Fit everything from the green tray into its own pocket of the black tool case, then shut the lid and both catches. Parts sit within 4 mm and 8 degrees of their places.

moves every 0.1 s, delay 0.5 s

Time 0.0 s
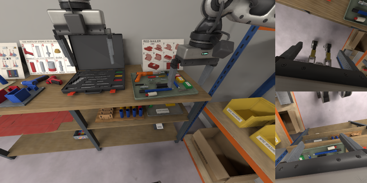C539 R545548314500600500401500486110e608505281 L466529318500600500599500515110e415487269 E491539

hold
B502500505
B507500517
B513500532
L498501501 B519501547
R499500501 B524501558
R498500501 B527502565
B528502568
B527502567
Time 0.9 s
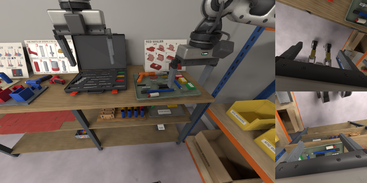C539 R545548315500600500401500486110e608505279 L466529318500600500599500515110e415487270 E491539

B524501561
B520501551
B515501538
R501500499 B509500523
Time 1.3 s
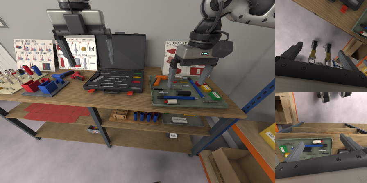C539 R545548315500600500401500486110e607505281 L466529318500600500599500515110e414487269 E491539

B505500509
L502499499 B510500504
R501500500 B524500507
B539500513
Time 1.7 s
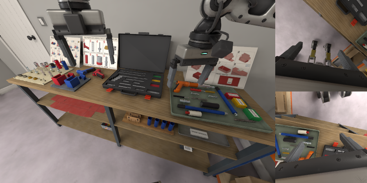C539 R545548315500600500401500486110e609505279 L466529318500600500599500515110e415487269 E491539

B550501517
B556501519
B558501520
B556501520
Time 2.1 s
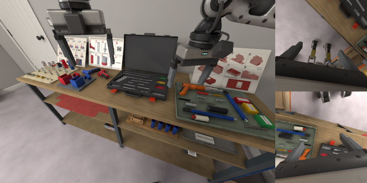C539 R545547315500600500401500486110e607505282 L466529318500600500599500515110e414487270 E491539

B549501517
B538501513
B524500508
hold
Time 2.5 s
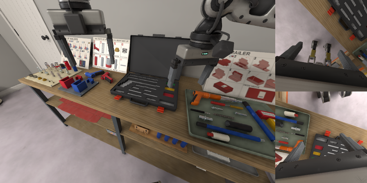C539 R545548315500600500401500486110e609505277 L466529318500600500599500515110e415487267 E491539

hold
hold
hold
hold
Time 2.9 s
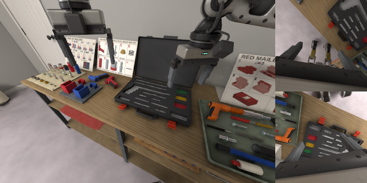C540 R545548314500600499401500486110e608505281 L466529318500600500599500515110e415486269 E491539

hold
hold
E492501
E468503
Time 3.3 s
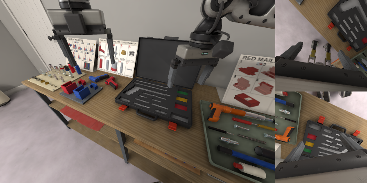C539 R545548315500600500401500486110e608505282 L466529318500600500599500515110e414487269 E491539

E435505
E404507
E389508
E393508
E416507
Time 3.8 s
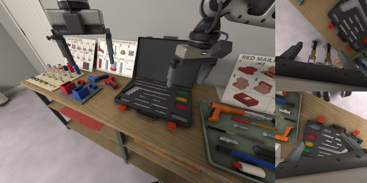C539 R543548315500600500401500484110e607505283 L464529317500600500599500516110e414486267 E490539

E450504
hold
hold
hold
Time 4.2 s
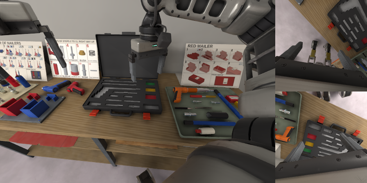C541 R505547325500600500415500447110e576504320 L431528296500600500585500553110e404486231 E468541

hold
hold
hold
hold
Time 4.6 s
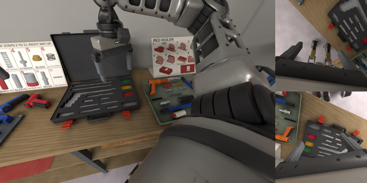C542 R482546324500600500429500429110e552504334 L417528279500600500570500571110e405485209 E455542

R500501503499503501500
R500502509498510502500
R501504518496518503500
R503507526494526504500
R507510535492535505500e519522502
R513515544491543505500e523526501
R522520552490550504500e526526498
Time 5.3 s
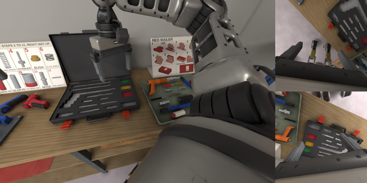C542 R482546324500600500429500429110e552504335 L417528278500600500570500571110e405485208 E454542

R534525558489556502500e530526494
R547532561488561500500e533527490
R562537560487565498500
R578541556487567496500
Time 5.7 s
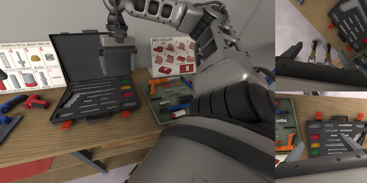C542 R483549335492599492408490463110e558510335 L417528278500600500570500571110e405485208 E454542

R592543549488568494500
R604543538490568492500
R612539524491566491500
R615533511492563490500
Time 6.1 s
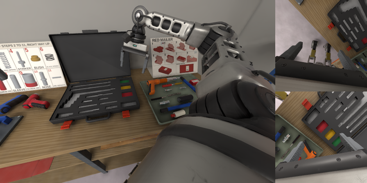C542 R495559356481597487407486535110e571522333 L417528278500600500570500571110e405485208 E454542

R613526499494559489500
R606519489496553489500e524498472
R594511483497545490500e519494475
R578505481498537491500
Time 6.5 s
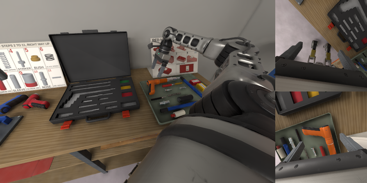C542 R537579381477597493495507600110e587530323 L417528278500600500570500571110e405485208 E454542

R561502482499529492500
R542500486500520494500
R522500492500510497500
R507500497
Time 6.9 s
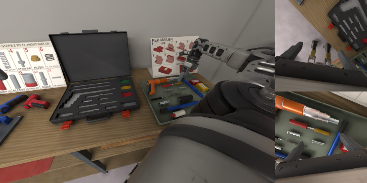C542 R586591381488599499576510564110e599533310 L417528278500600500570500571110e405485208 E454542

R501500499500500499500
hold
hold
R499502500500500500497
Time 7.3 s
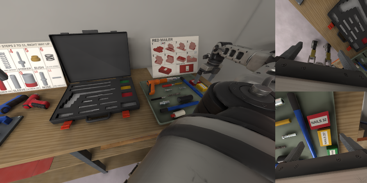C542 R614593373499600500597501523110e604531302 L417528278500600500570500571110e405485208 E454542

R499505500
R499510499500500500497
R499515499
R499516500500500500497
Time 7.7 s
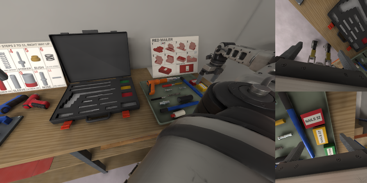C542 R616593372500600500598500520110e604530301 L417528278500600500570500571110e405485208 E454542

R500515501
R500511500500500500497
R500507500
R500505500500500500497
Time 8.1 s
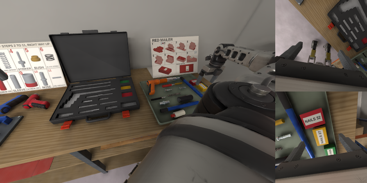C542 R616595372500600500598500520104e604531301 L417528278500600500570500571110e405485208 E454542

hold
R500504500500500499497
hold
R500503500500500499497
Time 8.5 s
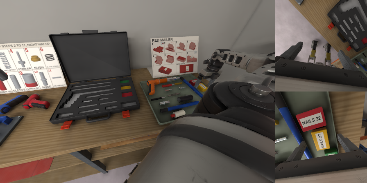C542 R616601372500600500598500520098e604531302 L417528278500600500570500571110e405485208 E454542

hold
R500502500500500499497
hold
R499501500500499500497
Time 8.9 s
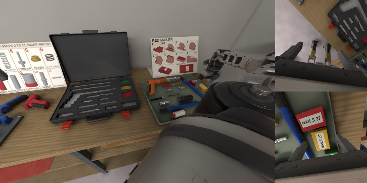C542 R616601372499600500598501520091e603532303 L417528278500600500570500571110e405485208 E454542

hold
R498502500500500501497
hold
R498501500500500501497
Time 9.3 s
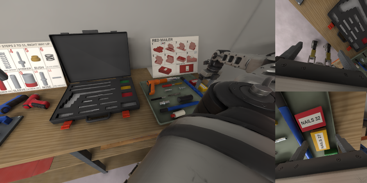C542 R616602372500600500598500520085e603532303 L417528278500600500570500571110e405485208 E454542

hold
R498501500500500501497
hold
R499501500500499501497
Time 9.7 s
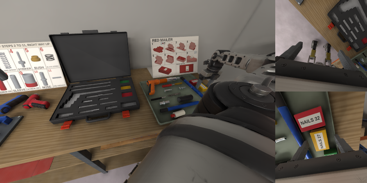C542 R616602372500600500598500520079e603531303 L417528278500600500570500571110e405485208 E454542

hold
R498501500499500501497
hold
R498501500500500501497
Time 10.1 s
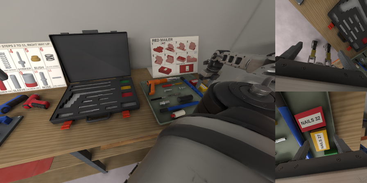C542 R616602372500600501598499520074e604531302 L417528278500600500570500571110e405485208 E454542

hold
R498501500500500501497
hold
R500500500500500500497
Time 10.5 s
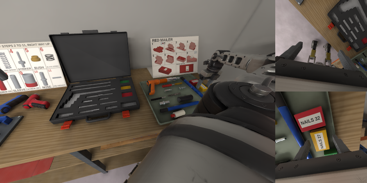C542 R616602372501600500598499520069e603531303 L417528278500600500570500571110e405485208 E454542

hold
R500499500500500500497
hold
R500500500500500500497
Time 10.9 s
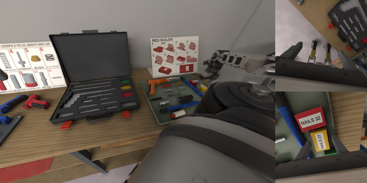C542 R616602372501600500598499520064e603531302 L417528278500600500570500571110e405485208 E454542

hold
R500500500500500500497
hold
R500500500500500500497
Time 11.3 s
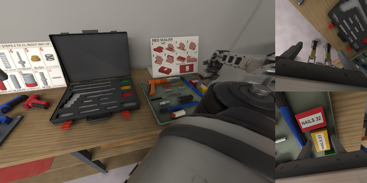C542 R616602372500600500598500520058e603531302 L417528278500600500570500571110e405485208 E454542

hold
R500500500500500500497
hold
R500500500500500500497
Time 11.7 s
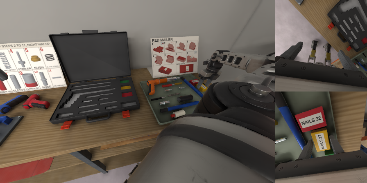C542 R616602372500600500598500520052e603531302 L417528278500600500570500571110e405485208 E454542

hold
R500500500500500500497
hold
hold
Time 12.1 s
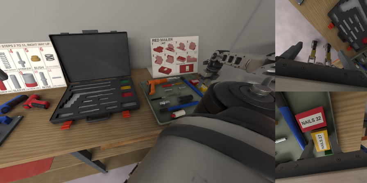C542 R616602372500600500598500520046e603531302 L417528278500600500570500571110e405485208 E454542

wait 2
R500488500
R499474500
R490464499500501500500e503495495
R479461499500503500500e503496495
R465470500500507500500e502497495
R454482499500512500500e501499497
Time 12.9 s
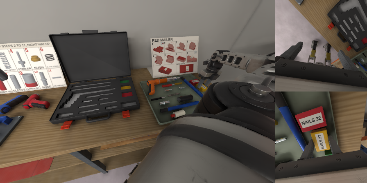C542 R616602372500600500598500520044e603531302 L417528278500600500570500571110e405485208 E454542

R450492499501515499500
R451498500501517499500
R452500500500519499500
R452500499500519500500
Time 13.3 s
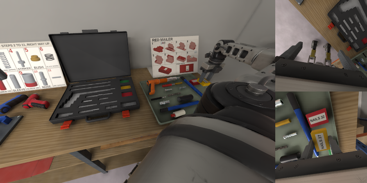C542 R611587372500600500598500518044e605529300 L417527278500600500570500571110e405485208 E454542

R452499499501518500500
R452499499501519499500
R452500499500519499500
R452500499500518499500
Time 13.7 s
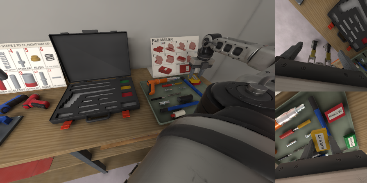C542 R593583371502600501600498500044e604528300 L417528278500600500570500571110e405485208 E454542

R452499499500518499500
R453499499500519499500
R453500499500519499500
R452500499500518499500
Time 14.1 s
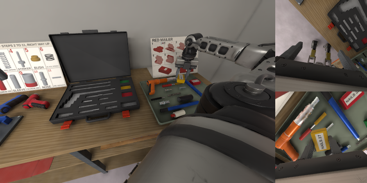C542 R569583371504600502595497469044e601528307 L417528278500600500570500571110e405485208 E454542

R452500499500518499500
R453499498499519499500
R452499498499519499500
R452499499500518499500e463501521 Le500500499
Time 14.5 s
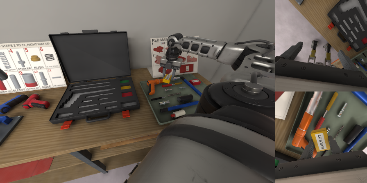C542 R548583371506600500583495444044e593529317 L417528278500600500570500571110e405485208 E454542

R452500499500518499500e462499519
R452499499500518499500
R451501498499518499500
R450503498499516500500
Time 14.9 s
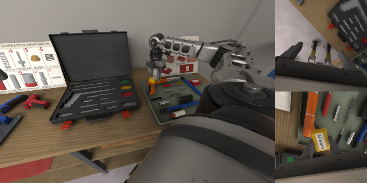C542 R527583370508600498564493423044e580532328 L417528278500600500570500571110e405485208 E454542

R452510499500512500500
R457515499500508500500
R472518499500504500500
R487516500
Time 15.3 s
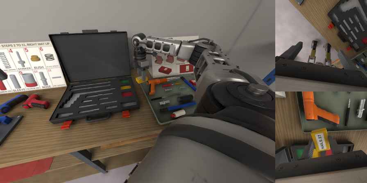C542 R506583370509599495540491409044e563532337 L417528278500600500570500571110e405485208 E454542

R496509500
hold
hold
hold
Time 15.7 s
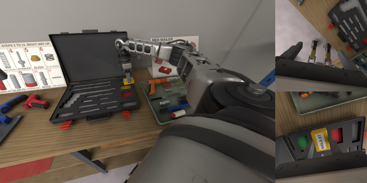C542 R485587370509599492522490403044e544535341 L417528278500600500570500571110e405485208 E454542

hold
R500506501500501499500
R499511501
R498509501
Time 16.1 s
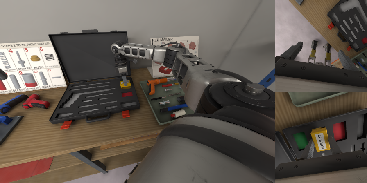C542 R481591369509599492521490403044e541536341 L417528278500600500570500571110e405485208 E454542

R498503501
R499502500502500502500
R500504500503500503500
R501507500505500505500
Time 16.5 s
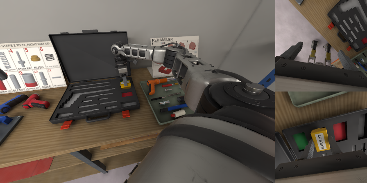C542 R482593370509599492520490403044e540537341 L417528278500600500570500571110e405485208 E454542

R502509499506500507507
R501505500504500505500
hold
hold
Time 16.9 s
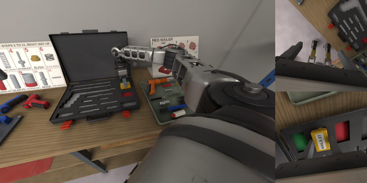C542 R481596370508599494520492402044e540538341 L417528278500600500570500571110e405485208 E454542

hold
hold
hold
R500488499
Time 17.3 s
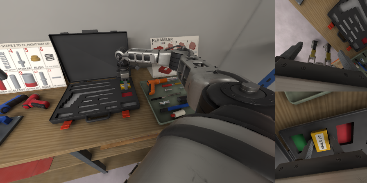C542 R481598370500600500521500402051e546539340 L417528278500600500570500571110e405485208 E454542

R504475500500500500505
R520473503500498500500
R537478505500494500504
R547486507500489500500
R548493507500485500504
R546499506500483500500
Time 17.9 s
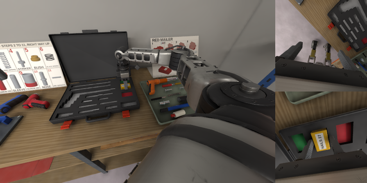C542 R481596369501600500521500402051e547538340 L417528278500600500570500571110e405485208 E454542

R544500506500482500504
R544500506500481499500
R544500506500481499504
R543500506500482500500
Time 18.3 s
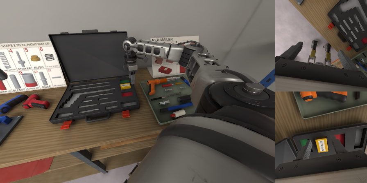C542 R495587371500600500530500404059e559535338 L417528278500600500570500571110e405485208 E454542

R543500506500482500500
R543500506500482500500
R543500507500481500500
R544500507500481499500
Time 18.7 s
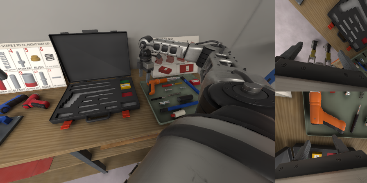C542 R515586374500600501554500416067e574533332 L417528278500600500570500571110e405485208 E454542

R543500506500482499500
R543500506500482500500
R543500506500481500500
R544500506500481500500
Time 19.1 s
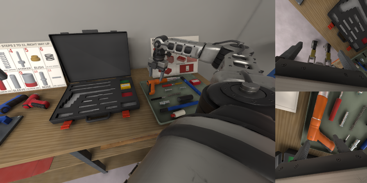C542 R534586377500600500575500434071e585531325 L417528278500600500570500571110e405485208 E454542

R543500506500481500500e510500490
R543500506500481499500e507502493
R543500506500481499500
R544500506500482500500
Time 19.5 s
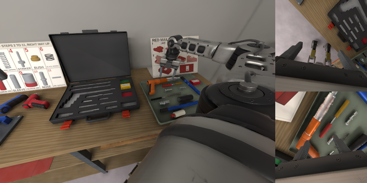C542 R553586379500600500591500458071e592529318 L417528278500600500570500571110e405485208 E454542

R544501506500482500500
R545501506500482499500
R545502506500483499500
R544506506500487500500
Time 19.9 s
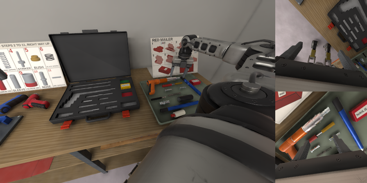C542 R572586382500600500599500485071e596529314 L417528278500600500570500571110e405485208 E454542

R539510506500492500500
R528512505
R516513502
R507508501
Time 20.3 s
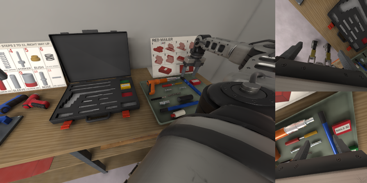C542 R592586384500600500599500512071e597528313 L417528278500600500570500571110e405485208 E454542

hold
hold
R500508499501499499500
R500516499
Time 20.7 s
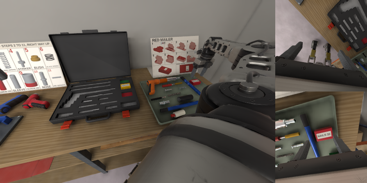C542 R609590387499600500597501525071e593530317 L417528278500600500570500571110e405485208 E454542

R500519499
R499517500
R499513500
R500508500
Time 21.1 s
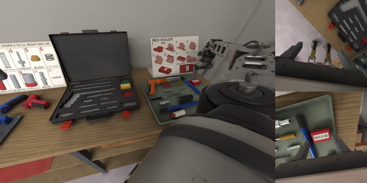C542 R610592387500600500597500525071e592530318 L417528278500600500570500571110e405485208 E454542

R500504500
hold
hold
R499501501500500500497
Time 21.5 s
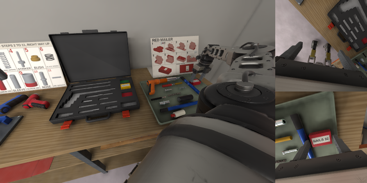C542 R610600386501600501597499526071e592530318 L417528278500600500570500571110e405485208 E454542

hold
R500500500500500500497
hold
R500500500500500500497
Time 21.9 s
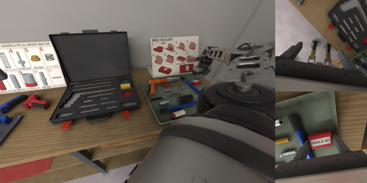C542 R611602387500600501597499526071e592531318 L417528278500600500570500571110e405485208 E454542

R500500500
hold
hold
R500487500
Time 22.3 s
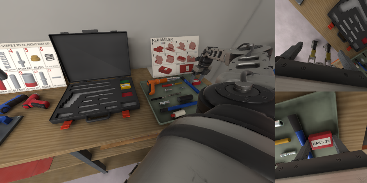C542 R610602387500600501597500526066e592531318 L417528278500600500570500571110e405485208 E454542

R498473499
R491464497
R483461495e512496488
R473470493499500499500e510499487
R465483490
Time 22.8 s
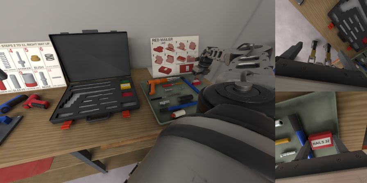C542 R610601387500600501597500526066e592531318 L417528278500600500570500571110e405485208 E454542

R458492488499501500500
R454496487499501500500
R451499486499501499500
R449500485
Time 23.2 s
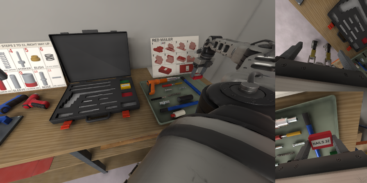C542 R605586385500600501597499526066e596529314 L417528278500600500570500571110e405485208 E454542

R448500485498500499500
R448500486
R448500486499501500500
R448500485499501500500
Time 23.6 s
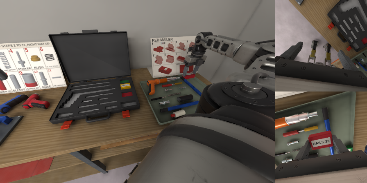C542 R586583380502600500597498525066e599528310 L417528278500600500570500571110e405485208 E454542

R448499485498501499500
R448500486
R449500486499501499500
R449499485499501499500
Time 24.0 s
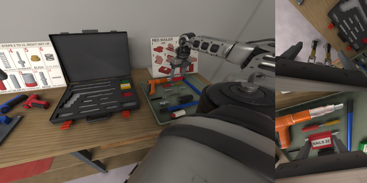C542 R563583374504600498597497524066e597528311 L417528278500600500570500571110e405485208 E454542

R449499485
R448500486499501500500e470505523
R448500486498501499500e466503523
R448499486
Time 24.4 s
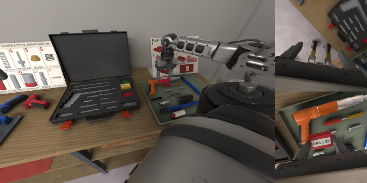C542 R540583367505600496597496523066e591529319 L417528278500600500570500571110e405485208 E454542

R449501485499500499500
R450503485
R453510487499501500500
R458516488
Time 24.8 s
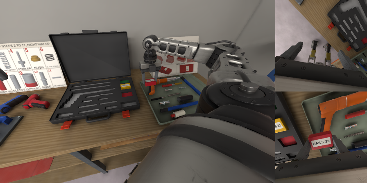C542 R518583361507600495597494522066e579533329 L417528278500600500570500571110e405485208 E454542

R472518492
R488516496
R497510499
hold
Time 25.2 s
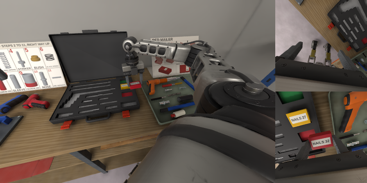C542 R498584355508599493597493522066e562534337 L417528278500600500570500571110e405485208 E454542

hold
hold
hold
R500504501
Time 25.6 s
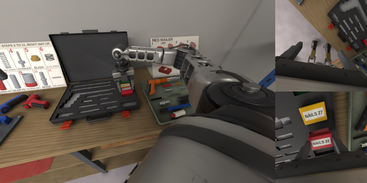C542 R485592352508599492598493521066e551538340 L417528278500600500570500571110e405485208 E454542

R500509502500499499500
R499508502
R498503501
R499502500501500502500
R500503500503500504500
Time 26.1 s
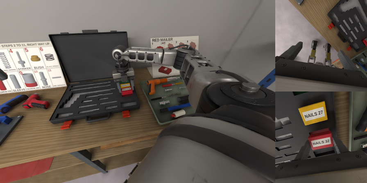C542 R485592352508599493598494521066e551538340 L417528278500600500570500571110e405485208 E454542

R501506500505500505500
R501508499506500506506
R501506499505500505500
hold
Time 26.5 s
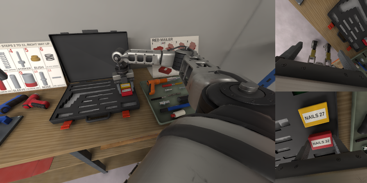C542 R485595352509599493597493522066e550539340 L417528278500600500570500571110e405485208 E454542

R500500500
hold
hold
hold
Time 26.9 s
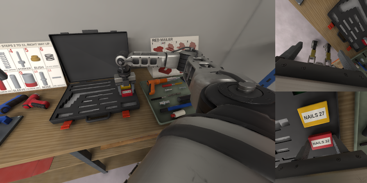C542 R485598352501600500598499522072e555540339 L417528278500600500570500571110e405485208 E454542

R501487500
R504475500500500500497
R517474501500495500500
R530479502500489499497
R533487501499485500497
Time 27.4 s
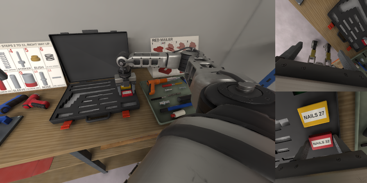C542 R485598352500600501598500522072e556540338 L417528278500600500570500571110e405485208 E454542

R529494501499483500497
R526498501500482499497
R526499501500482500497
R526500501500482500497
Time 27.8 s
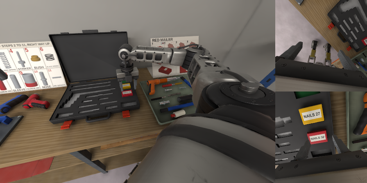C542 R490589352500600501596500527067e559537338 L417528278500600500570500571110e405485208 E454542

R526500501500482500497
R526500501500482499497
R526500501500482499497
R526500501500482500497
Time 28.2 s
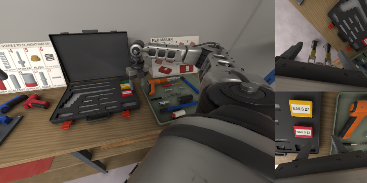C542 R501586353500600501588500548063e571534333 L417528278500600500570500571110e405485208 E454542

R526500502500482500497
R526500501500481500497
R525500501499481500497
R526500501499482499497
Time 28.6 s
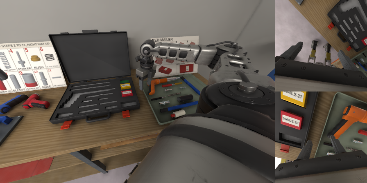C542 R514586353500600501569499572055e581532328 L417528278500600500570500571110e405485208 E454542

R526500501500482499497
R526500501500482500497e515498484
R526500501500482500497e514499483
R526500502500482500497e513497483
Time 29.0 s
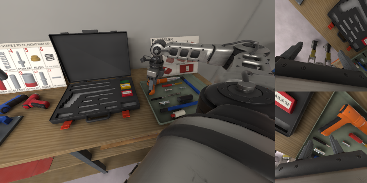C542 R526586354499600501546500589049e589530321 L417528278500600500570500571110e405485208 E454542

R526501501500481500497e511496484
R526501501500481500497e511498484
R527502501500482499497
R531506501500484499497
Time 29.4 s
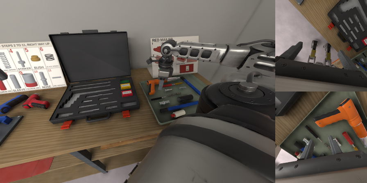C542 R537586354500600500520500598043e596528314 L417528278500600500570500571110e405485208 E454542

R534510501500486500497
R526512501500491500497
R515513501500496500497
R506509501500499500497
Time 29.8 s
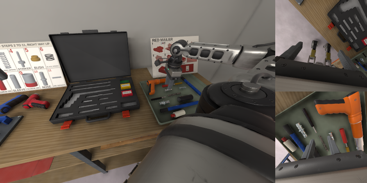C542 R549587355500600500492500600037e601527306 L417528278500600500570500571110e405485208 E454542

R502503500500500500497
R500500500500500500497
R500499500500500500497
R500501500500500500496
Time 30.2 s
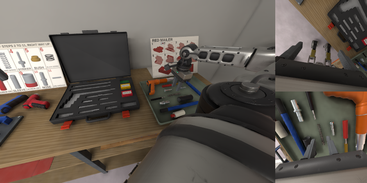C542 R561591355500600500475500597031e605526299 L417528278500600500570500571110e405485208 E454542

R500510500
R500519500500500499500
R500522500
R500521500
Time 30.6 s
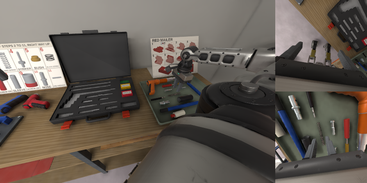C542 R562593355500600500474500597025e605525299 L417528278500600500570500571110e405485208 E454542

R500516500
R501510500501500500497
R501505500
hold
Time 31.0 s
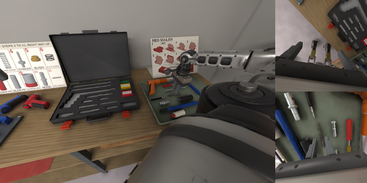C542 R562598355501600500474500597023e605525299 L417528278500600500570500571110e405485208 E454542

hold
R499500500500500500496
hold
R500500500500500500496
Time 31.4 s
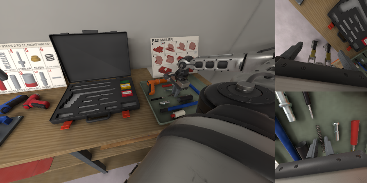C542 R562604355501600500474500597020e604525301 L417528278500600500570500571110e405485208 E454542

hold
R500500500500500500497
hold
hold
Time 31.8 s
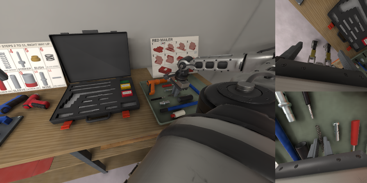C542 R562605355501600501474500597016e604525301 L417528278500600500570500571110e405485208 E454542

hold
R500488500500500500497e502502496
R499475500e503502494
R492465498e502502496
R482461496
R469470493500501499500
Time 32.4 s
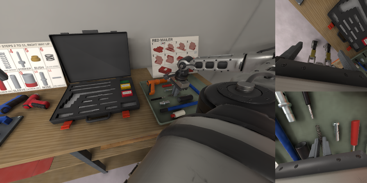C542 R562605355501600501474500597010e604525301 L417528278500600500570500571110e405485208 E454542

R458483491
R452492490
R450497490500501499500
R450500490
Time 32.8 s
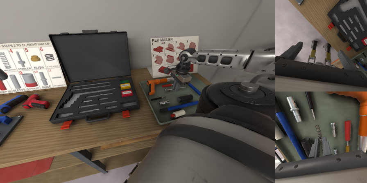C542 R560593354500600501474499597010e605526299 L417528278500600500570500571110e405485208 E454542

R450500490500501499500
R450500489
R450500489
R450500490500501499500
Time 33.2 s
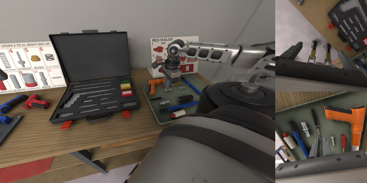C542 R541585351502600501475499597010e600527307 L417528278500600500570500571110e405485208 E454542

R450500490
R450500490e454506524
R451500490500501500500e452504520
R451500490500501499500e449503517
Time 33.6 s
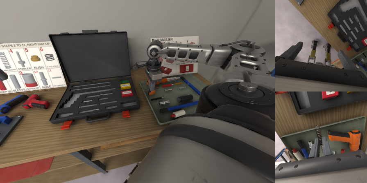C542 R519585346504600501476500597010e588530322 L417528278500600500570500571110e405485208 E454542

R451501489e449503513
R450501490501501499500e448506508
R451503490e449505504 Le499498500
R454510490
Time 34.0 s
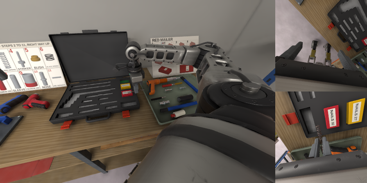C542 R497585342505600501478500597010e569534334 L417528278500600500570500571110e405485208 E454542

R460516492500500500500
R474516494
R488515497
R497509500
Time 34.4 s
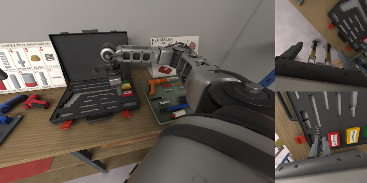C542 R478585338507600501479500598010e546537340 L417528278500600500570500571110e405485208 E454542

hold
R500500500
hold
R500502500
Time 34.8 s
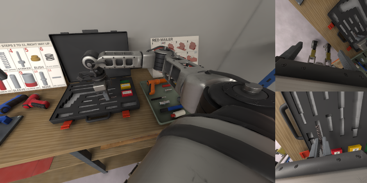C542 R460592334508600501479500598010e529539340 L417528278500600500570500571110e405485208 E454542

R500509500
R500514499
R499511499
R498505500
R499502500500500503500
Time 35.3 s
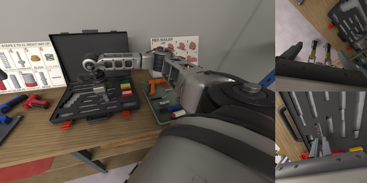C542 R460593334507600501479500598010e528540340 L417528278500600500570500571110e405485208 E454542

R500501500499500505507
R500500500499500504500
hold
hold
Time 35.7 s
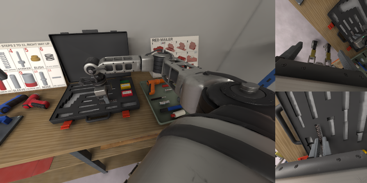C542 R460598334507600501479500598010e528542339 L417528278500600500570500571110e405485208 E454542

hold
hold
R501488500
R504476500500500500505
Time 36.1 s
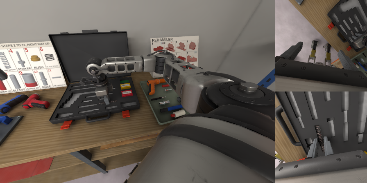C542 R459598334502600501479500598017e530543340 L417528278500600500570500571110e405485208 E454542

R519473502
R536477503500499500506
R546485504
R551494504499499500506
R552499505
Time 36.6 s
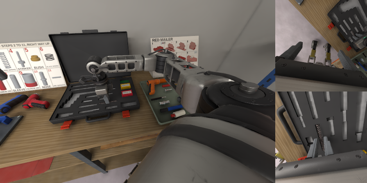C542 R460595334502600501479500598017e530542340 L417528278500600500570500571110e405485208 E454542

R552499505500499500506
R553500504
R553500504
R552500505500499500500
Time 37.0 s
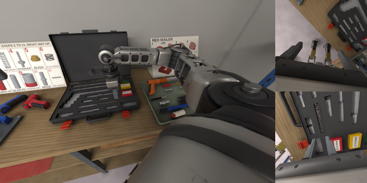C542 R476586335501600501478500598034e544538340 L417528278500600500570500571110e405485208 E454542

R552500505
R552500505
R552500505499499500500
R553501505e536489460
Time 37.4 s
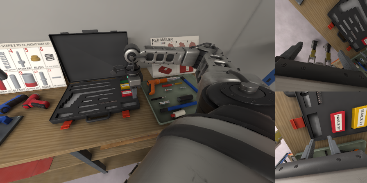C542 R499586337501600501477499597040e568535335 L417528278500600500570500571110e405485208 E454542

R553500505500499499500
R552500505
R553500505500499500500
R553501505
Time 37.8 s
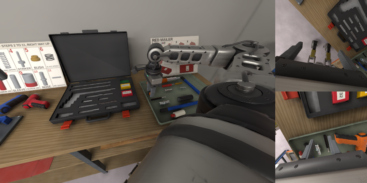C542 R522586339500600501476499597040e589530321 L417528278500600500570500571110e405485208 E454542

R552502504500499500500e513496465
R549506504e509499471
R545510504e506498477
R532513503e503499487
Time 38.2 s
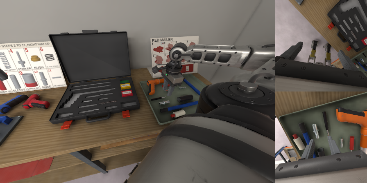C542 R545586341500600500475500597040e603525303 L417528278500600500570500571110e405485208 E454542

R517513502
R506508501
hold
hold
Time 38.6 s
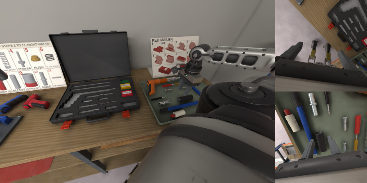C542 R568588343499600500474500596040e609522286 L417528278500600500570500571110e405485208 E454542

hold
R500508500
R500516500
R501519500500501499500
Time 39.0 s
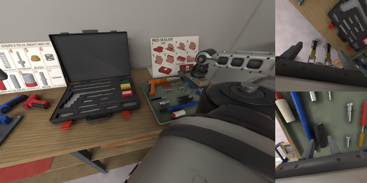C542 R575592344500600500474500596040e610522283 L417528278500600500570500571110e405485208 E454542

R501518500
R500514499
R500508500
R500503500
hold
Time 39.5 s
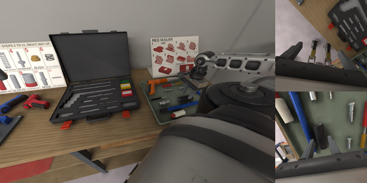C542 R574596344500600500474500596040e610523284 L417528278500600500570500571110e405485208 E454542

hold
R500500500500500500495
hold
R500500500500500500495
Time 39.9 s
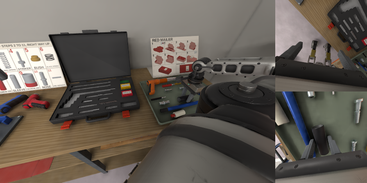C542 R575602343501600500474500597040e610523285 L417528278500600500570500571110e405485208 E454542

hold
R500500500500500500495
hold
R500500500500500500495
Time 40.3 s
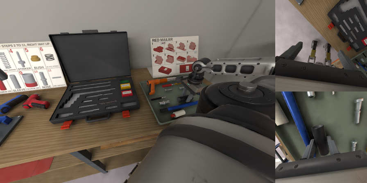C542 R575602343501600500474500597035e610523285 L417528278500600500570500571110e405485208 E454542

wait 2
R500487500e501502496
R498474500e502502493
R490464498
R479462497
R465472495499500499500
R453484494498501499500
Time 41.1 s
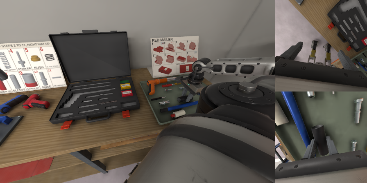C542 R575602343501600500474500597032e610523285 L417528278500600500570500571110e405485208 E454542

R448493493498501499500
R448498492499501499500e484509539
R448500492499501498500
R447500493499501498500
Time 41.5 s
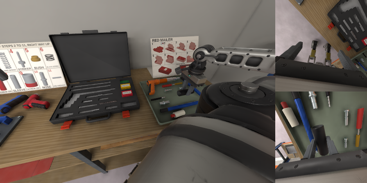C542 R568587343501600500475500597032e610522284 L417528278500600500570500571110e405485208 E454542

R447500493499501499500
R448500492499501499500
R448500492498501499500
R448500493498501499500
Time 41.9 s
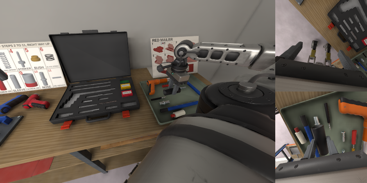C542 R546584339504600498476503597032e605524298 L417528278500600500570500571110e405485208 E454542

R448501493499501499500
R448503493499501499500
R451509493499501499500e451510522
R457515493500501499500
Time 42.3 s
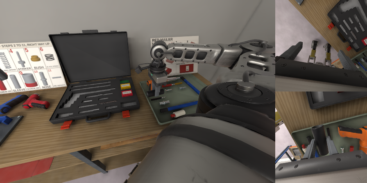C542 R523584336506600496477505597032e591529319 L417528278500600500570500571110e405485208 E454542

R471518496
R487517498
R496509499
R499503500
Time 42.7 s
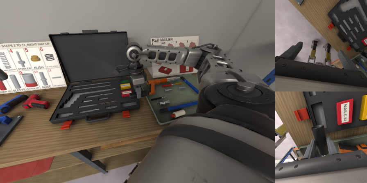C542 R503584334508599494479507597032e570536334 L417528278500600500570500571110e405485208 E454542

hold
hold
hold
hold
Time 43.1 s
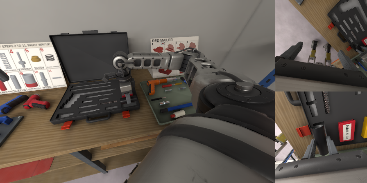C542 R489593332509599494480508598032e556540338 L417529278500600500570500571110e405485208 E454542

hold
R501499499
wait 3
R500506501500499499500
R499512502
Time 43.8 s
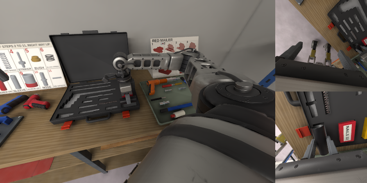C542 R489593332509599494480508598032e556541338 L417529278500600500570500571110e405486208 E454542

R498510501
R498504500
R499505499499500503500
R500508500498500505510
R501506500499500504507
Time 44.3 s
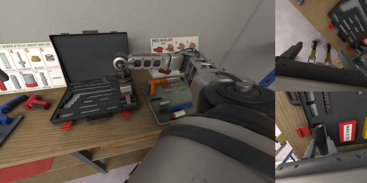C542 R489594332510599494479508598032e556541338 L417529278500600500570500571110e405486208 E454542

hold
hold
hold
hold
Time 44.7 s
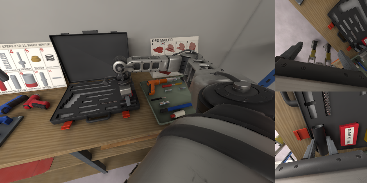C542 R489597332508599494479508597032e556542338 L417529278500600500570500571110e405486208 E454542

hold
hold
hold
hold
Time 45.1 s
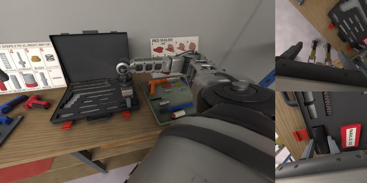C542 R489599332505600493478508597039e558542337 L417529278500600500570500571110e405486208 E454542

hold
hold
hold
hold
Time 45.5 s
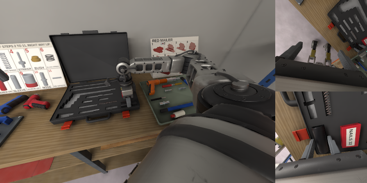C542 R489599332505600493479508597039e558542337 L417529278500600500570500571110e405486208 E454542

hold
hold
hold
hold
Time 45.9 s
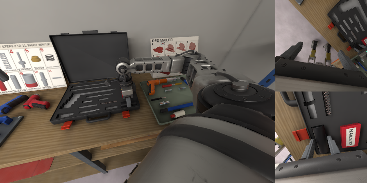C542 R489599332505600493479508597039e558542337 L417529278500600500570500571110e405486208 E454542

hold
hold
hold
hold
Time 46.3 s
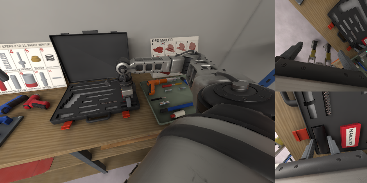C542 R489599332505600493479508597039e558542337 L417529278500600500570500571110e405486208 E454542

hold
hold
hold
hold
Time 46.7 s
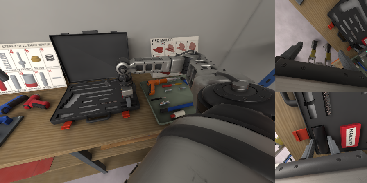C542 R489599332505600493479508597039e558542337 L417529278500600500570500571110e405486208 E454542

hold
hold
hold
hold
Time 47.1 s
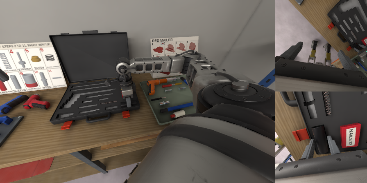C542 R489599332505600493479508597039e558542337 L417529278500600500570500571110e405486208 E454542

hold
hold
hold
hold
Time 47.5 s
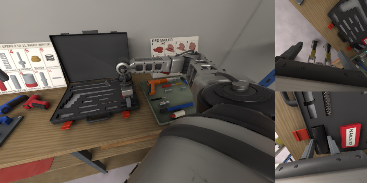C542 R489599332505600493479508597039e558542337 L417529278500600500570500571110e405486208 E454542

hold
hold
hold
hold
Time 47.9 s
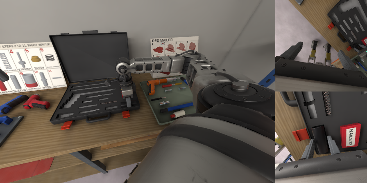C542 R489599332505600493479508597039e558542337 L417529278500600500570500571110e405486208 E454542

hold
hold
hold
hold
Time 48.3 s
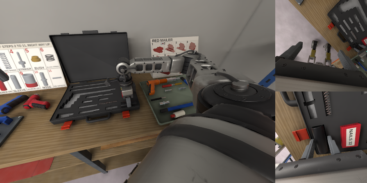C542 R489599332505600493479508597039e558542337 L417529278500600500570500571110e405486208 E454542

hold
hold
hold
hold
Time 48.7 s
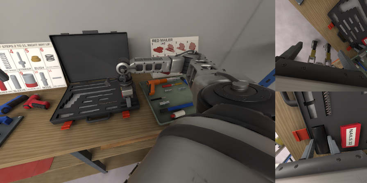C542 R489599332505600493479508597039e558542337 L417529278500600500570500571110e405486208 E454542

hold
hold
hold
hold
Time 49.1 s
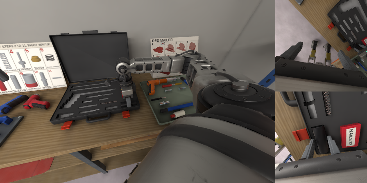C542 R489599332505600493479508597039e558542337 L417529278500600500570500571110e405486208 E454542

hold
hold
hold
hold
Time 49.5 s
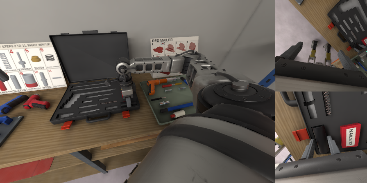C542 R489599332505600493479508597039e558542337 L417529278500600500570500571110e405486208 E454542

hold
hold
hold
hold
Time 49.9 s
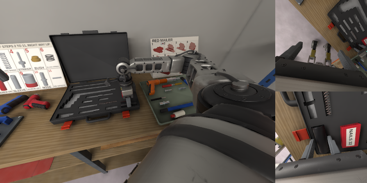C542 R489599332505600493479508597039e558542337 L417529278500600500570500571110e405486208 E454542

hold
hold
hold
R500489500
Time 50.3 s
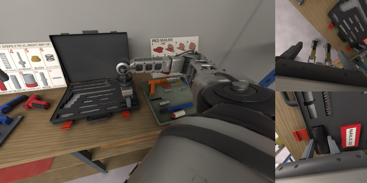C542 R489599332505600493479508597039e558542337 L417529278500600500570500571110e405486208 E454542

R502477502500500500494
R515474508
R529478515500499501495
R539486520501499502500
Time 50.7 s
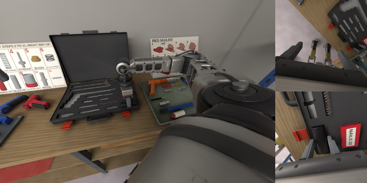C542 R489599332505600493479508597039e558542337 L417529278500600500570500571110e405486208 E454542

R543493522501499502495
R544498522501499502500
R544500523502498502500
R544500523502498502500
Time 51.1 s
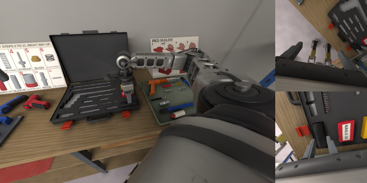C542 R492591333505600493479508597033e561539337 L417529278500600500570500571110e405486208 E454542

R544500523501499502500e530491476
R544500522501499502500e526493476
R544500523501499502497e522493477
R544501523501499502500e518493479
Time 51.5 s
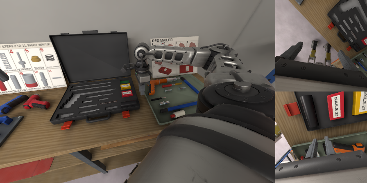C542 R510587342502600494477506597023e579534329 L417529278500600500570500571110e405486208 E454542

R544503522502498502500
R542507521
R537510519501499501500
R525513513
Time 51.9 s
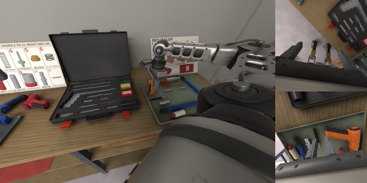C542 R529586352498600496474503597023e592528318 L417528278500600500570500571110e405485208 E454542

R513512507
R504508502
hold
R500500500
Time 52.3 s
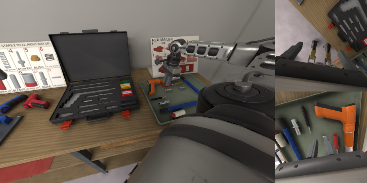C542 R546587361495600498473501596020e599525309 L417528278500600500570500571110e405485208 E454542

hold
hold
hold
hold
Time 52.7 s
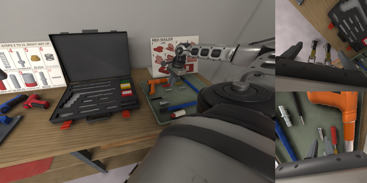C542 R556592366494600498472500596020e600525308 L417528278500600500570500571110e405485208 E454542

hold
hold
hold
hold
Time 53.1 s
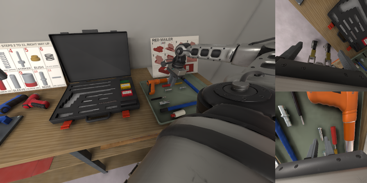C542 R556592366495600498472500596020e600525308 L417528278500600500570500571110e405485208 E454542

hold
hold
hold
hold
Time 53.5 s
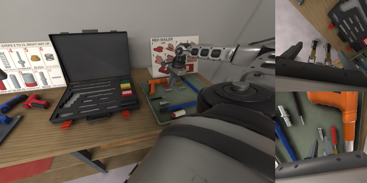C542 R556592366495600498472500596020e600525308 L417528278500600500570500571110e405485208 E454542

hold
hold
hold
hold
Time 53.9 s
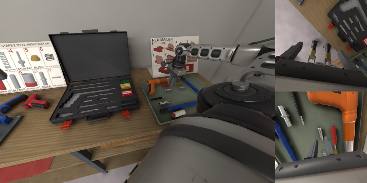C542 R556592366495600498472500596020e600525308 L417528278500600500570500571110e405485208 E454542

hold
hold
hold
hold
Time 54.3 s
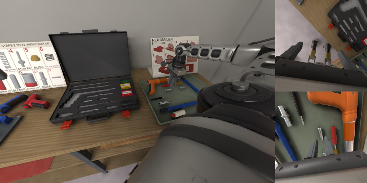C542 R556592366495600498472500596020e600525308 L417528278500600500570500571110e405485208 E454542

hold
hold
hold
hold
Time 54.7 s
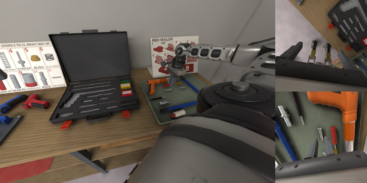C542 R556592366495600498472500596020e600525308 L417528278500600500570500571110e405485208 E454542

hold
hold
hold
hold
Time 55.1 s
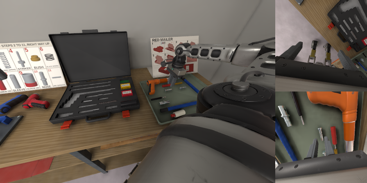C542 R556592366495600498472500596020e600525308 L417528278500600500570500571110e405485208 E454542

hold
hold
hold
hold
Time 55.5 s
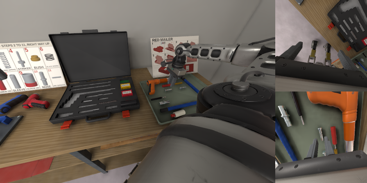C542 R556592366495600498472500596020e600525308 L417528278500600500570500571110e405485208 E454542

hold
hold
hold
hold
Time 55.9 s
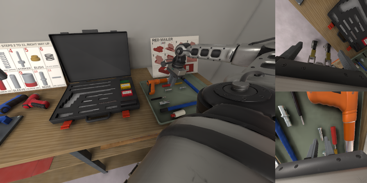C542 R556592366495600498472500596020e600525308 L417528278500600500570500571110e405485208 E454542

hold
hold
hold
hold
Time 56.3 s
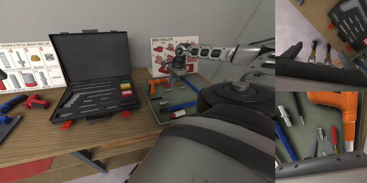C542 R556592366495600498472500596020e600525308 L417528278500600500570500571110e405485208 E454542

hold
hold
hold
hold
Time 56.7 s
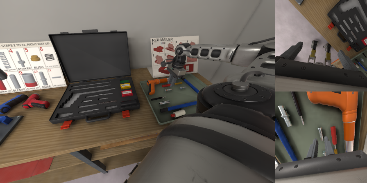C542 R556592366495600498472500596020e600525308 L417528278500600500570500571110e405485208 E454542

hold
hold
hold
hold
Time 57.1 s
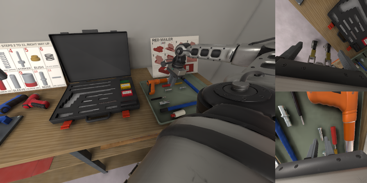C542 R556592366495600498472500596020e600525308 L417528278500600500570500571110e405485208 E454542

hold
hold
hold
hold
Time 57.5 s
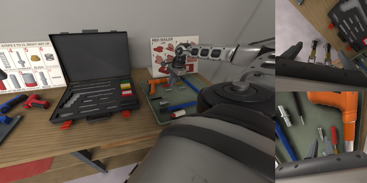C542 R556592366495600498472500596020e600525308 L417528278500600500570500571110e405485208 E454542

hold
hold
hold
hold
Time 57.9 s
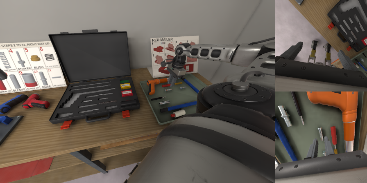C542 R556592366495600498472500596020e600525308 L417528278500600500570500571110e405485208 E454542

hold
hold
hold
hold
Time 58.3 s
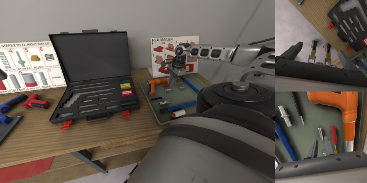C542 R556592366495600498472500596020e600525308 L417528278500600500570500571110e405485208 E454542

hold
hold
hold
hold
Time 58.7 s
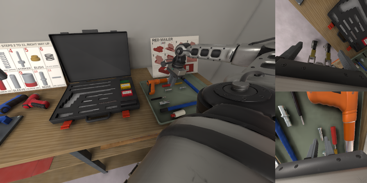C542 R556592366495600498472500596020e600525308 L417528278500600500570500571110e405485208 E454542

hold
hold
R499510499500501500500
R499519499
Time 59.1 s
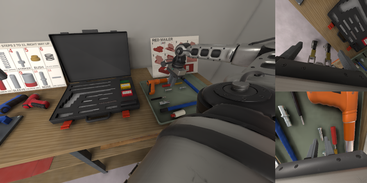C542 R556592366495600498472500596020e600525308 L417528278500600500570500571110e405485208 E454542

R499523500
R499522500
R499517499
R500510500
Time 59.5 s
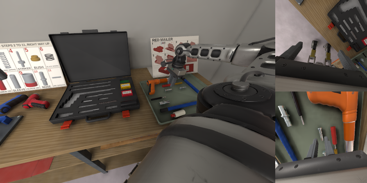C542 R556592366495600498472500596020e600525308 L417528278500600500570500571110e405485208 E454542

R500504500
R500501500
hold
R500500500500501500495
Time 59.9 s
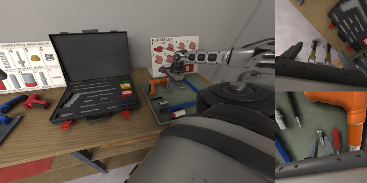C542 R555600365495600498473500596020e598525310 L417528278500600500570500571110e405485208 E454542

hold
R500500500500500500495
hold
R500500500500500500497
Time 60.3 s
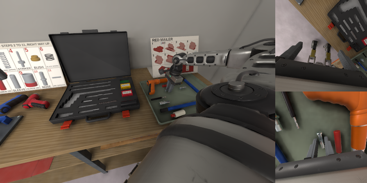C542 R555604365495600499473500596020e598526311 L417528278500600500570500571110e405485208 E454542

hold
R500500500500500500497
hold
hold
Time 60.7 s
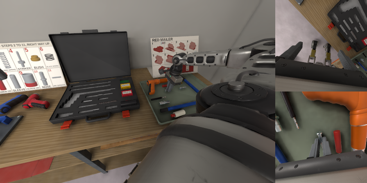C542 R555604365495600499474500596011e598526311 L417528278500600500570500571110e405485208 E454542

hold
hold
hold
hold
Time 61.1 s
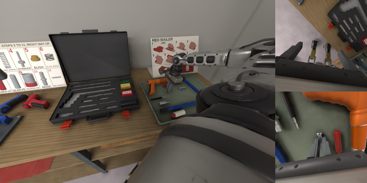C542 R555604365495600499474500596010e598526311 L417528278500600500570500571110e405485208 E454542

hold
hold
hold
hold
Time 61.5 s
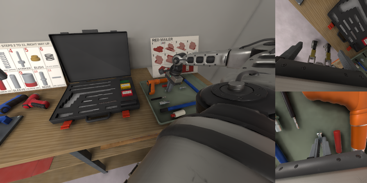C542 R555604365495600499474500596010e598526311 L417528278500600500570500571110e405485208 E454542

hold
hold
hold
hold
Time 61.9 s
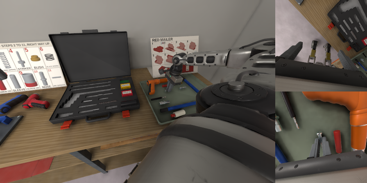C542 R555604365495600499474500596010e598526311 L417528278500600500570500571110e405485208 E454542

hold
R500498500
R500488500
R499475500
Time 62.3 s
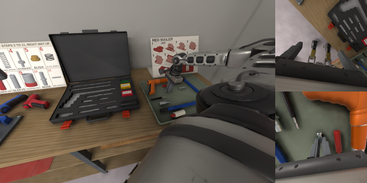C542 R555604365495600499474500596010e598526311 L417528278500600500570500571110e405485208 E454542

R491464498e504502495
R481461496
R468470493
R456482490
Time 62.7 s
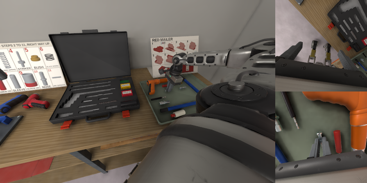C542 R555604365495600499474500596010e598525311 L417528278500600500570500571110e405485208 E454542

R450491489500501499500
R449497488
R449500488500501499500
R449500488
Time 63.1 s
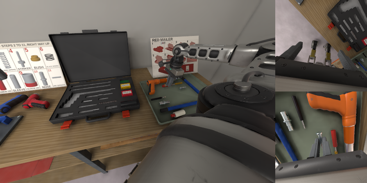C542 R551590365494600499474500596010e599526309 L417528278500600500570500571110e405485208 E454542

R449500488500501500500
R449500489500501500500
R449500489500501499500e459508524
R450500488500501499500
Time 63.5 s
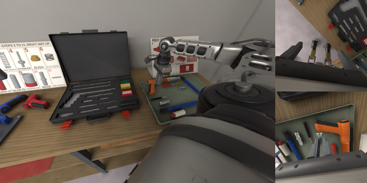C542 R531585360496600499474500597010e591529318 L417528278500600500570500571110e405485208 E454542

R450500488501501500500
R450500489500501500500
R449499489500501499500
R449500488
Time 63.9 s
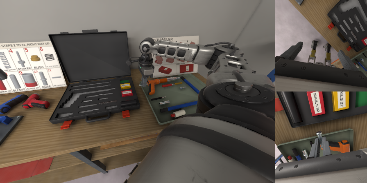C542 R508585355497600499476500597010e577534330 L417528278500600500570500571110e405485208 E454542

R449502488501501500500
R450504489501501500500
R453510489
R459516490500500500500
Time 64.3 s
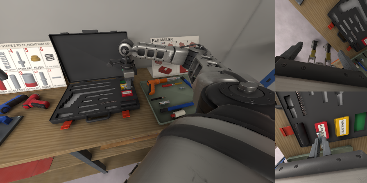C542 R486585350498600499478500597010e557537338 L417528278500600500570500571110e405485208 E454542

R474518494
R488516497
R497510499
hold
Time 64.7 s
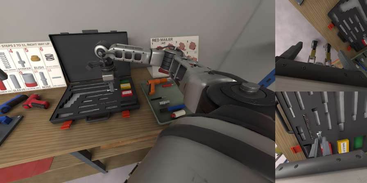C542 R463586345500600500479500598010e535540340 L417528278500600500570500571110e405485208 E454542

hold
hold
hold
hold
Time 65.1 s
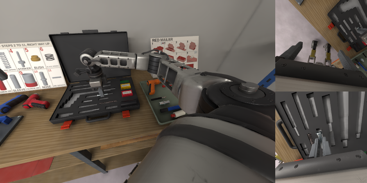C542 R451593342500600500479500598010e523543338 L417528278500600500570500571110e405485208 E454542

hold
hold
hold
hold
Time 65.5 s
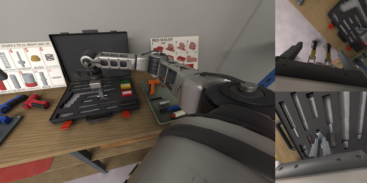C542 R451594342500600500479500598010e523543338 L417528278500600500570500571110e405485208 E454542

hold
hold
hold
hold
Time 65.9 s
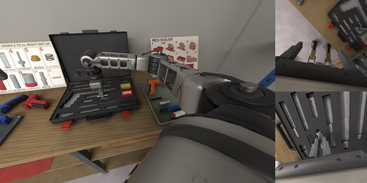C542 R451594342500600500479500598010e523543338 L417528278500600500570500571110e405485208 E454542

hold
hold
hold
hold
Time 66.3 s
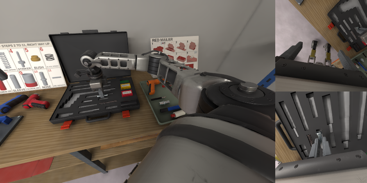C542 R451594342500600500479500598010e523543338 L417528278500600500570500571110e405485208 E454542

hold
hold
hold
hold
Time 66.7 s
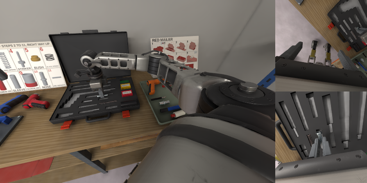C542 R451594342500600500479500598010e523543338 L417528278500600500570500571110e405485208 E454542

hold
hold
hold
hold
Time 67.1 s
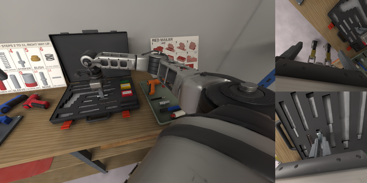C542 R451594342500600500479500598010e523543338 L417528278500600500570500571110e405485208 E454542

hold
hold
hold
R499506500500500499500
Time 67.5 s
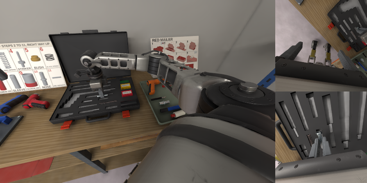C542 R451594342500600500479500598010e523543338 L417528278500600500570500571110e405485208 E454542

R499513500500500498500
R500512499
R500507500500500499507
R500503500
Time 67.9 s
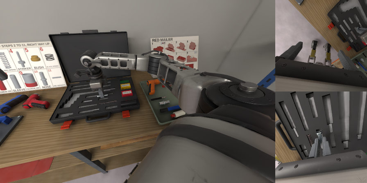C542 R451594342500600500479500598010e523543338 L417528278500600500570500571110e405485208 E454542

hold
hold
hold
hold
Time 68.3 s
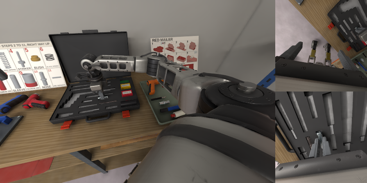C542 R451597342501600500479500598010e522545338 L417528278500600500570500571110e405485208 E454542

R500488500
R503475502501500500503
R518472507
R535478511
R545486516
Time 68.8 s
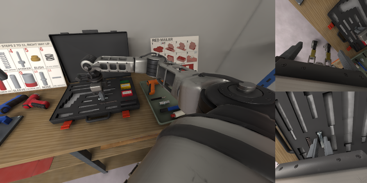C542 R450598342502600500479501598017e521545338 L417528278500600500570500571110e405485208 E454542

R549493517499499500505
R550498517e548492500
R550500517500499500503
R550500517
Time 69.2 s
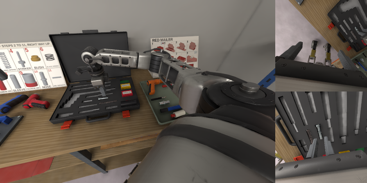C542 R456589344502600501479499598020e525541339 L417528278500600500570500571110e405485208 E454542

R550500517
R550500517499499500500
R550500517
R550500518
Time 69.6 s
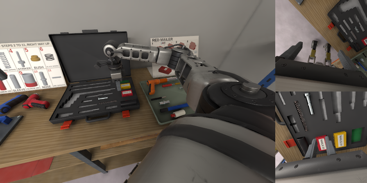C542 R475586350501600500478500598025e545538340 L417528278500600500570500571110e405485208 E454542

R550500518500499500500
R550500517
R550500517
R550500517
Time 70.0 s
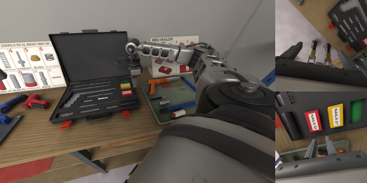C542 R500586358501600500477500597028e565536336 L417527278500600500570500571110e405485208 E454542

R550500518500499500500
R550501518
R550502517
R548506516500499500500
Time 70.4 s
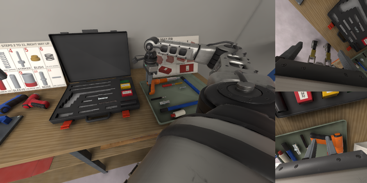C542 R519586365500600500476500597028e580533328 L417527278500600500570500571110e405485208 E454542

R543510515
R530513511
R516514505
R506509502
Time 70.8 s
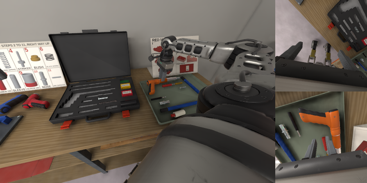C542 R544586374500600500475500597028e590529320 L417527278500600500570500571110e405485208 E454542

hold
hold
hold
hold
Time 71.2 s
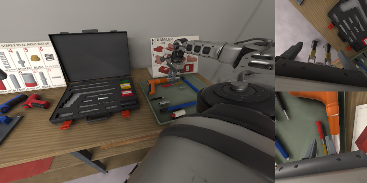C542 R559590379500600500474500597028e594528316 L417527278500600500570500571110e405485208 E454542

R500509500
R500518500501501500500
R500522500
R500521500
R500516500
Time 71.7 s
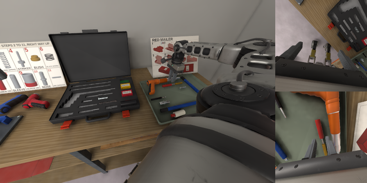C542 R561592379500600500474500597028e594528316 L417527278500600500570500571110e405485208 E454542

R500510500
hold
hold
R499500500500500500495
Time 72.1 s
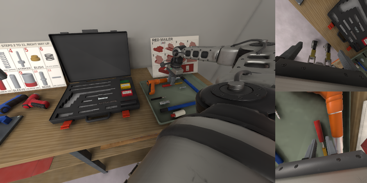C542 R561600379500600500475500597028e593528317 L417527278500600500570500571110e405485208 E454542

hold
R500500500500500500495
hold
R500500500500500500495
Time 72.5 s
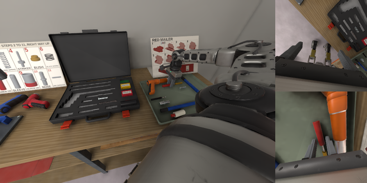C542 R561603379500600501475499597028e593529317 L417527278500600500570500571110e405485208 E454542

R500500500
hold
hold
R500486500500500500495
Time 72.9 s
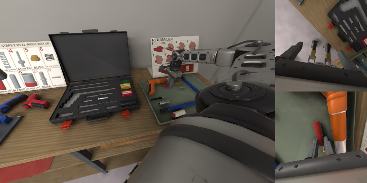C542 R561603379500600501475499597018e592529317 L417527278500600500570500571110e405485208 E454542

R498472500
R489463497
R477461494
R463471491
R452484488
R447494487500501499500
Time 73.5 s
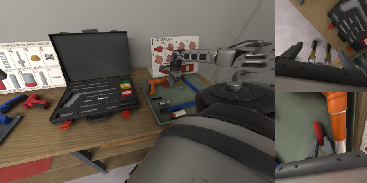C542 R561601379500600500475500597017e593528317 L417527278500600500570500571110e405485208 E454542

R446498486
R446500486
R446500487e472506521 Le499500500
R446500487500501500500
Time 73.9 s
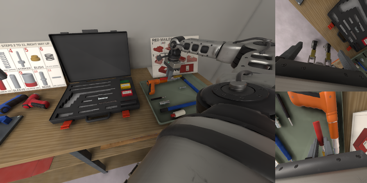C542 R551586377500600501475499597017e592528318 L417527278500600500570500571110e405485208 E454542

R446499487
R447501486
R447500486
R447500486500501500500
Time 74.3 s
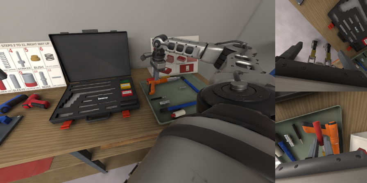C542 R531584372501600501476499597017e583532326 L417527278500600500570500571110e405485208 E454542

R446500487500501499500
R446500486
R446500486
R447500487500501500500
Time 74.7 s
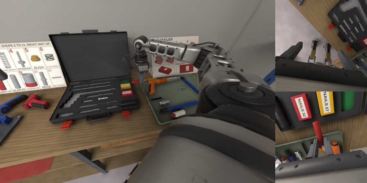C542 R504585365502600501477499597017e568535335 L417528278500600500570500571110e405485208 E454542

R447500487
R447501487
R447503486
R449509487501500500500
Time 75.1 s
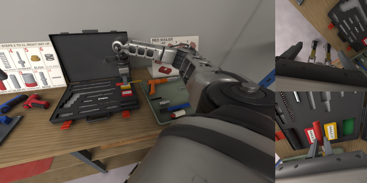C542 R480585359503600501478500597017e547538340 L417528278500600500570500571110e405485208 E454542

R455515489
R471518493
R486517497
R496511499
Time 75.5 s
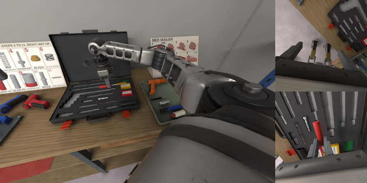C542 R456585354504600500479500598017e525539339 L417528278500600500570500571110e405485208 E454542

hold
hold
hold
R500507501499501500500
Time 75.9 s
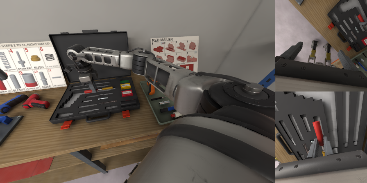C542 R439590349504600501479500598017e506540333 L417528278500600500570500571110e405485208 E454542

R500513501
R499510500
R498504500
R499503499500500502500
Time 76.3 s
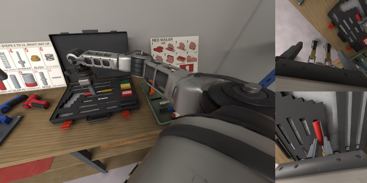C542 R437593348504600501479500598017e505541332 L417528278500600500570500571110e405485208 E454542

R500504499499500503510
R500503500499500502507
hold
R500500500
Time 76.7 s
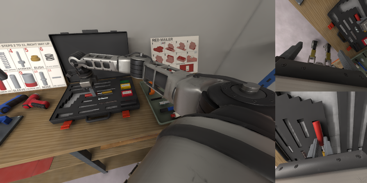C542 R436597349504600500480500598017e505543332 L417528278500600500570500571110e405485208 E454542

hold
hold
R500488500
R503476500
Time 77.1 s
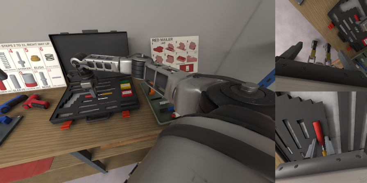C542 R436599348501600499480501598024e506544332 L417528278500600500570500571110e405485208 E454542

R515473500
R529477500
R539485500
R543493499
R547498498500499500500
R549499498
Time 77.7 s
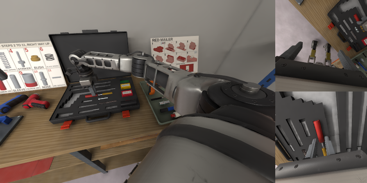C542 R437593348501600500479501598024e507542333 L417528278500600500570500571110e405485208 E454542

R550500499
R551501499499499499500
R551500499
R551500499500499500500
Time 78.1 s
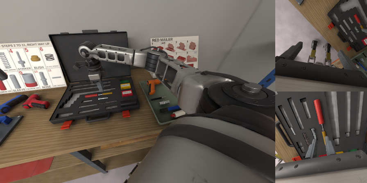C542 R452586348501600500480500598024e523540339 L417528278500600500570500571110e405485208 E454542

R551500499500499500500
R551501498
R550500499
R550500499500499500500
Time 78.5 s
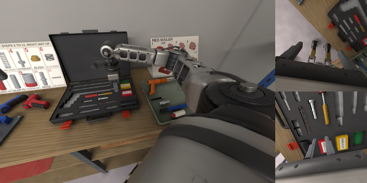C542 R471586348500600500479500598024e545540340 L417528278500600500570500571110e405485208 E454542

R550501499
R550503499
R548506499499499499500
R543510499
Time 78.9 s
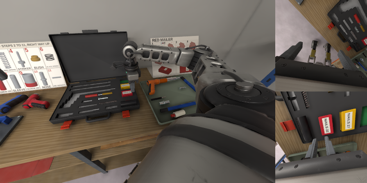C542 R494586347500600500477500597024e568537335 L417528278500600500570500571110e405485208 E454542

R529513499
R515513500e508498491
R506508500e504502496
hold
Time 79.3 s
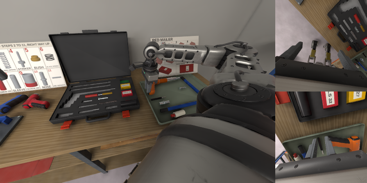C542 R516586346499600501476499597024e587531323 L417528278500600500570500571110e405485208 E454542

hold
hold
R500510501
R500520501501500500500
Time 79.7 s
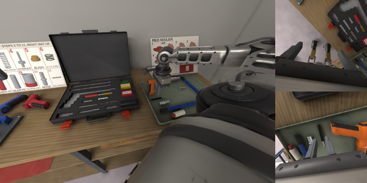C542 R532592346500600500475500597024e596526314 L417528278500600500570500571110e405485208 E454542

R500524500
R500523500
R500517500
R500510500
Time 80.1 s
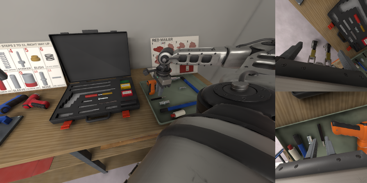C542 R533593346500600500475500597024e596527313 L417528278500600500570500571110e405485208 E454542

R500504500
hold
hold
R500500500500500500495
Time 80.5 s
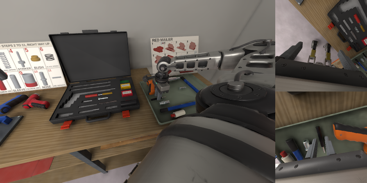C542 R533603346500600500475500597024e595527315 L417528278500600500570500571110e405485208 E454542

hold
hold
R500500500500500500495
hold
R500500500500500500496
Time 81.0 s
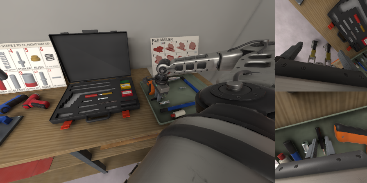C542 R533604346500600501475500597024e594527315 L417528278500600500570500571110e405485208 E454542

hold
R500500500500500500497
hold
R500500500500500500497
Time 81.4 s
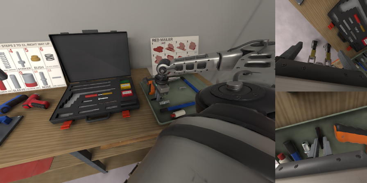C542 R533604346500600501475500597014e594527315 L417528278500600500570500571110e405485208 E454542

R500500500500500500497
R500500500500500500497
R500500500500500500497
hold
R500500500500500500497
R500493500
R500480500
R494468498
R485460496
R472465492
R459477488
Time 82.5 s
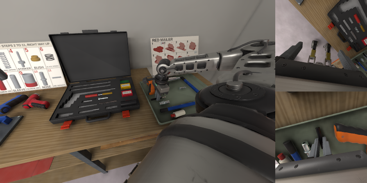C542 R533604346500600500475500597011e594528315 L417528278500600500570500571110e405485208 E454542

R451489487500501499500
R448496486
R447499485500501499500
R448499485500501499500e449513527
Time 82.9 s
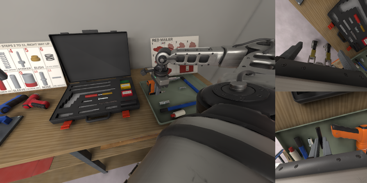C542 R530592345500600501475499597011e594527315 L417528278500600500570500571110e405485208 E454542

R448500486e446509522
R448500486500500499500e444508518
R448500485500501499500e443506513
R448500485500501499500e442507507
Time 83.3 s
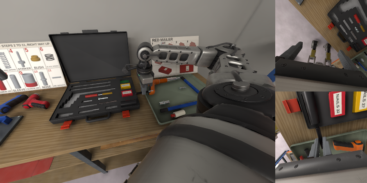C542 R507585339502600501476500597011e580533328 L417528278500600500570500571110e405485208 E454542

R448500485e442506502
R448500485501500499500e444503498
R448500485e445499494
R448501485500501500500e446500489
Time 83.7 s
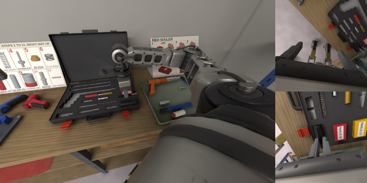C542 R484585332504600501477500597011e556538338 L417527278500600500570500571110e405485208 E454542

R450506486500501500500e449503485
R452512487e453504482
R463516490e467504485
R479517494500500500500
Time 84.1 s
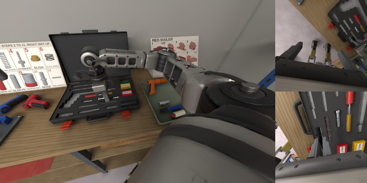C542 R461585326506600501478500598011e531541340 L417528278500600500570500571110e405486208 E454542

R492513499
R498507500
hold
hold
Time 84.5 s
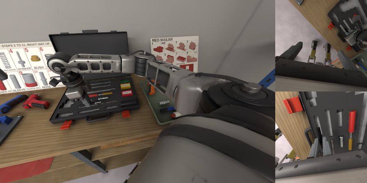C542 R439589320507600501479500598011e508542334 L417528278500600500570500571110e405485208 E454542

hold
R500508500500500501500
R500515500
R499512500
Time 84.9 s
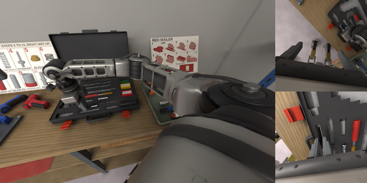C542 R435593319507600501479500598011e503543331 L417528278500600500570500571110e405485208 E454542

R498504500500500501500
R499501499500500503500
R500501500499500505507
R500501500
hold
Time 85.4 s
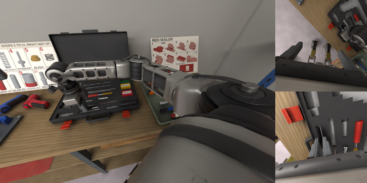C542 R436596319506600501479500598011e503545331 L417528278500600500570500571110e405485208 E454542

hold
hold
hold
R501487500
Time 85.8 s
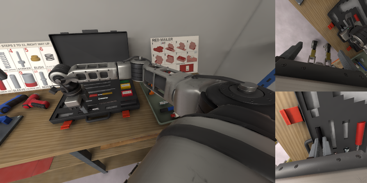C542 R435598319503600501479500598011e505546332 L417528278500600500570500571110e405485208 E454542

R504474501500500500509
R520472504
R539478507500500500512
R550487509
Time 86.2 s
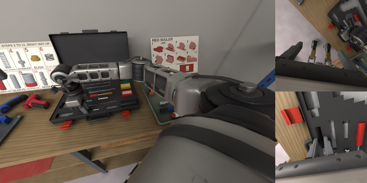C542 R435598319501600500479500598018e505546332 L417528278500600500570500571110e405485208 E454542

R553494510500500500509
R554499510
R555500509499500500509
R555501509
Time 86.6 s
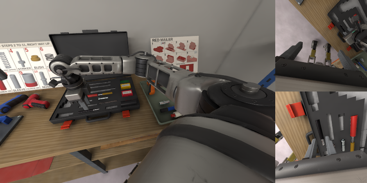C542 R441589320501600501479500598035e509542334 L417528278500600500570500571110e405485208 E454542

R555501510500500499509
R554501510
R554500510500500499509
R554500510
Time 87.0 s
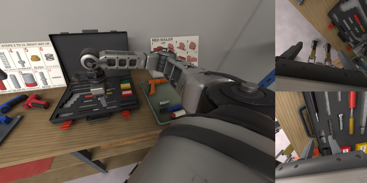C542 R464586324500600501479499598053e531541340 L417528278500600500570500571110e405485208 E454542

R554500509499500500505
R554500509
R554500510
R554500510
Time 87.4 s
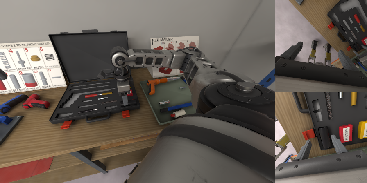C542 R488586328500600501479499598071e556539338 L417528278500600500570500571110e405485208 E454542

R554501510
R554500510e536482455
R555500510e528485456
R554500510e524488457
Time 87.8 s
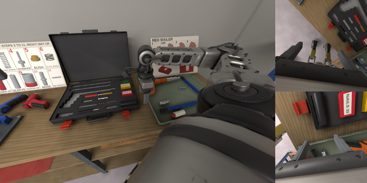C542 R512586332500600500479500598076e581533327 L417528278500600500570500571110e405485208 E454542

R554500510
R554500510
R554500510
R554500510
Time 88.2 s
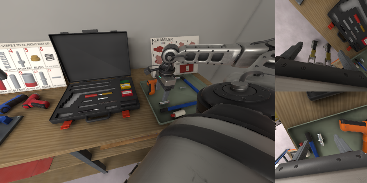C542 R536586337500600500479500598076e599524309 L417528278500600500570500571110e405485208 E454542

R554500510e505498478
R554500510e504501482
R554500510e503501486
R553500509e502501491
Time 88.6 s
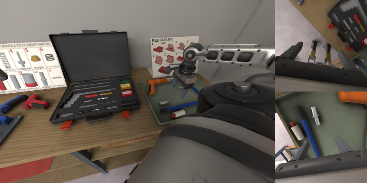C542 R560587341500600500479500598076e608519291 L417528278500600500570500571110e405486208 E454542

R553500509e501503497
R554501510e501505499
R553502510
R550506510
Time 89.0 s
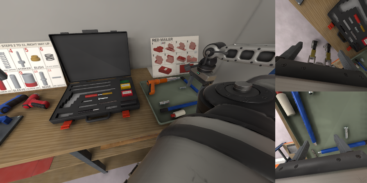C542 R584586345500600500479500598076e610518280 L417528278500600500570500571110e405485208 E454542

R545510509
R532513506
R517513503
R506508502
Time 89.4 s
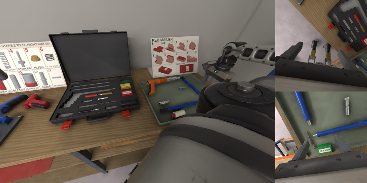C542 R608587349499600500479500598076e611519278 L417528278500600500570500571110e405486208 E454542

hold
hold
hold
hold
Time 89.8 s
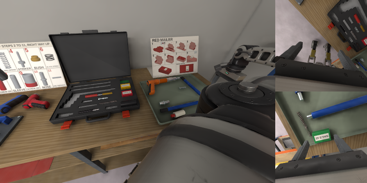C542 R624591352499600500479500598076e610522282 L417528278500600500570500571110e405486208 E454542

R500508500500499500500
R500516501
R500519501
R500517500e500508502
R500513500e500507501
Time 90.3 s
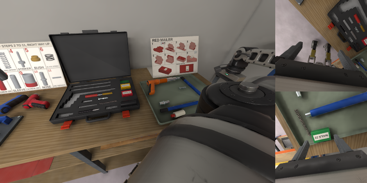C542 R625593352500600500479500598076e610523283 L417528278500600500570500571110e405486208 E454542

R500508500e500504501
hold
R500501500
R500500500500500500497
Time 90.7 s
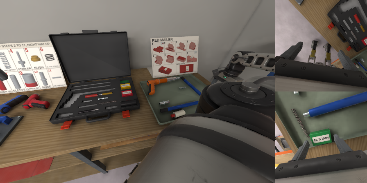C542 R625598352500600500478500598076e610524285 L417528278500600500570500571110e405485208 E454542

hold
hold
R500500500500500500497
hold
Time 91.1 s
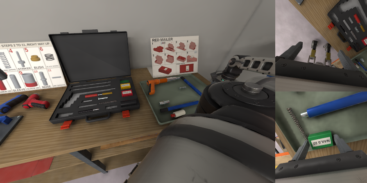C542 R625602352500600500478500598076e610526285 L417528278500600500570500571110e405485208 E454542

R500500500500500499497
hold
R500500500500500500497
hold
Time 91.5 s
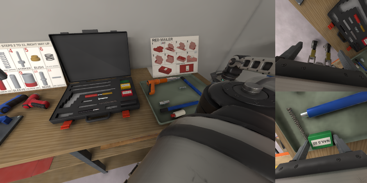C542 R625602352500600500478500598070e610526285 L417528278500600500570500571110e405485208 E454542

R500500500500500500497
hold
hold
hold
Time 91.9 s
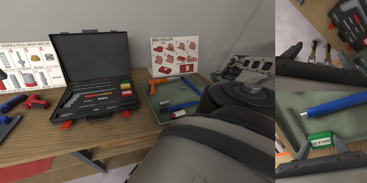C542 R625602352501600500478500598065e610526285 L417528278500600500570500571110e405485208 E454542

hold
R500488500
R499474500
R491463502500499501500
R480460505500497501500
R466470508500494500500e499492500
R455483510500491500500e498496507
R449493512499487501500e497500511
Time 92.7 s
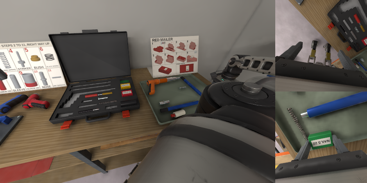C542 R625600352501600500478500598066e610525285 L417528278500600500570500571110e405485208 E454542

R448497511499484501500
R448499512499483501500
R448500512498482501500
R448500512498482501500
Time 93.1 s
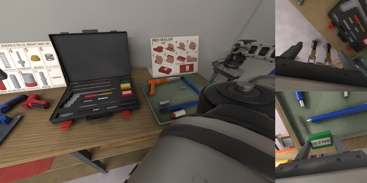C542 R619586354500600500475500597066e610520283 L417528278500600500570500571110e405485208 E454542

R449500511499482501500
R449500511499482501500e487509528
R448499511499483500500e484512531
R449499512499483500500e481512532
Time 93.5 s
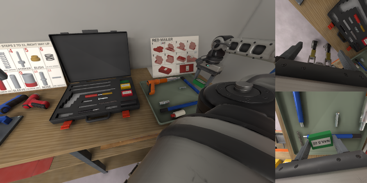C542 R594583360499600499453501588066e608520290 L417528278500600500570500571110e405485208 E454542

R449500512499482501500e477512533
R449500512499482500500
R449500511499483500500
R449499511499483500500
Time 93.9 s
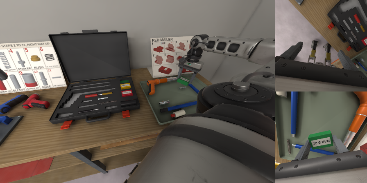C542 R572583365499600496430502571066e603522302 L417528278500600500570500571110e405485208 E454542

R449499512499482500500
R449500512499482500500
R449500511499483500500
R449499511499483499500
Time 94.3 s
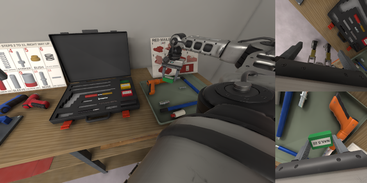C542 R549583370501600494414503550066e593528317 L417528278500600500570500571110e405485208 E454542

R449499512499482499500e451504519
R449499512499482500500e449499516
R450500512499483500500e446501512
R452502511500486499500e447501507
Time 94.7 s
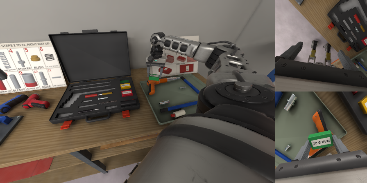C542 R526583375503600493403504525066e577534330 L417528278500600500570500571110e405485208 E454542

R455505510500489499500
R460510510500493500500
R466515508500496500500
R479517505501498500500
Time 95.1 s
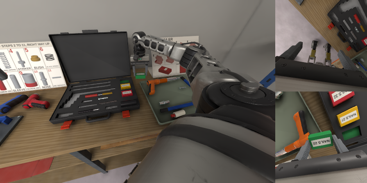C542 R504583381506599491400506498066e555536339 L417528278500600500570500571110e405485208 E454542

R489516503
R497510502
hold
hold
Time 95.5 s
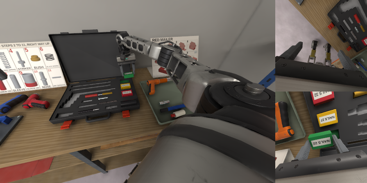C542 R486584385508599491402507481066e532536341 L417528278500600500570500571110e405485208 E454542

hold
R500506501
R499511501500500499500
R498508501
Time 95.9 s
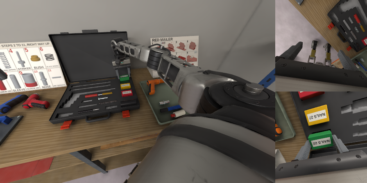C542 R478591387508599492403507479066e523538339 L417528278500600500570500571110e405485208 E454542

R498503501501499500500
R499502501502499502500
R500504500503500503500
R501507500505501505500
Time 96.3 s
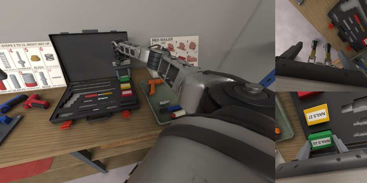C542 R478593387508599492402507479066e523538339 L417528278500600500570500571110e405485208 E454542

R501509499506500507506
R501506499504500505500
hold
R500500500
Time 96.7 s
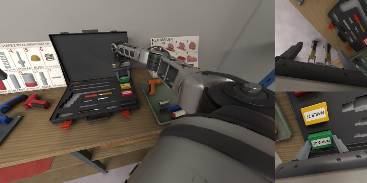C542 R477595387508600494403506478066e523540339 L417528278500600500570500571110e405485208 E454542

hold
hold
hold
R500487500
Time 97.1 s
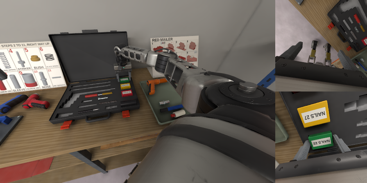C542 R477598387500600501402500479072e532542340 L417528278500600500570500571110e405485208 E454542

R502475498500500500497
R512473491500502500500
R523479484500505500497
R529487480500510500500
R530494478500514500497
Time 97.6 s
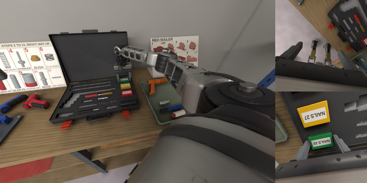C542 R477598387500600501402501479072e532542340 L417528278500600500570500571110e405485208 E454542

R530498478499517500500
R529499479499518500497
R529500479499519500500
R529500479499519500497
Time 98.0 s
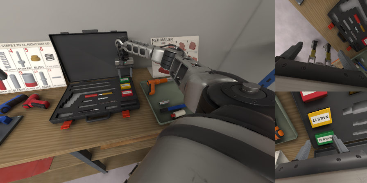C542 R483588383500600501402501482066e541539341 L417528278500600500570500571110e405485208 E454542

R529500479499518500500
R529500479500518500497
R529500479500518500500
R529500479499518500497
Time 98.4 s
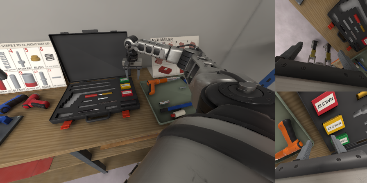C542 R496586374501600501400501507060e558538338 L417528278500600500570500571110e405485208 E454542

R530500479499519500500
R530500479499519500497
R529500478499518500500
R529501479500518500497
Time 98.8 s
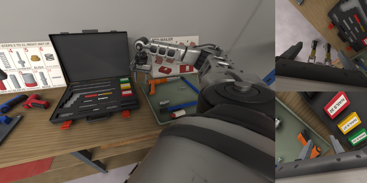C542 R508586364501600501406500534054e573536332 L417528278500600500570500571110e405485208 E454542

R529501479500518500500
R529500479500518500497
R529500479499518501500e523488468
R529500479499519501497
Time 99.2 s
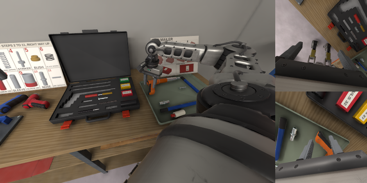C542 R522586355501600500420500559048e586531323 L417528278500600500570500571110e405485208 E454542

R529500479500519500500
R531502478500517499497
R534506476500515500500
R534510475499512500497e513490457
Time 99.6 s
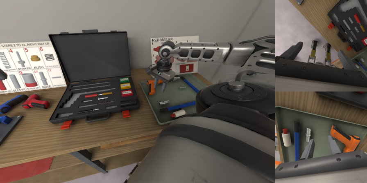C542 R534586346501600501439500579042e597524311 L417528278500600500570500571110e405485208 E454542

R525512482499507500500
R514513491500502500497
R506509497
R501503499500500500497
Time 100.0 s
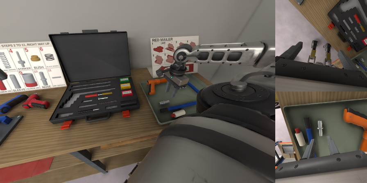C542 R546586337500600500461500592036e606519295 L417528278500600500570500571110e405485208 E454542

hold
hold
R500509500
R501518501500500499500
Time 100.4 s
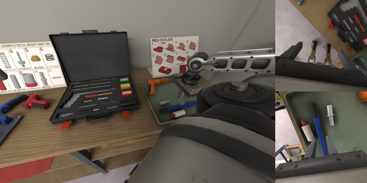C542 R558592328500600500475500597030e609515282 L417528278500600500570500571110e405485208 E454542

R501521501
R500520500
R500515500
R500509500
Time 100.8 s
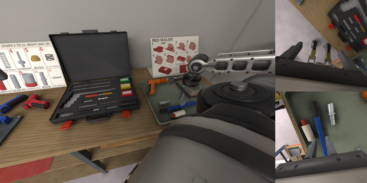C542 R559592328500600500475500597027e609515281 L417528278500600500570500571110e405485208 E454542

R500504500
hold
hold
R500500500500500500492
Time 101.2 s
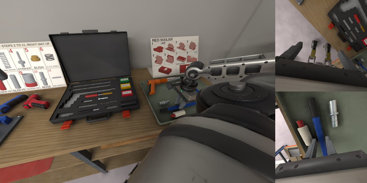C542 R559601328500600500475500597027e609516286 L417528278500600500570500571110e405485208 E454542

hold
R500500500500500500492
hold
hold
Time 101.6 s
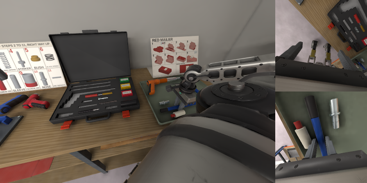C542 R559603328500600500475500597027e608516287 L417528278500600500570500571110e405485208 E454542

hold
R500488500
R499475501e502499490
R494466507e502502495
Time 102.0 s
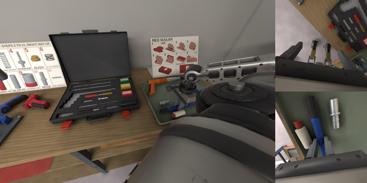C542 R559603328500600500475500597020e608516287 L417528278500600500570500571110e405485208 E454542

R488462515
R480469526
R473480534
R469490538
R469494539
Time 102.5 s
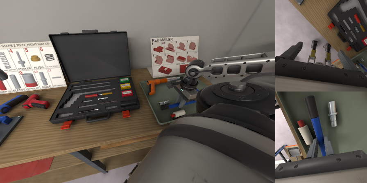C542 R559598328500600500475500597020e609516285 L417528278500600500570500571110e405485208 E454542

R473499534
R479502526
R489502514
hold
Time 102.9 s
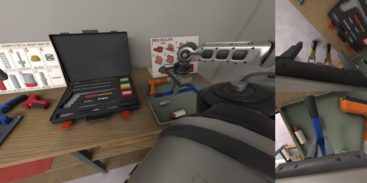C542 R549585341500600500475500597020e606518295 L417528278500600500570500571110e405485208 E454542

hold
hold
R500500500 B499500501
B494500511
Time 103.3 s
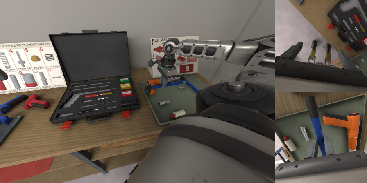C542 R538585354500600500475501597020e597524312 L417528278500600500570500571110e405485208 E454542

B485500528
B476499544
R499498499 L500499498 B471499553
B471499553
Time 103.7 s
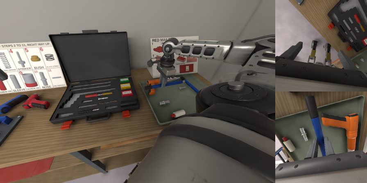C542 R538585354500600500475500597020e596525312 L417528278500600500570500571110e405485208 E454542

B477499544
B486499528
B497499513
R501501501 B511500515
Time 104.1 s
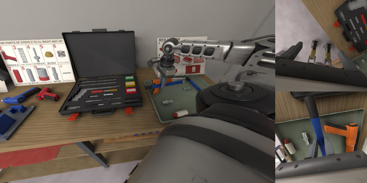C542 R538585354501600500475500597020e597525312 L417528278500600500570500571110e404486212 E454542

B525501531
B534502547
R497499500500499499500 B538502554
R499499500 L500500499 B535501551
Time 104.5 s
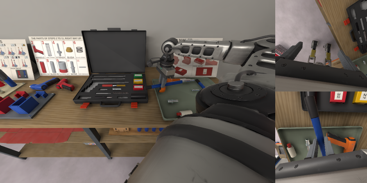C542 R538584355500600500475500597020e596525313 L416528278500600500570500571110e405486209 E454542

B527501540
B514501522
L502499499
R503499499
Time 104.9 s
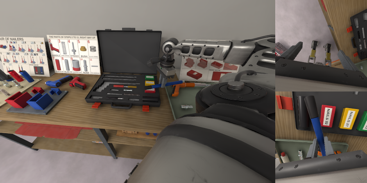C542 R538585354500600500475500597020e600525309 L416528278500600500570500571110e406485209 E454542

hold
hold
hold
hold
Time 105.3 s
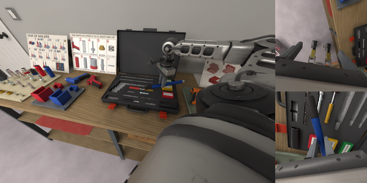C542 R538585354501600500474500597020e597525313 L417528278500600500570500571110e405485208 E454542

R493496507
R484494515500501500500
R474496525500505500500
R467499532500509499500
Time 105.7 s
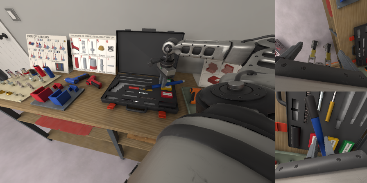C542 R538585354501600500474500597020e596525313 L417528278500600500570500571110e405486208 E454542

R464500535500511499500
R464501535501512500500
R466501533501512500500
R467501531501511499500
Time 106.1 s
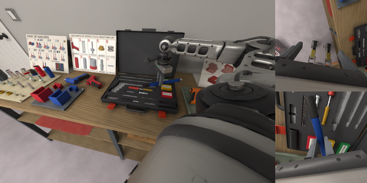C542 R533583359501600500476500597020e593527316 L417528278500600500570500571110e405485208 E454542

R469501529501510499500
R472500528501509500500
R475501526501508500500
R477503524501508500500
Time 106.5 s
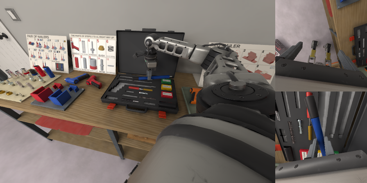C542 R520584372501600499490501600020e577535330 L417528278500600500570500571110e405485208 E454542

R479505522501507499500
R480506520501506499500
R482510518501505500500
R485513516501504500500
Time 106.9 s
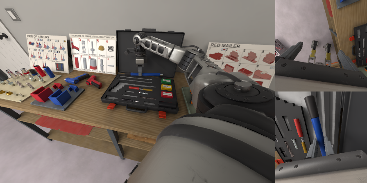C542 R505584387502600499507501600020e558540338 L417528278500600500570500571110e405485208 E454542

R490515511
R494514506
R498509503
hold
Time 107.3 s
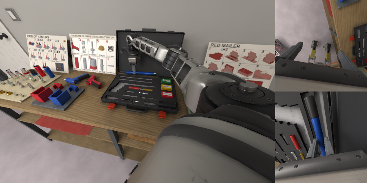C542 R496587396503600499518501598020e541540340 L417528278500600500570500571110e405485208 E454542

hold
hold
R501505500
R502509499500501500500
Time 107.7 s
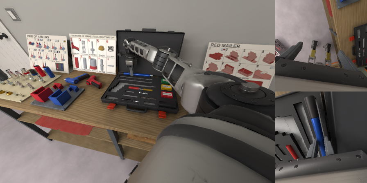C542 R492593400503600499520500598020e530540340 L417528278500600500570500571110e405485208 E454542

R500507499
R499503500500500501500
R499504500
R500506501501500502510
R500504500501500502507
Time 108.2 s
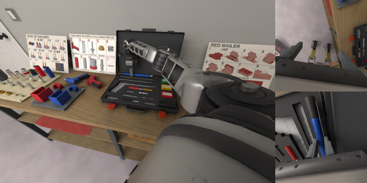C542 R492594400503600500520500598020e529541340 L417528278500600500570500571110e405486208 E454542

hold
hold
hold
hold
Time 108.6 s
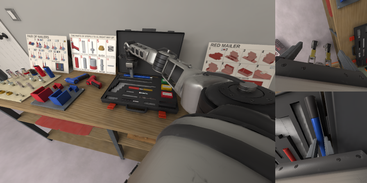C542 R492597400502600499521500598020e530542340 L417528278500600500570500571110e405486208 E454542

R500488501
R503476500500500500503
R514473495
R527479491500500500504
R536487488
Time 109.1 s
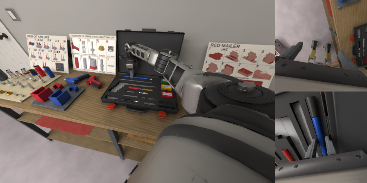C542 R492598400500600500521500598026e532543340 L417528278500600500570500571110e405486208 E454542

R540493486499500500504
R545497484
R549499483500499500505
R551500482
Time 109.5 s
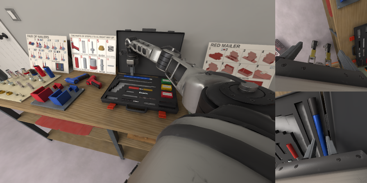C542 R494590399500600500521499598029e536540340 L417528278500600500570500571110e405486208 E454542

R550500482499499500503
R550500483
R551500482
R551500482500499500500
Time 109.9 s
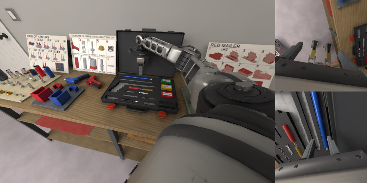C542 R512586393500600500521500598037e557540338 L417528278500600500570500571110e405486208 E454542

R550500483
R550500483499499500500e529481470
R551500482
R551500482500499500500
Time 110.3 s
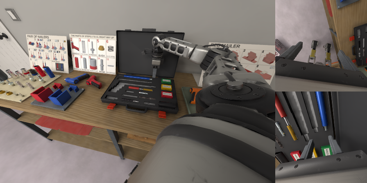C542 R534586385500600500519500598045e579535329 L417528278500600500570500571110e405486208 E454542

R551500482
R550500483
R550500483e513491474
R551501483500499500500e512494474
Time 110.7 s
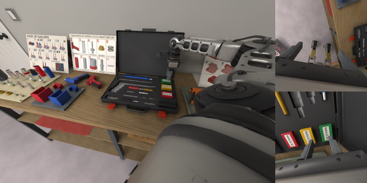C542 R556586377500600500518500598045e594526316 L417528278500600500570500571110e405486208 E454542

R551502483e510495476
R549506483e508498479
R544510485
R530513489
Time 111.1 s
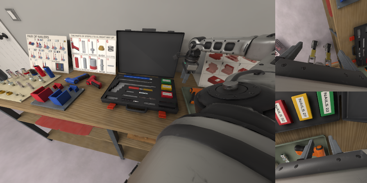C542 R579586369500600501517499599045e602518302 L417528278500600500570500571110e405486208 E454542

R516513495
R507508498
hold
hold
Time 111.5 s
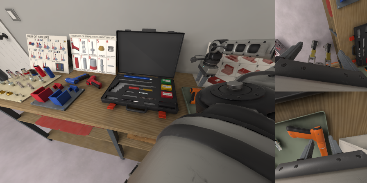C542 R601588362500600501516499599045e607516291 L417528278500600500570500571110e405486208 E454542

hold
R499508500499499499500
R499516500
R500519501
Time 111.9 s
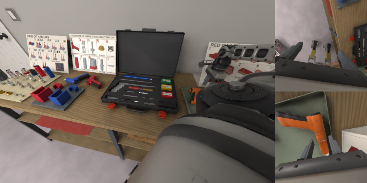C542 R610592358500600501516499599045e608517289 L417528278500600500570500571110e405486208 E454542

R500517500
R500513500
R500508500
hold
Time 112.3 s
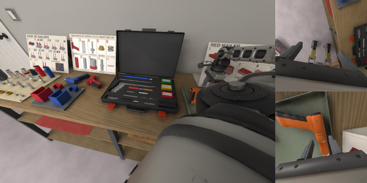C542 R610594358500600500516500599045e608517290 L417528278500600500570500571110e405486208 E454542

R499501500
R500500500500500500492
R500500500
R500500500500500500492
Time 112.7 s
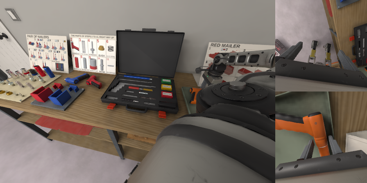C542 R610601358501600500515500599045e607519292 L417528278500600500570500571110e405485208 E454542

hold
hold
hold
R500487500500500500492
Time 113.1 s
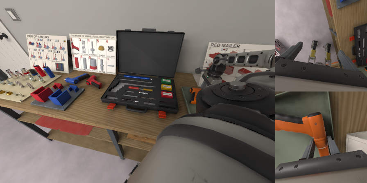C542 R610602358501600500515500599037e607519292 L417528278500600500570500571110e405485208 E454542

R498473500
R489460501e501491493
R477455503e500492496
R462466506
R452481508
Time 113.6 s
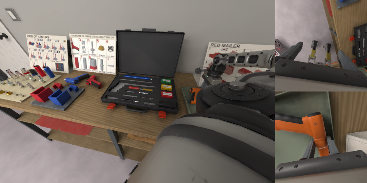C542 R610602358501600500515500599036e607519292 L417528278500600500570500571110e405485208 E454542

R446492509499500500500
R446495509499501500500
R446497508e491509524
R446497508e489513527
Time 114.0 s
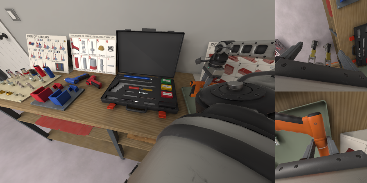C542 R603586360501600500516500599036e607515289 L417528278500600500570500571110e405486208 E454542

R445497509500500501500e487514528
R446497508
R446497508500501500500
R446497508
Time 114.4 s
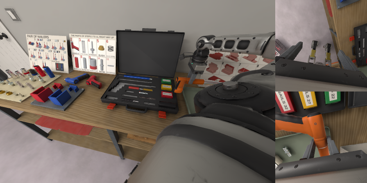C542 R580583364502600500517500599036e604515296 L417528278500600500570500571110e405485208 E454542

R446498508
R446497508499500501500
R446497508499501501500
R446497508
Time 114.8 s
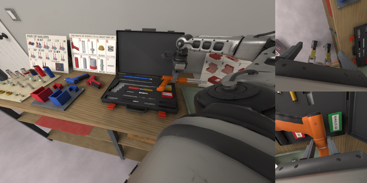C542 R556583368502600500518499598036e599521308 L417528278500600500570500571110e405485208 E454542

R446497509500500500500
R446497509500500500500e453514523
R446498508
R447499508500501500500
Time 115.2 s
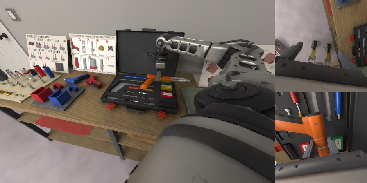C542 R532584372503600500519500598036e587530323 L417528278500600500570500571110e405485208 E454542

R450506507
R455512506
R471515504
R486513502
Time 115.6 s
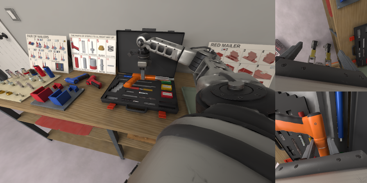C542 R511584375503600500520500598036e568539334 L417528278500600500570500571110e405485208 E454542

R497507501499500501500
R499500500
hold
hold
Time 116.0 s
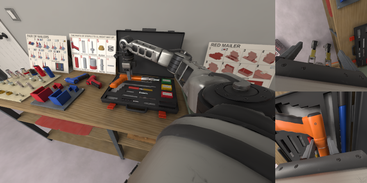C542 R488588379504600500521499598036e547543339 L417528278500600500570500571110e405485208 E454542

R501503499
R501508499499499500500
R500506499
R498501499499500501500
R499503499499500502500
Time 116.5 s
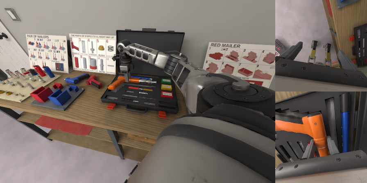C542 R486592380503600500521500598036e543545339 L417528278500600500570500571110e405485208 E454542

R501510500500500502510
R501507500501500501507
R500501499500500501500
hold
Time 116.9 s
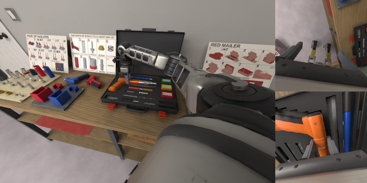C542 R486595379504600499520500598036e543546339 L417528278500600500570500571110e405485208 E454542

hold
hold
hold
hold
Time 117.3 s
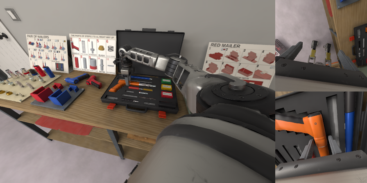C542 R485598380501600500520500598043e544547339 L417528278500600500570500571110e405485208 E454542

R501488500
R504476499
R518472495500501500500
R535477490500503499496
R545486487500506500500
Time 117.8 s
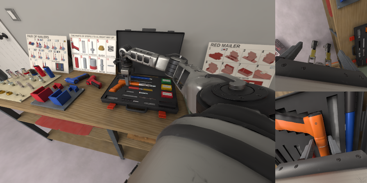C542 R486598380501600499520500598043e544547339 L417528278500600500570500571110e405486208 E454542

R549494485500508500496
R550498484499511500500
R550499485499513500500
R550500485500514500500
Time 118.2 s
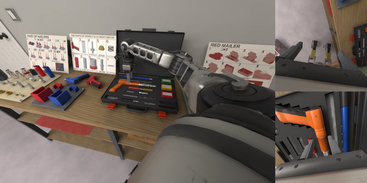C542 R491589378501600500521500598043e548544339 L417528278500600500570500571110e405486208 E454542

R551500485500515500497
R551500485499515500500
R550500485499515500500
R550500485500515500500
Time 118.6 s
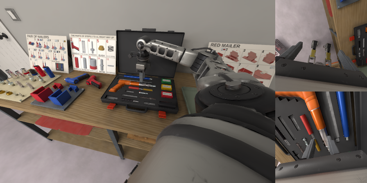C542 R512586371501600500535500594037e569540334 L417528278500600500570500571110e405486208 E454542

R550500485500514500497e526473464
R551500485500514500500e522476463
R551500486500515500500e518479464
R550500485500515500500e515482464
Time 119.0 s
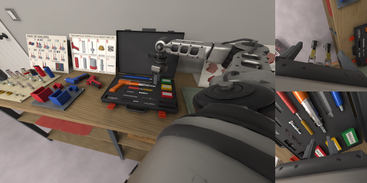C542 R535586365500600499555500584034e589529321 L417528278500600500570500571110e405486208 E454542

R550499485500515500500
R550499485500515499500
R550500486500514499500
R550500485500514500500
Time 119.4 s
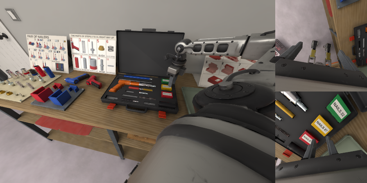C542 R557586358500600500572500569031e600517305 L417528278500600500570500571110e405486208 E454542

R551500485500515500500e506497473
R551500485500515500500e505500476
R550500485500515500500e503500480
R550500485500514500500e502500483
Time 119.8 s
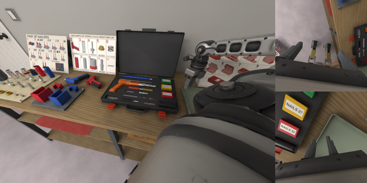C542 R579586351500600500586500551031e606509290 L417528278500600500570500571110e405486208 E454542

R550500485500514499500e502502486
R550500486500515499500e502503489
R550499485500515500500e502504492
R550500485500514500500e503507496
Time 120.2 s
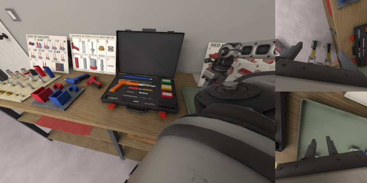C542 R601586344499600500595500530031e608507278 L417528278500600500570500571110e405485208 E454542

R550500485499514499500e503510499
R549501486500512499500
R547503486500509500500
R543506487500505500500
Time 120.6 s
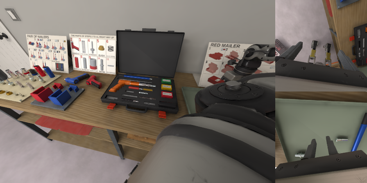C542 R623586338500600500600500508031e609508271 L417528278500600500570500571110e405486208 E454542

R538509489500503499500
R527512493
R514513496
R506508498
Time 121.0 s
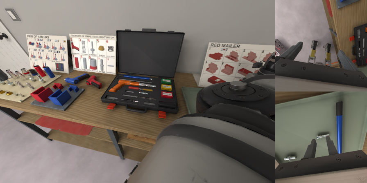C542 R643586332500600500600500490031e610512270 L417528278500600500570500571110e405486208 E454542

hold
R500500500
hold
hold
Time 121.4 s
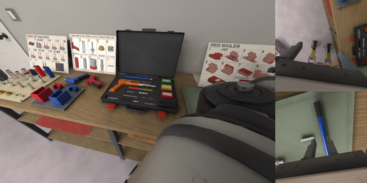C542 R659591327500600500599500484031e611520275 L417528278500600500570500571110e405486208 E454542

R502503500500501500500
R503506499
R502512500
R501517500
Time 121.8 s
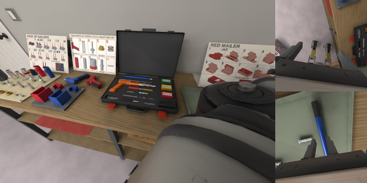C542 R660592326500600500599500485031e612521276 L417528278500600500570500571110e405486208 E454542

R501519500
R501518500
R500513500
R500508500
R500504499
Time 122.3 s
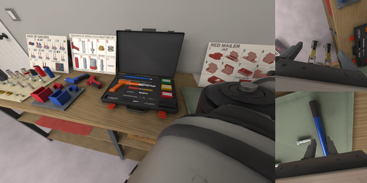C542 R661595326500600500599500484031e612523276 L417528278500600500570500571110e405486208 E454542

hold
R500500500
R500500500500500500492
hold
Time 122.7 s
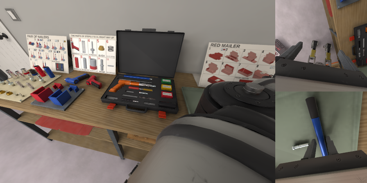C542 R661602326500600500599500484031e612527278 L417528278500600500570500571110e405486208 E454542

R500500500500500500492
hold
R500500500500500500492
hold
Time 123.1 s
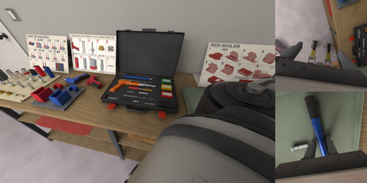C542 R661604326500600500599500484031e612528278 L417528278500600500570500571110e405486208 E454542

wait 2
R500498500 L500498500
R500492500e500494499 L500493500e500493500
R500485500e500486500 L500486500e500485500
R500479500e500480500 L500479500e500480500
R500474500e500476499 L500475500e501478501
R500474500e500476499 L500475500e501478500
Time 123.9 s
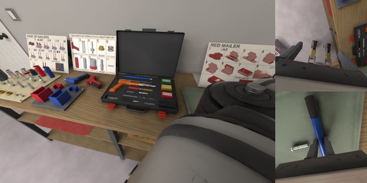C542 R661604326500600500599500484020e612528278 L417528278500600500570500571110e405486208 E454542

R500476499e500478500 L500477500e501479500
R500480500e500480500 L500481500e500481500
R500481500e500481500 L500482500e500481500
R499481501e500481500 L500482500e499481500
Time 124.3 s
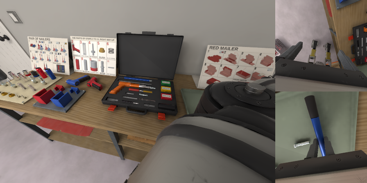C542 R661603326500600500599500484020e612528278 L417527278500600500570500571110e405485208 E454542

R500480500e500480500 L500480500e500480500
R500481500e500480500 L499481500e500480500
R500482500e500481501 L499483500e499480499
R500486500e500484501 L500487500e498482499
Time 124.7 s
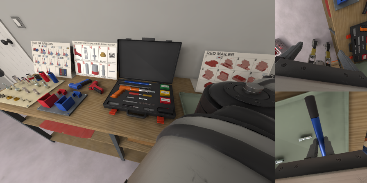C542 R661602326500600500599500484020e612526277 L417526278500600500570500571110e405484208 E454542

R500493500 L500493500e499490499
hold
R500499500 L500500500
hold
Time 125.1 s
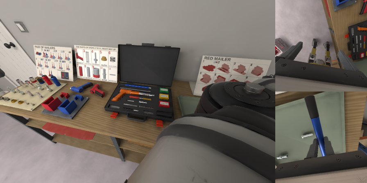C542 R661602326500600500599500484020e612527277 L417526278500600500570500571110e405485208 E454542

hold
R489496505
R478494511
R466497517499498500500
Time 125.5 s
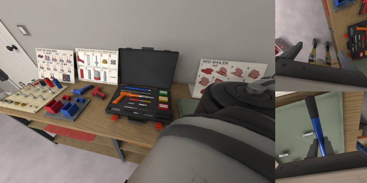C542 R661604326500600500599500484020e612528278 L417528278500600500570500571110e405486208 E454542

R457500523500495500500
R453502525500491500500
R452503524500489500500e498492506
R451503525500487501500e498497510
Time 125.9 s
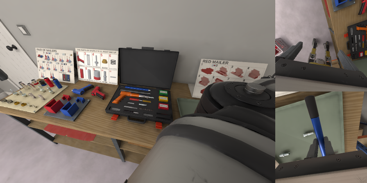C542 R659603327500600500599500484020e612527277 L417528278500600500570500571110e405485208 E454542

R451503525499485501500e497499514
R451503524499485500500
R451503523500485500500
R451503522500485500500
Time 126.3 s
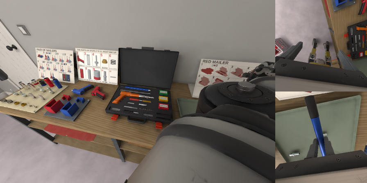C542 R642603336501600500600499491020e611520277 L417528278500600500570500571110e405485208 E454542

R450503522500485501500
R450503522500484501500e493508524
R450503522500485500500e491509526
R450503521500485500500e489508527
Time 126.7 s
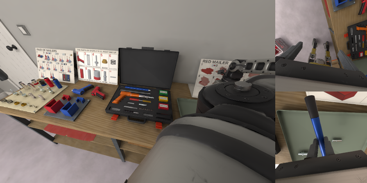C542 R623605346500600499599500510020e610519283 L417528278500600500570500571110e405485208 E454542

R450503519500485500500e487511529
R449502519500485500500
R449502519500485500500
R449503518500485500500
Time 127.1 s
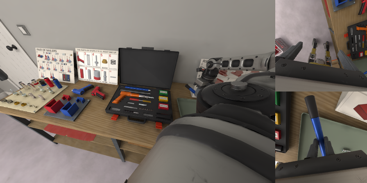C542 R599606357500600499593500536020e607520293 L417528278500600500570500571110e405485208 E454542

R449503517500485500500
R449503517500485500500
R449503516500485500500
R448503515500485500500
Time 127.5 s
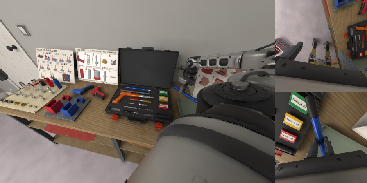C542 R576608366501600499583500556020e601525305 L417528278500600500570500571110e405485208 E454542

R448503515500485500500
R448503515500485500500
R448503514500485500500
R447503513500485500500e456509521
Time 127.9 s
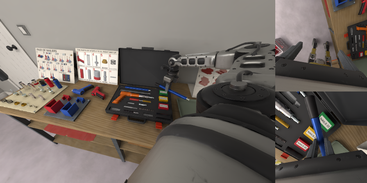C542 R554610374501600499567500574020e591530319 L417528278500600500570500571110e405485208 E454542

R447503513501485500500
R448504513501487500500
R449507512500490500500
R453513511500493500500
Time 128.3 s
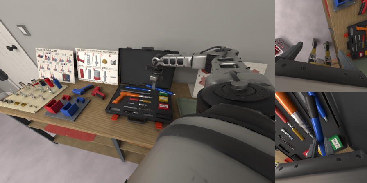C542 R531611381502600499549500587020e577537330 L417528278500600500570500571110e405485208 E454542

R461518509501496500500
R476520506501498500500
R489517503
R497510502
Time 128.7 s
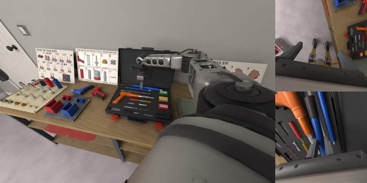C542 R511613386502600499530500595020e556541338 L417528278500600500570500571110e405486208 E454542

hold
hold
hold
R500504499
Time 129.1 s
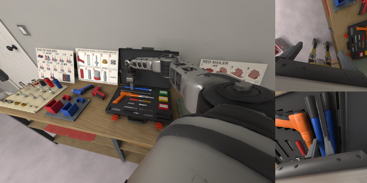C542 R491621391503600499521500598020e536547339 L417528278500600500570500571110e405486208 E454542

R499508498
R498506498
R498503500
R499503500 L500500499
R500505500500500501510
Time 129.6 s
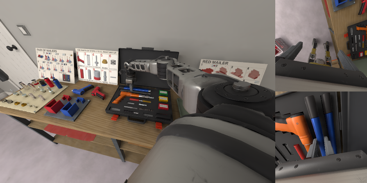C542 R490623391502600500521500598020e534548339 L417528278500600500570500571110e405486208 E454542

R500504500500500502507
hold
hold
hold
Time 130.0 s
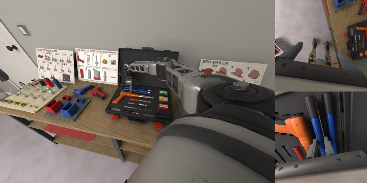C542 R490626391502600500521500598020e533550338 L417528278500600500570500571110e405486208 E454542

hold
R500487500
R502476499
R513474495
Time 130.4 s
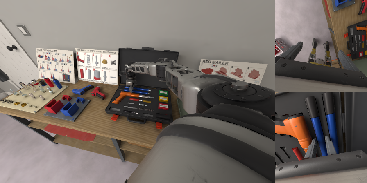C542 R489627391501600500521500598027e533550338 L417528278500600500570500571110e405486208 E454542

R524479490
R534486486500499500500
R539492484500499500497
R543497482
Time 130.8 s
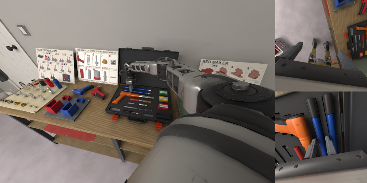C542 R489624391500600500521500598027e534549338 L417528278500600500570500571110e405486208 E454542

R546499481499500501500
R548500481
R549500480500499501500
R548500480
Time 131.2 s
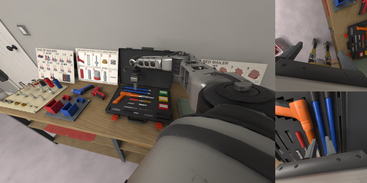C542 R501616386501600501520499598027e550544339 L417528278500600500570500571110e405486208 E454542

R548500480499499500497
R548501480
R548500481500500501500
R549500481e530485471
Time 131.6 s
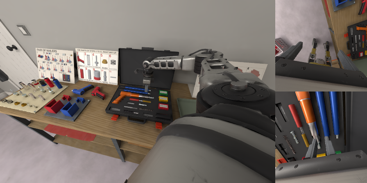C542 R521615377499600500520500598024e571539333 L417528278500600500570500571110e405486208 E454542

R549500480500499501500e526488470
R548500480
R548500480
R548500480
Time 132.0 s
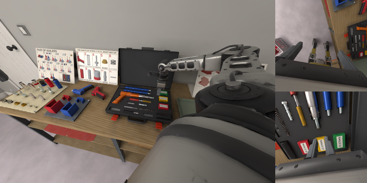C542 R543615368499600500519500598021e588532322 L417528278500600500570500571110e405486208 E454542

R548500481500499501500
R549500481e513490470
R549500481e511494472
R548500480500499500500e509495474
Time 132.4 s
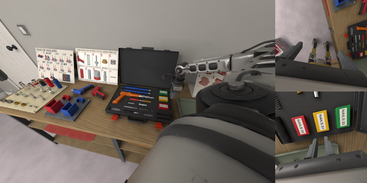C542 R564615360497600501518500598021e599525309 L417528278500600500570500571110e405485208 E454542

R548500480e508497475
R549500481e507500476
R549500481500499501500
R548500480
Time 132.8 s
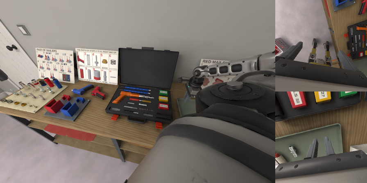C542 R586615351496600501517500599021e606519296 L417528278500600500570500571110e405485208 E454542

R548500480
R548501480
R548502481e504514488
R546506482500499501500e503518491
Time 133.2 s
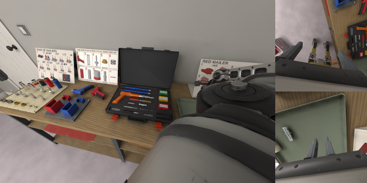C542 R607615342496600501516500599021e609518284 L417528278500600500570500571110e405485208 E454542

R542510483e502520496
R529513489e501518501
R515513494e500512503
R505508498e500506502
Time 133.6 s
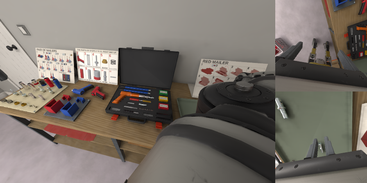C542 R628615333495600501516500599021e611520276 L417528278500600500570500571110e405485208 E454542

Re500502500
hold
hold
R500509501499500499500
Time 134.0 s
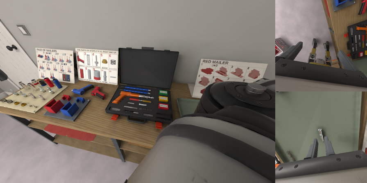C542 R643620327493600501515500599021e612528274 L417528278500600500570500571110e405485208 E454542

R499519501
R499523501
R499522501
R499516501
R499510500
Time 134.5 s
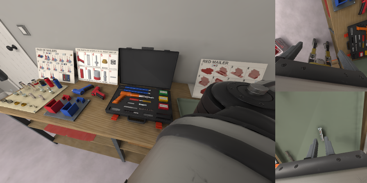C542 R644621327494600501515500599021e612530274 L417528278500600500570500571110e405485208 E454542

R500505500
hold
hold
R500500500500500499495
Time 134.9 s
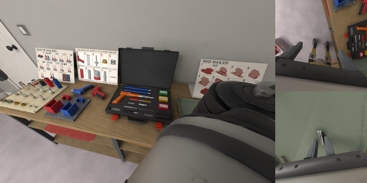C542 R644630327494600500515500599021e612536277 L417528278500600500570500571110e405485208 E454542

hold
R500500500500501500495
hold
R500500500500500500497
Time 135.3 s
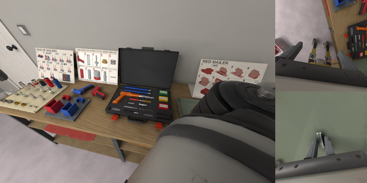C542 R644633327495600500515500599021e611538278 L417528278500600500570500571110e405485208 E454542

hold
R500500500500500500497
hold
hold
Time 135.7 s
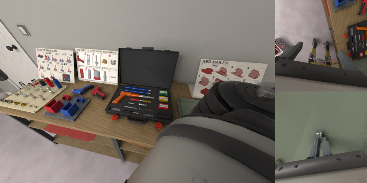C542 R644633327495600500515500599011e611538278 L417528278500600500570500571110e405485208 E454542

R500488500
R498476500
R493468499
R486465499
R476471500e500473486
R467480501
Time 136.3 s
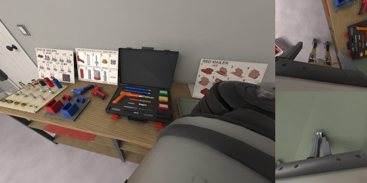C542 R644633327495600500515500599010e611538278 L417528278500600500570500571110e405485208 E454542

R461488501
R458492500
R455495500
R454497501500500501500
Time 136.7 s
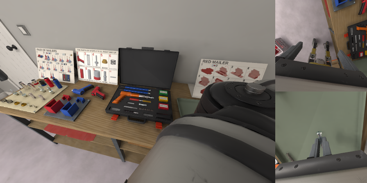C542 R642622327495600500515500599010e612527274 L417528278500600500570500571110e405485208 E454542

R459500501
R468503500e499496504
R482502500
hold
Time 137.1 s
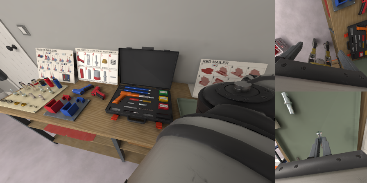C542 R627614327496600500515500599010e611516270 L417528278500600500570500571110e405485208 E454542

R500500500
hold
B500500499
B500500491
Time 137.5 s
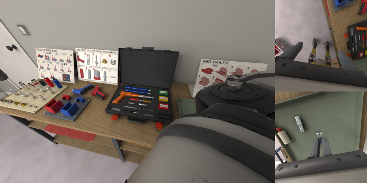C542 R607613328495600500515500599010e610511272 L417528278500600500570500571110e405485208 E454542

B500500477
L501500501 B500500460
R501501499 B500500447
B500500438
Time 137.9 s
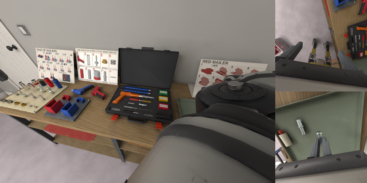C542 R605614328495600500515500599010e610512273 L417528278500600500570500571110e405485208 E454542

R501500499 B500500433
B500500433
B500500438
B500500447
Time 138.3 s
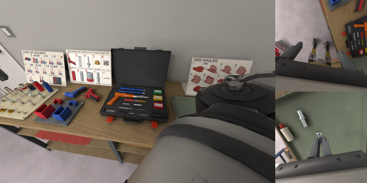C542 R605614328495600500515500599010e609512275 L417528278500600500570500571110e405486206 E454542

B500500459
R499499501 B500500474
hold
R498500501 L499500499
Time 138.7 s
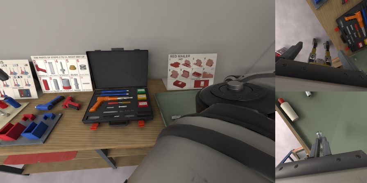C542 R606614327495600500515500599010e609512275 L417528278500600500570500571110e405485206 E454542

hold
R500500500
hold
hold
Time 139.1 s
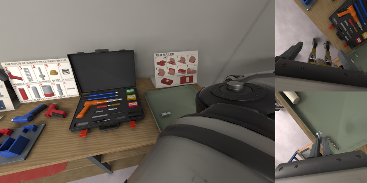C542 R605614327495600501515500599010e610512273 L417528278500600500570500571110e405485208 E454542

hold
R489497501
R475494502
R461495502500499500500
R451498503500498500500
R446500504500498500500e496499522
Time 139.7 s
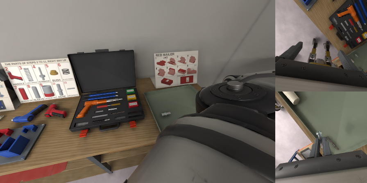C542 R605614328495600500515500599010e610512273 L417528278500600500570500571110e405486208 E454542

R445501504500497500500e496505525
R446501503500497500500e495508528
R446501503500497499500e494512531
R446500503500496499500e493516532
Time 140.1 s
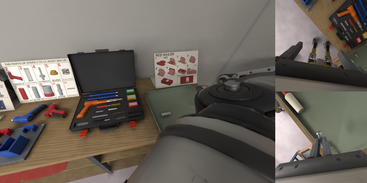C542 R595612328495600501515500599010e609509275 L417528278500600500570500571110e405486208 E454542

R446500503500496500500
R446501503500497500500
R447501503500497500500
R446501504500496500500
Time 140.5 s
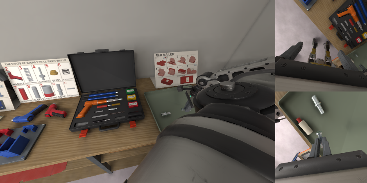C542 R572612330496600500510500599010e607510287 L417528278500600500570500571110e405486208 E454542

R446500504500496500500
R446500504500497500500
R446501503500497500500
R446501503500496499500
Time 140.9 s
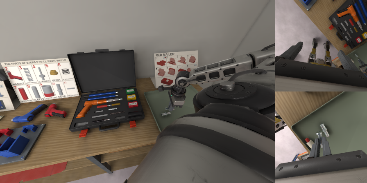C542 R548612332497600500505500600010e602518302 L417528278500600500570500571110e405485208 E454542

R446500504500496499500
R446500504501496500500e452520525
R447501503501496500500e450516521
R447501503500496500500e448516516
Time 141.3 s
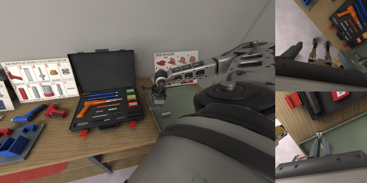C542 R524613333498600500499500600010e591530319 L417528278500600500570500571110e405485208 E454542

R446501503500496500500e447514512
R446501503500497500500e446512508
R446500503501497500500e446510504
R446500503501496500500e446505501
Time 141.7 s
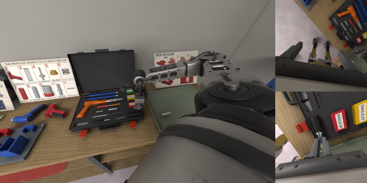C542 R500613335499600500493500600010e571541333 L417528278500600500570500571110e405485208 E454542

R448501503500496500500e447504497
R450502503500497500500
R453505503501498500500
R458510503501498500500
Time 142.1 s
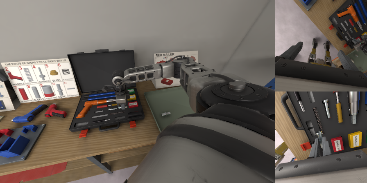C542 R476614336500600500488500599010e548548338 L417528278500600500570500571110e405486208 E454542

R464515503
R476518502
R488518501
R496511501
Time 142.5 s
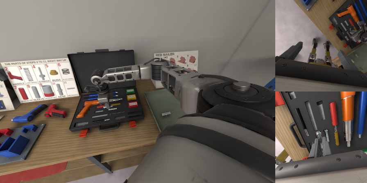C542 R453614338501600500483500599010e524550337 L417528278500600500570500571110e405485208 E454542

hold
hold
R501506501
R501512501500500499500
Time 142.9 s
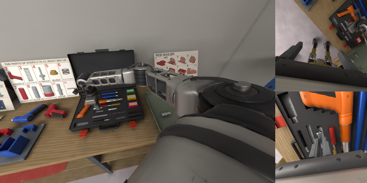C542 R438620339502600500481500598010e508552331 L417528278500600500570500571110e405485208 E454542

R500511501
R499507500500500500507
R500503500
hold
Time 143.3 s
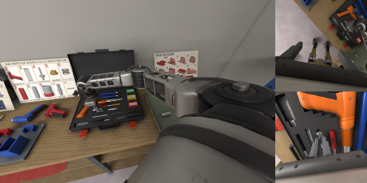C542 R437623339501600501481500598010e506554330 L417528278500600500570500571110e405485208 E454542

hold
hold
hold
hold
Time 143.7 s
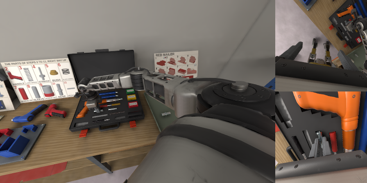C542 R437627339502600500481500598010e505555329 L417528278500600500570500571110e405485208 E454542

hold
R499500501
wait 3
R500487499
R503475499
R516473500
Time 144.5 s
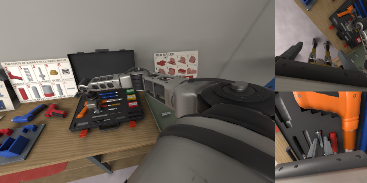C542 R437627340502600500481500598017e505556328 L417528278500600500570500571110e405486208 E454542

R531480500
R541487500
R546493499
R550498498499499500500
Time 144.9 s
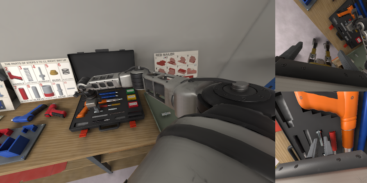C542 R437625339502600500481500598017e505555329 L417528278500600500570500571110e405485208 E454542

R552500499499498500500
R554500499
R554501499500499499503
R554501499500498499500
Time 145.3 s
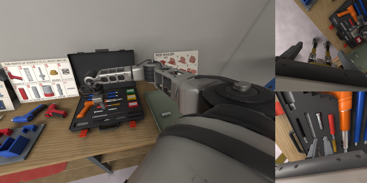C542 R451615339501600501481499598017e519550336 L417528278500600500570500571110e405485208 E454542

R554501499
R554500499499499500500
R554500499499499500500
R554500500500498500500
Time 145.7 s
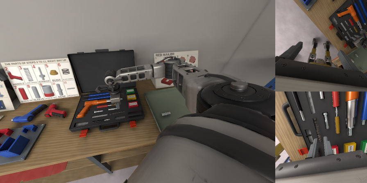C542 R474615339501600501479500598018e542548339 L417528278500600500570500571110e405486208 E454542

R554500499
R554500499500499500500
R554500499
R554500499499499499500
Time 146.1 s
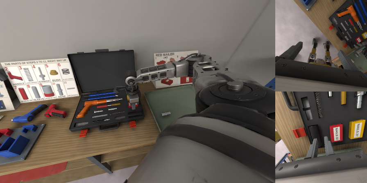C542 R498615338501600500477500597020e564544335 L417528278500600500570500571110e405486208 E454542

R554500500500498499500
R554500499500498500500
R554500499e523478465
R554500500500499500500
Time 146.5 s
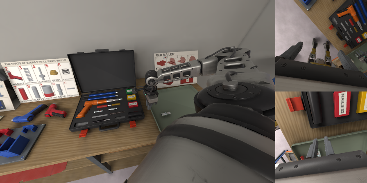C542 R522615338500600501475499597020e585535325 L417528278500600500570500571110e405486208 E454542

R553501500500498500500
R554501499
R554500499500499500500
R554499499500498500500e507491475
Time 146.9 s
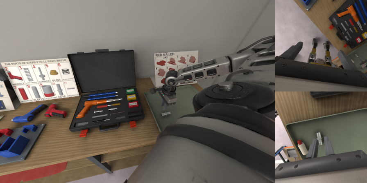C542 R546615337501600501473500596020e598523310 L417528278500600500570500571110e405486208 E454542

R554500499e507495476
R554500499500499500500
R554500499500498500500
R554500499
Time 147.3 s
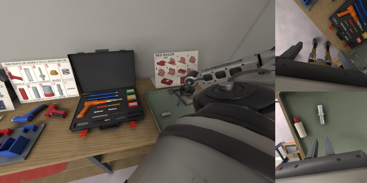C542 R569615337500600501471500596020e604514296 L417528278500600500570500571110e405486208 E454542

R553502500
R552506499e506516491
R547510499
R532513499500499499500
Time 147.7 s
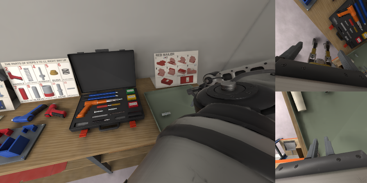C542 R593615336500600500469500595020e607511286 L417528278500600500570500571110e405486208 E454542

R517513500
R506508501
hold
R500500500
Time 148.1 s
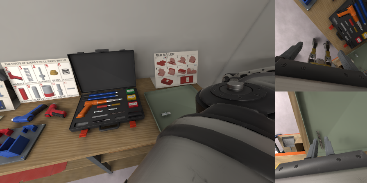C542 R616617335500600500468499595020e610515281 L417528278500600500570500571110e405486208 E454542

hold
R500502500
R500510500
R500518501499499501500
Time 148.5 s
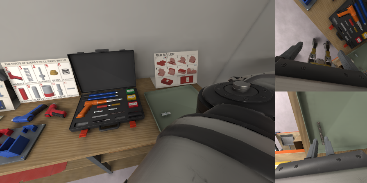C542 R623621335500600500468500595020e610520281 L417528278500600500570500571110e405486208 E454542

R500523501
R500523500
R500516500
R500510500
hold
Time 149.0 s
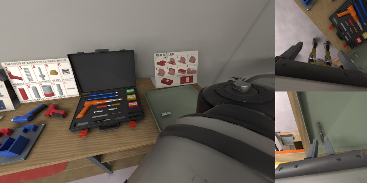C542 R623623335500600500468500595020e610521282 L417528278500600500570500571110e405486208 E454542

R500501500
hold
R500500500500500500496
hold
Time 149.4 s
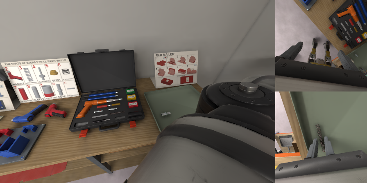C542 R623632336499600499467500594020e610526286 L417528278500600500570500571110e405486208 E454542

R500500500500500500496
R500500500500500500496
R500500500500500500496
R500500500500500500497
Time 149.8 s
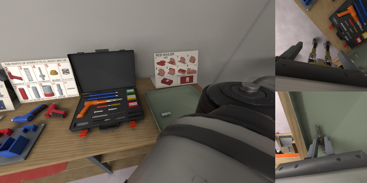C542 R623633335500600500467500594020e610527287 L417528278500600500570500571110e405486208 E454542

hold
R500500500500500500497
hold
hold
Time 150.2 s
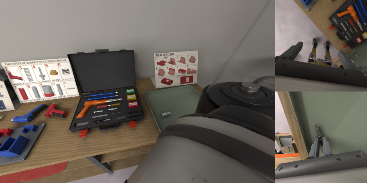C542 R623633335500600500467500594011e610527287 L417528278500600500570500571110e405486208 E454542

R500487500
R498473500
R489463499e501476485
R478461499e500474483
R464471499
R453484499500501500500
R447493499
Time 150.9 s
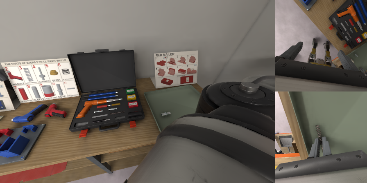C542 R623631336500600500467500594010e610526286 L417528278500600500570500571110e405486208 E454542

R446498498500501500500
R445500498500502500500e495495514
R445500498500502500500e495500516
R446500498500502499500e495502519
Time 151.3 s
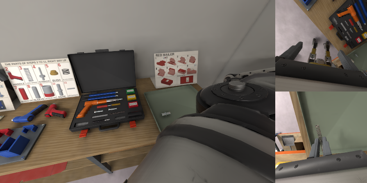C542 R614616335500600500467500594010e610515281 L417528278500600500570500571110e405486208 E454542

R447501498e495507522
R446501499501502500500e494512524
R446500499e492516527
R446500498500502500500e490519530
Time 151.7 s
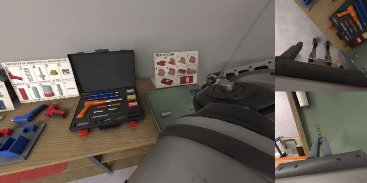C542 R590614335501600500469500595010e607509285 L417528278500600500570500571110e405486208 E454542

R446500498500502500500e485524533
R446500498500502500500
R446500499
R446500499500502500500
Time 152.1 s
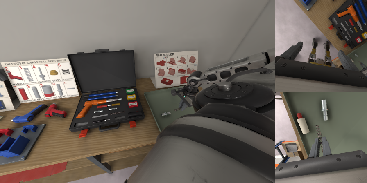C542 R570614334502600500470500595010e604512295 L417528278500600500570500571110e405486208 E454542

R446500499
R446500498500501500500
R446500498500501499500
R447500498501502499500
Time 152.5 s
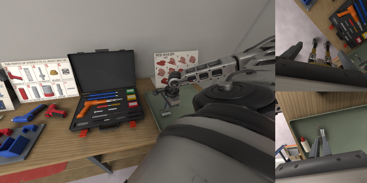C542 R543614333503600501473500596010e598522309 L417528278500600500570500571110e405485208 E454542

R446500498501502500500e452521523
R446500498
R446500498500501500500
R447500498500502500500
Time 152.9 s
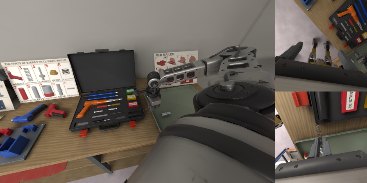C542 R519614333503600501475500597010e585535325 L417528278500600500570500571110e405485208 E454542

R446500499
R446500498500501500500
R446500498500501499500
R447501498
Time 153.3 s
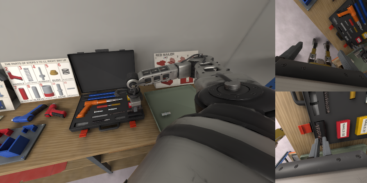C542 R495614332504600501477500597010e563545335 L417528278500600500570500571110e405485208 E454542

R448504498501501500500
R452509499
R459514499
R473517499
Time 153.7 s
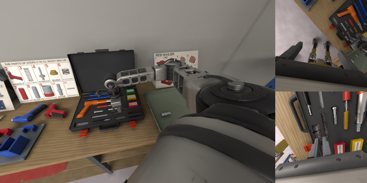C542 R471614332505600501480500598010e540551338 L417528278500600500570500571110e405485208 E454542

R486516500
R495511501
hold
hold
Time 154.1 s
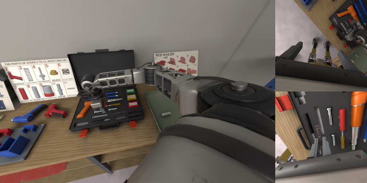C542 R449616331506600501481500598010e517554334 L417528278500600500570500571110e405485208 E454542

R501500500
R501501500
R501508499500501500500
R500514499
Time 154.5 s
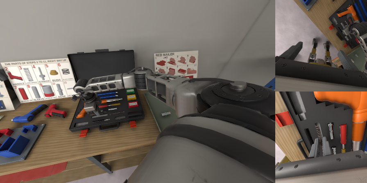C542 R441622331506600501481500598010e509556330 L417528278500600500570500571110e405485208 E454542

R499511499
R499504500
R499502500499500503500
R500502500499500505507
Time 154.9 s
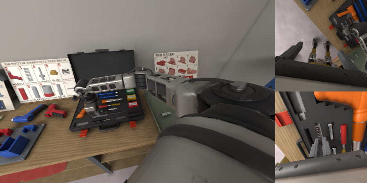C542 R441623331506600501481500598010e509556330 L417528278500600500570500571110e405486208 E454542

hold
hold
R499500500500500501500
R500500500
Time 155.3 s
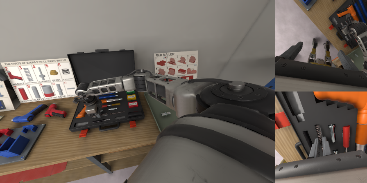C542 R441627330506600501482500598010e508558329 L417528278500600500570500571110e405485208 E454542

hold
hold
hold
R500487500
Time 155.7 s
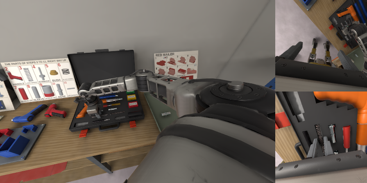C542 R441627330501600500482500598017e511559330 L417528278500600500570500571110e405486208 E454542

R503475500500500500503
R518472501
R535478501499500500503
R546486503
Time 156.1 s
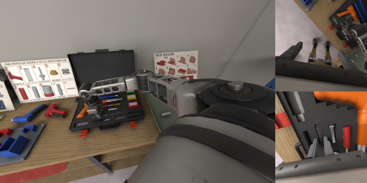C542 R441627330500600500482500598017e511559330 L417528278500600500570500571110e405486208 E454542

R551494502500499499503
R552498502500499499500
R553500502
R554501502499499500500
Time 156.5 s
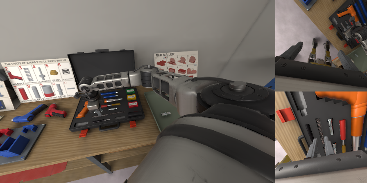C542 R446618331500600501482500598023e515555333 L417528278500600500570500571110e405486208 E454542

R553501502
R553500503500499500500
R553500503500499500503
R553500502
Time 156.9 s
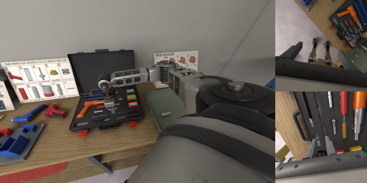C542 R465615331500600501481499598026e536552338 L417528278500600500570500571110e405486208 E454542

R553501502499499499500
R553501502500498499500
R553500503
R553500503500499500500
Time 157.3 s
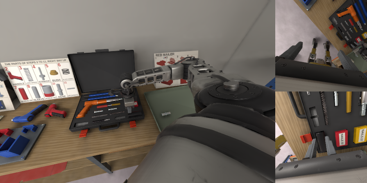C542 R492615333500600501479499598026e560548336 L417528278500600500570500571110e405486208 E454542

R553502503
R551506502
R546510502e519480476
R532513502
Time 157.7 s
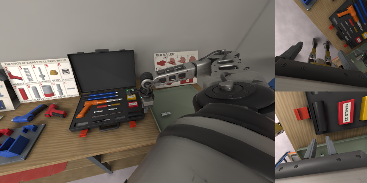C542 R512615333500600500478500597029e581538327 L417528278500600500570500571110e405486208 E454542

R517513501500499500500
R507509500
hold
hold
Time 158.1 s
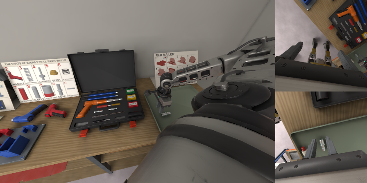C542 R538617334500600500477500597029e595525315 L417528278500600500570500571110e405486208 E454542

hold
R499508501500501500500
R499517501
R500521500500501499500
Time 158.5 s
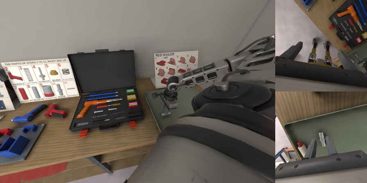C542 R545621334500600500476500597029e597522311 L417528278500600500570500571110e405486208 E454542

R500519500
R500514500
R501509500
hold
R500501500
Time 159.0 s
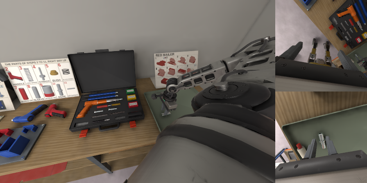C542 R545624335500600500477500597029e596524313 L417528278500600500570500571110e405486208 E454542

R500500500500500500495
hold
R500500500500500500495
hold
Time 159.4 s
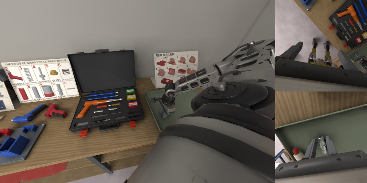C542 R545632335501600500477500597029e594527316 L417528278500600500570500571110e405486208 E454542

R500500500500500500495
hold
R500500500500500500495
hold
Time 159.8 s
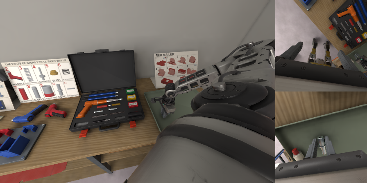C542 R545632335501600500477500597024e594527316 L417528278500600500570500571110e405486208 E454542

R500500500500500500495
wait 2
R500487500
R498473500
R489463499
R477461498
R464472496500501500500
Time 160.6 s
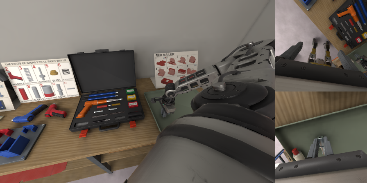C542 R545632335501600500477500597017e594527316 L417528278500600500570500571110e405486208 E454542

R453485494
R447493494
R446498494500501500500
R446500494
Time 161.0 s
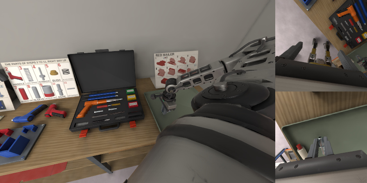C542 R543622335500600500477500597017e596524313 L417528278500600500570500571110e405486208 E454542

R446500494
R446500494500501501500e453523523
R447500494
R447501494500501500500
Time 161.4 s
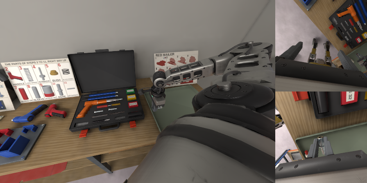C542 R524613332501600500478500598017e589531321 L417528278500600500570500571110e405486208 E454542

R447503493
R450509494
R456516495
R472519496
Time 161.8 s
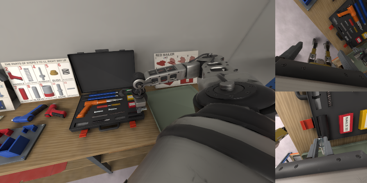C542 R500613330500600500480500598017e570543332 L417528278500600500570500571110e405486208 E454542

R487517498
R496510500
hold
hold
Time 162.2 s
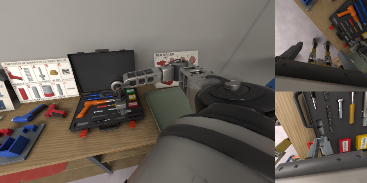C542 R477615327501600500481500598017e548552337 L417528278500600500570500571110e405485208 E454542

R501500499500501500500
hold
R500500500500500500500
hold
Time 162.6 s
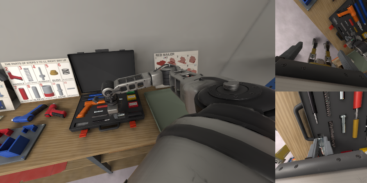C542 R469622326501600500481500598017e539556337 L417528278500600500570500571110e405486208 E454542

R500505501500500499500
R501511501
R501512500501499499500
R500510500501499500510
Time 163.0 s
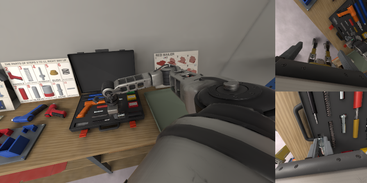C542 R469622326500600500481500598017e539556337 L417528278500600500570500571110e405486208 E454542

R499505501500500500507
hold
R500500500
hold
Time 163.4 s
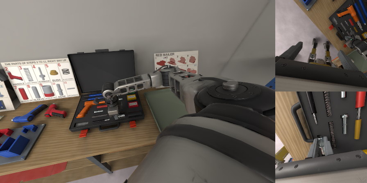C542 R469625326502600500481500598017e539557336 L417528278500600500570500571110e405486208 E454542

hold
R500488500
R503475500500501500500
R517473503500507500500
R532479504500514500503
R534486505500519500500
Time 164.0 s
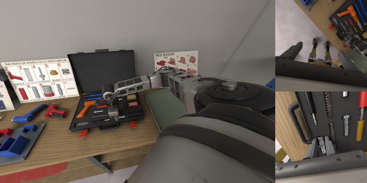C542 R469627327502600500481500598024e538558336 L417528278500600500570500571110e405486208 E454542

R529494503500522500500
R525498502500524500500
R523499502499524500500
R523500502499524500500
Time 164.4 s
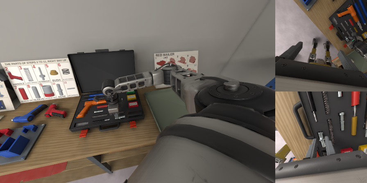C542 R472619327502600500485500599024e542554337 L417528278500600500570500571110e405486208 E454542

R522500502500524500503
R522500502500523500500
R523500502500523500500
R523500501500524500500
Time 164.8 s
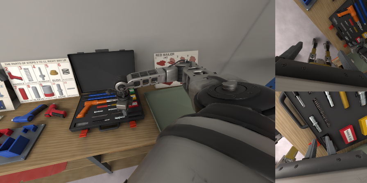C542 R485615328501600500517499598027e556551336 L417528278500600500570500571110e405486208 E454542

R522500500500524500500
R522500500500524500500
R522500500500524500500
R522500499500524500500
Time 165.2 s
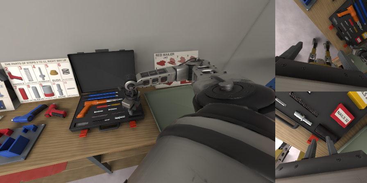C542 R495615329501600499551500586030e566548334 L417528278500600500570500571110e405486208 E454542

R523500499500524500500
R523500498500524500500
R522500498500523500500
R522500497499523500500
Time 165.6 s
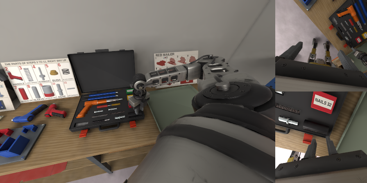C542 R505615329500600499579500562030e575543330 L417528278500600500570500571110e405486208 E454542

R522500497499524500500
R522501496500524499500
R522500496500524499500
R522500496500524500500e515486485
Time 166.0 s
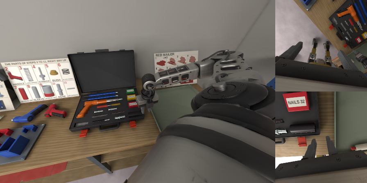C542 R515615329500600500596500529030e584537325 L417528278500600500570500571110e405486208 E454542

R522500495500524500500e514486484
R521500495500524500500
R522500495500523500500
R522500495500523500500
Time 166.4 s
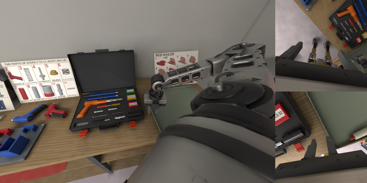C542 R525615327500600499600500493030e590530320 L417528278500600500570500571110e405486208 E454542

R522500494500524500500
R522500493500524499500
R522501493500524499500
R523502493500524500500
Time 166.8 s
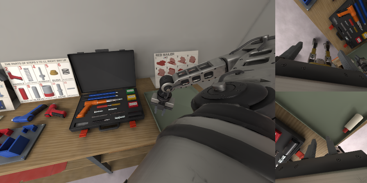C542 R535615325500600499590500457030e595523313 L417528278500600500570500571110e405486208 E454542

R524502492500523500500
R529505489500521500500e507488480
R533509488500518500500e507490479
R526512491500511500500e503496489
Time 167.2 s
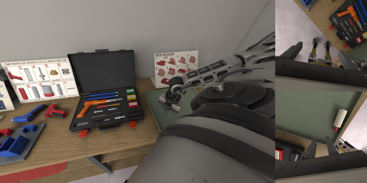C542 R543615323500600500572500431030e599516306 L417528278500600500570500571110e405485208 E454542

R515513495
R506509498
hold
hold
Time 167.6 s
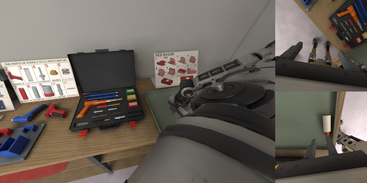C542 R556616319500600500540500408030e602510298 L417528278500600500570500571110e405486208 E454542

hold
R500508500
R500517500500501499500
R500520500
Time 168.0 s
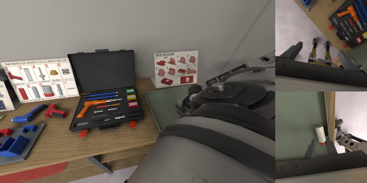C542 R563621316500600500530500405030e603509296 L417528278500600500570500571110e405486208 E454542

R500519500
R501514500
R501509500
R500504500
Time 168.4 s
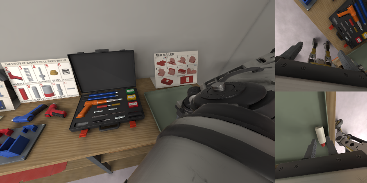C542 R563624316500600500530500405030e603510297 L417528278500600500570500571110e405486208 E454542

hold
hold
R500500500500500500497
hold
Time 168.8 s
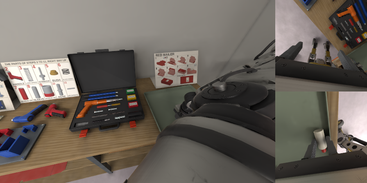C542 R564631316501600500530500405030e602516303 L417528278500600500570500571110e405486208 E454542

R500500500500500500497
hold
hold
hold
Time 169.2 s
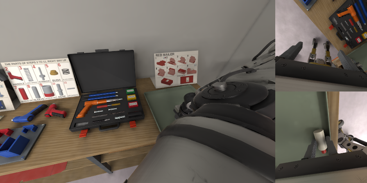C542 R563631316501600500530500405030e601517303 L417528278500600500570500571110e405486208 E454542

R500487500
R498473501
R487463506500497500500
R475461513500494500500
R463471520500487501500
R454485524500480501500
R455494523500477501500
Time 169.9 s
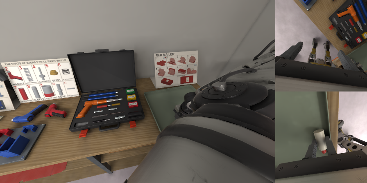C542 R563629316501600500530500405027e602515302 L417528278500600500570500571110e405485208 E454542

R460498519500476501500
R462500516500476501500
R463500516501476501500
R463500515501476501500
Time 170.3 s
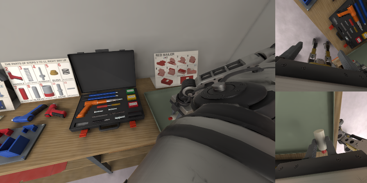C542 R554614321500600500540500408027e602511299 L417528278500600500570500571110e405486208 E454542

R464500514500476501500
R464500512500476501500
R464500511500476501500
R463500510500476501500
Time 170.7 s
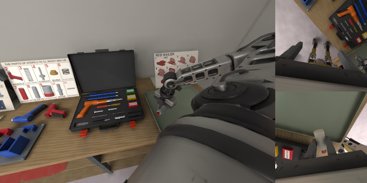C542 R535613330499600500570501428027e596522313 L417528278500600500570500571110e405486208 E454542

R463500508500476501500
R464500507500476501500
R464500505500476501500e470514514
R464500503500476501500e469511513
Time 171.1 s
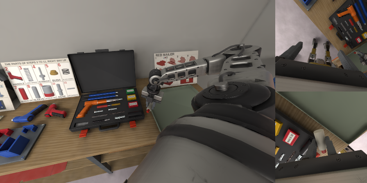C542 R519613336498600499591502458027e587533323 L417528278500600500570500571110e405486208 E454542

R464500502500476501500
R465500500499476501500
R464499499499476501500
R464499497500476500500
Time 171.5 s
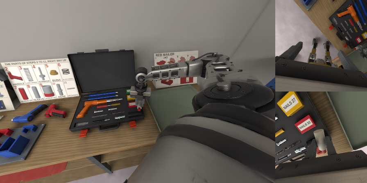C542 R505613340497600498599503490027e574543331 L417528278500600500570500571110e405486208 E454542

R464500495500476500500
R464500494499476501500
R465500493499476501500
R465500491500476500500
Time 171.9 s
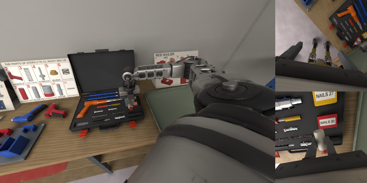C542 R487613341497600495595504531027e560548336 L417528278500600500570500571110e405486208 E454542

R464500490500476500500
R464500488499476500500
R465500487499476500500
R465500486500476500500
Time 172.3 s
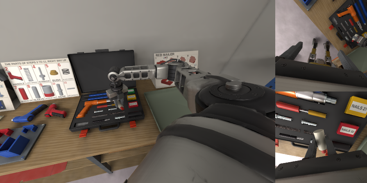C542 R471613339499600493577505563027e543551338 L417528278500600500570500571110e405486208 E454542

R464500485500476500500
R464499484499476500500
R463500483499476500500
R460502481500477500500
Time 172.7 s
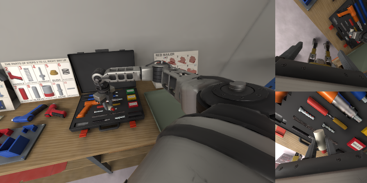C542 R455613335502600492549506587027e526553337 L417528278500600500570500571110e405485208 E454542

R458505479500480500500
R460510480500486500500
R466514483500492501500
R478516489500496501500
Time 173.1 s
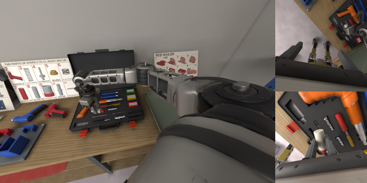C542 R440613328505600492515507599027e509552331 L417528278500600500570500571110e405485208 E454542

R490516495
R496510499
hold
hold
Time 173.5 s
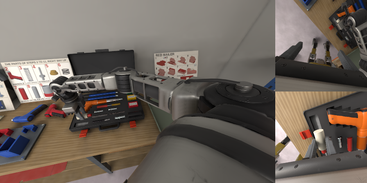C542 R424615321508599493487508599027e489551318 L417528278500600500570500571110e405485208 E454542

R501500500
hold
hold
R500507500
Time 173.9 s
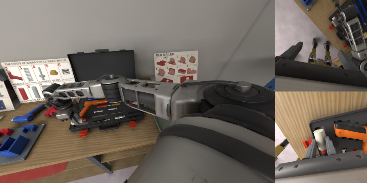C542 R415621317508599493482508598027e481553309 L417528278500600500570500571110e405486208 E454542

R499512499
R498509499
R498503500500500501500
R499504500500500504500
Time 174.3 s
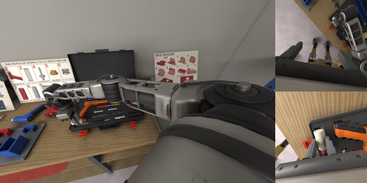C542 R416621317507600493482508598027e481553310 L417528278500600500570500571110e405486208 E454542

R500507500499500505507
R500505500499500504500
hold
hold
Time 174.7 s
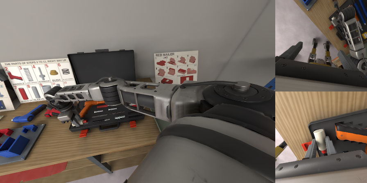C542 R415625316508599493482508598027e480554307 L417528278500600500570500571110e405486208 E454542

hold
hold
hold
hold
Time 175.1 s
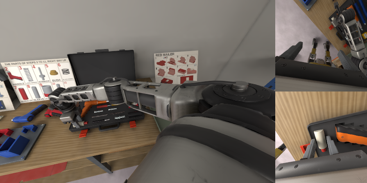C542 R415627316502600492481508598034e484556310 L417528278500600500570500571110e405486208 E454542

hold
hold
hold
hold
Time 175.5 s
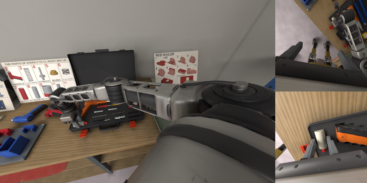C542 R415627316502600492481508598034e484556311 L417528278500600500570500571110e405486208 E454542

hold
hold
hold
hold
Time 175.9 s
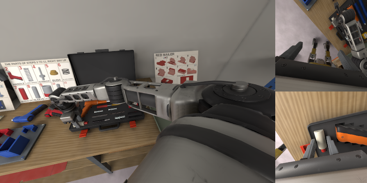C542 R415627316502600492481508598034e484556311 L417528278500600500570500571110e405486208 E454542

hold
hold
hold
hold
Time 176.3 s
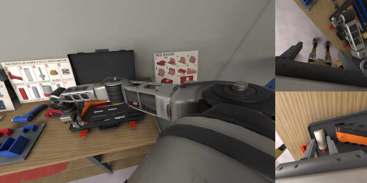C542 R415627316502600492481508598034e484556311 L417528278500600500570500571110e405486208 E454542

hold
hold
R500489500
R500476502
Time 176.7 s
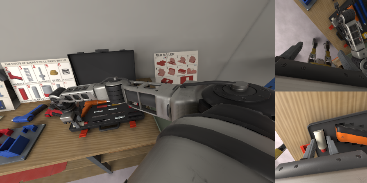C542 R415627316502600492481508598034e484556311 L417528278500600500570500571110e405486208 E454542

R501465511500502501500
R501459520500505502503
R501462528499510505500
R500469531499514507514
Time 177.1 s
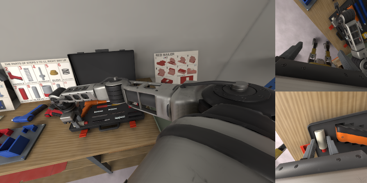C542 R415627316502600492481508598034e484556311 L417528278500600500570500571110e405486208 E454542

R500475532500516508500
R499477530501516509514
R500478529502516509500
R500479529502516508514
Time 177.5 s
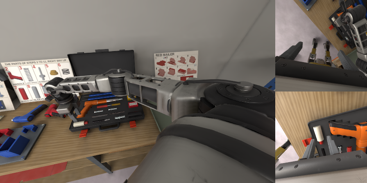C542 R415613321500600493485507599037e487550317 L417528278500600500570500571110e405486208 E454542

R500479530502517508500
R501479530503517508514
R503478529504516508500
R504478529504516508514
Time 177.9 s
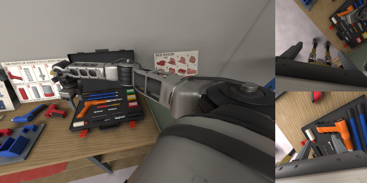C542 R415601335486599494507507600065e494545325 L417528278500600500570500571110e405486208 E454542

R505478529505517508500
R506478529505517507503
R507477529505516507500
R508476529506516507500
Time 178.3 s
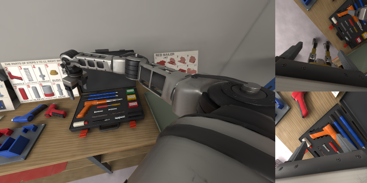C542 R416591348473596503531505595093e500542330 L417528278500600500570500571110e405486208 E454542

R509476528507517506500
R510476528507517505500
R511477527507516505500
R513476527507516505500
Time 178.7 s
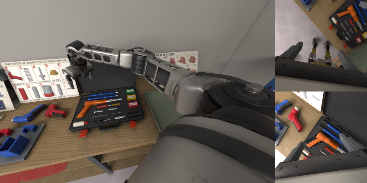C542 R418581361465592518554504584110e507539334 L417528278500600500570500571110e405486208 E454542

R514476526507516505500
R515476525508517504500
R516476525508517503500
R518475525508516502500
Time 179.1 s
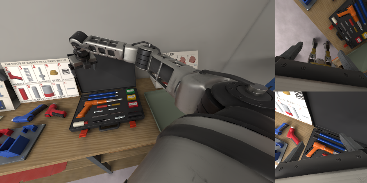C542 R421572372463587534571503571110e511535336 L417528278500600500570500571110e405486208 E454542

R520474527509516502500
R520474530509516502500
R519478533506512501500
R516483534504507500500
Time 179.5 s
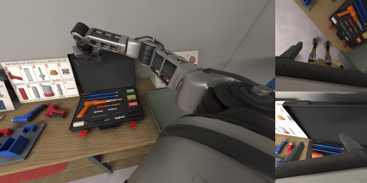C542 R428560385469578554588502548110e514531337 L417528278500600500570500571110e405486208 E454542

R510494527502503500500
R502502515
R499504506
hold
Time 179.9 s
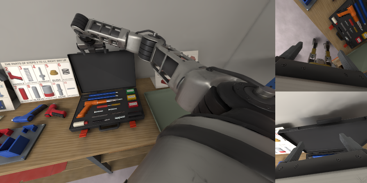C542 R436549397482569570597500525110e513526337 L417528278500600500570500571110e405486208 E454542

hold
hold
R499506506
R498512513
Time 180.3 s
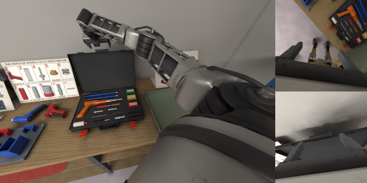C542 R441545408486567573598500519110e511524336 L417528278500600500570500571110e405485208 E454542

R497514515
R497512513
R498508509
R499505506
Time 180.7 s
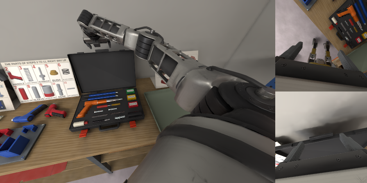C542 R441546409486567573598500519110e511524336 L417528278500600500570500571110e405486208 E454542

hold
hold
R500500500500500500496
hold
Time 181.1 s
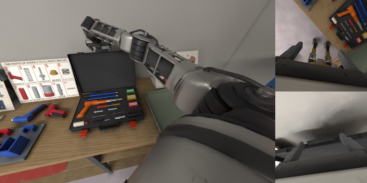C542 R440551415486567573598500519110e506526334 L417528278500600500570500571110e405486208 E454542

R500500500500500500496
hold
R500500500500500500496
hold
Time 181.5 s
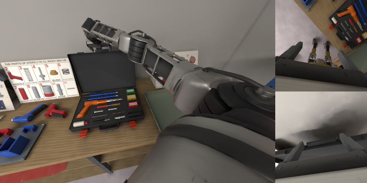C542 R440552416486567573598500519110e504526333 L417528278500600500570500571110e405486208 E454542

R500500500500500500496
hold
R500500500500500500496
hold
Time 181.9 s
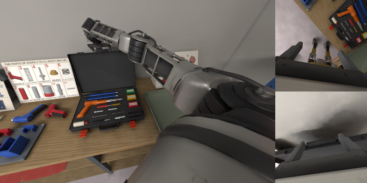C542 R440552416486567573598500519102e504526333 L417528278500600500570500571110e405486208 E454542

R501500500500500500496
hold
R501500500500500500496
hold
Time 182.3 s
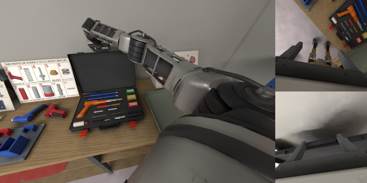C542 R439552416486567573598500519090e504526333 L417528278500600500570500571110e405486208 E454542

hold
R503498494
R504496487499501500500
R505495480498500500500
R507494474497500500500
R508494468497500499500
R508496464496500499500
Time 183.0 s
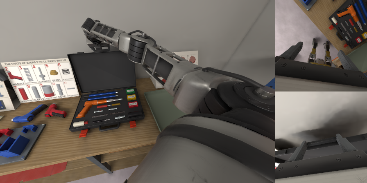C542 R439552415486567573598500519090e504526333 L417528278500600500570500571110e405486208 E454542

R509498460496500499500
R510500456495500499500
R511504452495500499500
R511508450495500499500
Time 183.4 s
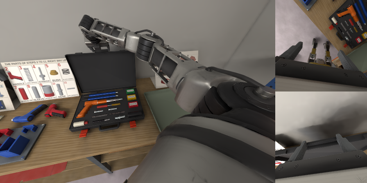C542 R441550406486568572598500519090e512526336 L417528278500600500570500571110e405486208 E454542

R511513449494500499500
R511517449494500499500
R510522451494500499500
R510526453494500499500
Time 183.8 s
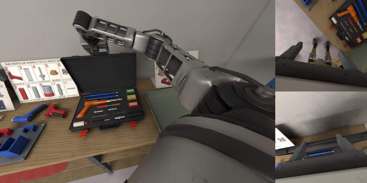C542 R445549387487572568598500519090e520527339 L417528278500600500570500571110e405486208 E454542

R510530454494500499500e502505501
R509533456495501499500e499499500
R508535459494501499500e498499500
R508538461494500499500e495505499
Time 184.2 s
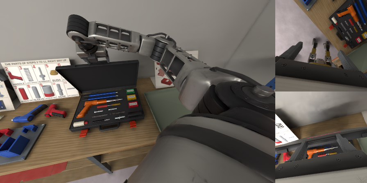C542 R449554365488576564598500519090e525529340 L417528278500600500570500571110e405486208 E454542

R508541463495500499500
R507543465495500499500
R507544469495500499500
R506546471495500499500
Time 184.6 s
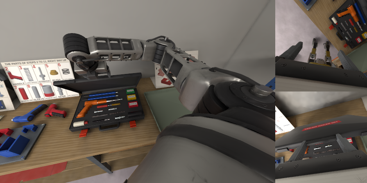C542 R453566345489580558598500519090e526531340 L417528278500600500570500571110e405486208 E454542

R505549475495501499500
R504550478495500499500
R503547483495500499500
R503544487496500499500
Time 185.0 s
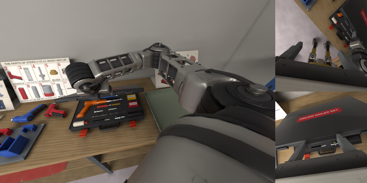C542 R456583329490585552598500519090e523536339 L417527278500600500570500571110e405485208 E454542

R502538491496500499500e499516494
R501531494e499511495
R501523496498500500500
R501516497498500500500
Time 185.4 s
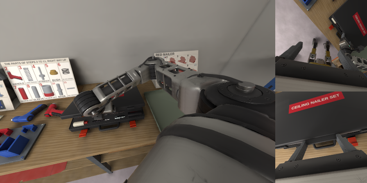C542 R458601319491587548598500519090e520547337 L417527278500600500570500571110e405485208 E454542

R501509498498500500500
R500505498499500500518
R500502498499500500500
hold
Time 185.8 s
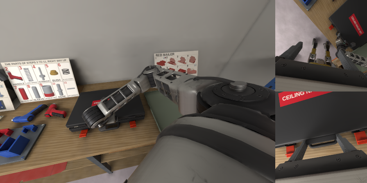C542 R459620315492590544598500519090e520556334 L417528278500600500570500571110e405486208 E454542

hold
hold
hold
R501487501
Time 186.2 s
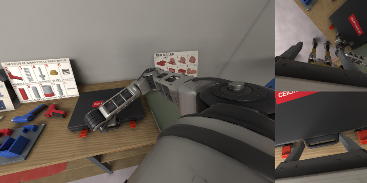C542 R459624315492590542598500519108e520558333 L417528278500600500570500571110e405486208 E454542

R503475501500499499500
R509478502498493497500
R514488503497487495500
R515495503497484494500
R513498503497483494500
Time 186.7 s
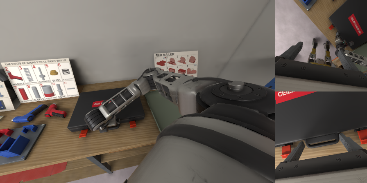C542 R459624314492591542598500519108e520558333 L417528278500600500570500571110e405486208 E454542

R512500502498482493500
R512500502499482493500
R513500502499483493500
R513500502499483493500e510490503
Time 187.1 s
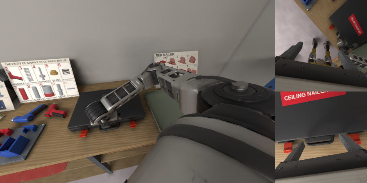C542 R463616315492592539596497529108e524553336 L417528278500600500570500571110e405486208 E454542

R513500501499483493500e510490503
R513500501500483493500e509492502
R513500501501483493500
R513500501501484493500
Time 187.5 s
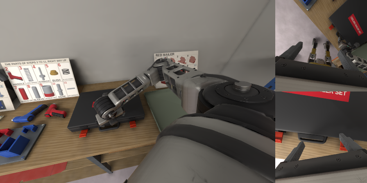C542 R468615316491594534585490551108e531549338 L417528278500600500570500571110e405486208 E454542

R512500501502483493500
R513500501502483493500
R513500500502483493500
R513500500503483494500
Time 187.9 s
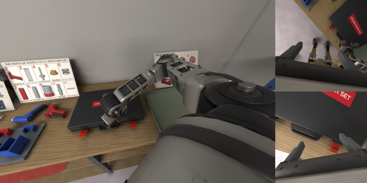C542 R474615317493595530565481574108e536545340 L417528278500600500570500571110e405486208 E454542

R512499501504483494500
R512499500504483494500
R512500500504483494500
R513500501505483495500e506494500
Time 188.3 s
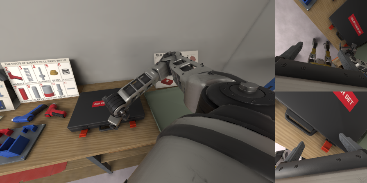C542 R480615317495595531542474587108e539543340 L417528278500600500570500571110e405486208 E454542

R514500501505483495500
R514503502505485495500
R512509504504490497500
R509513505502494499500
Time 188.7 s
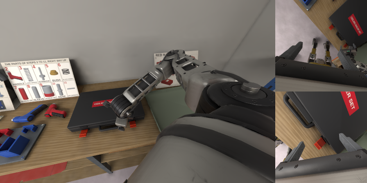C542 R485615317496594534518467593108e542541340 L417528278500600500570500571110e405486208 E454542

R505510504
hold
hold
hold
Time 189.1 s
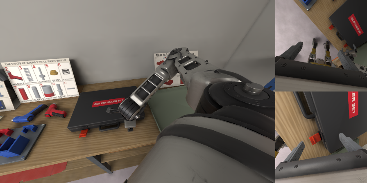C542 R491615318493591540488459591108e546539340 L417528278500600500570500571110e405486208 E454542

R499511506
R498520512
R498514513
R498502512500500500490
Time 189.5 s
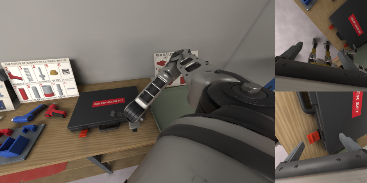C542 R494619319492591542483458589108e549541340 L417528278500600500570500571110e405486208 E454542

R498494510497500499500
R498490512495500499479
R499492508490500498500
R499494504485500497479
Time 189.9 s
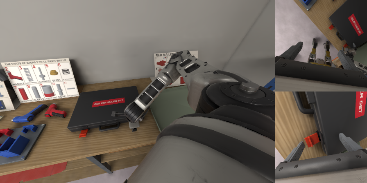C542 R493624323492591541483458589108e549542339 L417528278500600500570500571110e405486208 E454542

R499496501483500497500
R499498501483500497494
R500502500485500497500
R499505500488500498500e499496501
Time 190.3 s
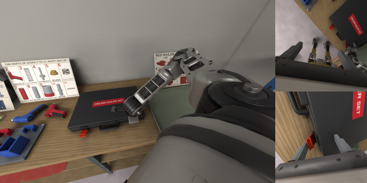C542 R493622326493594535482465592078e552540339 L417528278500600500570500571110e405485208 E454542

R500508500493500499500
R500511501498500499492
R500512502
R500512502499500500489
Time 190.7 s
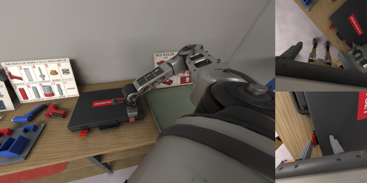C542 R493621327498599513481487597052e556536339 L417528278500600500570500571110e405486208 E454542

R500512503
R500512504
hold
R500511505499501500510
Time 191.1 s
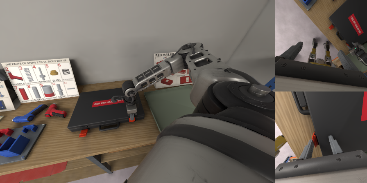C542 R492621327500600503481497598047e555535340 L417528278500600500570500571110e405486209 E454542

R499506505
R499499506499500500511
R500489504
R501482501
R501486499
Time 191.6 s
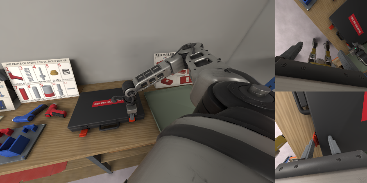C542 R492621327500600503481497598042e555535340 L417528278500600500570500571110e405486209 E454542

hold
hold
R500501500
hold
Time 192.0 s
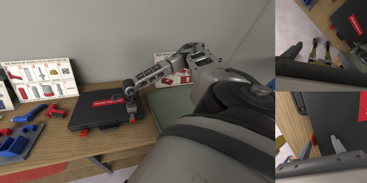C542 R492619328500600502481498598060e557534338 L417528278500600500570500571110e405485208 E454542

hold
R491497496
R481494492501500500518
R468495489505500501500
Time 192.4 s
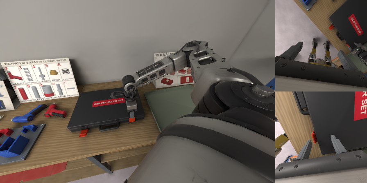C542 R492615328499600502481498598060e558533338 L417528278500600500570500571110e405485208 E454542

R458498486508500501540
R454501483509500501500e442500503
R452501483509500502508
R453500484509500503500
R453500484510500503500
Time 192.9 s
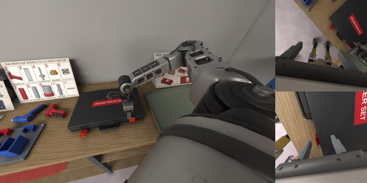C542 R486614326499600503481497598074e554533339 L417528278500600500570500571110e405485208 E454542

R453500484510500502500
R453500483510500502500
R453500483510500503500
R454501484509500503500e453502472
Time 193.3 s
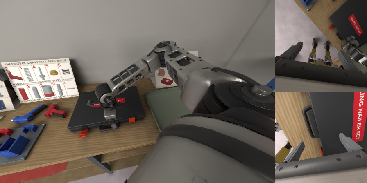C542 R466614319497599517481483597108e530533341 L417528278500600500570500571110e405486208 E454542

R456504486507500502500e459504471
R460506488506499501500
R474509494
R487511501
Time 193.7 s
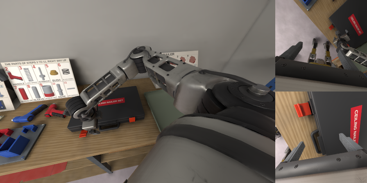C542 R445614312494595532482468593108e507536334 L417528278500600500570500571110e405486208 E454542

R496508503500500501500
R499503501
hold
hold
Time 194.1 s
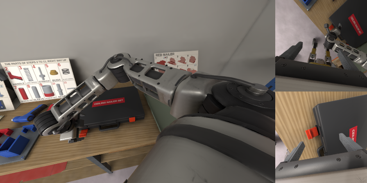C542 R427616306493591541483458589108e488538321 L417528278500600500570500571110e405485208 E454542

R499511505
R498521509
R498515511
R498502511500500500490
R498493509497500499500
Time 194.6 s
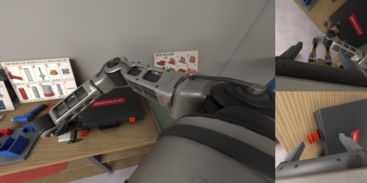C542 R425619307492591542483458589108e486541319 L417528278500600500570500571110e405485208 E454542

R498490509494500499471
R499492510489501498500
R500496506485500497480
R500496502483500497500
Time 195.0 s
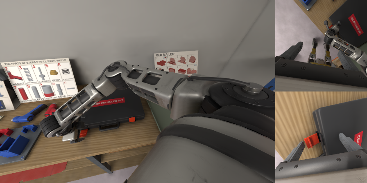C542 R424624309492591542483458589108e486544318 L417528278500600500570500571110e405485208 E454542

R500497500483500497494
R500502500485500497500
R500507500488500498500
R500509500493500499500
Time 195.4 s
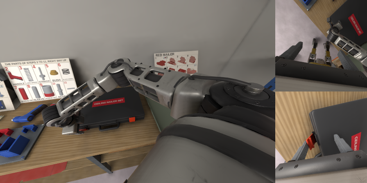C542 R424621313494595532482468593078e489542321 L417528278500600500570500571110e405485208 E454542

R500511500498500500492
R500512501
R499512503499500499489
hold
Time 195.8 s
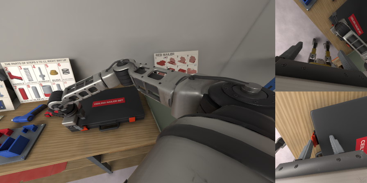C542 R424620313498599510481490598052e492544323 L417528278500600500570500571110e405485208 E454542

R499512504
hold
R499511505499500500511
R499506505
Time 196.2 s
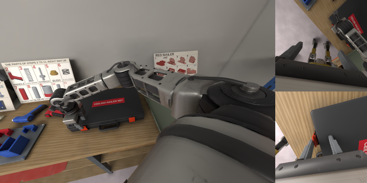C542 R423621314499600502481497598047e491546323 L417528278500600500570500571110e404486209 E454542

R500499506500501500509
R500490505
R500482501
R500485499
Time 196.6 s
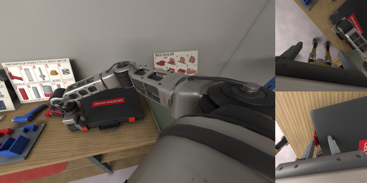C542 R423621314500600502481498598043e491546323 L417528278500600500570500571110e404486209 E454542

hold
hold
hold
R500490498500500500525
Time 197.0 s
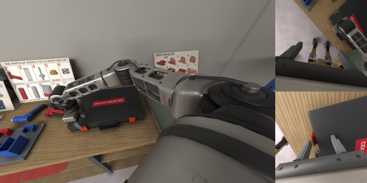C542 R423618315500600502482498598059e492544323 L417528278500600500570500571110e405485208 E454542

R501478496
R501467491
R503463486
R503466485
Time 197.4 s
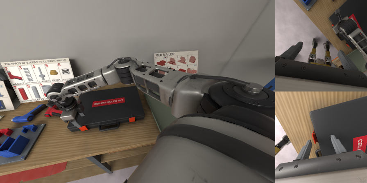C542 R423616315500600502482498598059e493543324 L417528278500600500570500571110e405485208 E454542

R503472485
R502482489
R501490494
hold
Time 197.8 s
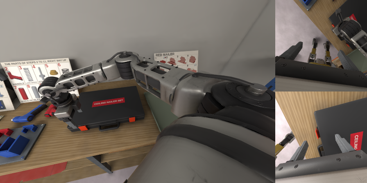C542 R424605311500600502482498598084e493538325 L417528278500600500570500571110e405485208 E454542

R500499499
hold
hold
hold
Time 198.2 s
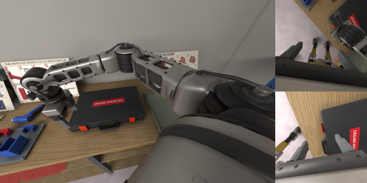C542 R425594306500600502482498598084e494532326 L417528278500600500570500571110e405485208 E454542

hold
hold
hold
hold
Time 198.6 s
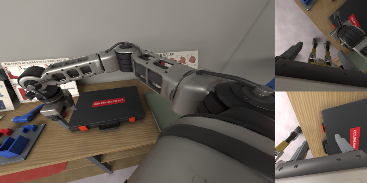C542 R425593306500600502482498598084e494531326 L417528278500600500570500571110e405485208 E454542

hold
hold
hold
hold
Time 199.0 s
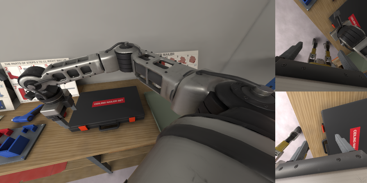C542 R425594306500600502482498598084e494531326 L417528278500600500570500571110e405485208 E454542

done
